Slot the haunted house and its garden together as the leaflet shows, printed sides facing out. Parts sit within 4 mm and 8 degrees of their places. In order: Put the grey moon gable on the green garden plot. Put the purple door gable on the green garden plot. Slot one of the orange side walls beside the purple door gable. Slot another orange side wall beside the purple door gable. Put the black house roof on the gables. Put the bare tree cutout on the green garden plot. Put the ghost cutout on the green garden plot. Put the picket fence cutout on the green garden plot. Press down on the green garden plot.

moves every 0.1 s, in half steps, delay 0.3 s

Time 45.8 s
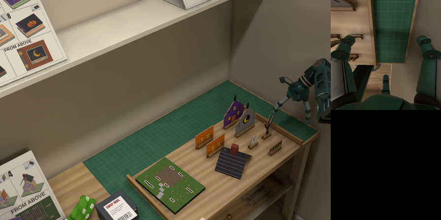C540 R627774567492599510599507515148t500416653i573542653m427542653e634720500

hold
R500496500503502500500t500506500i495497500m505497500
R500488500506506500500t500512500i490494500m510494500
R500476497513512499500t500511500i490494500m510494500
R500464497518518499500t500509500i491495500m509495500
R499456496527524499500t500506500i491495500m509495500
R499454496534532500500t500505500i491495500m509495500
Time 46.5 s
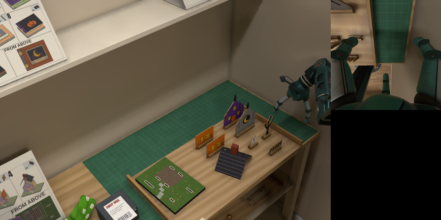C540 R627771567493599515599506511130t500427653i564537653m436537653e634722497

R499460496537534503500t500505500i491495500m509495500
R499470496537530506500t500507500i491495500m509495500
R500482497531524506500t500508500i491495500m509495500
R500490497525520506500t500508500i490494500m510494500
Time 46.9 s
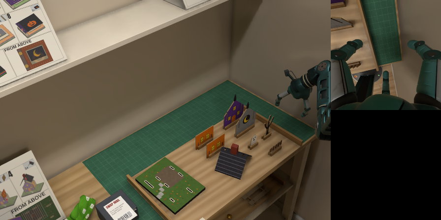C540 R627763567497594534600505494112t500433653i555531653m445531653e632728487

R500496500518516504500t500508500i490494500m510494500
R500500500514510503500t500508500i490494500m510494500
Rt500508500i490494500m510494500
Rt500509500i489494500m511494500
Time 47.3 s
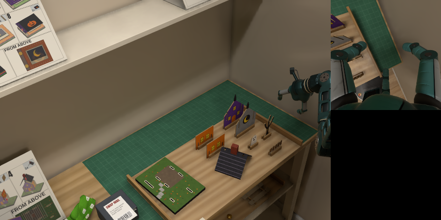C540 R627759567502584554597513478086t500444653i542524653m458524653e628734471

Rt500512500i489494500m511494500
Rt500512500i495497500m505497500
Rt500513500i495497500m505497500
Rt500510499i498499499m502499499
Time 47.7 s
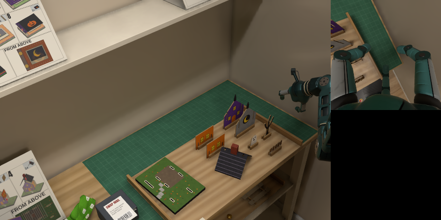C540 R627759567502582557596514477059t500455653i530517653m470517653e628735469

Rt500506498i489494497m511494497 B496500506
Rt500502500i498499500m502499500 B488500519
R500498497t500503499i497498499m503498499 B479499534
R500496494t500510497i491495496m509495496 B471499548
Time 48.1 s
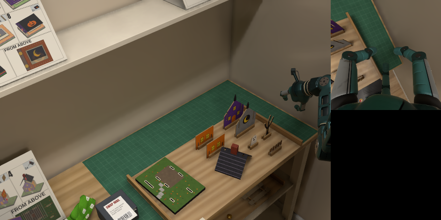C540 R627759567502582557596514477044t500468652i526515652m474515652e628735469

R499496493t500502501i502501501m497501501 B463498558
B458497567
R500498497t500496502 B454497573
Rt500499500 B452497575
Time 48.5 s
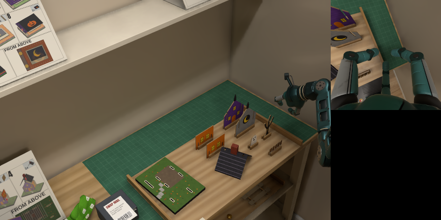C540 R615759555495582556599514489027t500475650i517510650m483510650e628735458

Ri502501500 B452497575
B455497574
B459497566
B464498558
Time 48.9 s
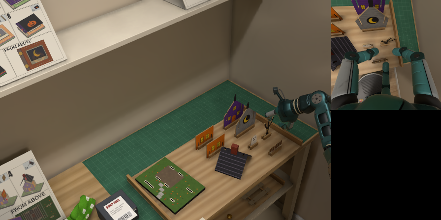C540 R598759531482582554598514511039t500472652i524514653m476514653e633735440

B471498545
R499502504 B479499532
R499502504 B488499518
B498499505
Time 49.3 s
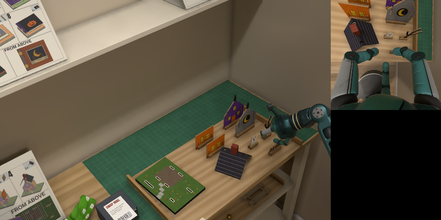C540 R589758510473582550595514528040t500472652i525514653m476514653e639735427

R499502504500500500500 B511499499
B524499497
B537499497
B548500497
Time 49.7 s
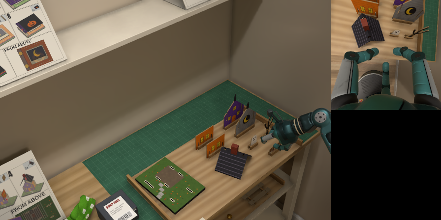C540 R589758508472582550594514531040t500472652i525514653m476514653e640735425

B557500495
B562499492
B564499490
R500500500 B565499492
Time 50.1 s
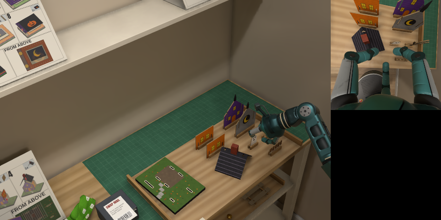C540 R574759520472582550595514529040t500472652i525514653m476514653e624735436

B561500492
B554500492
B546500493
B535500494
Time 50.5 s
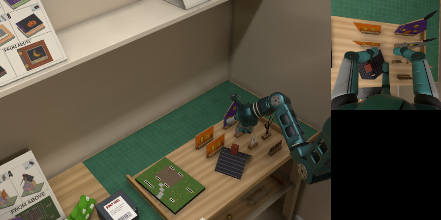C540 R555759537474582551595514526040t500472652i525514653m476514653e603735452

B522500496
hold
hold
hold
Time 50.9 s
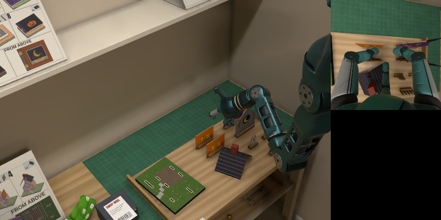C540 R544759547475582551596514525040t500472652i525514653m476514653e593735460

hold
hold
hold
hold
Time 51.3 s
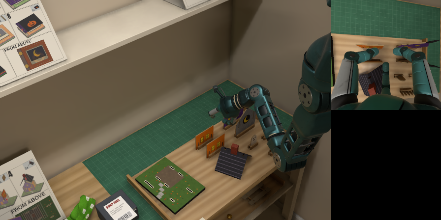C540 R545758547475582551596514525040t500472652i525514653m476514653e591735461

hold
hold
E490500
E465498
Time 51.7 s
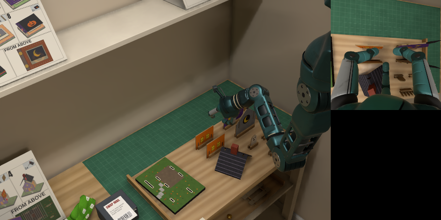C540 R544759548475582551596514525040t500472652i525514653m476514653e591735462

E431497
E401495
E386494
E390494
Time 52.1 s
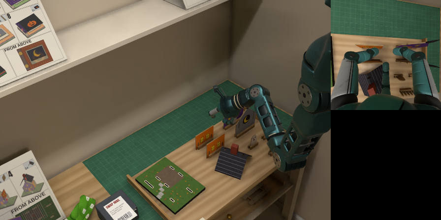C540 R544759548475582551596514525040t500472652i525514653m476514653e591735462

E413496
E447498
hold
hold
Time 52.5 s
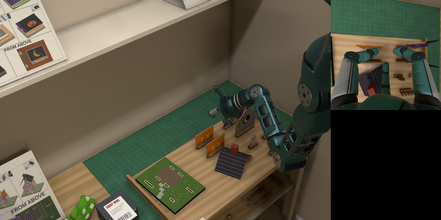C540 R545759547475582551596514525040t500472652i525514653m476514653e591735462

hold
hold
hold
hold
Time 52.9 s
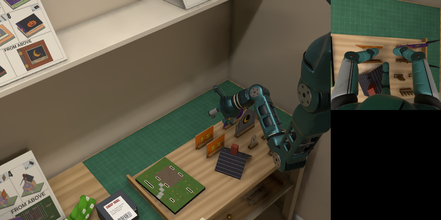C540 R545759548475582551596514525040t500472652i525514653m476514653e591735462

R502496501499504502500
R506492502497508500500
R514490505495518504500
R522488511493528507500
R534490514492536514500
R544490517493542520500
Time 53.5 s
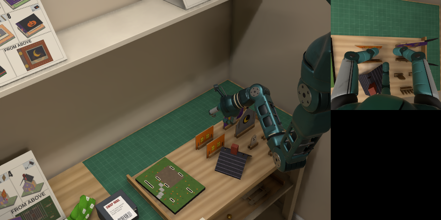C540 R546757548477583551597516518040t500472652i525514653m476514653e591735461

R555492520495548524500
R558490522496552522500
R556490525492554511500
R550488526487556498500
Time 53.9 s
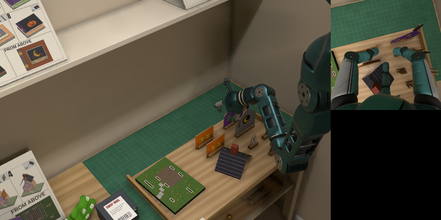C540 R555755552482583553595529488040t500472652i525514653m476514653e593736458

R540490524485554487500
R530494519485552480500
R523496516487546476500
R518498513490538476500
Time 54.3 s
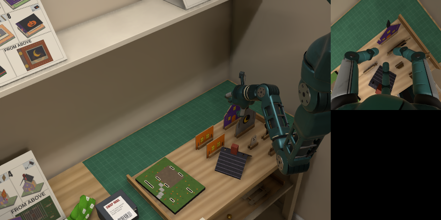C540 R565753556497586551584530454040t500472652i525514653m476514653e593736459

R513502509495530479500
R511504508497524483500
R508506506498516489500
R505506503499508494500
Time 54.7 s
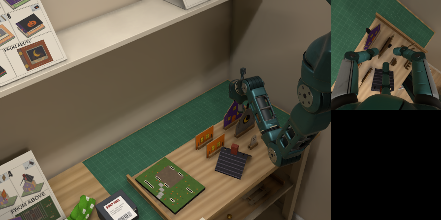C540 R571753559528588539567511427040t500472652i525514653m476514653e587733468

hold
hold
R500500500
hold
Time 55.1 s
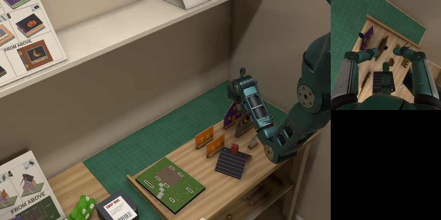C540 R573754560535587536562507422040t500472652i525514653m476514653e585732469

hold
R503508502t500505500i495497500m505497500
R505516503
R508528506m505497500
R510538510t500505500i495497500m505497500
R512548511i495497500m505497500
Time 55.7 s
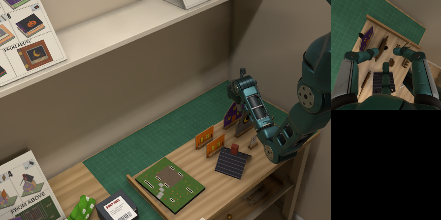C540 R573755561535586536562507422035t500474652i523513653m477513653e586732469

R512552511t500505500i495497500m505497500
R509546511501500498500t500505500i495497499m505497499
R507538510t500505500i495497499m505497499
R505524506t500505500i496497500m505497500
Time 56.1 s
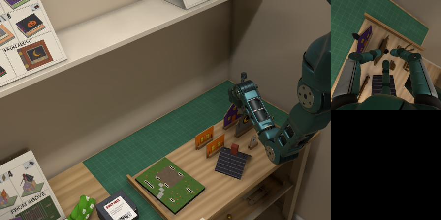C540 R575764563535587536562507422023t500480652i517510653m483510653e587733468

R505516503t500505500i496498500m504498500
Rt500505500i496498500m504498500
Rt500503500i496498500m505497500
Rt500499500i496498500
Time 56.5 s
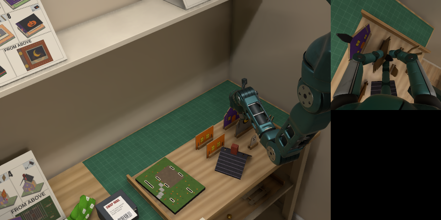C540 R577771564536586536562507422011t500485652i512507652m488507652e587733468

Ri501500500m506497499
R500496500t500512494i489494493m512493492
R500488500t500522488i478487483m523487481
R500474500t500529482i470483474m530483472
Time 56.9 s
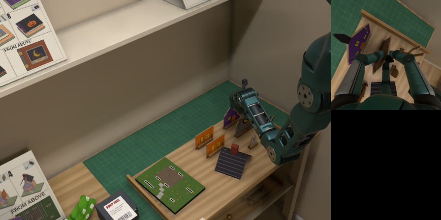C540 R577771564536586536562507422005t500486653i508505653m492505654e587733468

R500466500t500527483
R500472500i473484476
R500480500m529484474
R500490500
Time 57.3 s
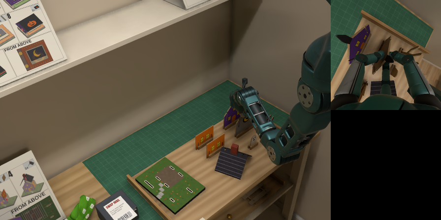C540 R577768564536586536562507422000t500489652i506503650m494503652e587733468

hold
hold
R498492499499498502500
R497484498499496502500
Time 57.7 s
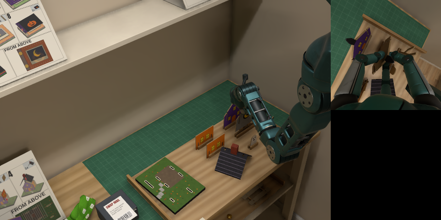C540 R577765564536586536562507422000t500489652i506503650m495503652e587733469

R490470493502492504500
R482458484505486511500
R463450469506476516500
R444448455508466520500
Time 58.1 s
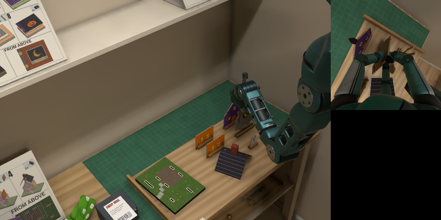C540 R576762564534587537563507423000t500489652i506503650m495503652e587732469

R428454446509460521500
R421464441509456519500
R415472439508450513500
R412480437507448507500
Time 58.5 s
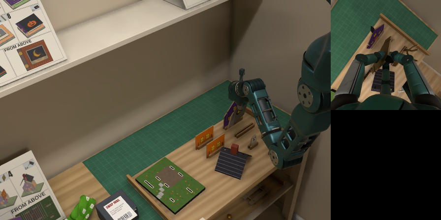C540 R565751556512587547577522440000t500489652i506503650m495503652e589735462

R408486436507446505500
R406494435506444502500
R405498434507444497500
R405504434507444493500
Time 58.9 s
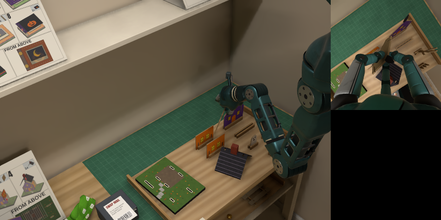C540 R546746543488584552592529473000t500489652i506503650m495503652e590736455

R405510434507444490500m528484475
R408516436508446489500
R411522439508448486500
R414528441506450485500
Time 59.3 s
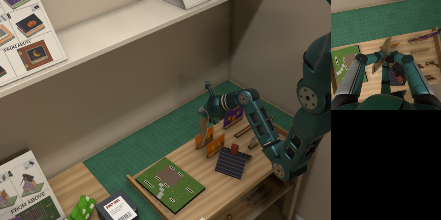C540 R525746529472582549596525513000t500489652i506503650m495503652e588736454

R417534441504450483500
R422540444504452483500
R437546455503460482500
R452548463502470487500
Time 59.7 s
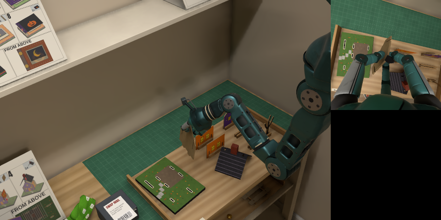C540 R507752516464584542587513548000t500489652i506503650m495503652e583735456

R472544477500482493500
R488538489500490497500
R497526498
R500516500
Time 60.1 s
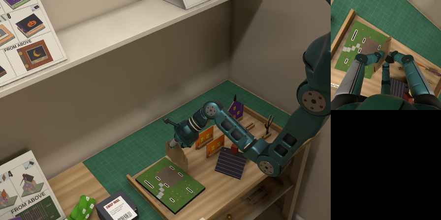C540 R496762508464587535574503567000t500489652i506503650m495503652e577734458

R502506501
Rt500527482m528485475
Rm528485475
R500500500m528485475
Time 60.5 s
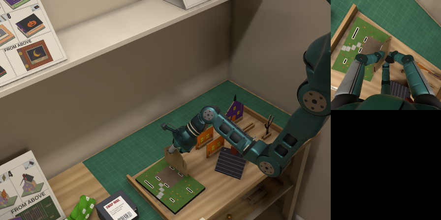C540 R496766508464587534573503568000t500489652i506503650m495503652e577734458

Rm528485476
Rm528485476
Rm528485476
Rm528485476
Rm528485476
Rm528485476
Rm528486476
R500504500503500500500m528486476
R499508502m528486476
R500510500m528486476
R500510500m528486476
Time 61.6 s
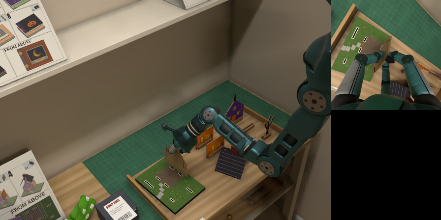C540 R496766508464587535573503568000t500489652i506503650m495503652e578734458

R500512500m528486476
R500512500m528486476
R500512500m528486476
R500510500m528486476
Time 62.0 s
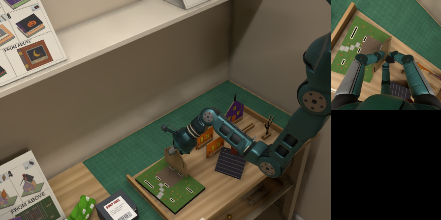C540 R496768508464586535573502568000t500489652i506503650m495503652e578734457

R500510500m528486476
R500510500m528486476
Rm528486477
Rt499527482m528486477
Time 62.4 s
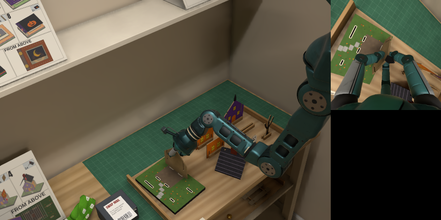C540 R496771508464586535573502568000t500489652i506503650m495503652e578734457

R500506500t499527482m528486477
Rt499527482m528486477
R500500500500500500500t499527482m528486477
Rt499527482m528486477
Rt499527482m528486477
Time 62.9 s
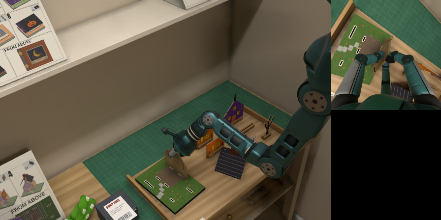C540 R496771508464586536573503568000t500489652i506503650m495503652e578734457

Rt499527482m528487477
Rt499524485i476486480m525488481
Rt500510495i489494493m511495493
Rt500499500i501500500m499500500
Rt500499500i502501500m498501500
R499502502t500499500i502501500m498501500
Rt500499500i502501500m498501500
Rt500496499i504502500m496502500
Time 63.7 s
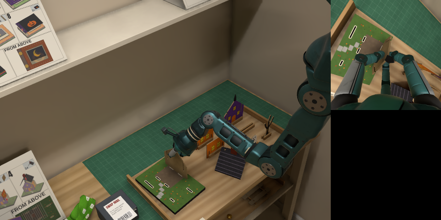C540 R496771508464586536573503568002t500487653i507504651m493504652e578734457

Rt500489499i511507501m487507500
Rt500484499i515509501m484509500
Rt500489500
Ri508505501
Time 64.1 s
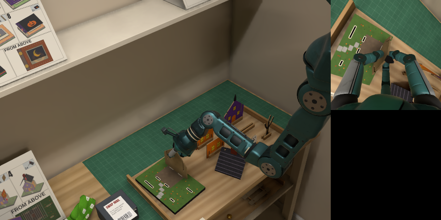C540 R495771508464586536573503568009t500484652i510506651m490506652e578734457

Rt500500501
hold
R501496498
R503492495
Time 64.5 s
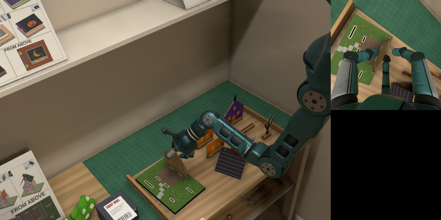C540 R495771508464586536573503568040t500471652i524514652m476514652e578734457

R507480493
R510462490
R515440486
R517424483
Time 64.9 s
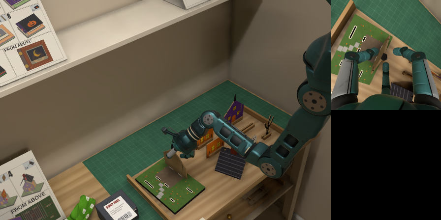C540 R496770507464586536573503568040t500471653i525514652m475514652e579734456

R520428490498502499500
R523446502498506499500
R536466528497510500500
R551480556496514502500
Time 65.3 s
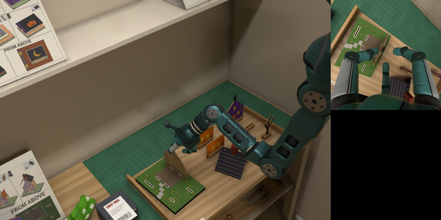C540 R499757504463586536573503568040t500471653i525514652m475514652e579734457

R563490577497518505500
R570496587501520506500
R577502592504520505500
R574504592505520506500
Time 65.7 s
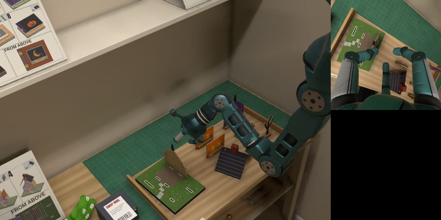C540 R508750512465586537578505562040t500471653i525514652m475514652e581734460

R573504594507520505500
R571504593504520501500
R571502593499520494500
R571500593495520489500
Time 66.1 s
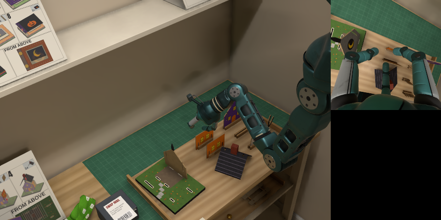C540 R524750532467584543586508550040t500471653i525514652m475514652e585734464

R571498593488522482500
R570500592482524477500
R565498588477524474500
R560498585474524471500
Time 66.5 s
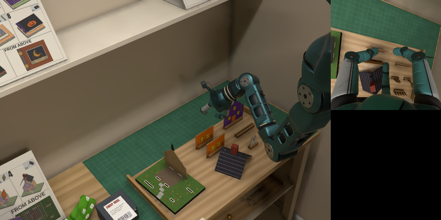C540 R539751551477586546593504537040t500471653i525514652m475514652e586729477

R552498574475522473500
R543500560480520476500
R533500543484516481500
R524500532489512485500
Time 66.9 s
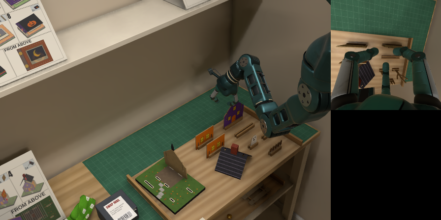C540 R553751570501595532597491521040t500471653i525514652m475514652e583716497

R516502519493506490500
R507506510496504495500
R504504505500502497500
R500502503
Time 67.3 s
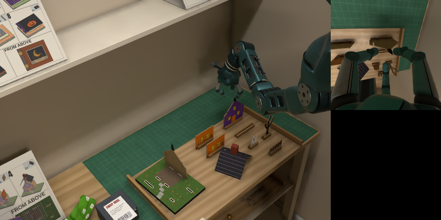C540 R561751578517597520597480513040t500471653i525514652m475514652e582706506

hold
hold
hold
R502508501t500505499i496498500m503498500
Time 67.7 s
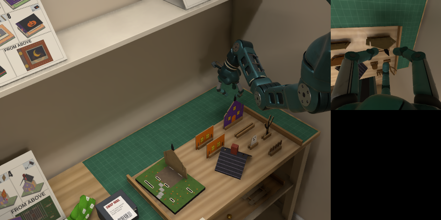C540 R561752579519596519597479512040t500471653i525514652m475514652e582705507

R503516502t500506499
R505532503499500502500t500505500i496498500m504498500
R507544505t500504500i496498500m504498500
R507554505t500504500i496498500m504498500
R507556505t500505500i496498500m504498500
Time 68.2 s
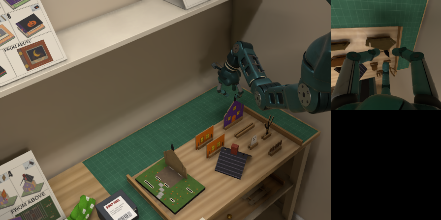C540 R562756580518597518597479512032t500477652i521512652m478513652e582705507

R508550503t500504500i496498500m504498500
R506542502t500504500i496498500m504498500
R504528501t500504500i496498500m504498500
R503516502t500504500i496497500m504498500
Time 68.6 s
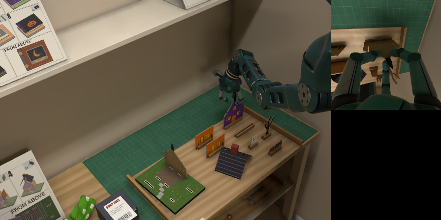C540 R563767581518597518597479512022t500482652i517510652m482510652e583705507

R502508501t500504500i496497500m504498500
Rt500504500i496497500m504498500
Rt500504500i495497500m504498500
R500498500t500504500i495497500m504498500
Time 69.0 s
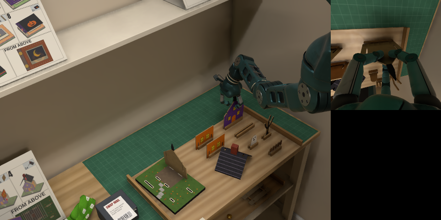C540 R564771581518597518597480512012t500487652i513507653m487508652e583704508

R500494500i495497500m500500499
R500486500t500499500i495497499m500500499
R500476500t500509495i488493492m514492492
R500468500t500518489i477487481m526485483
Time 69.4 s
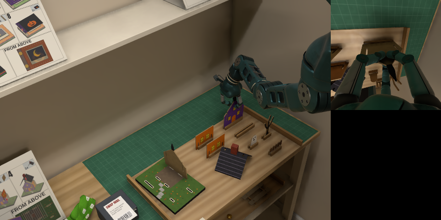C540 R564771581518597518597480512005t500490653i509505653m489507653e583704508

R500472500t500525483i470483472m533481474
R500482500t500523484
R500490500t500522485i472484474
hold
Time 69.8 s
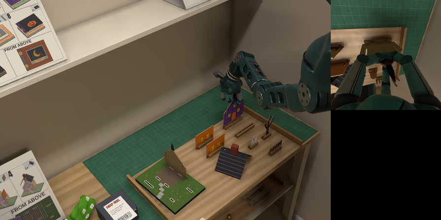C540 R564766581518597518597480512000t500493651i505503651m490506652e583705507

hold
hold
R500492500500496500500
R502486501500490497500
R506482502500480493500
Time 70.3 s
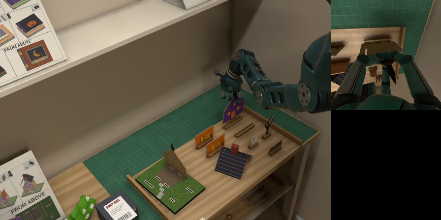C540 R564764581518597518597480512000t500493650i505503651m490506652e583705507

R509484501501468488500
R509490501503456482500
R509496501502448477500
R507502500501442474500
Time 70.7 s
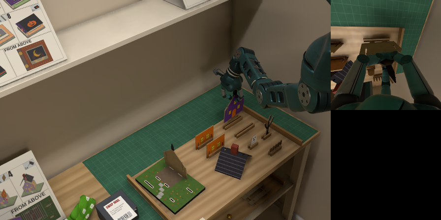C540 R565762581519596520595476522000t500493650i505503651m490506652e583704509

R506506499501438471500
R501514496499432467500
R493516493496428465500
R484518488495424462500
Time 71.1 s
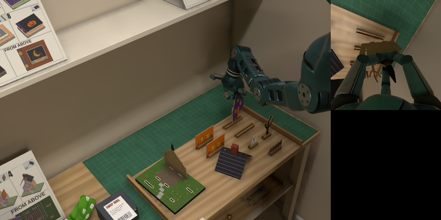C540 R567761582525592531574461555000t500493650i505503651m490506652e580702509

R474520484492420460500
R462522478490420459500
R450520474488418459500
R439520469486420461500
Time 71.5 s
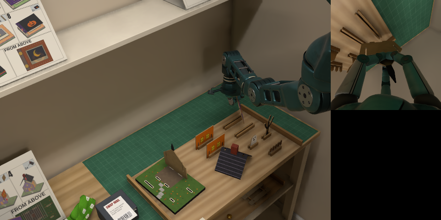C540 R565765580528586544523450583000t500493650i505503651m490506652e573702507

R430516464484422464500
R420512457483424468500
R415508451484426471500
R410504448483430476500
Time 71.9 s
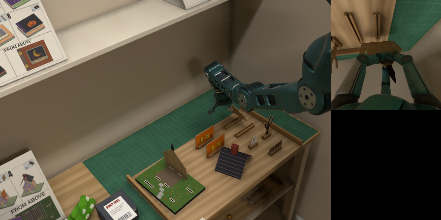C540 R554769575524582552459460582000t500493650i505503651m490506652e562703502

R408500444482432477500
R406494442481436482500
R405492440482438484500
R405488440482438487500
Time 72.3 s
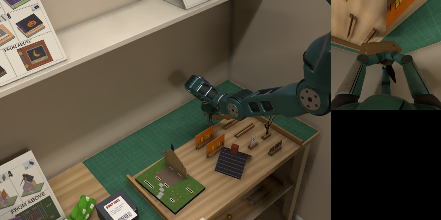C540 R535771565513585551416482552000t500493650i505503651m490506652e552705493

R408488436483440490500
R409484435481440492500
R411480432481440492500
R414476431481438492500
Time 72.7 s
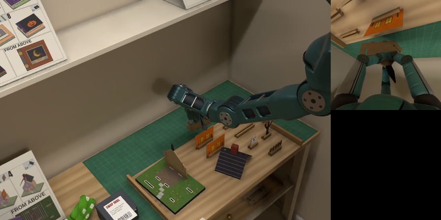C540 R518769553503590544401495515000t500493650i505503651m490506652e547705487

R418476426481438492500
R423474422480436493500
R430472423479434492500
R439472420480430490500
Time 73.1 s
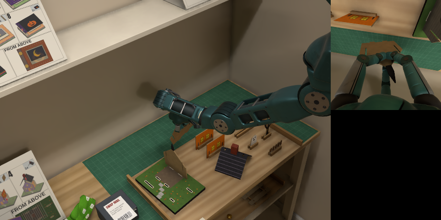C540 R496765537491596528406501466000t500493650i505503651m490506652e539704478

R448472421480428490500
R463476422479426488500
R472480429479428488500
R487488436479434488500
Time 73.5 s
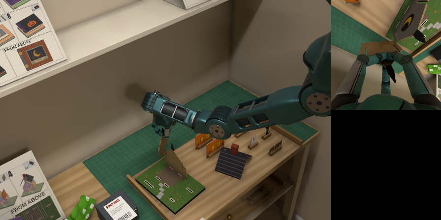C540 R482759519489599508433499425000t500493650i505503651m490506652e535704471

R496492443481438489500
R506500450483442490500
R511510457484446488500
R517524466485452490500
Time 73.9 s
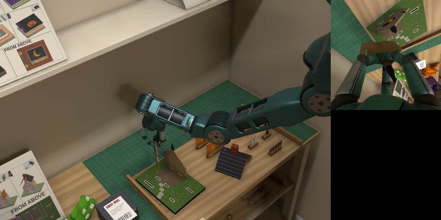C540 R477755504499599490477490403000t500493650i505503651m490506652e534705467

R516534474486460492500
R512540487491474496500
R506538495497488498500
R503526500
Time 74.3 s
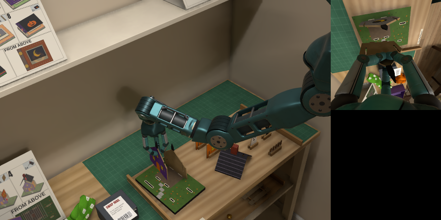C540 R480758495512597481513479403000t500493650i505503651m490506652e536709465

R501516498
R500508500499500502500
hold
hold
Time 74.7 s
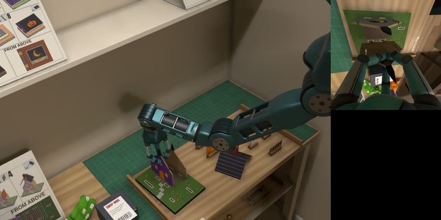C540 R481765494516597479521476405000t500493650i505503651m490506652e537710465

hold
hold
hold
hold
R500500500
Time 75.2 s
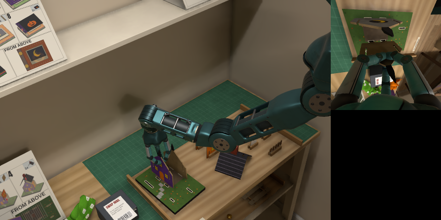C540 R481766494515597479522476405000t500493650i505503651m490506652e537710465

R499502502
R496504502
R496504502
R498506503503500500500
R499508502
R500510500500500500500
R500510500
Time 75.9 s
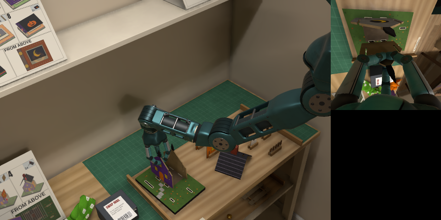C540 R481767494516597479522476405000t500493650i505503651m490506652e537709465

R500510500
R500510500
R500512500
R500510500
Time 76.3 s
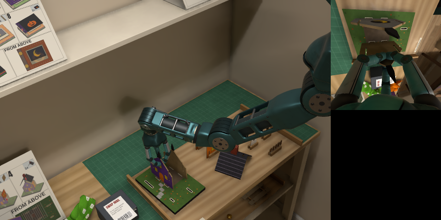C540 R481769495516597479522476405000t500493650i505503651m490506652e537709465

R500508500
hold
hold
R499500502
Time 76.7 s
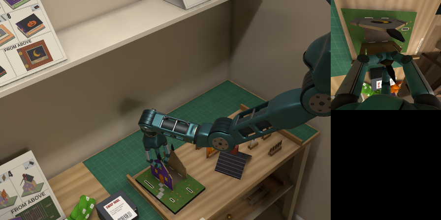C540 R481771495516597480522476405000t500494650i505503651m490506652e537709465

hold
hold
hold
R500502500m531482475
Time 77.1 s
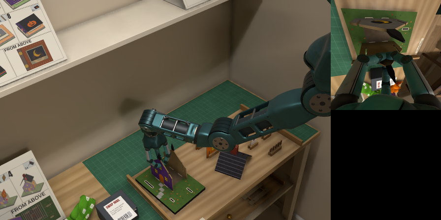C540 R480771495515597480522476405000t500494650i505503651m490506652e537709465

Rt500515489i479488481m524486481
Rt500499497i497498494m507496493
Rt500483502i514508501m491505500
Rt500480502i518511502m487507501
Rt500480503i520511503m486508502
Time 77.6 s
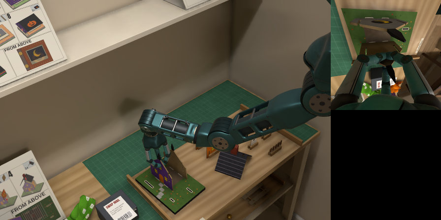C540 R480771495516597480522476405000t500493650i505503651m490506651e536709465

Rt500492501i510506502m492504502
Rt500499501i503501501m498501501
Rt500503500i498499500
hold
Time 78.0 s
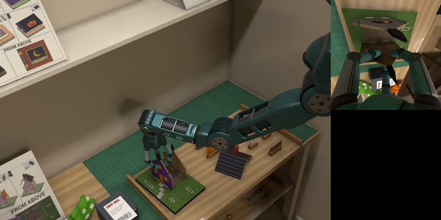C540 R480771495516597480522476405032t500474652i521512652m480512652e536709465

hold
R500496500
R502490501
R500474503
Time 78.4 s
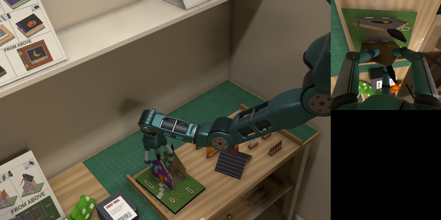C540 R480771495516597480522476405036t500474652i523513653m477513653e536709465

R497458505
R491434509
R492416511
R497408515503506502500
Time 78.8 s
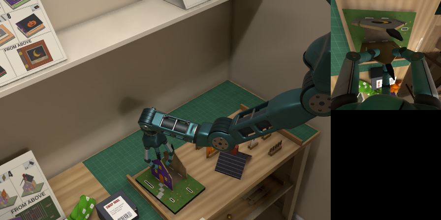C540 R480767495516597480522477405035t500474652i523513652m478513653e536708466

R503410517508514506500
R516428519516524512500
R530448524522534518500
R541472529525540523500
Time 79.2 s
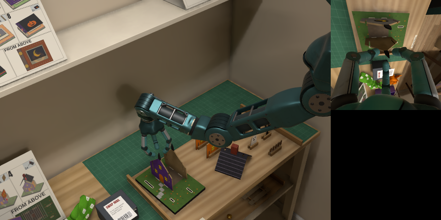C540 R479750498513597481519479404035t500474652i523513652m478513653e534705467

R547486534526544526500
R552502540523548529500
R556512545521550532500
R560522553519552531500
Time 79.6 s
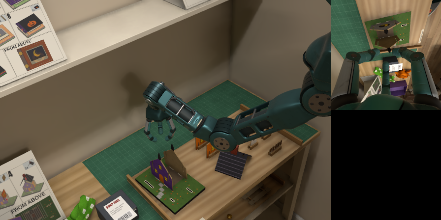C540 R485740504495600496496496400035t500474652i523513652m478513653e542714465

R562530557515554530500
R562538561507552527500
R559542562501550523500
R558546564497548518500
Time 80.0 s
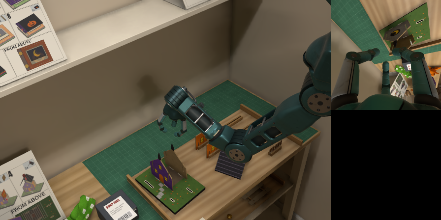C540 R497743514475595517459505409035t500474652i523513652m478513653e556724463

R555552561493546513500
R553554560487546508500
R552554557483544503500
R549554555480542498500
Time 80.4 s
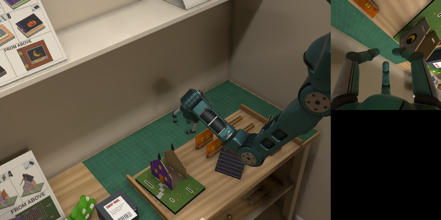C540 R509752528468591528429496429035t500474652i523513652m478513653e564728465

R547556551479542492500
R542552545478540489500
R536546536478534489500
R527538524483526490500
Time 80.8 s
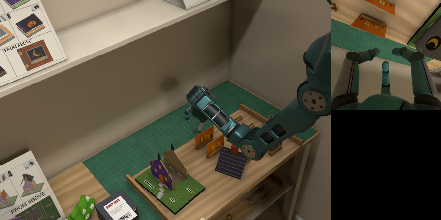C540 R520764540475594525411488456035t500474652i523513652m478513653e564724474

R520530517489520492500
R511520508493514495500
R507512505497508498500
R503506502
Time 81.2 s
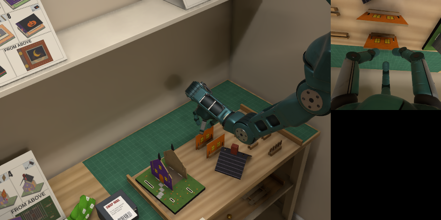C540 R527773546486598516403490478035t500474652i523513652m478513653e561718483

hold
hold
R500500500
hold
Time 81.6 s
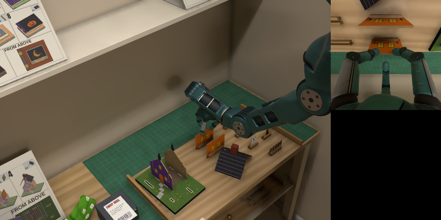C540 R529776547489598514402491485035t500474652i523513652m478513653e560715486

hold
R500504500498500499500t500501500i499499500m502499500
R500510500t500504500i496498500m505497500
R500518500t500504500
R500526500t500504500i496498500m505497500
R500526500t500504500i496497500m505497500
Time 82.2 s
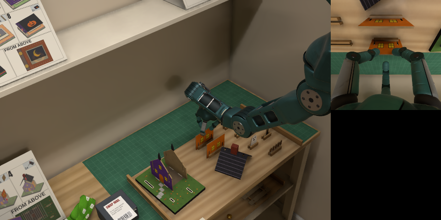C540 R529777547490599513401492485032t500476652i521512652m479512653e559715486

R499524502t500504500i496497500m505497500
R499516502t500504500i496497500m505497500
R500510500t500504500i495497500m505497500
R500506500t500504501i495497500m505497500
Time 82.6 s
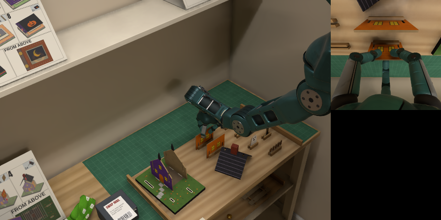C540 R529782548490599513401492485020t500481652i517510653m485509653e559714487

Rt500504501i495497500m505497500
Rt500505500i495497500m506497499
R500498500t500506499i495497499m501499499
R501494498t500507499i494496499
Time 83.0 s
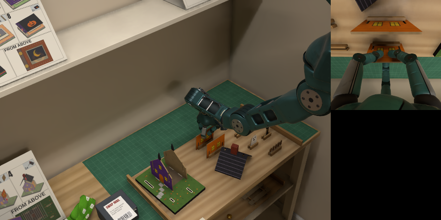C540 R529784548490599513401492485011t500485653i512507653m490506653e558714487

R500488500t500506499i493496499
R500476500t500506499
R500468500t500509495i488493492m516491491
R500472500t500518488i477487480m528484480
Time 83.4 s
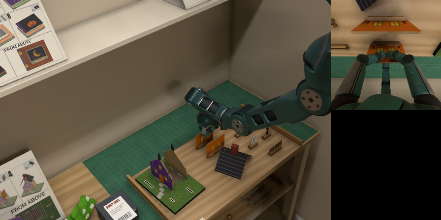C540 R529783548490599513401492485004t500491653i508504654m488507654e559714487

R500480500t500524482i469482471m535480471
hold
hold
Ri471483473
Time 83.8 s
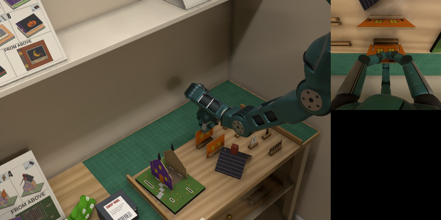C540 R529777548490599513402492485000t500494651i506503652m490506653e559715486

hold
R499498502
R498492503500502503500
R497486505503504507500
R493476510507506515500
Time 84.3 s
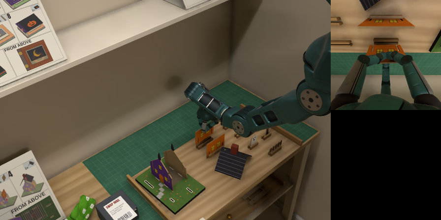C540 R529777548490599513401492485000t500494651i506503652m490506653e559715486

R488466516511508523500
R481452523514512532500
R472444529517516542500
R462440532515520548500
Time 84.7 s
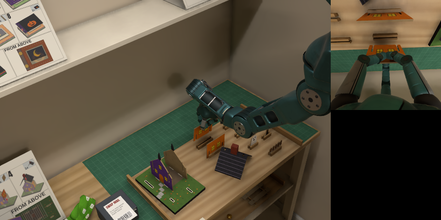C540 R527772550481596518402483488000t500494651i506503652m490506653e561717485

R454440533511524550500
R443442531504532552500
R434448524496538551500
R425458515482546549500
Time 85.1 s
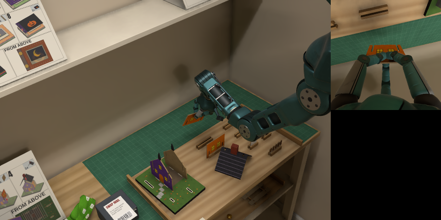C540 R518759557455583533412453499000t500494651i506503652m490506653e565719485

R422470503470550545500
R422482488457556536500
R426490476449558527500
R433498467443560521500
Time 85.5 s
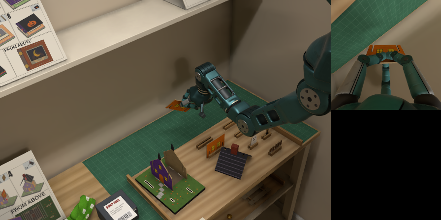C540 R503750561441568542438427531000t500494651i506503652m490506653e563715489

R440506460441564514500
R446510452441566507500
R451510448443568501500
R459512444445570498500
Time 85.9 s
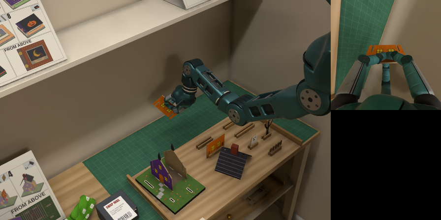C540 R488749554448576539474442577000t500494651i506503652m490506653e554705494

R466510441449572493500
R473510439453572491500
R475508438458572487500
R482506436462572485500
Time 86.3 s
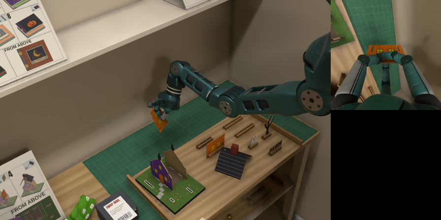C540 R480752542467590528520478595000t500494651i506503652m490506653e547698494

R487502436467568484500
R493502441474564484500
R498498444480560483500
R502496445483558483500
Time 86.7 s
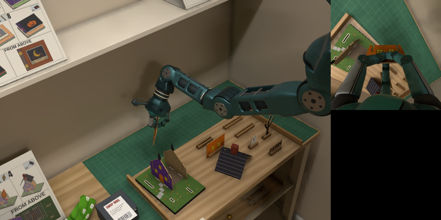C540 R476754528488598513564498576000t500494651i506503652m490506653e543698490

R504492446486554485500
R507492453489548487500
R509494460493540490500
R509504474496526492500
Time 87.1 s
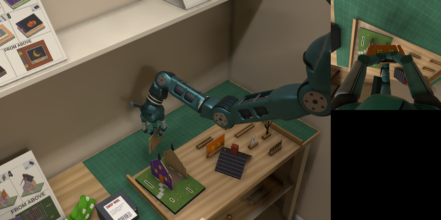C540 R476753517503600502590496544000t500494651i506503652m490506653e542704483

R505512486498514496500
R502512497498506499500
R500510500
R500508500
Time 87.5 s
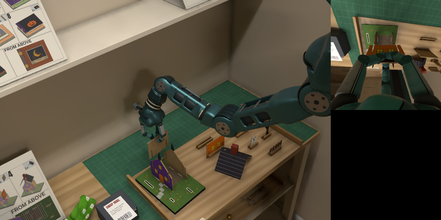C540 R478753510508600497597493524000t500494651i506503652m490506653e543708479

hold
hold
hold
R502500501
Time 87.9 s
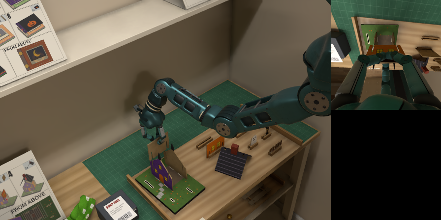C540 R478755510509600496597493523000t500494651i506503652m490506653e543708479

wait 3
R498502499501502498500
R498506499503502500500
R497508498
R498510499502500501500
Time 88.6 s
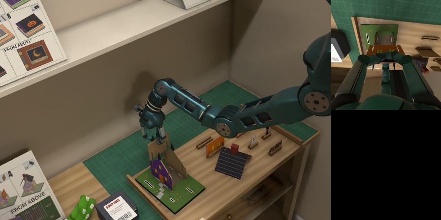C540 R478755510509600496597493523000t500494651i506503652m490506653e543708479

R500508500
R500506500
R500504500
R501502498
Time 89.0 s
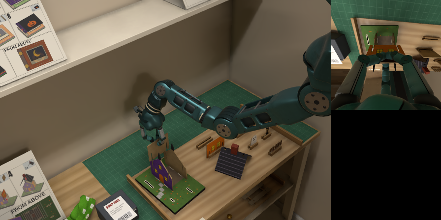C540 R478757510509600498597492522000t500494651i506503652m490506653e543709478

R502502497
hold
R501502498
R500504500
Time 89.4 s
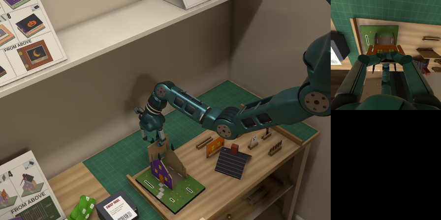C540 R478758510508600498597492523000t500494651i506503652m490506653e544709478

R500508500
R500510500
R500510500
R500510500
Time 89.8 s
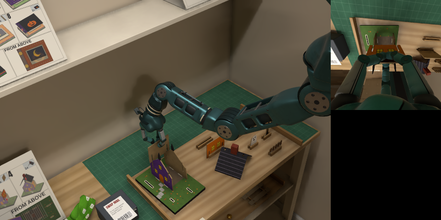C540 R478758510508600498597492523000t500494651i506503652m490506653e544709478

R500512500
R500512500
R500512500
R500510500
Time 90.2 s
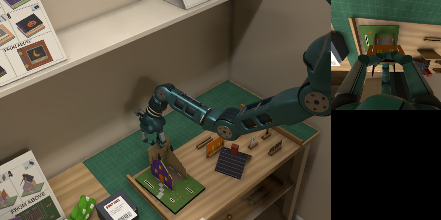C540 R478761510508600498597492523000t500494651i506503652m490506653e544710478

R500512500
R499512502
R499512502
R499510502
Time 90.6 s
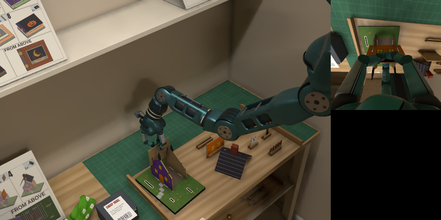C540 R478763510508600498597492523000t500494651i506503652m490506653e544710478

R500510500
R500510500
R500510500
R500508500
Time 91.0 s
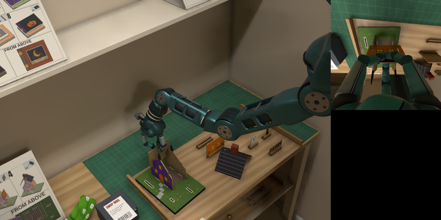C540 R478766510509600498597492523000t500494651i506503652m490506653e544710478

hold
R500502500
R503502500
R504502498
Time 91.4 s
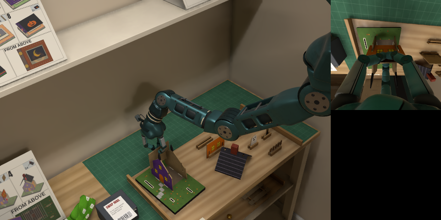C540 R478767510508600498597492523000t500494651i506503652m490506653e544710478

R501504498
R501506498
R500506500
R500508500
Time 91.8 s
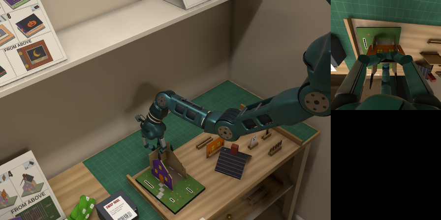C540 R478768510508600498597492523000t500494651i506503652m490506653e545710477

R500508500
R500508500
R500508500
R500510500
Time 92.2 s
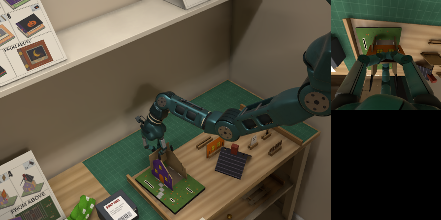C540 R478770510508600498597492523000t500494651i506503652m490506653e544710477

R500510500
R500510500
R502512501
R502514501
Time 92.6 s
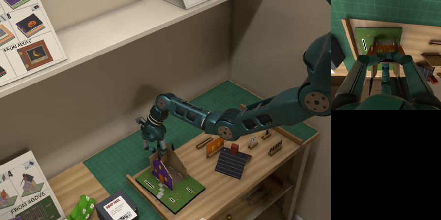C540 R478771510508600498597492522000t500494651i505503652m490506653e544710478

R499500502
R502500501
hold
hold
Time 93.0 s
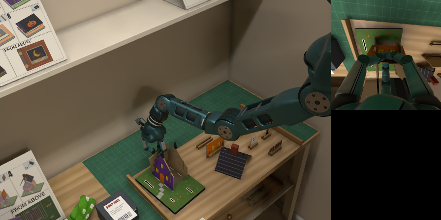C540 R478772510508600498597492523000t500494651i505503652m490506653e544709478

hold
hold
R502496501
R500492500
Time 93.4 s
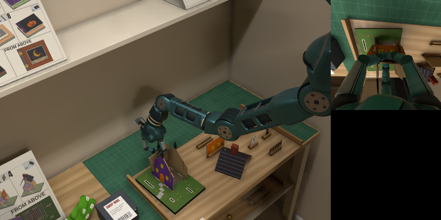C540 R478771510508600498597492523000t500494651i505503652m490506653e544710478

R500492500
hold
hold
hold
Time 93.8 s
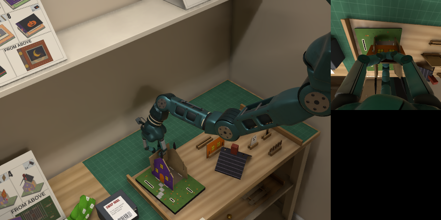C540 R478771510509600498597492523000t500494651i505503652m490506653e544710477

hold
R500500500499500502500
R502500501498500503500
R503498502497500505500
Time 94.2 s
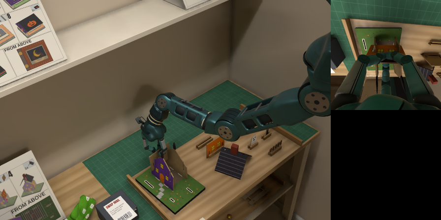C540 R478770510508600498597492523000t500494651i505503652m490506653e544710478

R505498503495498507500
R504502505497498505500
R502506501
R500508500
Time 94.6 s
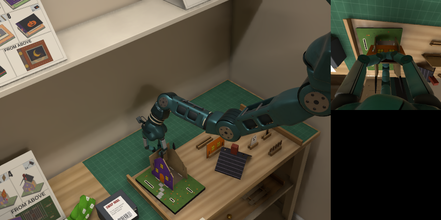C540 R478770510505600496597496523000t500494651i505503652m490506653e546711478

R498510499
R498512499
R501514498
R499500502
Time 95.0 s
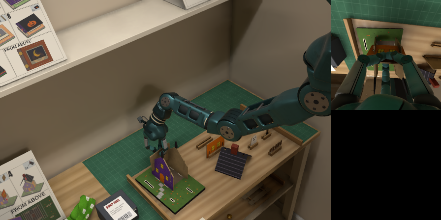C540 R478771511504600495597497524000t500494651i505503651m490506653e546711478

R503500502
hold
hold
hold
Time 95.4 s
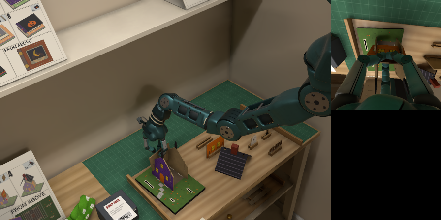C540 R478771510504600495597497524000t500494651i505503651m490506653e546711478

R500502500
hold
R502500501
R503494500
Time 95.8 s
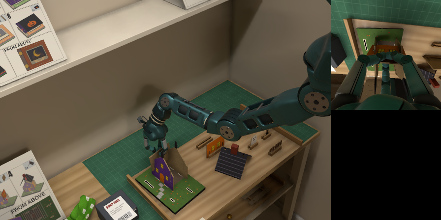C540 R478771511504600495597497524000t500494651i505503651m490506653e546711478

R503492500
R500494500
hold
hold
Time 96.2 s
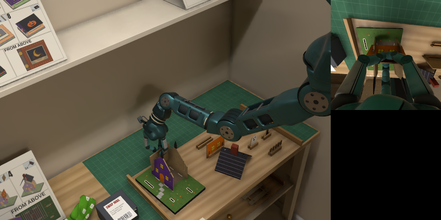C540 R479770511504600495597497524000t500494651i505503651m490506653e546711478

hold
R500498500499500502500
hold
R500502500499500502500
R500506500
R500510500
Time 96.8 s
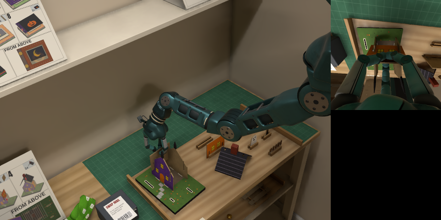C540 R479770511504600495597498524000t500494651i505503651m490506653e546711478

R500510500
R498510499
R498510499t500522485
R498514499
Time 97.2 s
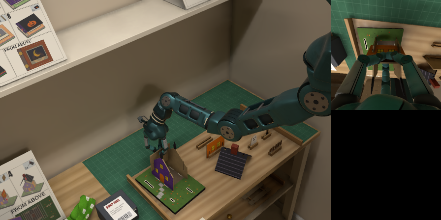C540 R479771511503600494597498524000t500494651i505503651m490506653e547711479

R500500500
hold
R497502500500500500500
hold
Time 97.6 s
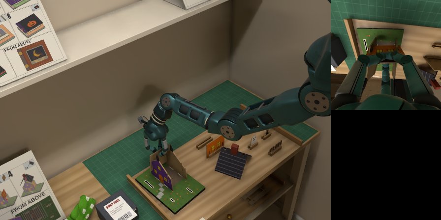C540 R478772511503600494597499524000t500494651i505503651m490506653e546711479

hold
hold
R501496498
R501492498
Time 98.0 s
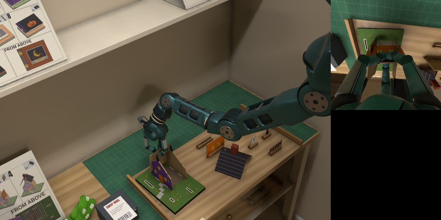C540 R478771511503600494597499524000t500494651i505503652m490506653e547711479

R500494500
R500496500
hold
R500498500
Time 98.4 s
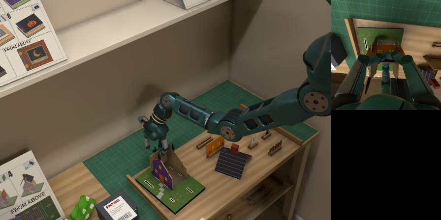C540 R478771510503600494597499524000t500494651i505503652m490506653e547712478

hold
hold
R498500499502500497500
R496498499506500495500
R496500499506500495500
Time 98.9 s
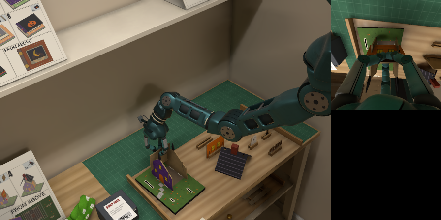C540 R479770511503600494597499524000t500494651i505503652m490506653e547711478

R497504500
R500510500501500498500
R500510500
R502512501
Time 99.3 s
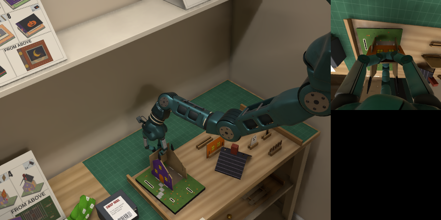C540 R478770510506600497597495524000t500494651i505503652m490506653e545711478

R502512501
R500500500
hold
hold
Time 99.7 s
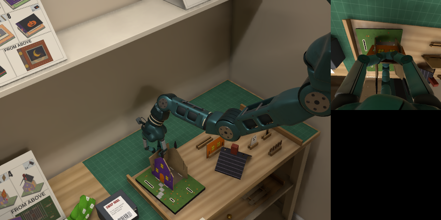C540 R478771510506600498597495524000t500494651i505503651m490506653e545710478

R502502501
hold
hold
hold
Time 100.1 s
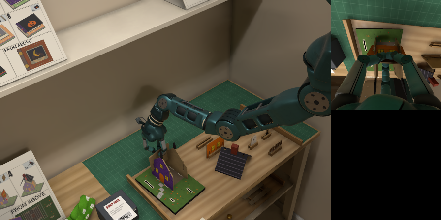C540 R478771510507600498597494524000t500494651i505503651m490506653e545710478

R500496500
R502492501
R500492500
hold
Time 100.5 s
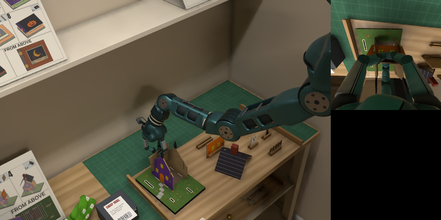C540 R478771510507600498597494524000t500494651i505503651m490506653e545710478

hold
hold
hold
hold
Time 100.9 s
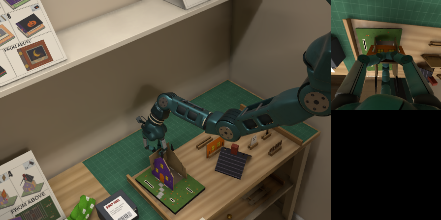C540 R478770510506600497597494524000t500494651i505503651m490506653e545711478

R498500499504500498500
R497502498505500496500
R496504495505500496500
hold
R498502499501500498500
R500500500
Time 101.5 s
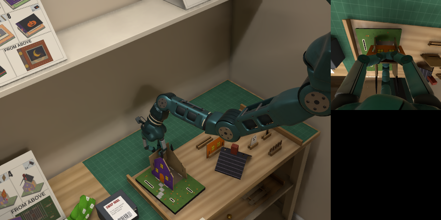C540 R478770510508600500597492523000t500494651i505503651m490506653e544710477

R498500499
R498500496
R496500495
R496500495
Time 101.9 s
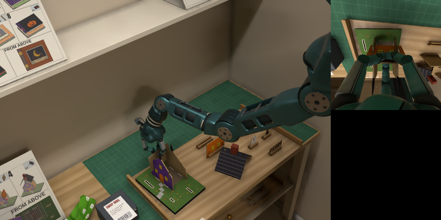C540 R477771510509600501597491523000t500494651i505503651m490506653e544710477

R495500497
hold
hold
hold
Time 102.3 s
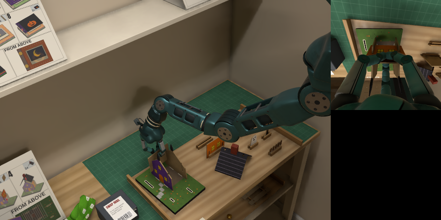C540 R477771509509600501597491523000t500494651i505503651m490506653e543710476

hold
R498500499
hold
R497500498
hold
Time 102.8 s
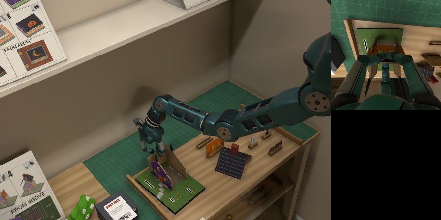C540 R476771509509600501597491523000t500494651i505503651m490506653e543710476

hold
hold
R502502501499500502500
R502502501498500503500
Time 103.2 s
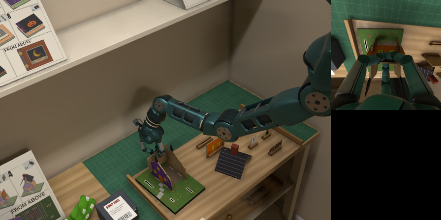C540 R476771509509600501597491523000t500494651i505503651m490506653e543709476

R503504502497500505500
hold
R503504502496500502500
R502504501496500502500
R502504501498500503500
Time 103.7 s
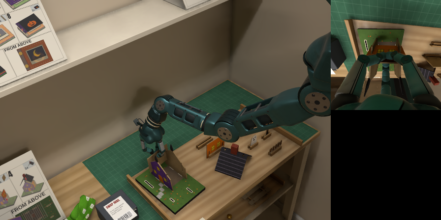C540 R476771509507600499597493523000t500494651i505503651m490506653e544710477

R502506501498500503500
R503506502
R502506501499500502500
R502506501499500502500
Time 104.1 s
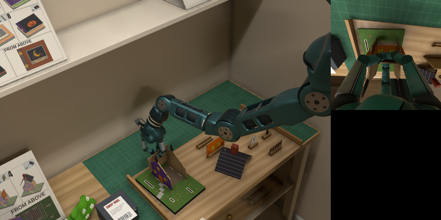C540 R477772509505600497597496524000t500494651i505503651m490506653e545711477

R502506501
R502506501499500502500
R502508501
R502508501
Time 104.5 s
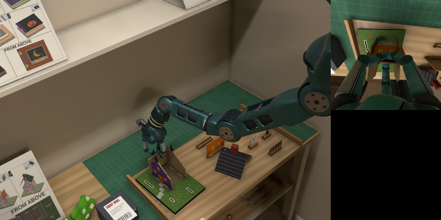C540 R477773510504600496597497524000t500494651i505503651m490506653e546711478

R502510501
R500512500
R499514502
R499510502
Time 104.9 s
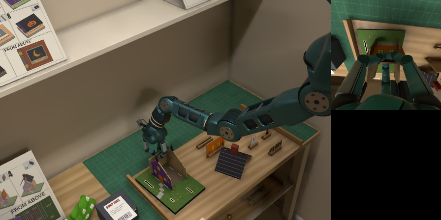C540 R477774510503600496597498524000t500494651i505503651m490506653e546711478

R500508500
R500508500
R500510500
R500510500
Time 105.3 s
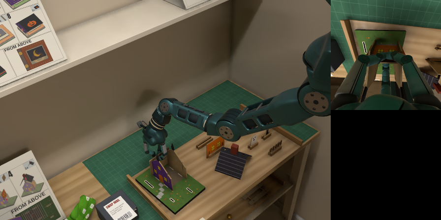C540 R477777510504600496597497524000t500494651i505503651m490506653e546711478

R500510500
R500510500
R500508500
R500508500
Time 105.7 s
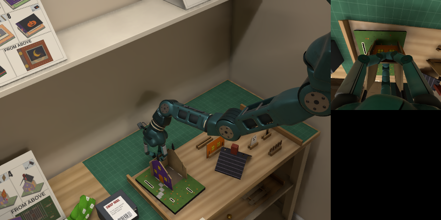C540 R478779510504600496597497524000t500494651i505503651m490506653e545710478

R500508500
hold
hold
hold
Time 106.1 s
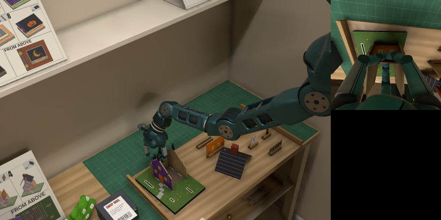C540 R478780510504600496597497524000t500494651i505503651m490506653e545710479

R498502499
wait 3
Rt500520486i473484476m531482474
Rt500509493i485491487m520489486
Rt500493499i503502497m502499496
Rt500485501i513508501m492504499
Rt500484502i514508502m491505500
R499500502t500487502i513508503m491505501
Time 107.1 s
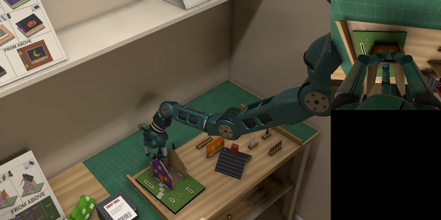C540 R478781510504600496597498524000t500493650i506503651m490506653e545710479

Rt500496501i505503501m496502501
R502498501t500501501i500500501
Rt500503500i498499500m501499500
hold
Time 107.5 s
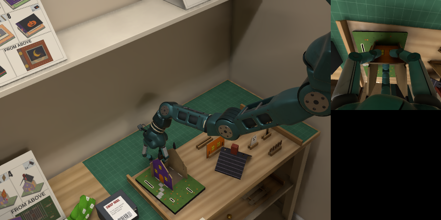C540 R477781510504600496597498524028t500476652i520511652m481511652e545710479

R500498500t500501500
R498494499
R498486499
R500476500
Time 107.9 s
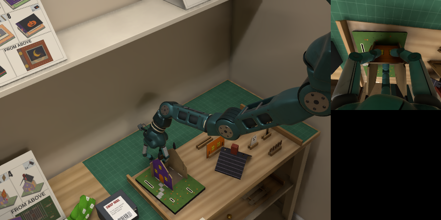C540 R478781510503600496597498524026t500479652i519511653m482511652e545710479

R500468500
R499466502
R497470500
R497478500
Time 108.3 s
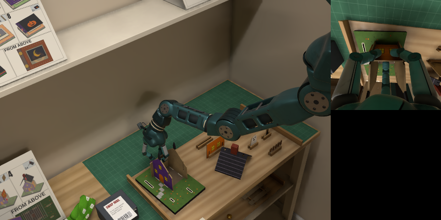C540 R477777510503600496597498524025t500479652i519511653m482510652e546711478

R498488499
hold
hold
R502500501
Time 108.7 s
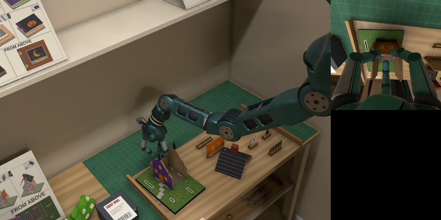C540 R477771510503600496597498524025t500479652i519511653m482510652e546711478

R502492501e499490502
R500476500e499474502
R500460500e497458500
R500452500e499452502
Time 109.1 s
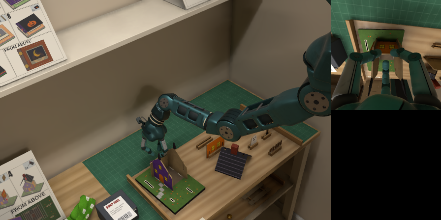C540 R477771510504600496597498524025t500479652i519511653m482510652e546710478

R500454500e499452502
R500466500e499464502
R500484500
hold
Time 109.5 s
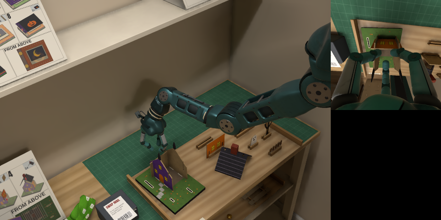C540 R477761510503600496597498524025t500479652i519511653m482510652e546701478

hold
hold
hold
R502494501500502500500
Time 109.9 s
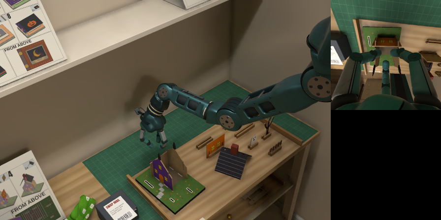C540 R477759510504600496597498524025t500479652i519511653m482510652e546699478

R505486503503504502500
R512480511507510510500
R520476517512518518500
R533476523517526527500
R542476530523530534500
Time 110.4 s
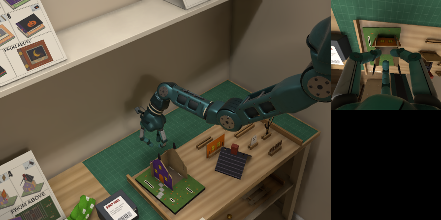C540 R477757511502600498598499522025t500479652i519511653m482510652e548702477

R555484537524534539500
R562492537524536542500
R576506535521538542500
R589518534518540540500
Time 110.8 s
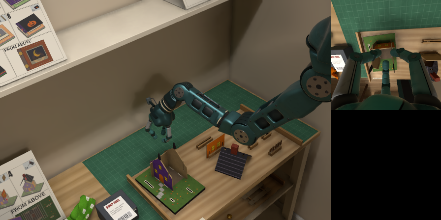C540 R484752517482598512598518504025t500479652i519511653m482510652e564715468

R599530529509540529500
R604540523500538517500
R602546519491536509500
R600550518482536502500
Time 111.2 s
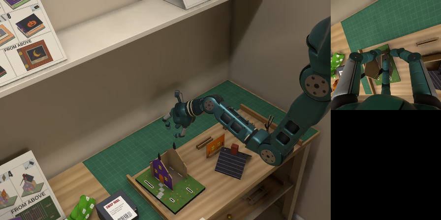C540 R500754525461586533587546482025t500479652i519511653m482510652e585724454

R595546519476536500500
R589540520471536499500
R578536519473532500500
R560530519477528501500
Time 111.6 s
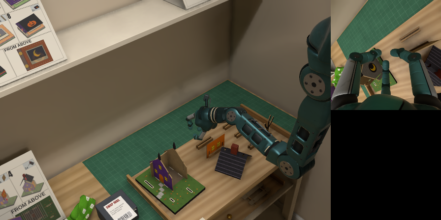C540 R522763529465587535576548456025t500479652i519511653m482510652e593726446

R544524514482522502500
R529520511487516501500
R515516506494510501500
R506510502497506500500
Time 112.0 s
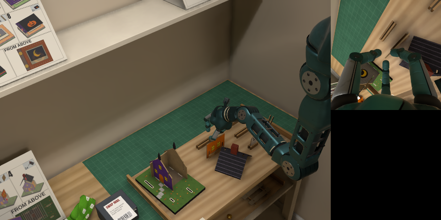C540 R537770533471592525563538432025t500479652i519511653m482510652e594726447

R503506500
hold
hold
hold
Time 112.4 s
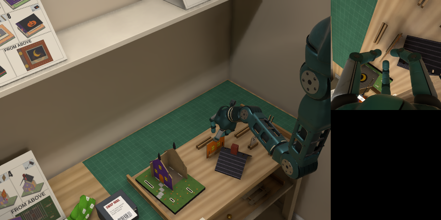C540 R540773534471593523558536426025t500479652i519511653m482510652e594726447

hold
R499506502t500501499i498499499m501499499
R499514502500498500500t500505498i494496497m505497498
R499526502t500501500i499499500m501500500
R499534502t500504499i495497498m505497498
R499536502t500507497i491495496m509495496
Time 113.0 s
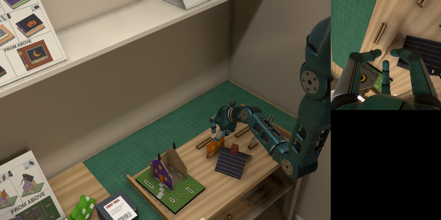C540 R540774534472593523558535427024t500480652i518510652m482510652e593726447

R497532500t500500501i499500500m500500501
R497522500t500496502i505503503m496502503
R498514499t500495502
hold
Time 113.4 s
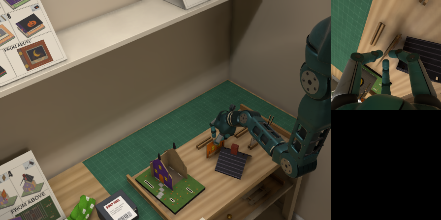C540 R540781534471593522558535427009t500486650i510506649m489506649e593726448

Rt500499500
hold
hold
R502500501502500501500t500502500i497498500m502499500
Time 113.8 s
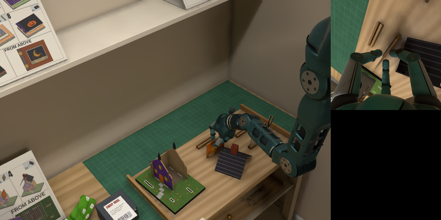C540 R540784534471593522558535427021t500480652i517510653m484509653e593726449

R502502501t500505500i495497500m505497500
hold
Rt500505500i495497500m505497500
Rt500505500i495497500m505497500
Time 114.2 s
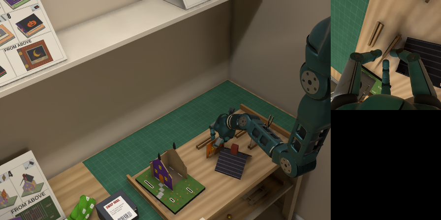C540 R540784534471593523558536427020t500481652i516509653m485509653e593726448

Rt500503500i494497499m505497500
Rt500500499i493496499m505497500
R498500499i493496498m506497499
R500494500t500508497i491495495m508495495
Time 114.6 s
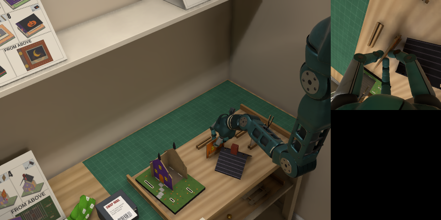C540 R540784534471593523558536427009t500486653i512507654m490506653e593726448

R500486500t500520491i480489485m519489485
R499476502t500528484i471483474m528484474
R499468502t500529482i470483473m529483473
R498470503t500529482
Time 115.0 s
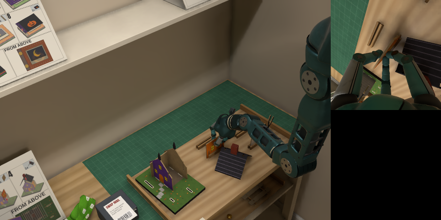C540 R540783534471593523558536427004t500484653i507504653m494504653e593726448

R498478503
hold
hold
hold
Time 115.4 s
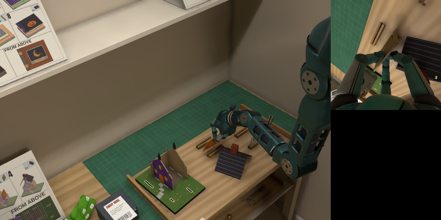C540 R540777534471593523558536427000t500488652i506503651m495503651e593726448

hold
R500494500500494500500
R498488499503486500500
R496482499510474500500
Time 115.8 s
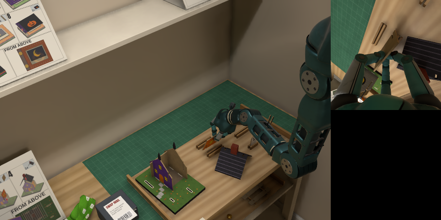C540 R540777534471593523558536427000t500488652i506503651m495503651e593726448

R494482498516464499500
R491482496520454500500
R489482495524446500500
R487484493532440501500
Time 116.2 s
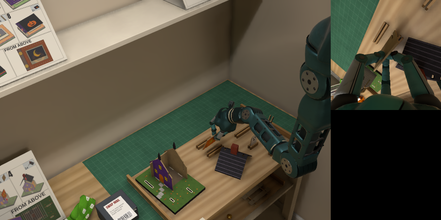C540 R539774534468592523568539437000t500488652i506503651m495503651e594726448

R486484492537436500500
R484484491543430499500
R485484490548428495500
R485482487555426492500
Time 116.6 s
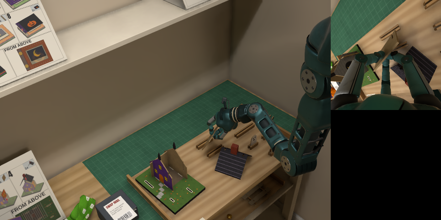C540 R536771532459587527585547477000t500488652i506503651m495503651e594725450

R483482486559426490500
R484480484563428488500
R484480484565430485500
R484480481566432481500
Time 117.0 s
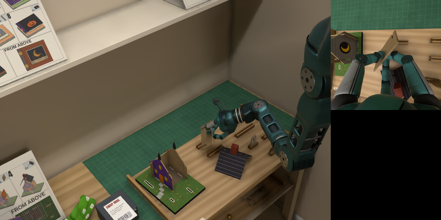C540 R533767530447578532583540539000t500488652i506503651m495503651e593725454

R484478481567436479500
R485476480568438477500
R486476478569440473500
R485474477569442468500
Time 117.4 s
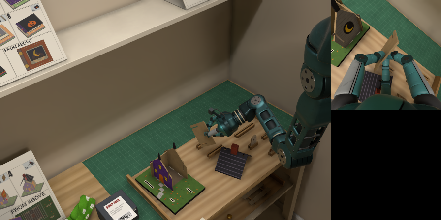C540 R529762526438568538553501585000t500488652i506503651m495503651e592725455

R485474477570444467500
R485472477570446464500
R486472475568446460500
R484470474566448456500
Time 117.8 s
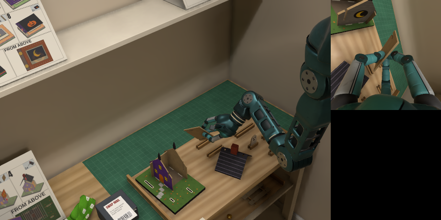C540 R526757522433561543508449586000t500488652i506503651m495503651e591725452

R484470474565448453500
R484470474562448451500
R484470474561446450500
R481470474557444448500
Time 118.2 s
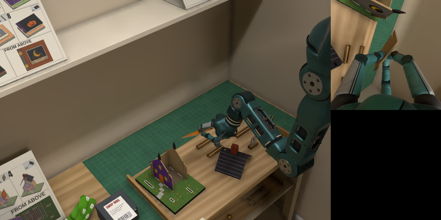C540 R523751517433559546461420545000t500488652i506503651m495503651e591726448

R480472473554444445500
R478472472550442444500
R478476472546440442500
R477478474542438441500
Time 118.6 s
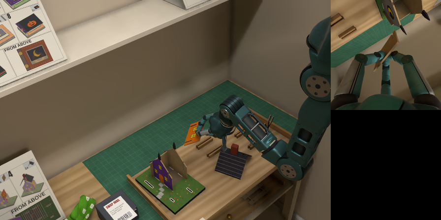C540 R519745511437563546425435488000t500488652i506503651m495503651e589725446

R474480474536434442500
R473482476531430443500
R473486476525428444500
R471490475520426445500
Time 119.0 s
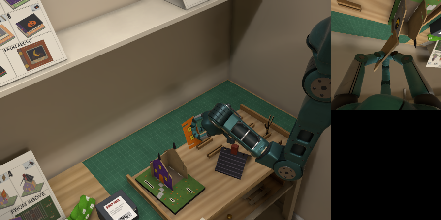C540 R515740505447574541424480438000t500488652i506503651m495503651e585725446

R469496475514424449500
R467500477508424454500
R468506479503426458500
R472512485498430464500
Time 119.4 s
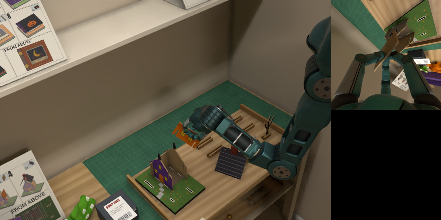C540 R510737500458585532459514410000t500488652i506503651m495503651e580724447

R473514486494434471500
R475520487490438476500
R475528487488442479500
R477536491487448483500
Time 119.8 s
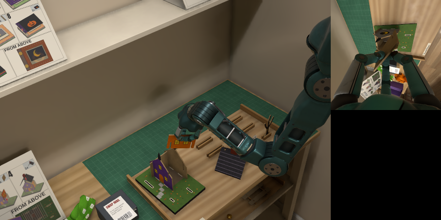C540 R503739495474595516517521404000t500488652i506503651m495503651e574723449

R480544493489454487500
R486546495492468494500
R494540498497484498500
R500528497500494500500
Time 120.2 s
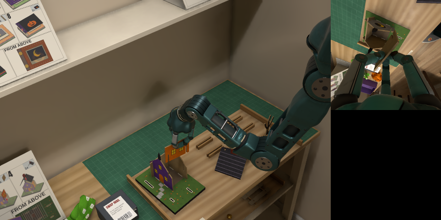C540 R498746492488599498561506421000t500488652i506503651m495503651e568720454

R501516498
R501508498499500502500
hold
hold
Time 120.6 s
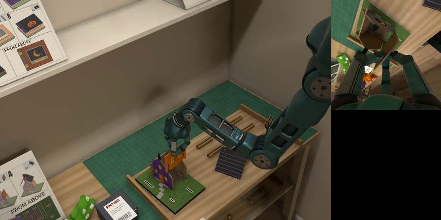C540 R497754491491599495570503429000t500488652i506503651m495503651e570721454

hold
hold
hold
hold
R499502502
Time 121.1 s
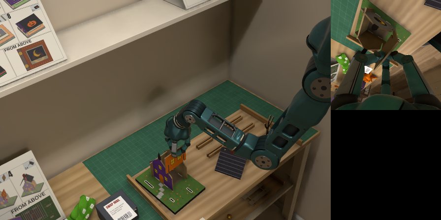C540 R497754491490599494570503428000t500488652i506503651m495503651e570721454

R500506503501500498500
R500508503
R500510500
R500512500
R500512500
R500512500
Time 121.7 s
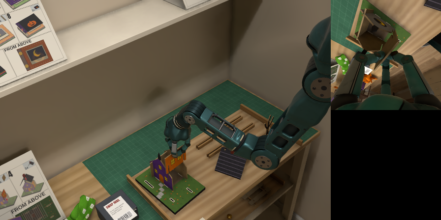C540 R497755491491599495570502428000t500488652i506503651m495503651e570721454

R500512500
R500512500
R500510500
R500510500
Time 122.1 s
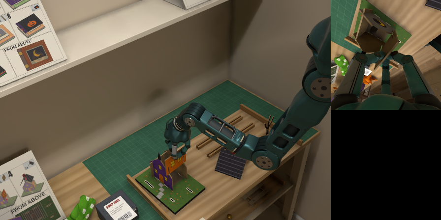C540 R497758491491599495570502429000t500488652i506503651m495503651e571721454

R500510500
R500512500
R500512500
R500512500
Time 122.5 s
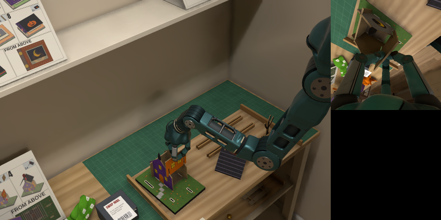C540 R497760491491599495570502429000t500488652i506503651m495503651e571721454

R500510500
R502512501
R502512501
R501512498
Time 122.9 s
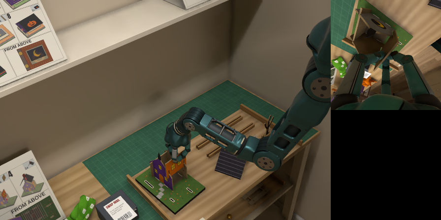C540 R497763491491599495570502428000t500488652i506503651m495503651e572721453

R500510500
R500510500
R500506500
R500504500
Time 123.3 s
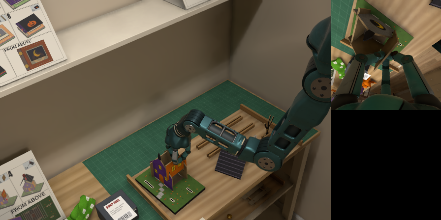C540 R497765491491599495570502428000t500489652i506503651m495503651e572722453

R499502502
R499502502
hold
R499502502
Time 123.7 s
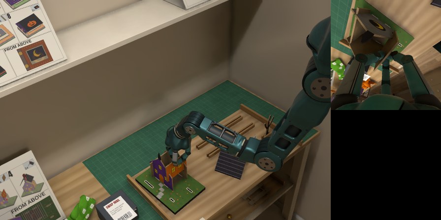C540 R497767491491599495570502428000t500488652i506503651m495503651e572722453

R499504502
R499506502
R500508500
R500510500
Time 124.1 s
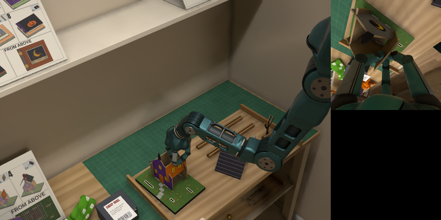C540 R496767492491599495570502429000t500488652i506503651m495503651e572722453

R500512500
R500510500
R500508500
R500508500
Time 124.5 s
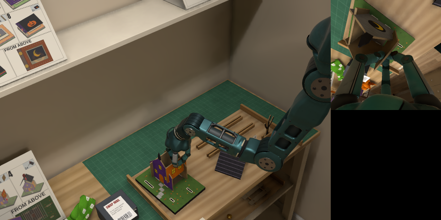C540 R497769492491599495570502429000t500488652i506503651m495503651e573722453

R500510500
R500510500
R500510500
R500508500
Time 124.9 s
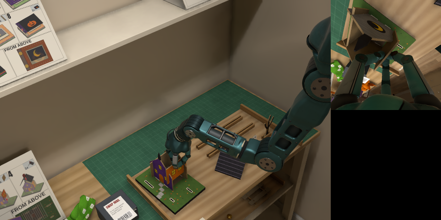C540 R497771492491599495570502429000t500488652i506503651m495503651e573722453

R500508500
R500510500
R500510500
R500510500
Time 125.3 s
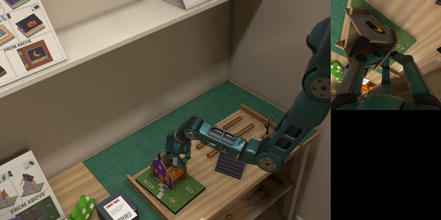C540 R497773492491599495570502429000t500488652i506503651m495503651e573722453

R500510500
R500510500
R500510500
R500510500
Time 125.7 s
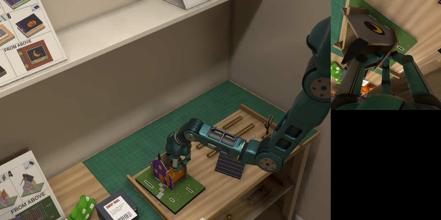C540 R496776492491599495570502429000t500488652i506503651m495503651e573722453

R500510500
R500510500
R500510500
R500510500
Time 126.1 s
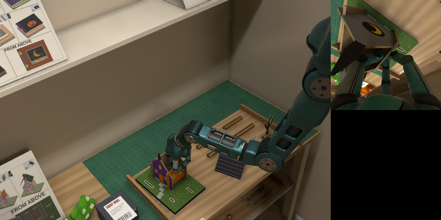C540 R496778492491599495570502428000t500488652i506503651m495503651e573722453

R502512501
R502510501
hold
hold
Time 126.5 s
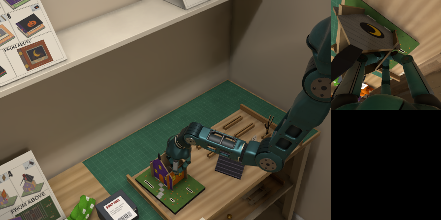C540 R496780492491599495570503429000t500489652i506503651m495503651e573722453

R499500502
hold
hold
hold
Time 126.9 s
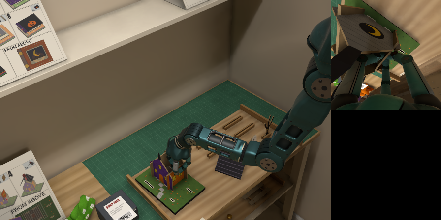C540 R496780492491599495570503428000t500488652i506503651m495503651e573722453

R500500500
hold
Ri472484475
Rm527484475
Rt500519490i480489484m520489484
Rt500506497i495497496m505497496
Rt500499500i503502500m497502500
Rt500499500i504502500m496502500
Rt500499499i504502500m496502500
Rt500498499
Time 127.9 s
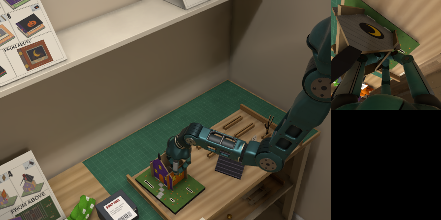C540 R497780492491599495570503428002t500487652i507504651m494503651e573722453

Rt500494500i507504501m492504501
Rt500492500i508505501m491505501
Rt500495500
Rt500499500
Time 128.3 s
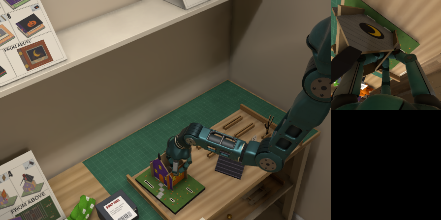C540 R496780492491599495570502428011t500484652i511507651m489506651e573722453

hold
R500496500
R502488501
R504472501
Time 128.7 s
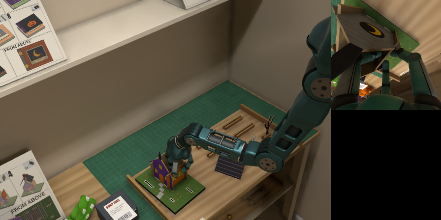C540 R496780492491599495570502428024t500480652i518510652m482510652e573722453

R506456499502502501500
R506450495508508506500
R511454488515516513500i499500500
R520470482523526524500
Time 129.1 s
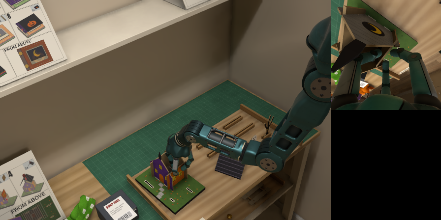C540 R497774492490599495569503428024t500480652i518510652m482510652e574722452

R529484484527534531500
R543492494526538536500
R556496508522540538500
R573500528513542537500
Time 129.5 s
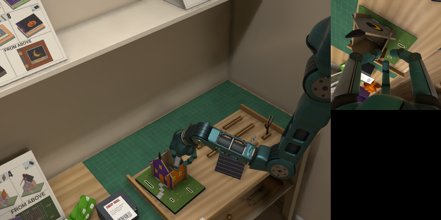C540 R500768490479597510557520421024t500480652i518510652m482510652e581724448

R587502543504546532500
R596502554494546523500
R597502557488544513500
R597502557484544506500
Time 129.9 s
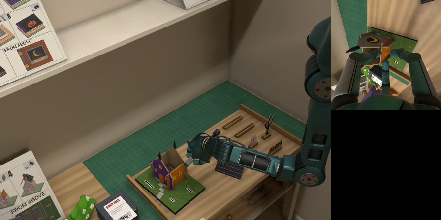C540 R515766495460586532518542411024t500480652i517510652m482510652e604726439

R595500556481546499500
R592498551480546493500
R585498543484546488500
R574500534488542486500
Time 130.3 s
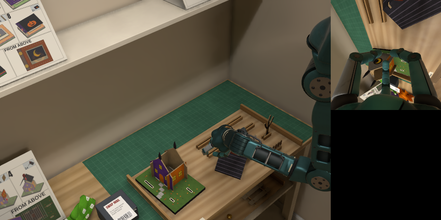C540 R536766507465587535486532406024t500480652i517510652m482510652e608725433

R561500524490538486500
R546502515494530488500
R531506508496524492500
R519506504499516494500
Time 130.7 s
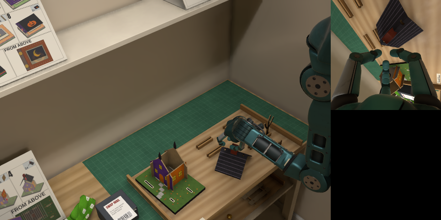C540 R552766514482592534460525412024t500480652i517510652m482510652e603725435

R509506501500508497500
hold
R500502500
hold
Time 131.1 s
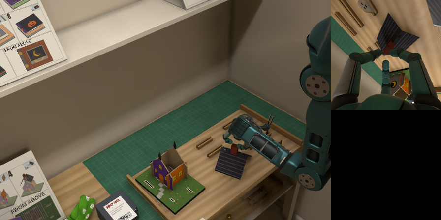C540 R557767516490593534450525417024t500480652i517510652m482510652e602726436

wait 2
R500502500t500496500i504502500m497502500
R500504500t500493500i506504500m494503500
R500506503
R500510503
R499522504
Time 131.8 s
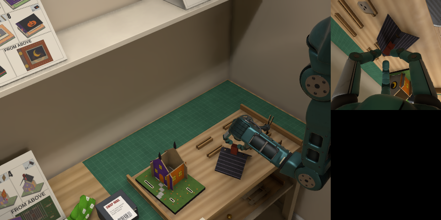C540 R557768516490593534450525417030t500476652i520512652m480512652e602726436

R498532506
R498534506
R499530504
R499520504
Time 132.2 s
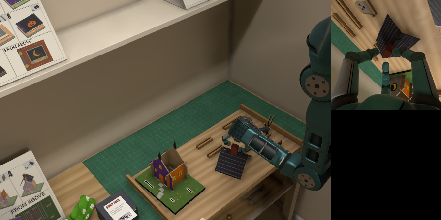C540 R557772517490593534450525417038t500473652i524514652m476514652e601726436

R500510503
hold
hold
R500500500
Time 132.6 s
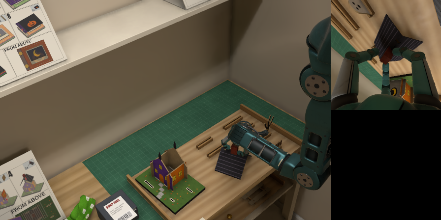C540 R557777517490593534450525417038t500473652i524514652m476514652e601726437

hold
Rt500502500i498499500m502499500
R497500500500502500500t500504500i496498500m503498500
R497502500t500504500
Rt500504500i496498500m503498500
Rt500504500i501500500m504498500
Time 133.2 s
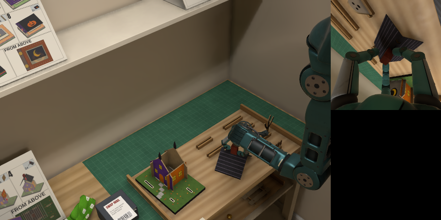C540 R557777518491593534450525417034t500475652i522513652m478513652e601726437

Rt500504500m499500500
Rt500504500
Rt500504500
Rt500504500
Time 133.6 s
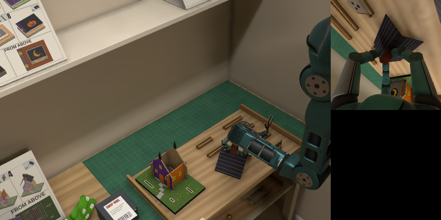C540 R557777518491593534449525418029t500480652i521512652m479512653e600726437

Rt500504500
Rt500504500
Rt500505500
Rt500505500
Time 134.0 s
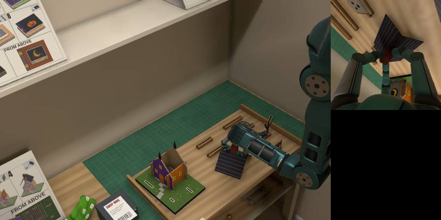C540 R557777518491593534449525418028t500484652i522513652m478513652e600726437

Rt500505500
Rt500505500
R500494500t500505500
R500490500t500504498i495497498m505497498
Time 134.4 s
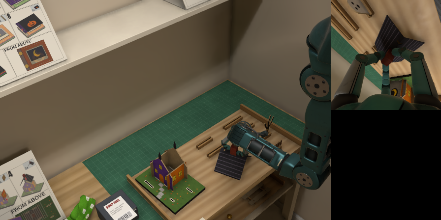C540 R557777518491593534449525418024t500490653i522513652m478513652e600726437

R500482500t500513492i481489491m519489491
R500476500t500521485i471483482m530483482
R500478500t500522484i469482479m531482479
R500484500t500520486m530483480
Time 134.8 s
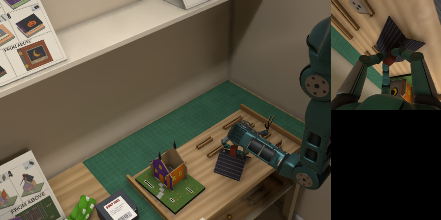C540 R557775518491593534449525417016t500496651i519511651m480511651e601726437

R500492500t500518488
Rt500516489
hold
hold
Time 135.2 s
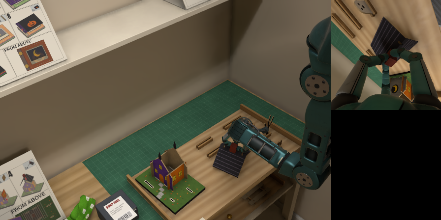C540 R557772517491593534449525417012t500500648i518511651m482511651e600726437

hold
R502504504496500499500
R503506507490498500500i469483479m530484480
R503508507488498499500
R503508507490498497500
R503508507490498497500t500515490i469483478m530484479
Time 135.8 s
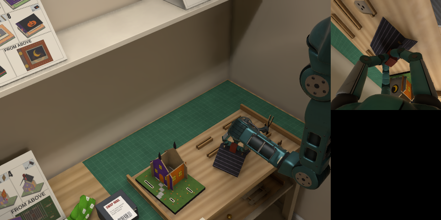C540 R557772518491595531450522416012t500500649i518511651m482511651e599726438

R503508507488498499500i469483478m531484479
R503508507488500499500i469483478m531484479
R503508507490500500500i469483478m531484479
R503508507491498499500i468483478m531484479
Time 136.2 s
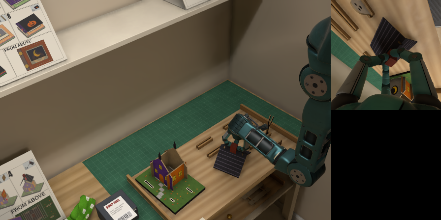C540 R558774519491597523451516414012t500500649i518511651m482510651e597726441

R502508504491498499500i468483478m531484480
R500508503i468483478m531484480
R502508501t500514490i468483477m531484479
Rt500514491i468483478m531485479
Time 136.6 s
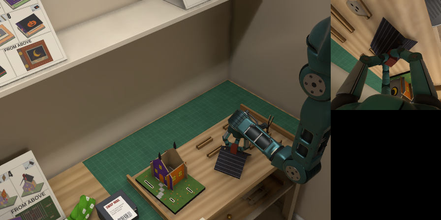C540 R558776520492598516452510413012t500500649i518511651m482510651e594726444

Ri468483478m531485479
Ri468484478m531485479
Ri468484478m531485479
Rt500507496i482491491m517492492
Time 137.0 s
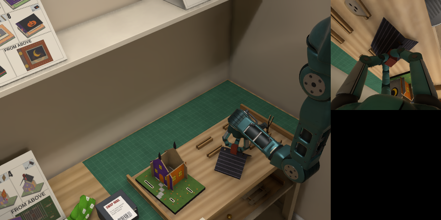C540 R558777521492599515452509413012t500499649i518511651m482511651e594726444

Rt500499500i499500500m501500500
Ri501500500m499500500
Rt500499500i501501500m499500500
Rt500498500i501501500m499500500
Rt500497500i502501500m499501500
R498502499t500484501i508505500m492505500
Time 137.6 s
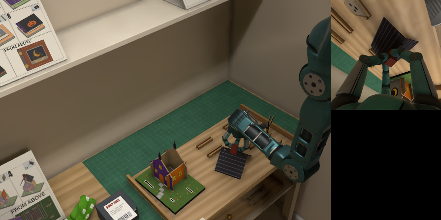C540 R558777521492599515452509413016t500498649i520512652m480512652e594726444

Rt500478502i513508500m485509500
Rt500474502i516509500m482510500
Rt500480502i511506501m489506501
Rt500488501i505503501m496502501
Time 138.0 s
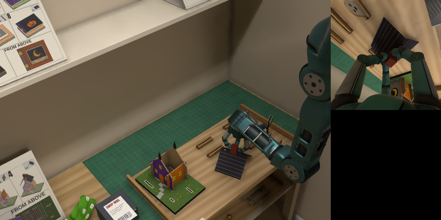C540 R558777520492599515452509413029t500488650i524514652m475514652e594726444

Ri500500501m501499500
R500496500t500498500i497499500m503498500
R501490498t500499500i496498500m504498500
R502478497i496498500m504497500
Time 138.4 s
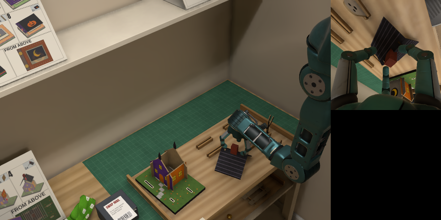C540 R558777520492599515452509413065t500464652i537521653m462522653e594726444

R502462494
R500452493508500503500
R497450493522502511500
R496458495536504518500
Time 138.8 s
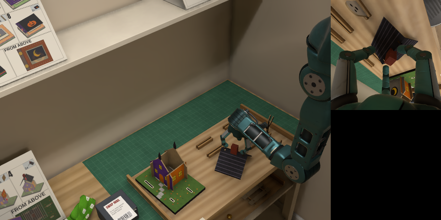C540 R558774520492598515452509413059t500463652i533519653m466519652e594726444

R492470497545504523500
R492486494538502515500
R497502488516502502500
R498514486495502489500
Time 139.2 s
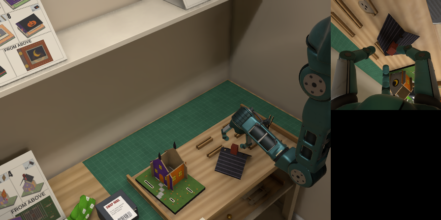C540 R557764519484593533449521417058t500463652i532519653m467519652e602725435

R499520487484502484500
R500520490483500486500
R502514494488500489500
R504508498
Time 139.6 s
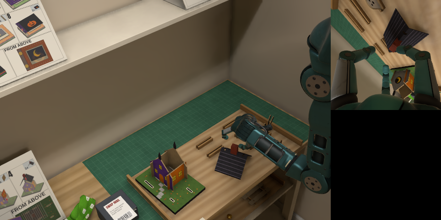C540 R557765517485590542448529419058t500463652i532519653m467519652e604725434

R503504500498500499500
hold
hold
hold
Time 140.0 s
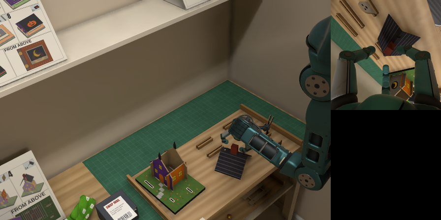C540 R557768516491593536450526418058t500463652i532519653m467519652e602726436

R498500499
hold
hold
hold
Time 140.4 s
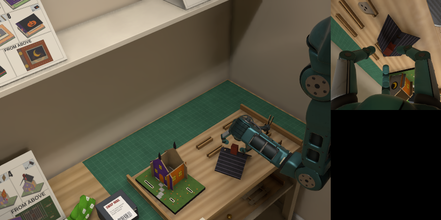C540 R557768516490593535450526418058t500463652i532519653m467519652e602726436

R499506502t500505500i495497500m504498500
R499512502
R499522504497498500500t500505500i495497500m504498500
R498530506t500505500i495497500m504498500
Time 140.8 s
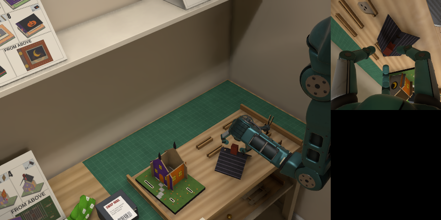C540 R557768516490593535450526418056t500464652i531518653m468519652e602726436

R498532506t500505500i495497500m504498500
R498528503t500505500i495497500m504498500
R499520502t500505500i495497500m504498500
R499514502t500505500i495497500m504498500
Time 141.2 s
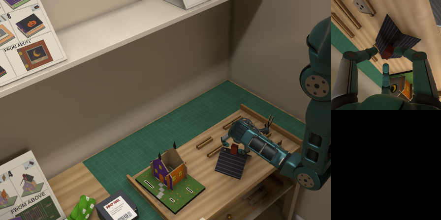C540 R557774517490594534451525417043t500471652i525514653m473516652e601726437

Rt500505500i495497500m504498500
Rt500505500i495497500m504498500
Rt500505500i497499500m504498500
Rt500505500i500500499m500500499
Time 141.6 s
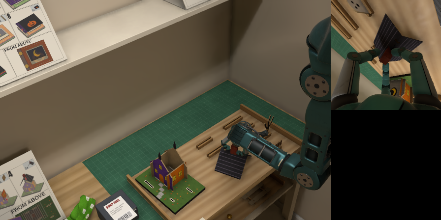C540 R557777517490594534450525417031t500477652i520511653m477513652e601726437

Rt500505500i500500499m500500499
Rt500505500
Rt500504498i493496497m506496498
Rt500512493i481489490m519489491
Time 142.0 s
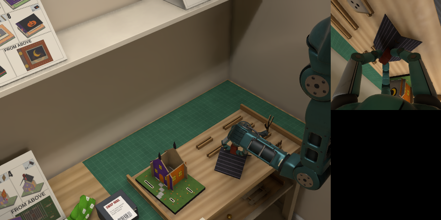C540 R557777517490594534450525417027t500483653i519511653m477513652e601726437

Rt500520487i470483480m530483481
Rt500523486i468482477m533481478
Rt500519489i471484480m529483482
Rt500519488i469483478m530483481
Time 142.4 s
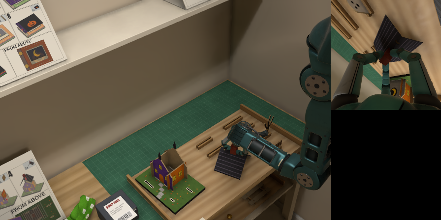C540 R557777517490594534451525417022t500487651i517510652m479512652e601726437

R499496502t500520487i468482477m531483480
R499490502i468482477m531483480
R499482502t500518490i470484480m529484483
R500478500t500515492i472485482m528485484
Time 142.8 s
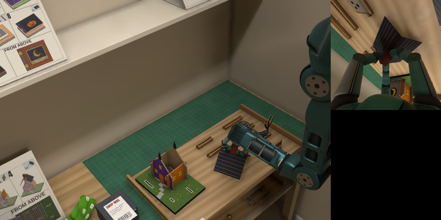C540 R557777517490594533451524417020t500488650i517510652m480512651e601726437

R500480500i472485481m528485483
R500484500i472486482m529485483
Ri472486482m529485483
R500496500i472486482m529485483
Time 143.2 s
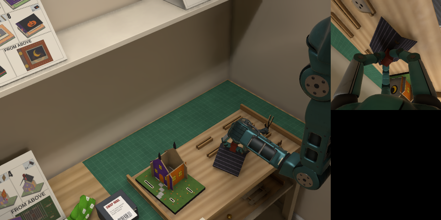C540 R557773517490594534450525417018t500490649i516509652m479512651e601726437

Rt500514492i470485480m530485482
Rt500516490i468484476m533483478
Ri468484476m533484478
R500494500i468484476m533484478
R498484499502498501500i467485477m533484479
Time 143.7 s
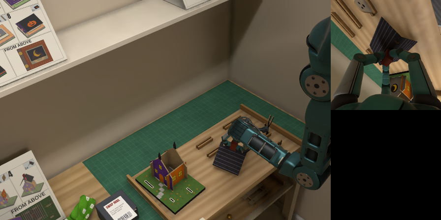C540 R557772517490594534450525417018t500490649i516509652m480512651e601726437

R487470498503490502500t500516491i467485477m533484479
R475458494507482505500i467485476m533484478
R454446492513472507500i467485476m534484478
R438438487517462510500t500515491i467485476m534485478
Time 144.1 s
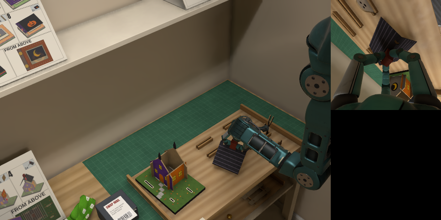C540 R555768517488593535453525416018t500490649i516509652m480512651e601726436

R422438486519456511500i467485476m534485478
R413442484519454508500i466486476m534485478
R406448484518454503500i466486476m534485478
R400452482514452498500i466486476m534485478
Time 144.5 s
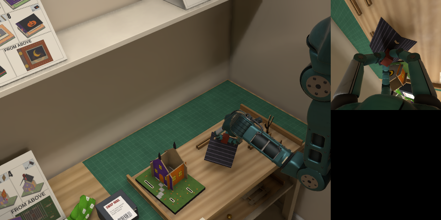C540 R543756515473588540473533409018t500490649i516509652m480512651e604725435

R394458480509450491500i466486476m534485478
R392462479503450485500t500515492i466486476m534485478
R393470478497452480500t500514492i466486476m535485478
R396476477490452476500i466486475m535485477
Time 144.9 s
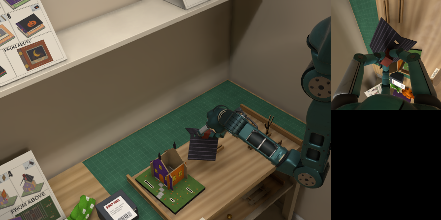C540 R521746511462585537506542410018t500490649i516509652m480512651e598726441

R403484477485454472500i466486475m535485477
R412492479481456472500i465486475m535485477
R427502482481462474500i465486475m535485477
R443508486484470481500i465486475m535485477
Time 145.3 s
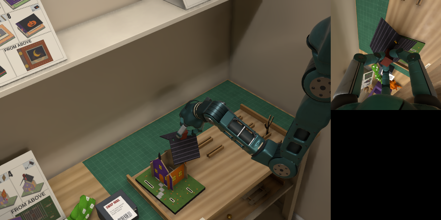C540 R502741506465591522539535415018t500490649i516509652m480512651e583725448

R467518491489480487500i465486475m535485477
R485522494493490495500t500513492i465486474m535485476
R497520498i465486474m536485476
R500512500500500500500t500513493i465486474m535486477
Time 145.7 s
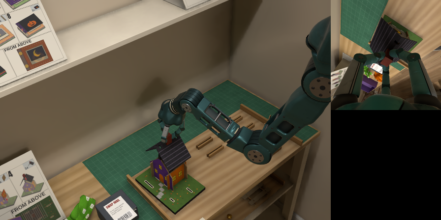C540 R487743502480598503565516426018t500490649i516509652m480512651e563717459

R500506500500500500500i465486474m534486478
Ri464486474m535486478
R500502500i464486474m535486477
Ri464487474m535486477
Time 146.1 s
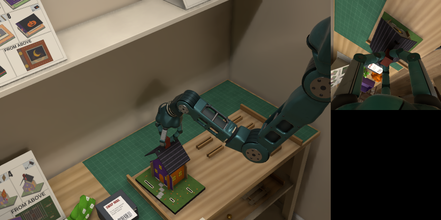C540 R487746502480598501566514427018t500490650i516509652m480512651e563717459

Rt500512493i464487473m535486477
Ri464487473m535486477
Ri464487474m535486478
Ri464487474m535487478
Rt500512494i464487474m535487478
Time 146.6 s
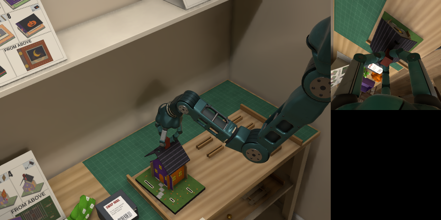C540 R487746502480598501566514427018t500490650i516509652m480512651e564718459

R502504501501500498500i464487473m535487477
R502506501504502498500i464487473m535487477
R502510501504502498500i463487473m535487478
R500510500t500511494i463487473m535487478
R500510500i463487473m535487478
R500510500i463487473m535487478
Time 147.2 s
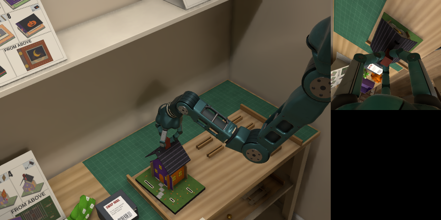C540 R487747502481598503566515426018t500489650i516509652m480512651e564718458

R500510500i464488474m535488478
R500514500i465488475m535488478
R500516500i465489475m535488478
R499500502500500500500t500510495i465489476m535487478
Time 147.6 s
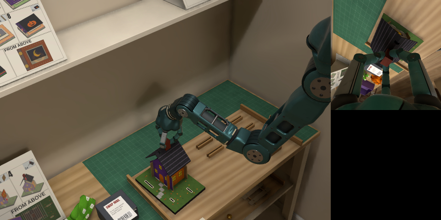C540 R487749502481598503566515426018t500489650i516509651m480512651e564718458

R500498500i465489476m536487477
Ri464488475m536487477
Ri465489476m535488478
Ri465489476m535488478
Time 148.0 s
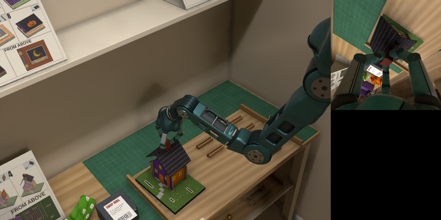C540 R487749502482598504566516426018t500490650i516509651m479512651e564718458

Ri464489475m536488477
Ri464489475m536488478
R500496500497500500500t500509495i464489475m536488477
R500492500i464490475m536488477
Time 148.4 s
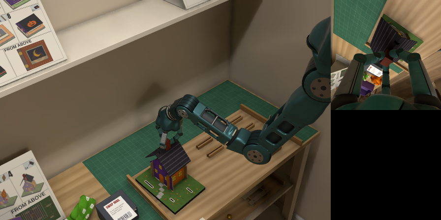C540 R487749502481598504566516426018t500490650i516509651m479512651e564718458

R500492500i463489474m536488477
Rt500509496i464489475m535488478
R500496500i464489475m536488478
Ri464490475m536488478
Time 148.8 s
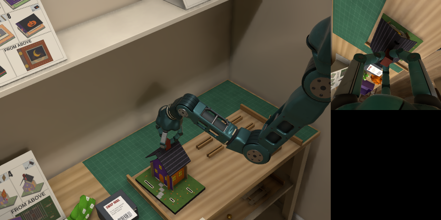C540 R487749502482598503566515426018t500489650i516509651m480512651e564718458

Ri464489474m536488477
Ri463489474m536488477
Ri463490475m536488478
Ri464490475m536489478
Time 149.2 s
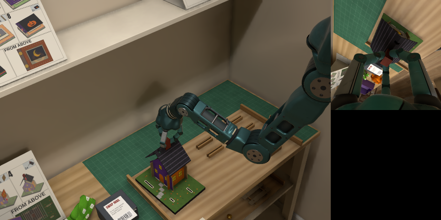C540 R487748502481598503566515426018t500489650i516509651m480512651e564718458

Rt500508496i463490475m536489478
R498500499503500500500i463490474m536489478
R498502499504500501500i463490474m536489478
R500506497i463490475m536489478
R501510498i463490475m536489478
R502512501i463490474m536489478
R502512501i464491475m536489478
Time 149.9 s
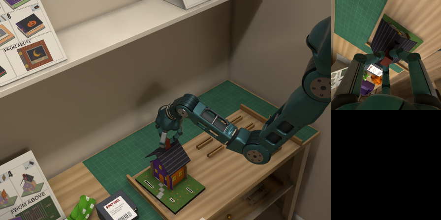C540 R487749502481598505566516426018t500489650i516509651m480512651e564718458

R500500500500500500500i464491475m536489478
Ri464491475m536489477
Ri464491475m536489477
Ri464491475m536489477
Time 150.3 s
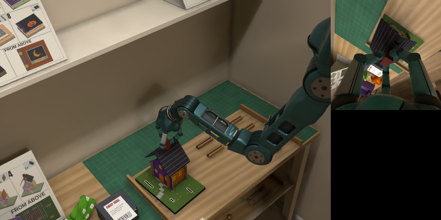C540 R487749502481598505566517427018t500489650i516509651m480512651e565718458

Ri464491475m536489478
Ri464491475m536489477
Rt499507496i464491475m536490477
Ri464491475m536490477
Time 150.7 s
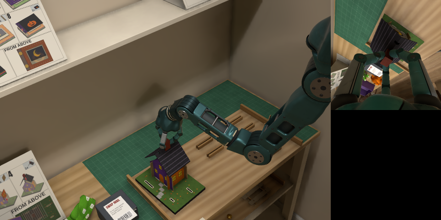C540 R487749502481598505566517427018t500489650i516509651m480512651e565718458

R500494500i464491475m536490477
R502490501i464491475m536490477
Ri464491475m536490478
R500496500i464491475m536490478
Ri464490475m536490478
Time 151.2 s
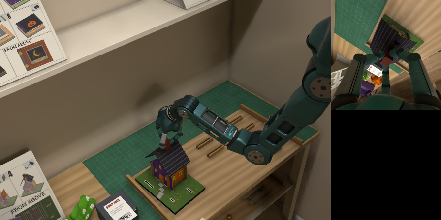C540 R487748502481598505566517427018t500489650i516509651m480512650e565718458

Ri464490475m536490478
Ri464490475m536490478
Rt499507497i464490476m536490478
Rt499507497i464490476m537490478
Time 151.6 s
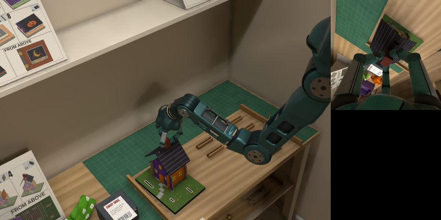C540 R487748502481598505566517427018t500489650i516509651m480512650e564718458

Rt499507497i464490476m537491478
Rt499507496i464490475m537491478
R500502500501500498500t499507496i464490475m537491478
R498506499501500496500t499507496i464490475m537491478
R498508499t499507497i464490475m537491478
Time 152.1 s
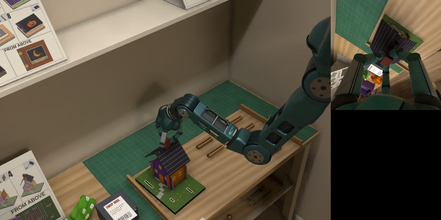C540 R487748502481598505566517427018t500489650i516509651m480512650e564718458

R498510499t499507497i464490475m537491478
R500512500t499507497i464490475m537491478
R500512500t499507496i464490475m537491478
R502510501t499507496i464490475m537491478
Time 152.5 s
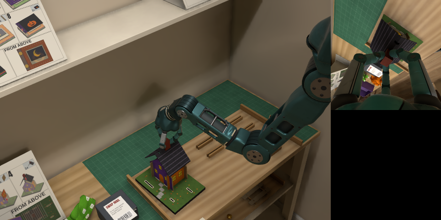C540 R487749502482598505566516427018t500489650i516509651m480512650e564718458

R500510500t499507496i464490475m537491478
R500510500i464490475m537491478
R500512500t499507497i464490475m537491478
R500512500t499507497i464490475m537491478
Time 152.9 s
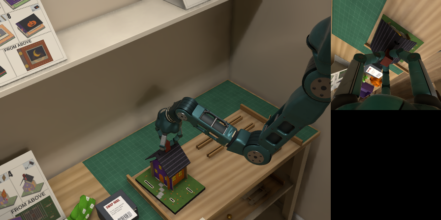C540 R487752502482598505566516427018t500489650i516509651m480512650e564718457

R501512498i464490475m537491478
R501510498t499507496i464490475m537491478
R500510500t499507496i464490475m537491478
R500510500t499507496i464490475m537491478
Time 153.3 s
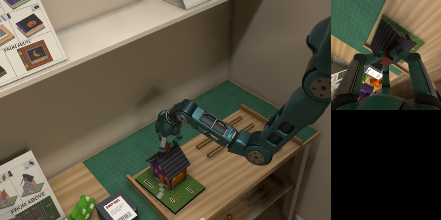C540 R487754502482598505566516427018t500489651i516509651m480512650e565719457

R502512501t499507496i464490475m537491478
R502512501i464490475m537491478
R500510500t499507497i464490475m537491478
Rt499507497i464490475m537491478
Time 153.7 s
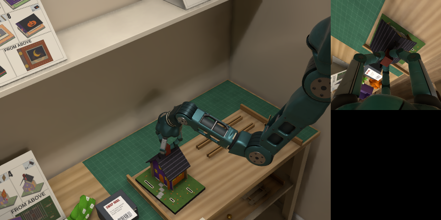C540 R487757502482598505566516427018t500489650i516509651m480512650e566719457

R500506500t499507497i464490475m537491478
Rt499507496i464490475m537491478
R499500502t499507496i464490475m537491478
R500500500t499507496i464490475m537491478
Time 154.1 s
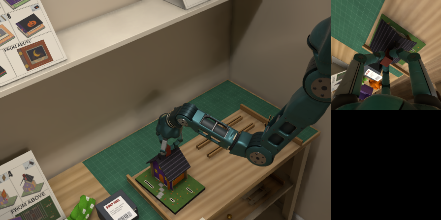C540 R487757502482598506566516427018t500489650i516509651m480512650e566719457

Rt499507497i464490475m537491478
Rt499507497i464490475m537491478
Rt499507497i464490475m537491478
Rt499507496i464490475m537491478
Rt499506497i467487477m534489480
Rt500503499i484495493m516495494
Rt500499500i500500501m500500501
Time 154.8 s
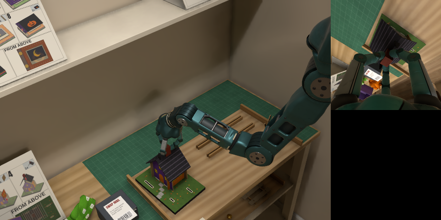C540 R487757502482598505566516427019t500489650i516509651m480512651e566719457

R500502500t500499500i501500500m499500500
Rt500498500i501501500m499500500
Rt500498500i501501499m499500499
Rt500496500i503502499m498501499
Rt500487501i508504500m492504500
Rt500487501i508505500m491505501
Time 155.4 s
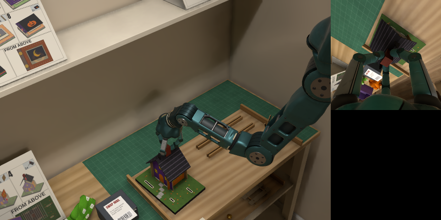C540 R487757502482598505566516427024t500486651i518511652m477513651e566719457

Rt500490501i504503501m494503501
Rm499500501
R500494500t500498501m502499501
R500486500m504498501
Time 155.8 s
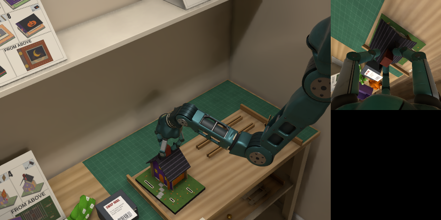C540 R487758502482598505566516427044t500473652i525515652m470517652e566719457

R503472500m504498500
R504458501m504498500
R510452503500506503500
R520452507500514507500
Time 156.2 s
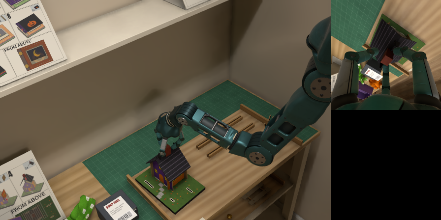C540 R487755502482598506566516427043t500471653i525515652m473516653e565719457

R543466516501524513500
R565482527504536518500
R582496534506544522500
R588504538506548522500
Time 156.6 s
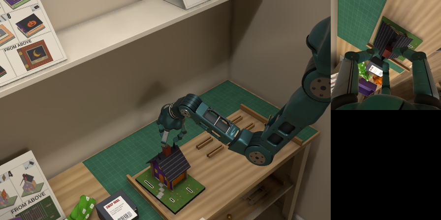C540 R491745504478597508558520421041t500471653i525515652m475514652e568720457

R593508542508548520500
R598512545510548520500
R601514548512546518500
R603514549511546515500
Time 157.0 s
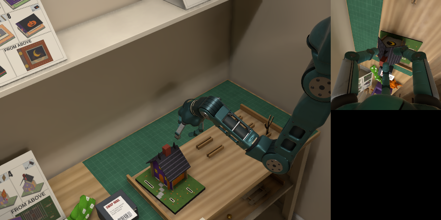C540 R509745512467592522524530408041t500471653i525515652m475514652e583724450

R604512550510546514500
R606514551507544510500
R608514552503542510500
R605514553500540510500
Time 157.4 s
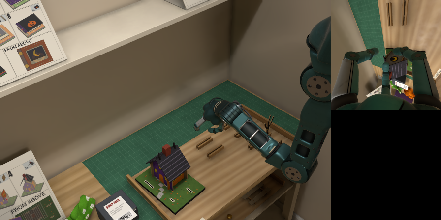C540 R531748523466585539489538408041t500471653i525515652m475514652e595726442

R606514554492538511500
R606514554484536516500
R606512554474536519500
R608514552468536521500
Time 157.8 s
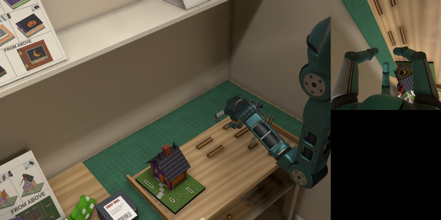C540 R554750534472583547460534415041t500471653i525515652m475514652e598726438

R603516552460536525500
R600518549455534529500
R592518546451532531500
R586520542449530530500
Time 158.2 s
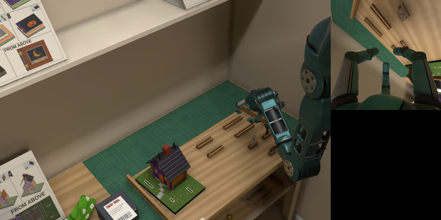C540 R576754545468588535435507424041t500471653i525515652m475514652e595725449

R576520535449526527500
R569520530450524526500
R559522525455522522500
R549524521459520520500
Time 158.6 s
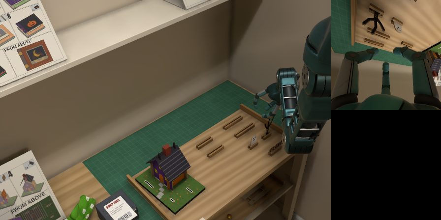C540 R594758553453587511424466445041t500471653i525515652m475514652e600719474

R534524514464514516500
R523522509472510512500
R515520503484508506500
R506516499492504501500
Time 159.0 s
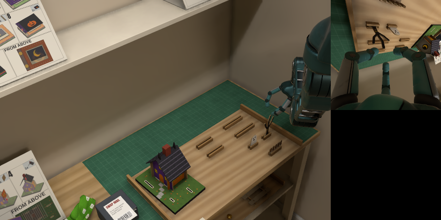C540 R604763557439579492426440470041t500471653i525515652m475514652e609708492

hold
R498504499
hold
hold
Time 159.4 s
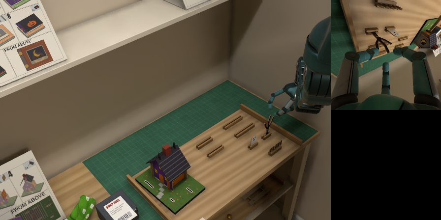C540 R606766557436576488427435478041t500471653i525515652m475514652e612703497

hold
R497508500t500505500i497498500m503498500
R494516498t500506500i496498500m504498500
R491530496t500506500i496498500m504498500
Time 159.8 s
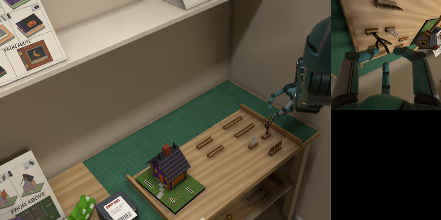C540 R606766557437577488427436478041t500471653i525515652m475514652e612703497

R486544492497500500500t500506500i496498500m504498500
R483552490t500506500i496498500m504498500
R483554490t500506500i496498500m504498500
R485550490t500506500i496498500m504497500
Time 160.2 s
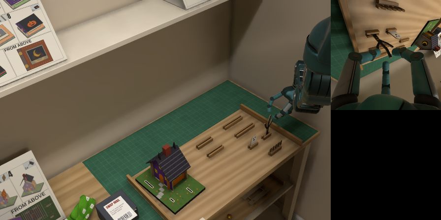C540 R604772556437576487427435479030t500478653i521512652m479512652e611703498

R486540492t500506500i496498500m504497500
R490526493t500506500i496498500m504497500
R495516497t500506500i496498500m505497500
R498508499t500506500i496498500m505497500
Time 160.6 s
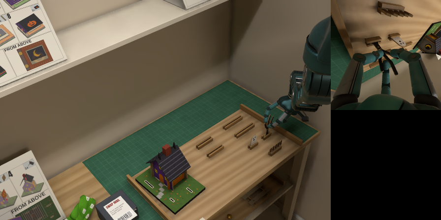C540 R601782554436576487427435479018t500486653i517510652m484509653e610702499

Rt500506500i496498500m500500499
R498502499i496498500m500500499
R498500499i496497500
R500494500i496497500
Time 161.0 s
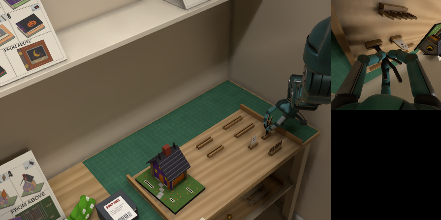C540 R600785554437576487427435479009t500492653i513507652m486508654e610702499

R500486500i495497500
R500476500i495497499
R500470500t500507496i493496495m508495496
R500472500t500517490i481489486m520488488
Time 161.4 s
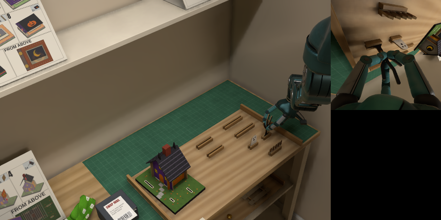C540 R600784554437576487427435479006t500494653i509505653m484509653e610702499

R498482499t500525483i472484476m530483478
R500490500t500527481i469482473m529483477
hold
Ri470483474
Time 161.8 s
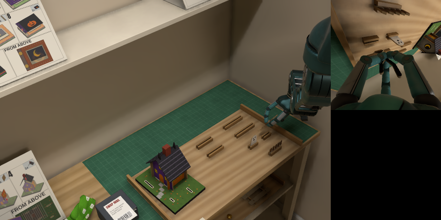C540 R600778554437576487426436479000t500496652i507504652m489506651e609705496

hold
R498500499
R495496497501504498500
R489492495501508496500
R476490485501514491500
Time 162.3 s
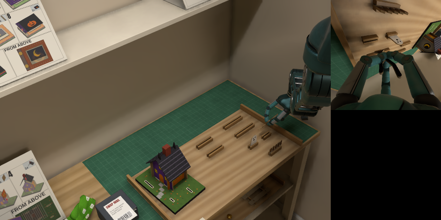C540 R600778554437576487427435479000t500496652i507504652m490506651e609705496

R459488475503522490500
R438490460505532486500
R423490450508538486500
R411494442510542490500
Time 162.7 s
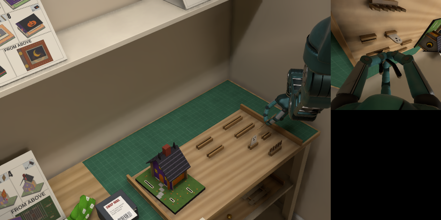C540 R597776552439579493422439484000t500496652i507504652m490506651e604712487

R408496436510546493500
R406500432510546497500
R405502430507546500500
R405506427505546506500
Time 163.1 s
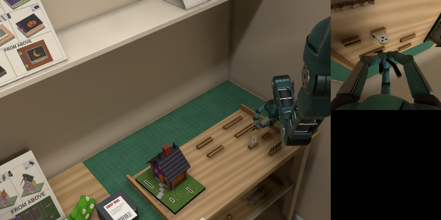C540 R580774542448584514415447504000t500496652i507504652m490506651e595722466

R406506425503544510500
R407506424501542513500
R407506424496542517500
R407508421492540519500
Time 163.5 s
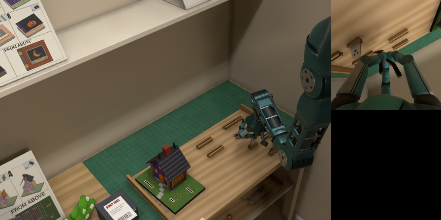C540 R563775530456583533420447526000t500496652i507504652m490506651e593725452

R408506422486538520500
R411506422479536522500
R412502424475534521500
R414500428469534519500
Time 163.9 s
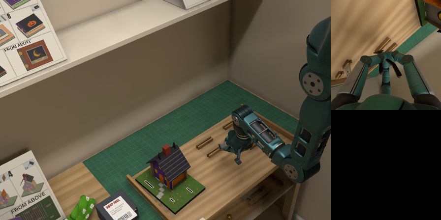C540 R541776512460580546440440552000t500496652i507504652m490506651e595726443

R417498431464534519500
R421496436461532516500
R426496442462530512500
R437496455464528509500
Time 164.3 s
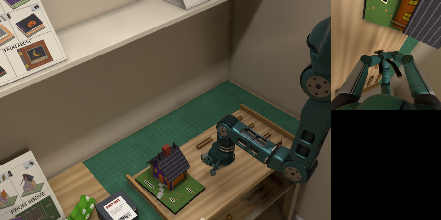C540 R526776497461582543461443573000t500496652i507504652m490506651e592726444

R451500465471522506500
R468508479480514503500
R483514490489508502500
R492514497
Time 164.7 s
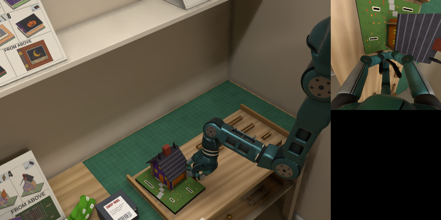C540 R510776484463588528487465593000t500496652i507504652m490506651e584725449

R498510499
R499506502
R500504500
hold
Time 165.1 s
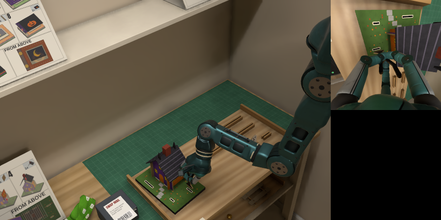C540 R507779482464590524492471595000t500496652i507504652m490506651e582724450

hold
hold
hold
hold
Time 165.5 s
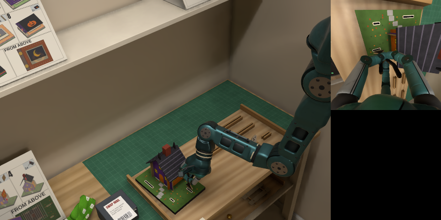C540 R506779482463590524492471595000t500496652i507504652m490506651e582724450

R500502500499500502500
R501506498
R502508497497498500500
R501508498
R500508500
R500510500
R500510500
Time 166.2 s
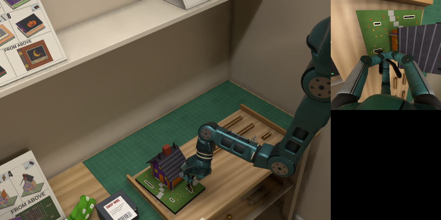C540 R507780481463590523491472596000t500496652i507504652m490506651e583724450

R500510500
R500510500
R500510500
R500508500
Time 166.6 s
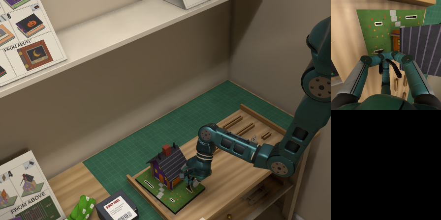C540 R507783481462590522491472596000t500496652i507504652m490506651e583724450

hold
hold
R500500500
Rm527484479
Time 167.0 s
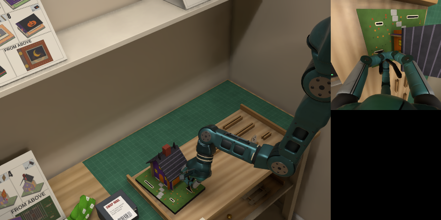C540 R507784481462590523491472596000t500496652i507504652m490506650e583724450

hold
hold
hold
hold
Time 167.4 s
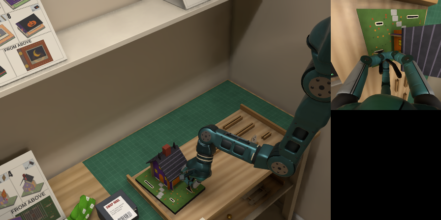C540 R507784481462590522491472596000t500496652i507504652m490506650e583724450

Rt500514492i484491489m515491491
Rt500501500i499500500m501500500
Rt500499500i501500500m499500500
Rt500498500i501501500m499500500
Rt500498499i501500499m499500499
Rt500498499i501501499m499501499
Rt500489500i506504500m492505500
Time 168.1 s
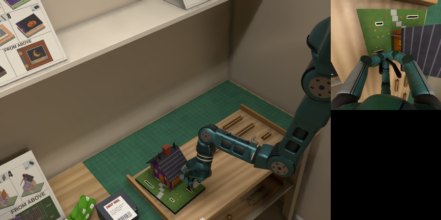C540 R507783481462590523491472596003t500494653i509505653m488507651e583724450

Rt500485500i511507500m484509501
R500500500t500484500i512507500
Ri508505500m493504501
Rm500500501
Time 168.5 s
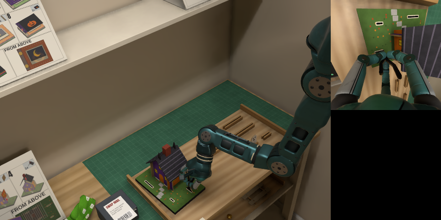C540 R507784481463590522491472596014t500487653i512507652m483510651e583724450

Rm503498501
R500496500m504498500
R501490498
R505478496m502499500
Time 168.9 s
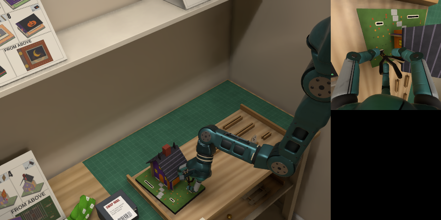C540 R507784481462590522491472596037t500474652i522513652m474515652e583724450

R509464494
R513446492
R518426488
R521426491500498503500
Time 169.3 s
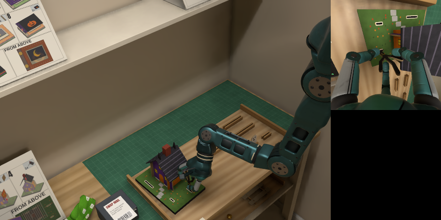C540 R507781481462590522491472596035t500474652i522513652m477513652e584725449

R523440495502496504500
R531468508508492506500
R543500523515486510500
R554526538522482514500
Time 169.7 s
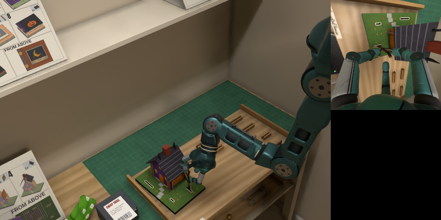C540 R511766479461589522491472595035t500474652i522513652m477513653e587725448

R562538547532478511500
R566542552539476504500
R566540555543474494500
R564536555544472483500
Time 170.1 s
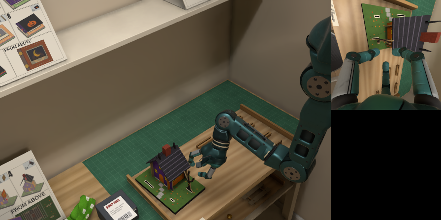C540 R521767484452583528483459590035t500474652i522513652m477513653e596726441

R562530557544472473500
R565520561540468465500
R568512563535466458500
R568506566528464454500
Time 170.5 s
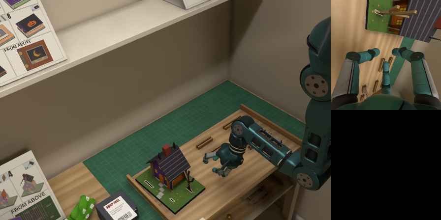C540 R534775496449575542463437568035t500474652i522513652m477513653e602725435

R569500569519460450500
R570494570509458450500
R570494570498458454500
R570494570489458460500
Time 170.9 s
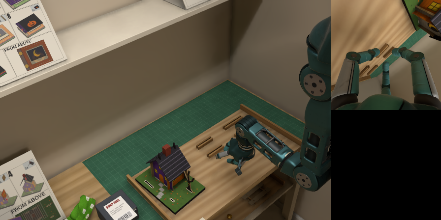C540 R549777509460578547431440540035t500474652i522513652m477513653e599726438

R570494567482458467500
R568498566476460475500
R567502565470462483500
R561504559468464489500
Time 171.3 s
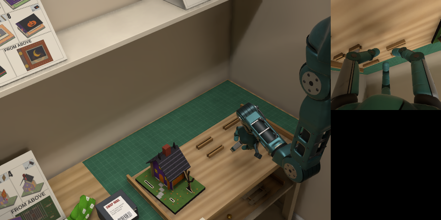C540 R564776523472590533407465515035t500474652i522513652m477513653e592725450

R553508553469470495500
R542512540474476499500
R532514528482484502500
R518514516489490502500
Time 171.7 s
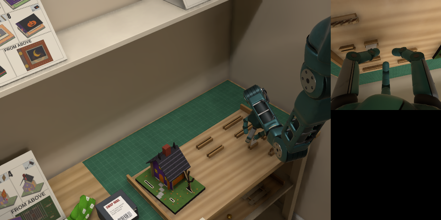C540 R578777535476597505403476494035t500474652i522513652m477513653e590721469

R507510507494494501500
R500506503
hold
R500502500
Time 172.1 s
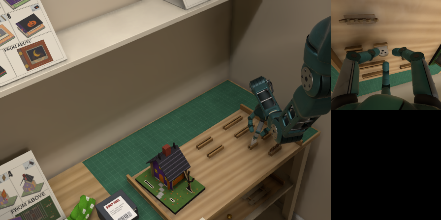C540 R584780540475596490405473487035t500474652i522513652m477513653e591717478

hold
hold
hold
R498504503498500499500t500505500i497498500m505497500
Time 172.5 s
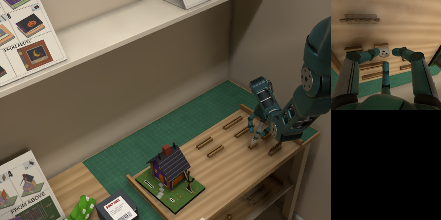C540 R584781540475596489405474486035t500474652i522513652m477513653e591717478

R497508505
R495516507t500505500i497498501m505497500
R495524504t500505500i496498500m505497499
R494526501t500505500i496498500m505497500
R496524499t500505500i495497500m505497500
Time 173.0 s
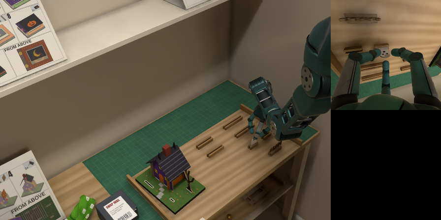C540 R583783541475596489404474487026t500479652i520511652m482511653e590716480

R498518499t500505500m504498500
R498512499t500505500i496498500m505497500
Rt500505500i495497500m505497500
Rt500505500i495497500m505497500
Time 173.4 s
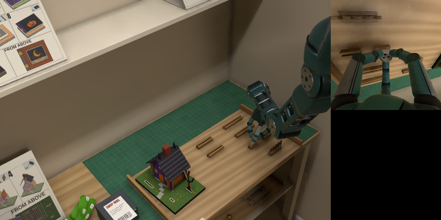C540 R582788541475596489404474487015t500485652i515509653m487508653e590716481

Rt500499500i495497500m500500499
Rt500499500i495497500m500500499
R500494500i494497499
R500486500t500506497i494496496m508496496
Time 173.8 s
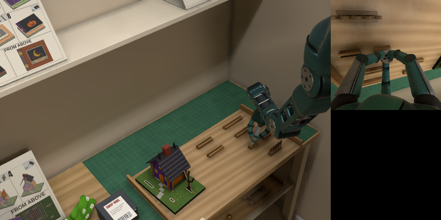C540 R582789541475596489404474487007t500489653i510506653m489506654e590716481

R500476500t500516492i482490487m520488488
R500470500t500523486i473485477m530483477
R500474500t500523485i471483474m532481473
R500482500
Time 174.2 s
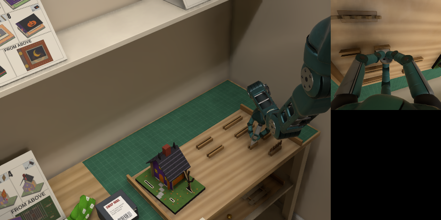C540 R582786541475596489404474487002t500492651i506504652m489506653e590716480

R500490500i472484475
hold
hold
hold
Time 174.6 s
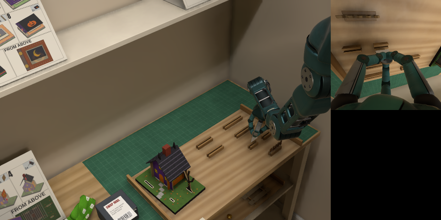C540 R582782541475596489404474487000t500494650i505503651m490506652e590716480

R496494502503500500500
R489488505506502499500
R474480506510506500500
R457472506516508502500
R435466498523512506500
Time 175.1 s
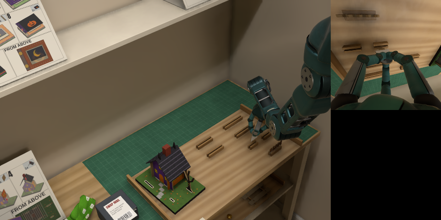C540 R581780542476597491404475487000t500494650i505503651m490506652e590717479

R419464486527516510500
R411462473528520515500
R414466463526522519500
R416470452523524524500
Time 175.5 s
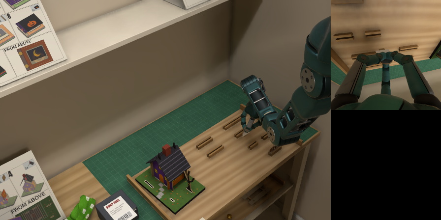C540 R569774542472596508404473491000t500494650i505503651m490506652e587720472

R419472445520524527500
R421474439516524529500
R425478434513524529500
R425480429509522531500
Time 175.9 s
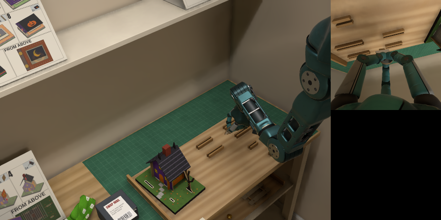C540 R550767533461587530409459501000t500494650i505503651m490506652e587724459

R428480426507522532500
R429482424504522532500
R433486422501522533500
R434488421497520532500
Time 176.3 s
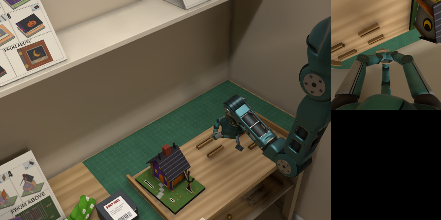C540 R534762518451575545421440512000t500494650i505503651m490506652e591726447

R435490419494520533500
R435492419491520533500
R436494417489518532500
R436494415486518530500
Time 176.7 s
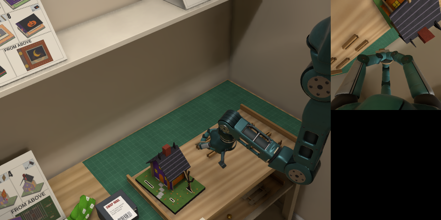C540 R520758502443563553439424524000t500494650i505503651m490506652e596726441

R437498413480520528500
R439504414475520524500
R439510417472522519500
R438516421463524513500
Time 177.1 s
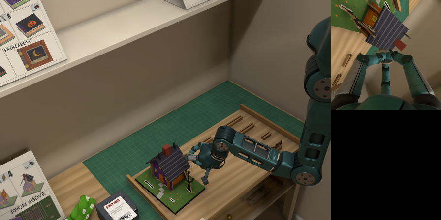C540 R507757484439555557461417539000t500494650i505503651m490506652e597726441

R441522431458526504500
R452532451454526492500
R463540473454524479500
R474548499456522469500
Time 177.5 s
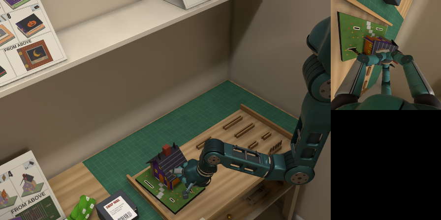C540 R494760467444563553478427564000t500494650i505503651m490506652e587725442

R483552517460520464500
R491556530465514463500
R497556532473510466500
R500548524482506477500
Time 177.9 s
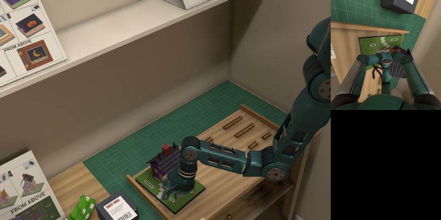C540 R489771464467587538479454587000t500494650i505503651m490506652e569721446

R502538514491504489500
R502526504
R503516500
R500508500
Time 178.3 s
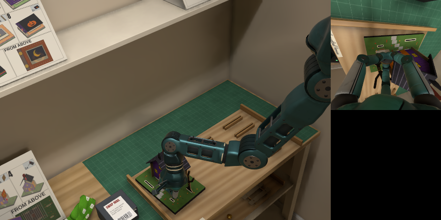C540 R489781469484595526478471593000t500494650i505503651m490506652e558716452

hold
hold
hold
hold
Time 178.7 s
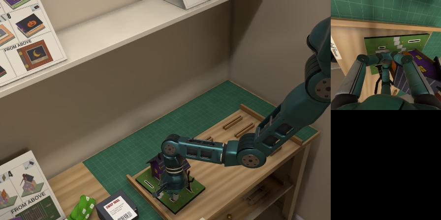C540 R489784469485595526478471593000t500494650i505503651m490506652e557716453

hold
hold
R500502500498500499500
R498504503497500500500
R497508505
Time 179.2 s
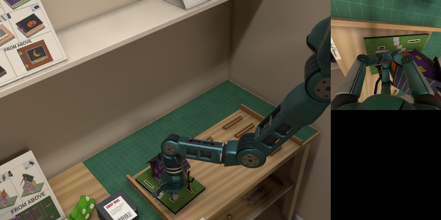C540 R489784469485595526478471593000t500494650i505503651m490506652e557716453

R499510502
R500510500
R500510500
R500508500
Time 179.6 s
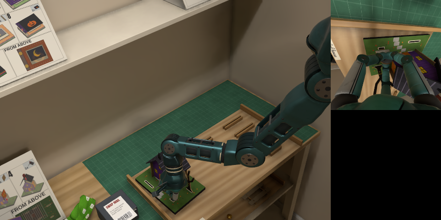C540 R489785470485596525478472594000t500494650i505503651m490506652e556715453

R500508500
R500510500
R500510500
R501508498
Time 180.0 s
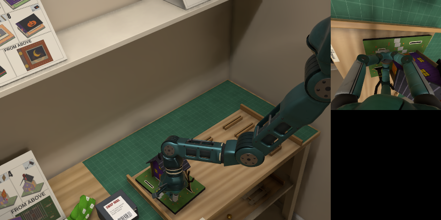C540 R489787470485596525478472594000t500494650i505503651m490506652e556715453

hold
hold
R500500500
hold
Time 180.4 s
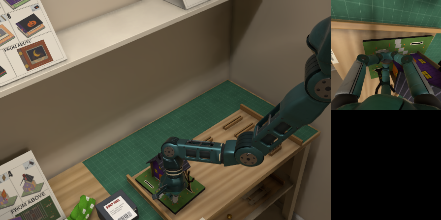C540 R489788470484596525478472594000t500494650i505503651m490506652e556715453

hold
hold
hold
Rt500514490i479488482m525486481
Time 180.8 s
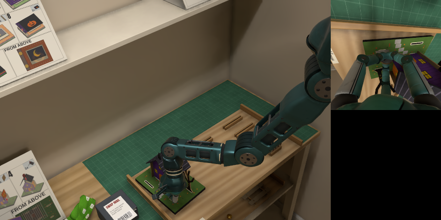C540 R489788470485596525478472594000t500494650i505503651m490506652e556715453

Rt500498497i497498494m507496493
Rt500483502i514508501m491505500
Rt500480503i518511503m487507501
Rt500480504i520511504m486508502
Rt500492501i510506502m492505501
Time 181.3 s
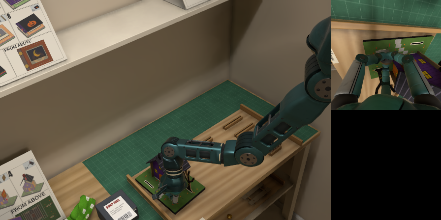C540 R489788470485596525478472594005t500489649i507504649m489507651e556715453

Rt500499500i502501500m498501500
Rt500503500
R500496500
R501490498
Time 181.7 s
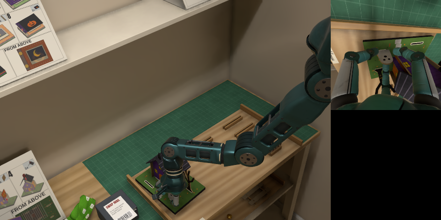C540 R489788470485596525478472594039t500471653i525514653m477514652e556715453

R505474496
R507454493
R509438501501498506500
R512432518505498513500
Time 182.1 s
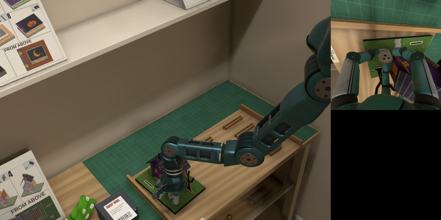C540 R489786469485596525478472594036t500474653i523513653m477513652e557716453

R522432545511496525500
R532434569519494536500
R540444588524492535500
R547454595529490531500
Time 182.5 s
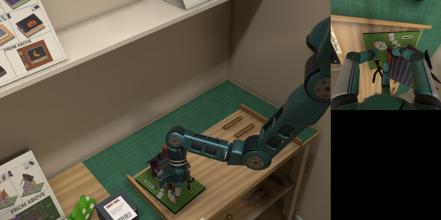C540 R492772473475593528479467592036t500474653i523513653m477513652e565719452

R554466600534486522500
R561480600536482511500
R571494597538478498500
R577506592538476488500
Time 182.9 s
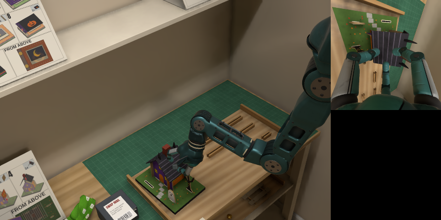C540 R499762490454580540483448584036t500474653i523513653m477513652e577723451

R584516585535472476500
R591526575529470467500
R597532567524468460500
R600536557517468456500
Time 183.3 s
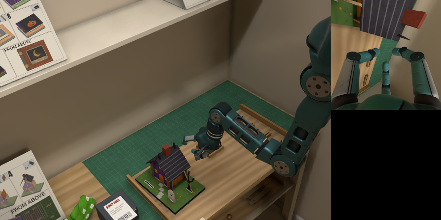C540 R517761512449569551464429561036t500474653i523513653m477513652e587725450

R603538549509466453500
R606538544502464452500
R609538536495462455500
R610534532489460457500
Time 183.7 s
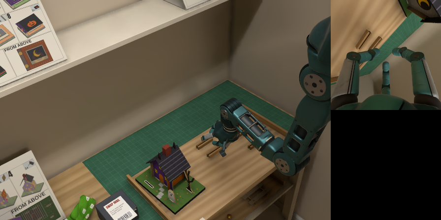C540 R538769524458577548432438539036t500474653i523513653m477513652e589725451

R612530526480460463500
R614528523473462469500
R615524518469462475500
R612518516466464483500
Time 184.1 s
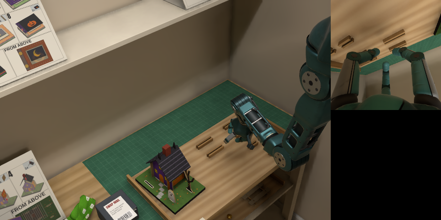C540 R561776531470590531409463519036t500474653i523513653m477513652e589724456

R611512513461468489500
R608510511459472495500
R595506509460478501500
R581504507462482505500
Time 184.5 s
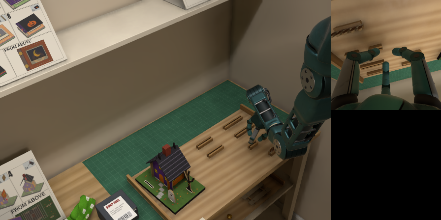C540 R585780533478597500403478501036t500474653i523513653m477513652e592721468

R564504504469488505500
R546506501477492505500
R524508497486496502500
R510508500494498501500
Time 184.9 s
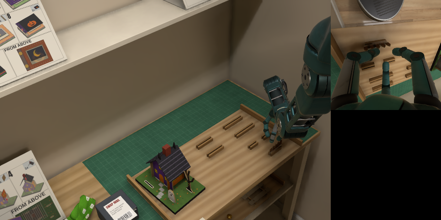C540 R603782534476593470404473494036t500474653i523513653m477513652e597715484

R503504500497500500500
R500502500
hold
hold
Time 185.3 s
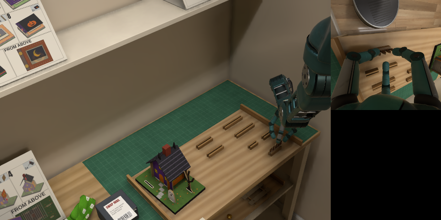C540 R606783533475590463404471494036t500474653i523513653m477513652e599711489

hold
R500504497t500505500i496498500m504498500
R500512497502500501500t500506500i495497500
R496524495t500506500m504498500
R495532494t500506500i495497500m504498500
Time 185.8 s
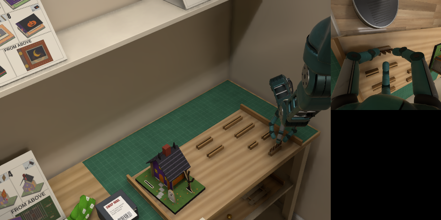C540 R606783533475590463404471494035t500474653i523513653m478513652e599711489

R493532495t500506500i495497500m504498500
R493528495t500506500i495497500m504498500
R495520497t500506500i495497500m504498500
R497514498t500506500i495497500m504498500
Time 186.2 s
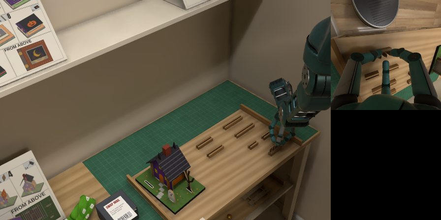C540 R605789532475590464405471494022t500482653i517510653m482510652e599711490

Rt500506500i495497500m504498500
Rt500506500i495497500m504497500
R500500500501500498500t500505500i495497500m504497500
Rt500501499i494497499m500500499
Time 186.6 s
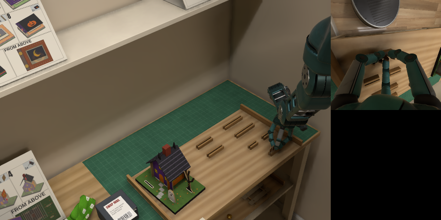C540 R604792532475590464405471494009t500490653i511507653m487508653e599710490

R500494497t500507496i492495495m508495495
R500486497t500517489i481489485m520488486
R500476500t500525483i471483474m530483477
R500470500t500526482i470483473m531482475
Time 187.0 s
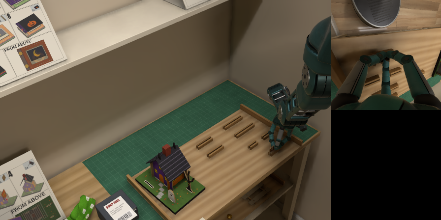C540 R604792532475590464404471494004t500492653i508504654m488507653e599711490

R501474498
R501482498
R500490500
hold
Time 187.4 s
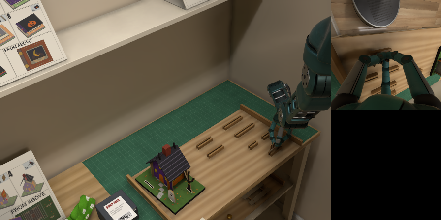C540 R604787531475590464404471494000t500495652i506503652m490506651e598713487

hold
R496494502502502501500t500523485i473485477m527484479
R488488503507504500500t500519488i478487482m523487484
R471484506513508499500t500516490i481489486m520489487
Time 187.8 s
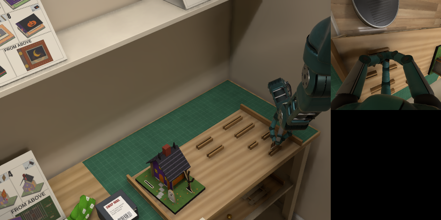C540 R604786531475590464404471494000t500495652i506503652m490506651e598713487

R453480508519512501500t500514492i483490488m517490489
R429476513528516503500t500513493i485491490m515491491
R410474516532520503500t500512494i486492491m514492492
R396472519533524506500t500511494i487493492m513492493
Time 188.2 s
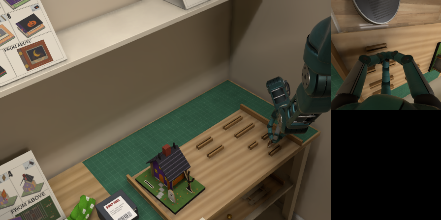C540 R600783533474592471404472496000t500495652i506504652m490506652e597715484

R390470520533526509500i488493492m513493493
R387472517531526512500t500510494m512493493
R384472518528526513500t500510495i489494493
R382472517525526513500
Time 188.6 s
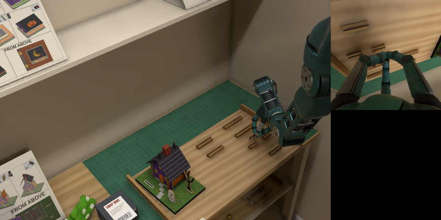C540 R581777537469595498405469504001t500494652i507504652m489506652e592719475

R382470514522526514500
R381470511518528516500m511493494
R381470508517528517500t500509495
R380472503514526518500
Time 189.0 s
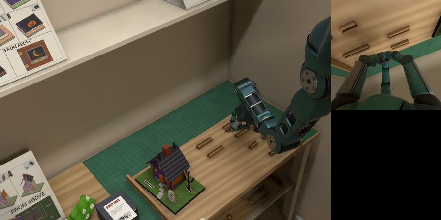C540 R553770542463589526410458516001t500494653i507504652m489506652e584720469

R381472498510526517500
R380470493507528517500
R382470487504528518500i490494493
R381470477502528518500
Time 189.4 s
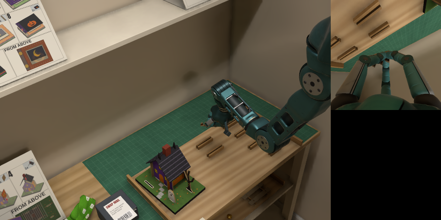C540 R527764543460581542420446528001t500494652i507504652m489506652e575718471

R384468469498528516500
R389468460494530515500
R391470449492530514500
R398472437490530510500
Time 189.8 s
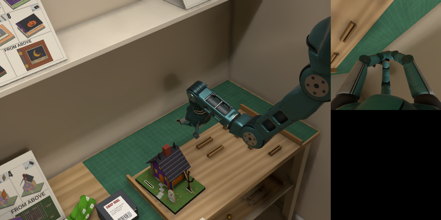C540 R502757539461576552435437542001t500494652i507504652m489506652e562713472

R405474427487530508500
R416478415484530506500
R424480406484530501500
R437484399484530498500
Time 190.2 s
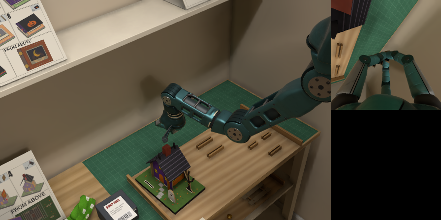C540 R480752526467577555451436560001t500494652i507504652m489506652e547704471

R450490395485530497500
R465498401487526493500
R476502417489520492500
R488506437493514493500
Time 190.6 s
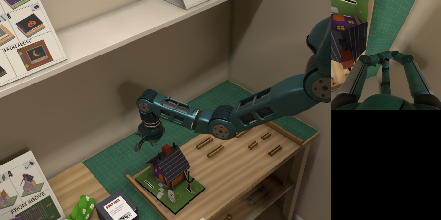C540 R467749505480583553466444575001t500494652i507504652m489506652e534695465

R494508457496510495500
R497510476497506498500
R498510489
R500506497
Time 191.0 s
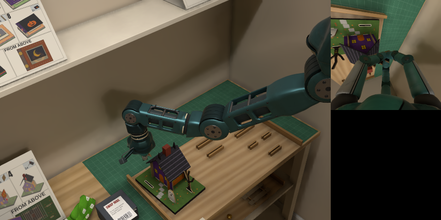C540 R464750490491586550473449582001t500494652i507504652m489506652e528690459

hold
hold
R500502500
R500512500e500512500
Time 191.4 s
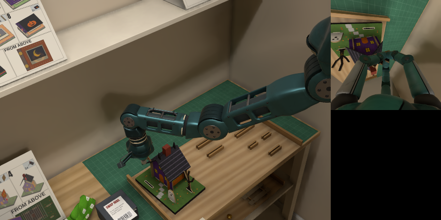C540 R464751489491586549473450582001t500494652i507504652m489506652e528689459

R500526500e500526500
R502538501e500538500
R500548500e500540500
R500552500e498540499
R500546500e498540499
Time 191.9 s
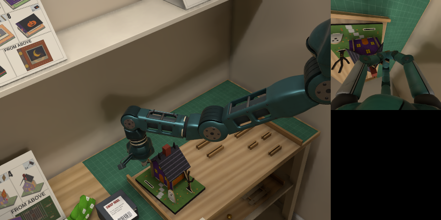C540 R464755489491586549473450583001t500494652i507504652m489506652e528694459

R500538500e500540500
R500538500e500540500
R500538500e500540500
R500538500e500540500
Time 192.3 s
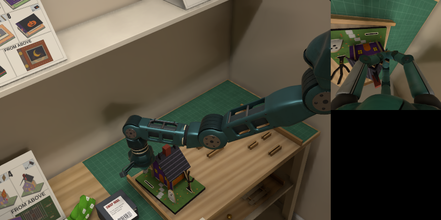C540 R464764489491586549473450582001t500494652i507504652m489506652e528700459

R500536500e500540500
R500538500e500540500
R500540500e500540500
R500540500e500540500
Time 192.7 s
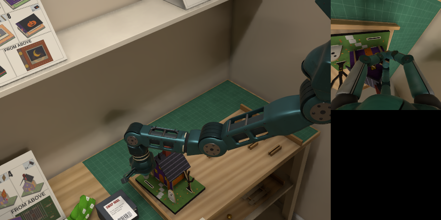C540 R464773489491586549473450583001t500494652i507504652m489506652e528711459

R500540500e500540500
R500538500e500540500
R500534500e500540500
R500526500e500540500
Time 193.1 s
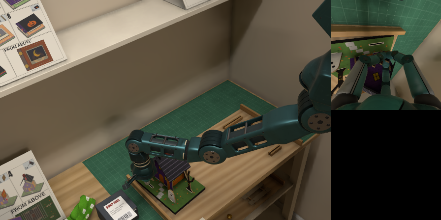C540 R464782489491586549473450583001t500494652i507504652m489506652e528719459

R500514500e500526500
hold
hold
hold
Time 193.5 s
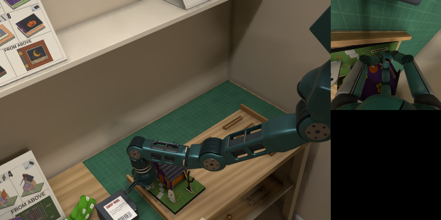C540 R464788489491587549473450583001t500494652i507504652m489506652e528727459

hold
hold
R502502501500504500500
R502504501497508500500
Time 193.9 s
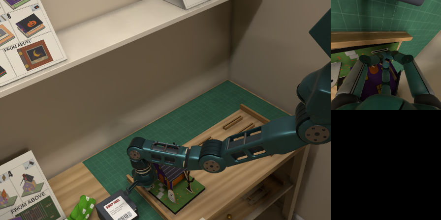C540 R464788489491586549473450583001t500494652i507504652m489506652e528727459

R502504501494510501500
R502504501494508501500
R502506501497506500500
R500508500
R500508500
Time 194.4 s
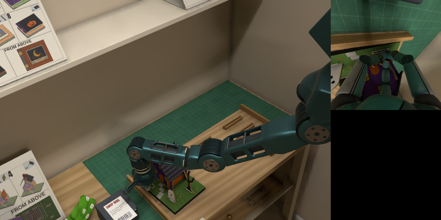C540 R464789489494588548478452585001t500494652i507504652m489506652e528726460

R501510498
R504510501
R507508505
R508508506
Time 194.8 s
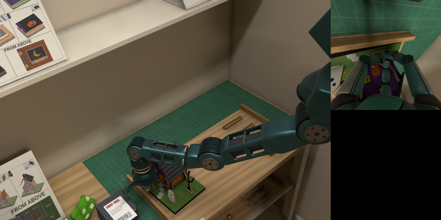C540 R464790489494588547480453586001t500494652i507504652m489506652e527725460

R510510507
R510512507
R500500500500500500500
hold
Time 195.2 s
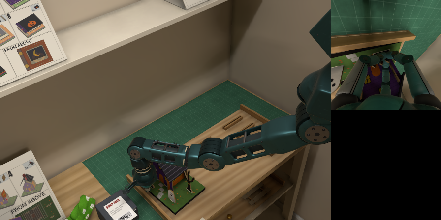C540 R464790489494588547480452586001t500495652i507504652m489506652e528726460

hold
hold
hold
hold
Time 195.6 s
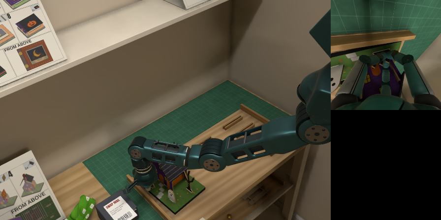C540 R464790489494588547480452586001t500495652i507504652m489506652e528726460

R502494501498500499500
R502490501
hold
R500496500
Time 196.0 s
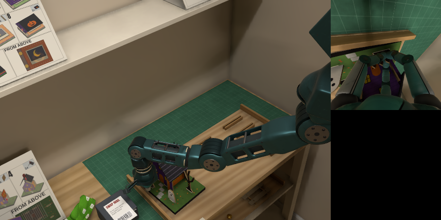C540 R464790489494588547480452586001t500494652i507504652m489506652e528726460

hold
hold
hold
R500500500501500498500
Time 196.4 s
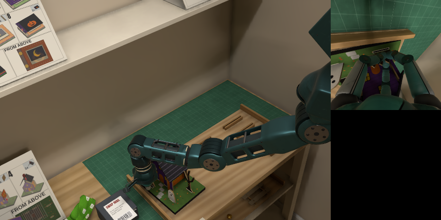C540 R465789489494588547480453586001t500494652i507504652m489506652e528726460

R498502499502502497500
R495502497503502495500
R495504497503504492500
R495504497503504492500
R498504496
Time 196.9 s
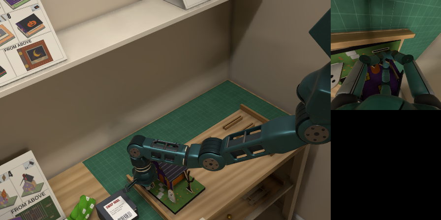C540 R464789489496588548480452586001t500494652i507504652m489506652e526724460

R500506497
R502508501
R502508501
R503506502
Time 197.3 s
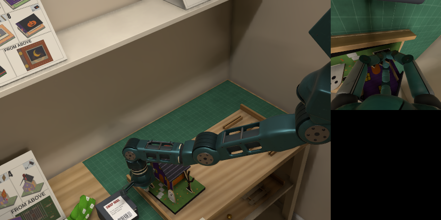C540 R464790489500587550480452585001t500494652i507504652m489506652e523718459

R505504503
R505502506
R505502506
R505502506
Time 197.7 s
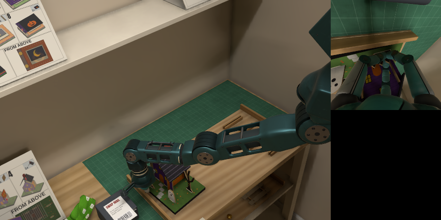C540 R464791489500587549479452585001t500494652i507504652m489506652e523719460

R505506503
R503508502
R503508502501500498500
R503508502
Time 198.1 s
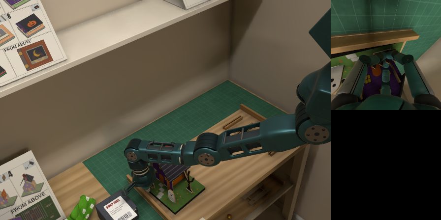C540 R465792490500587549480452585001t500494652i507504652m488507653e524720460

R503508502
hold
R502500501500500500500
hold
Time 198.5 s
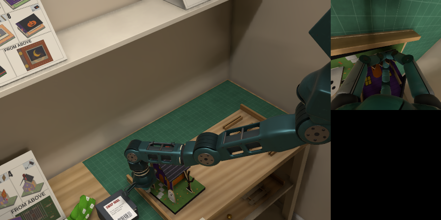C540 R465793490500587550480451585001t500495652i507504652m488507653e524719460

hold
hold
hold
hold
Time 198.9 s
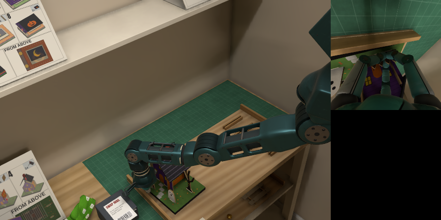C540 R465793490500587550480451585001t500494652i507504652m488507653e524720460

R503500502t500508496i490494494
Rt500502498i496498497m507496496
Rt500491499i505503499m499501498
R503502502t500485500i511506500m494504499
Rt500485501i511506501m493504500
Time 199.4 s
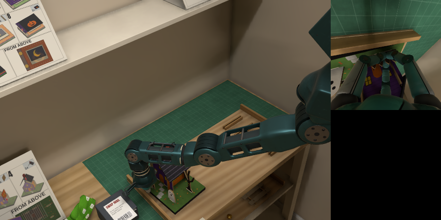C540 R465793490500587550480451585001t500494652i507504652m488507653e524721460

Rt500490501
Rt500497500
Rt500498501
R498498499
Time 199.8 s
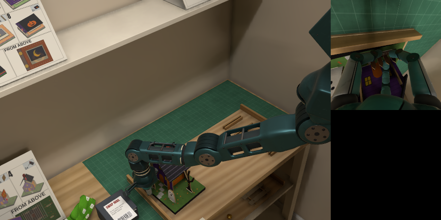C540 R466793490500587550480451585024t500480652i517510652m482510652e524721460

R500492497
R501484496
R501468491
R498452486t500501500
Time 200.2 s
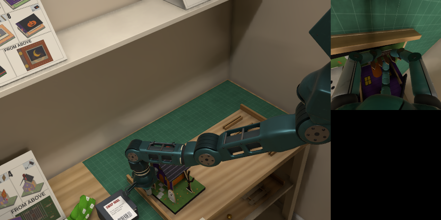C540 R465792490500587550480451585026t500478653i518511652m481511652e524721460

R488448479497500508500
R476450478492498521500
R465458480483496534500
R462464485476494544500
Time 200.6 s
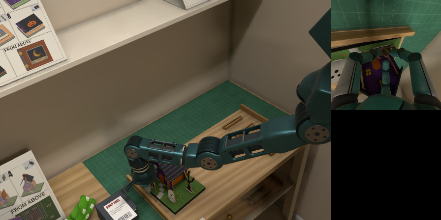C540 R464784487498587549481452585026t500479653i518511652m481511652e526724458

R471464489469492549500
R487460491470492552500
R511448491479496549500
R527436487496500544500
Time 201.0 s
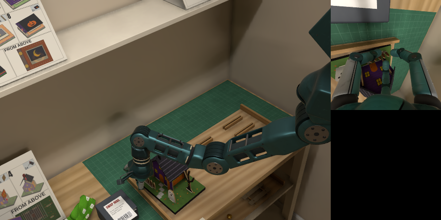C540 R456775483470589534490462592026t500479653i518511652m481511652e533733461

R524438480520510527500
R509448474540520506500
R489456470548524495500
R479462470545522493500
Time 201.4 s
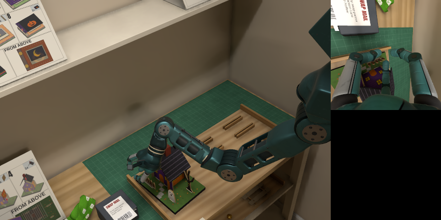C540 R459763480445577531501463593026t500479653i518511652m481511652e545744459

R477468476535516496500
R483472483524510497500
R490480490513506499500
R496488495506504499500
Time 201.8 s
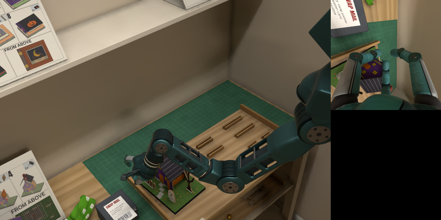C540 R456754475454565561512437577026t500479653i518511652m481511652e540742448

R498494496
hold
hold
hold
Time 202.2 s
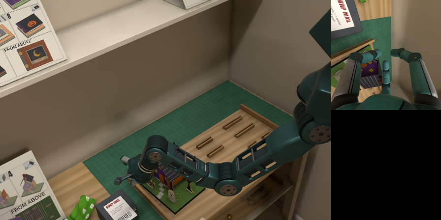C540 R455751474457561566514432572026t500479653i518511652m481511652e538740445

hold
hold
hold
hold
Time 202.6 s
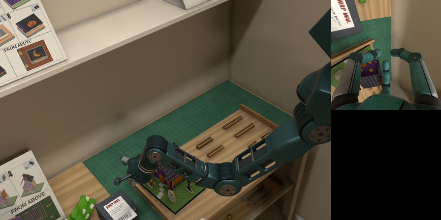C540 R455751474457561566514432572026t500479653i518511652m481511652e538740445

hold
hold
hold
hold
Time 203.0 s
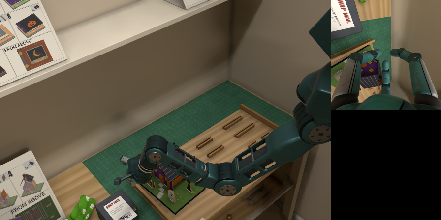C540 R455751474457561566514432572026t500479653i518511652m481511652e538740445

done
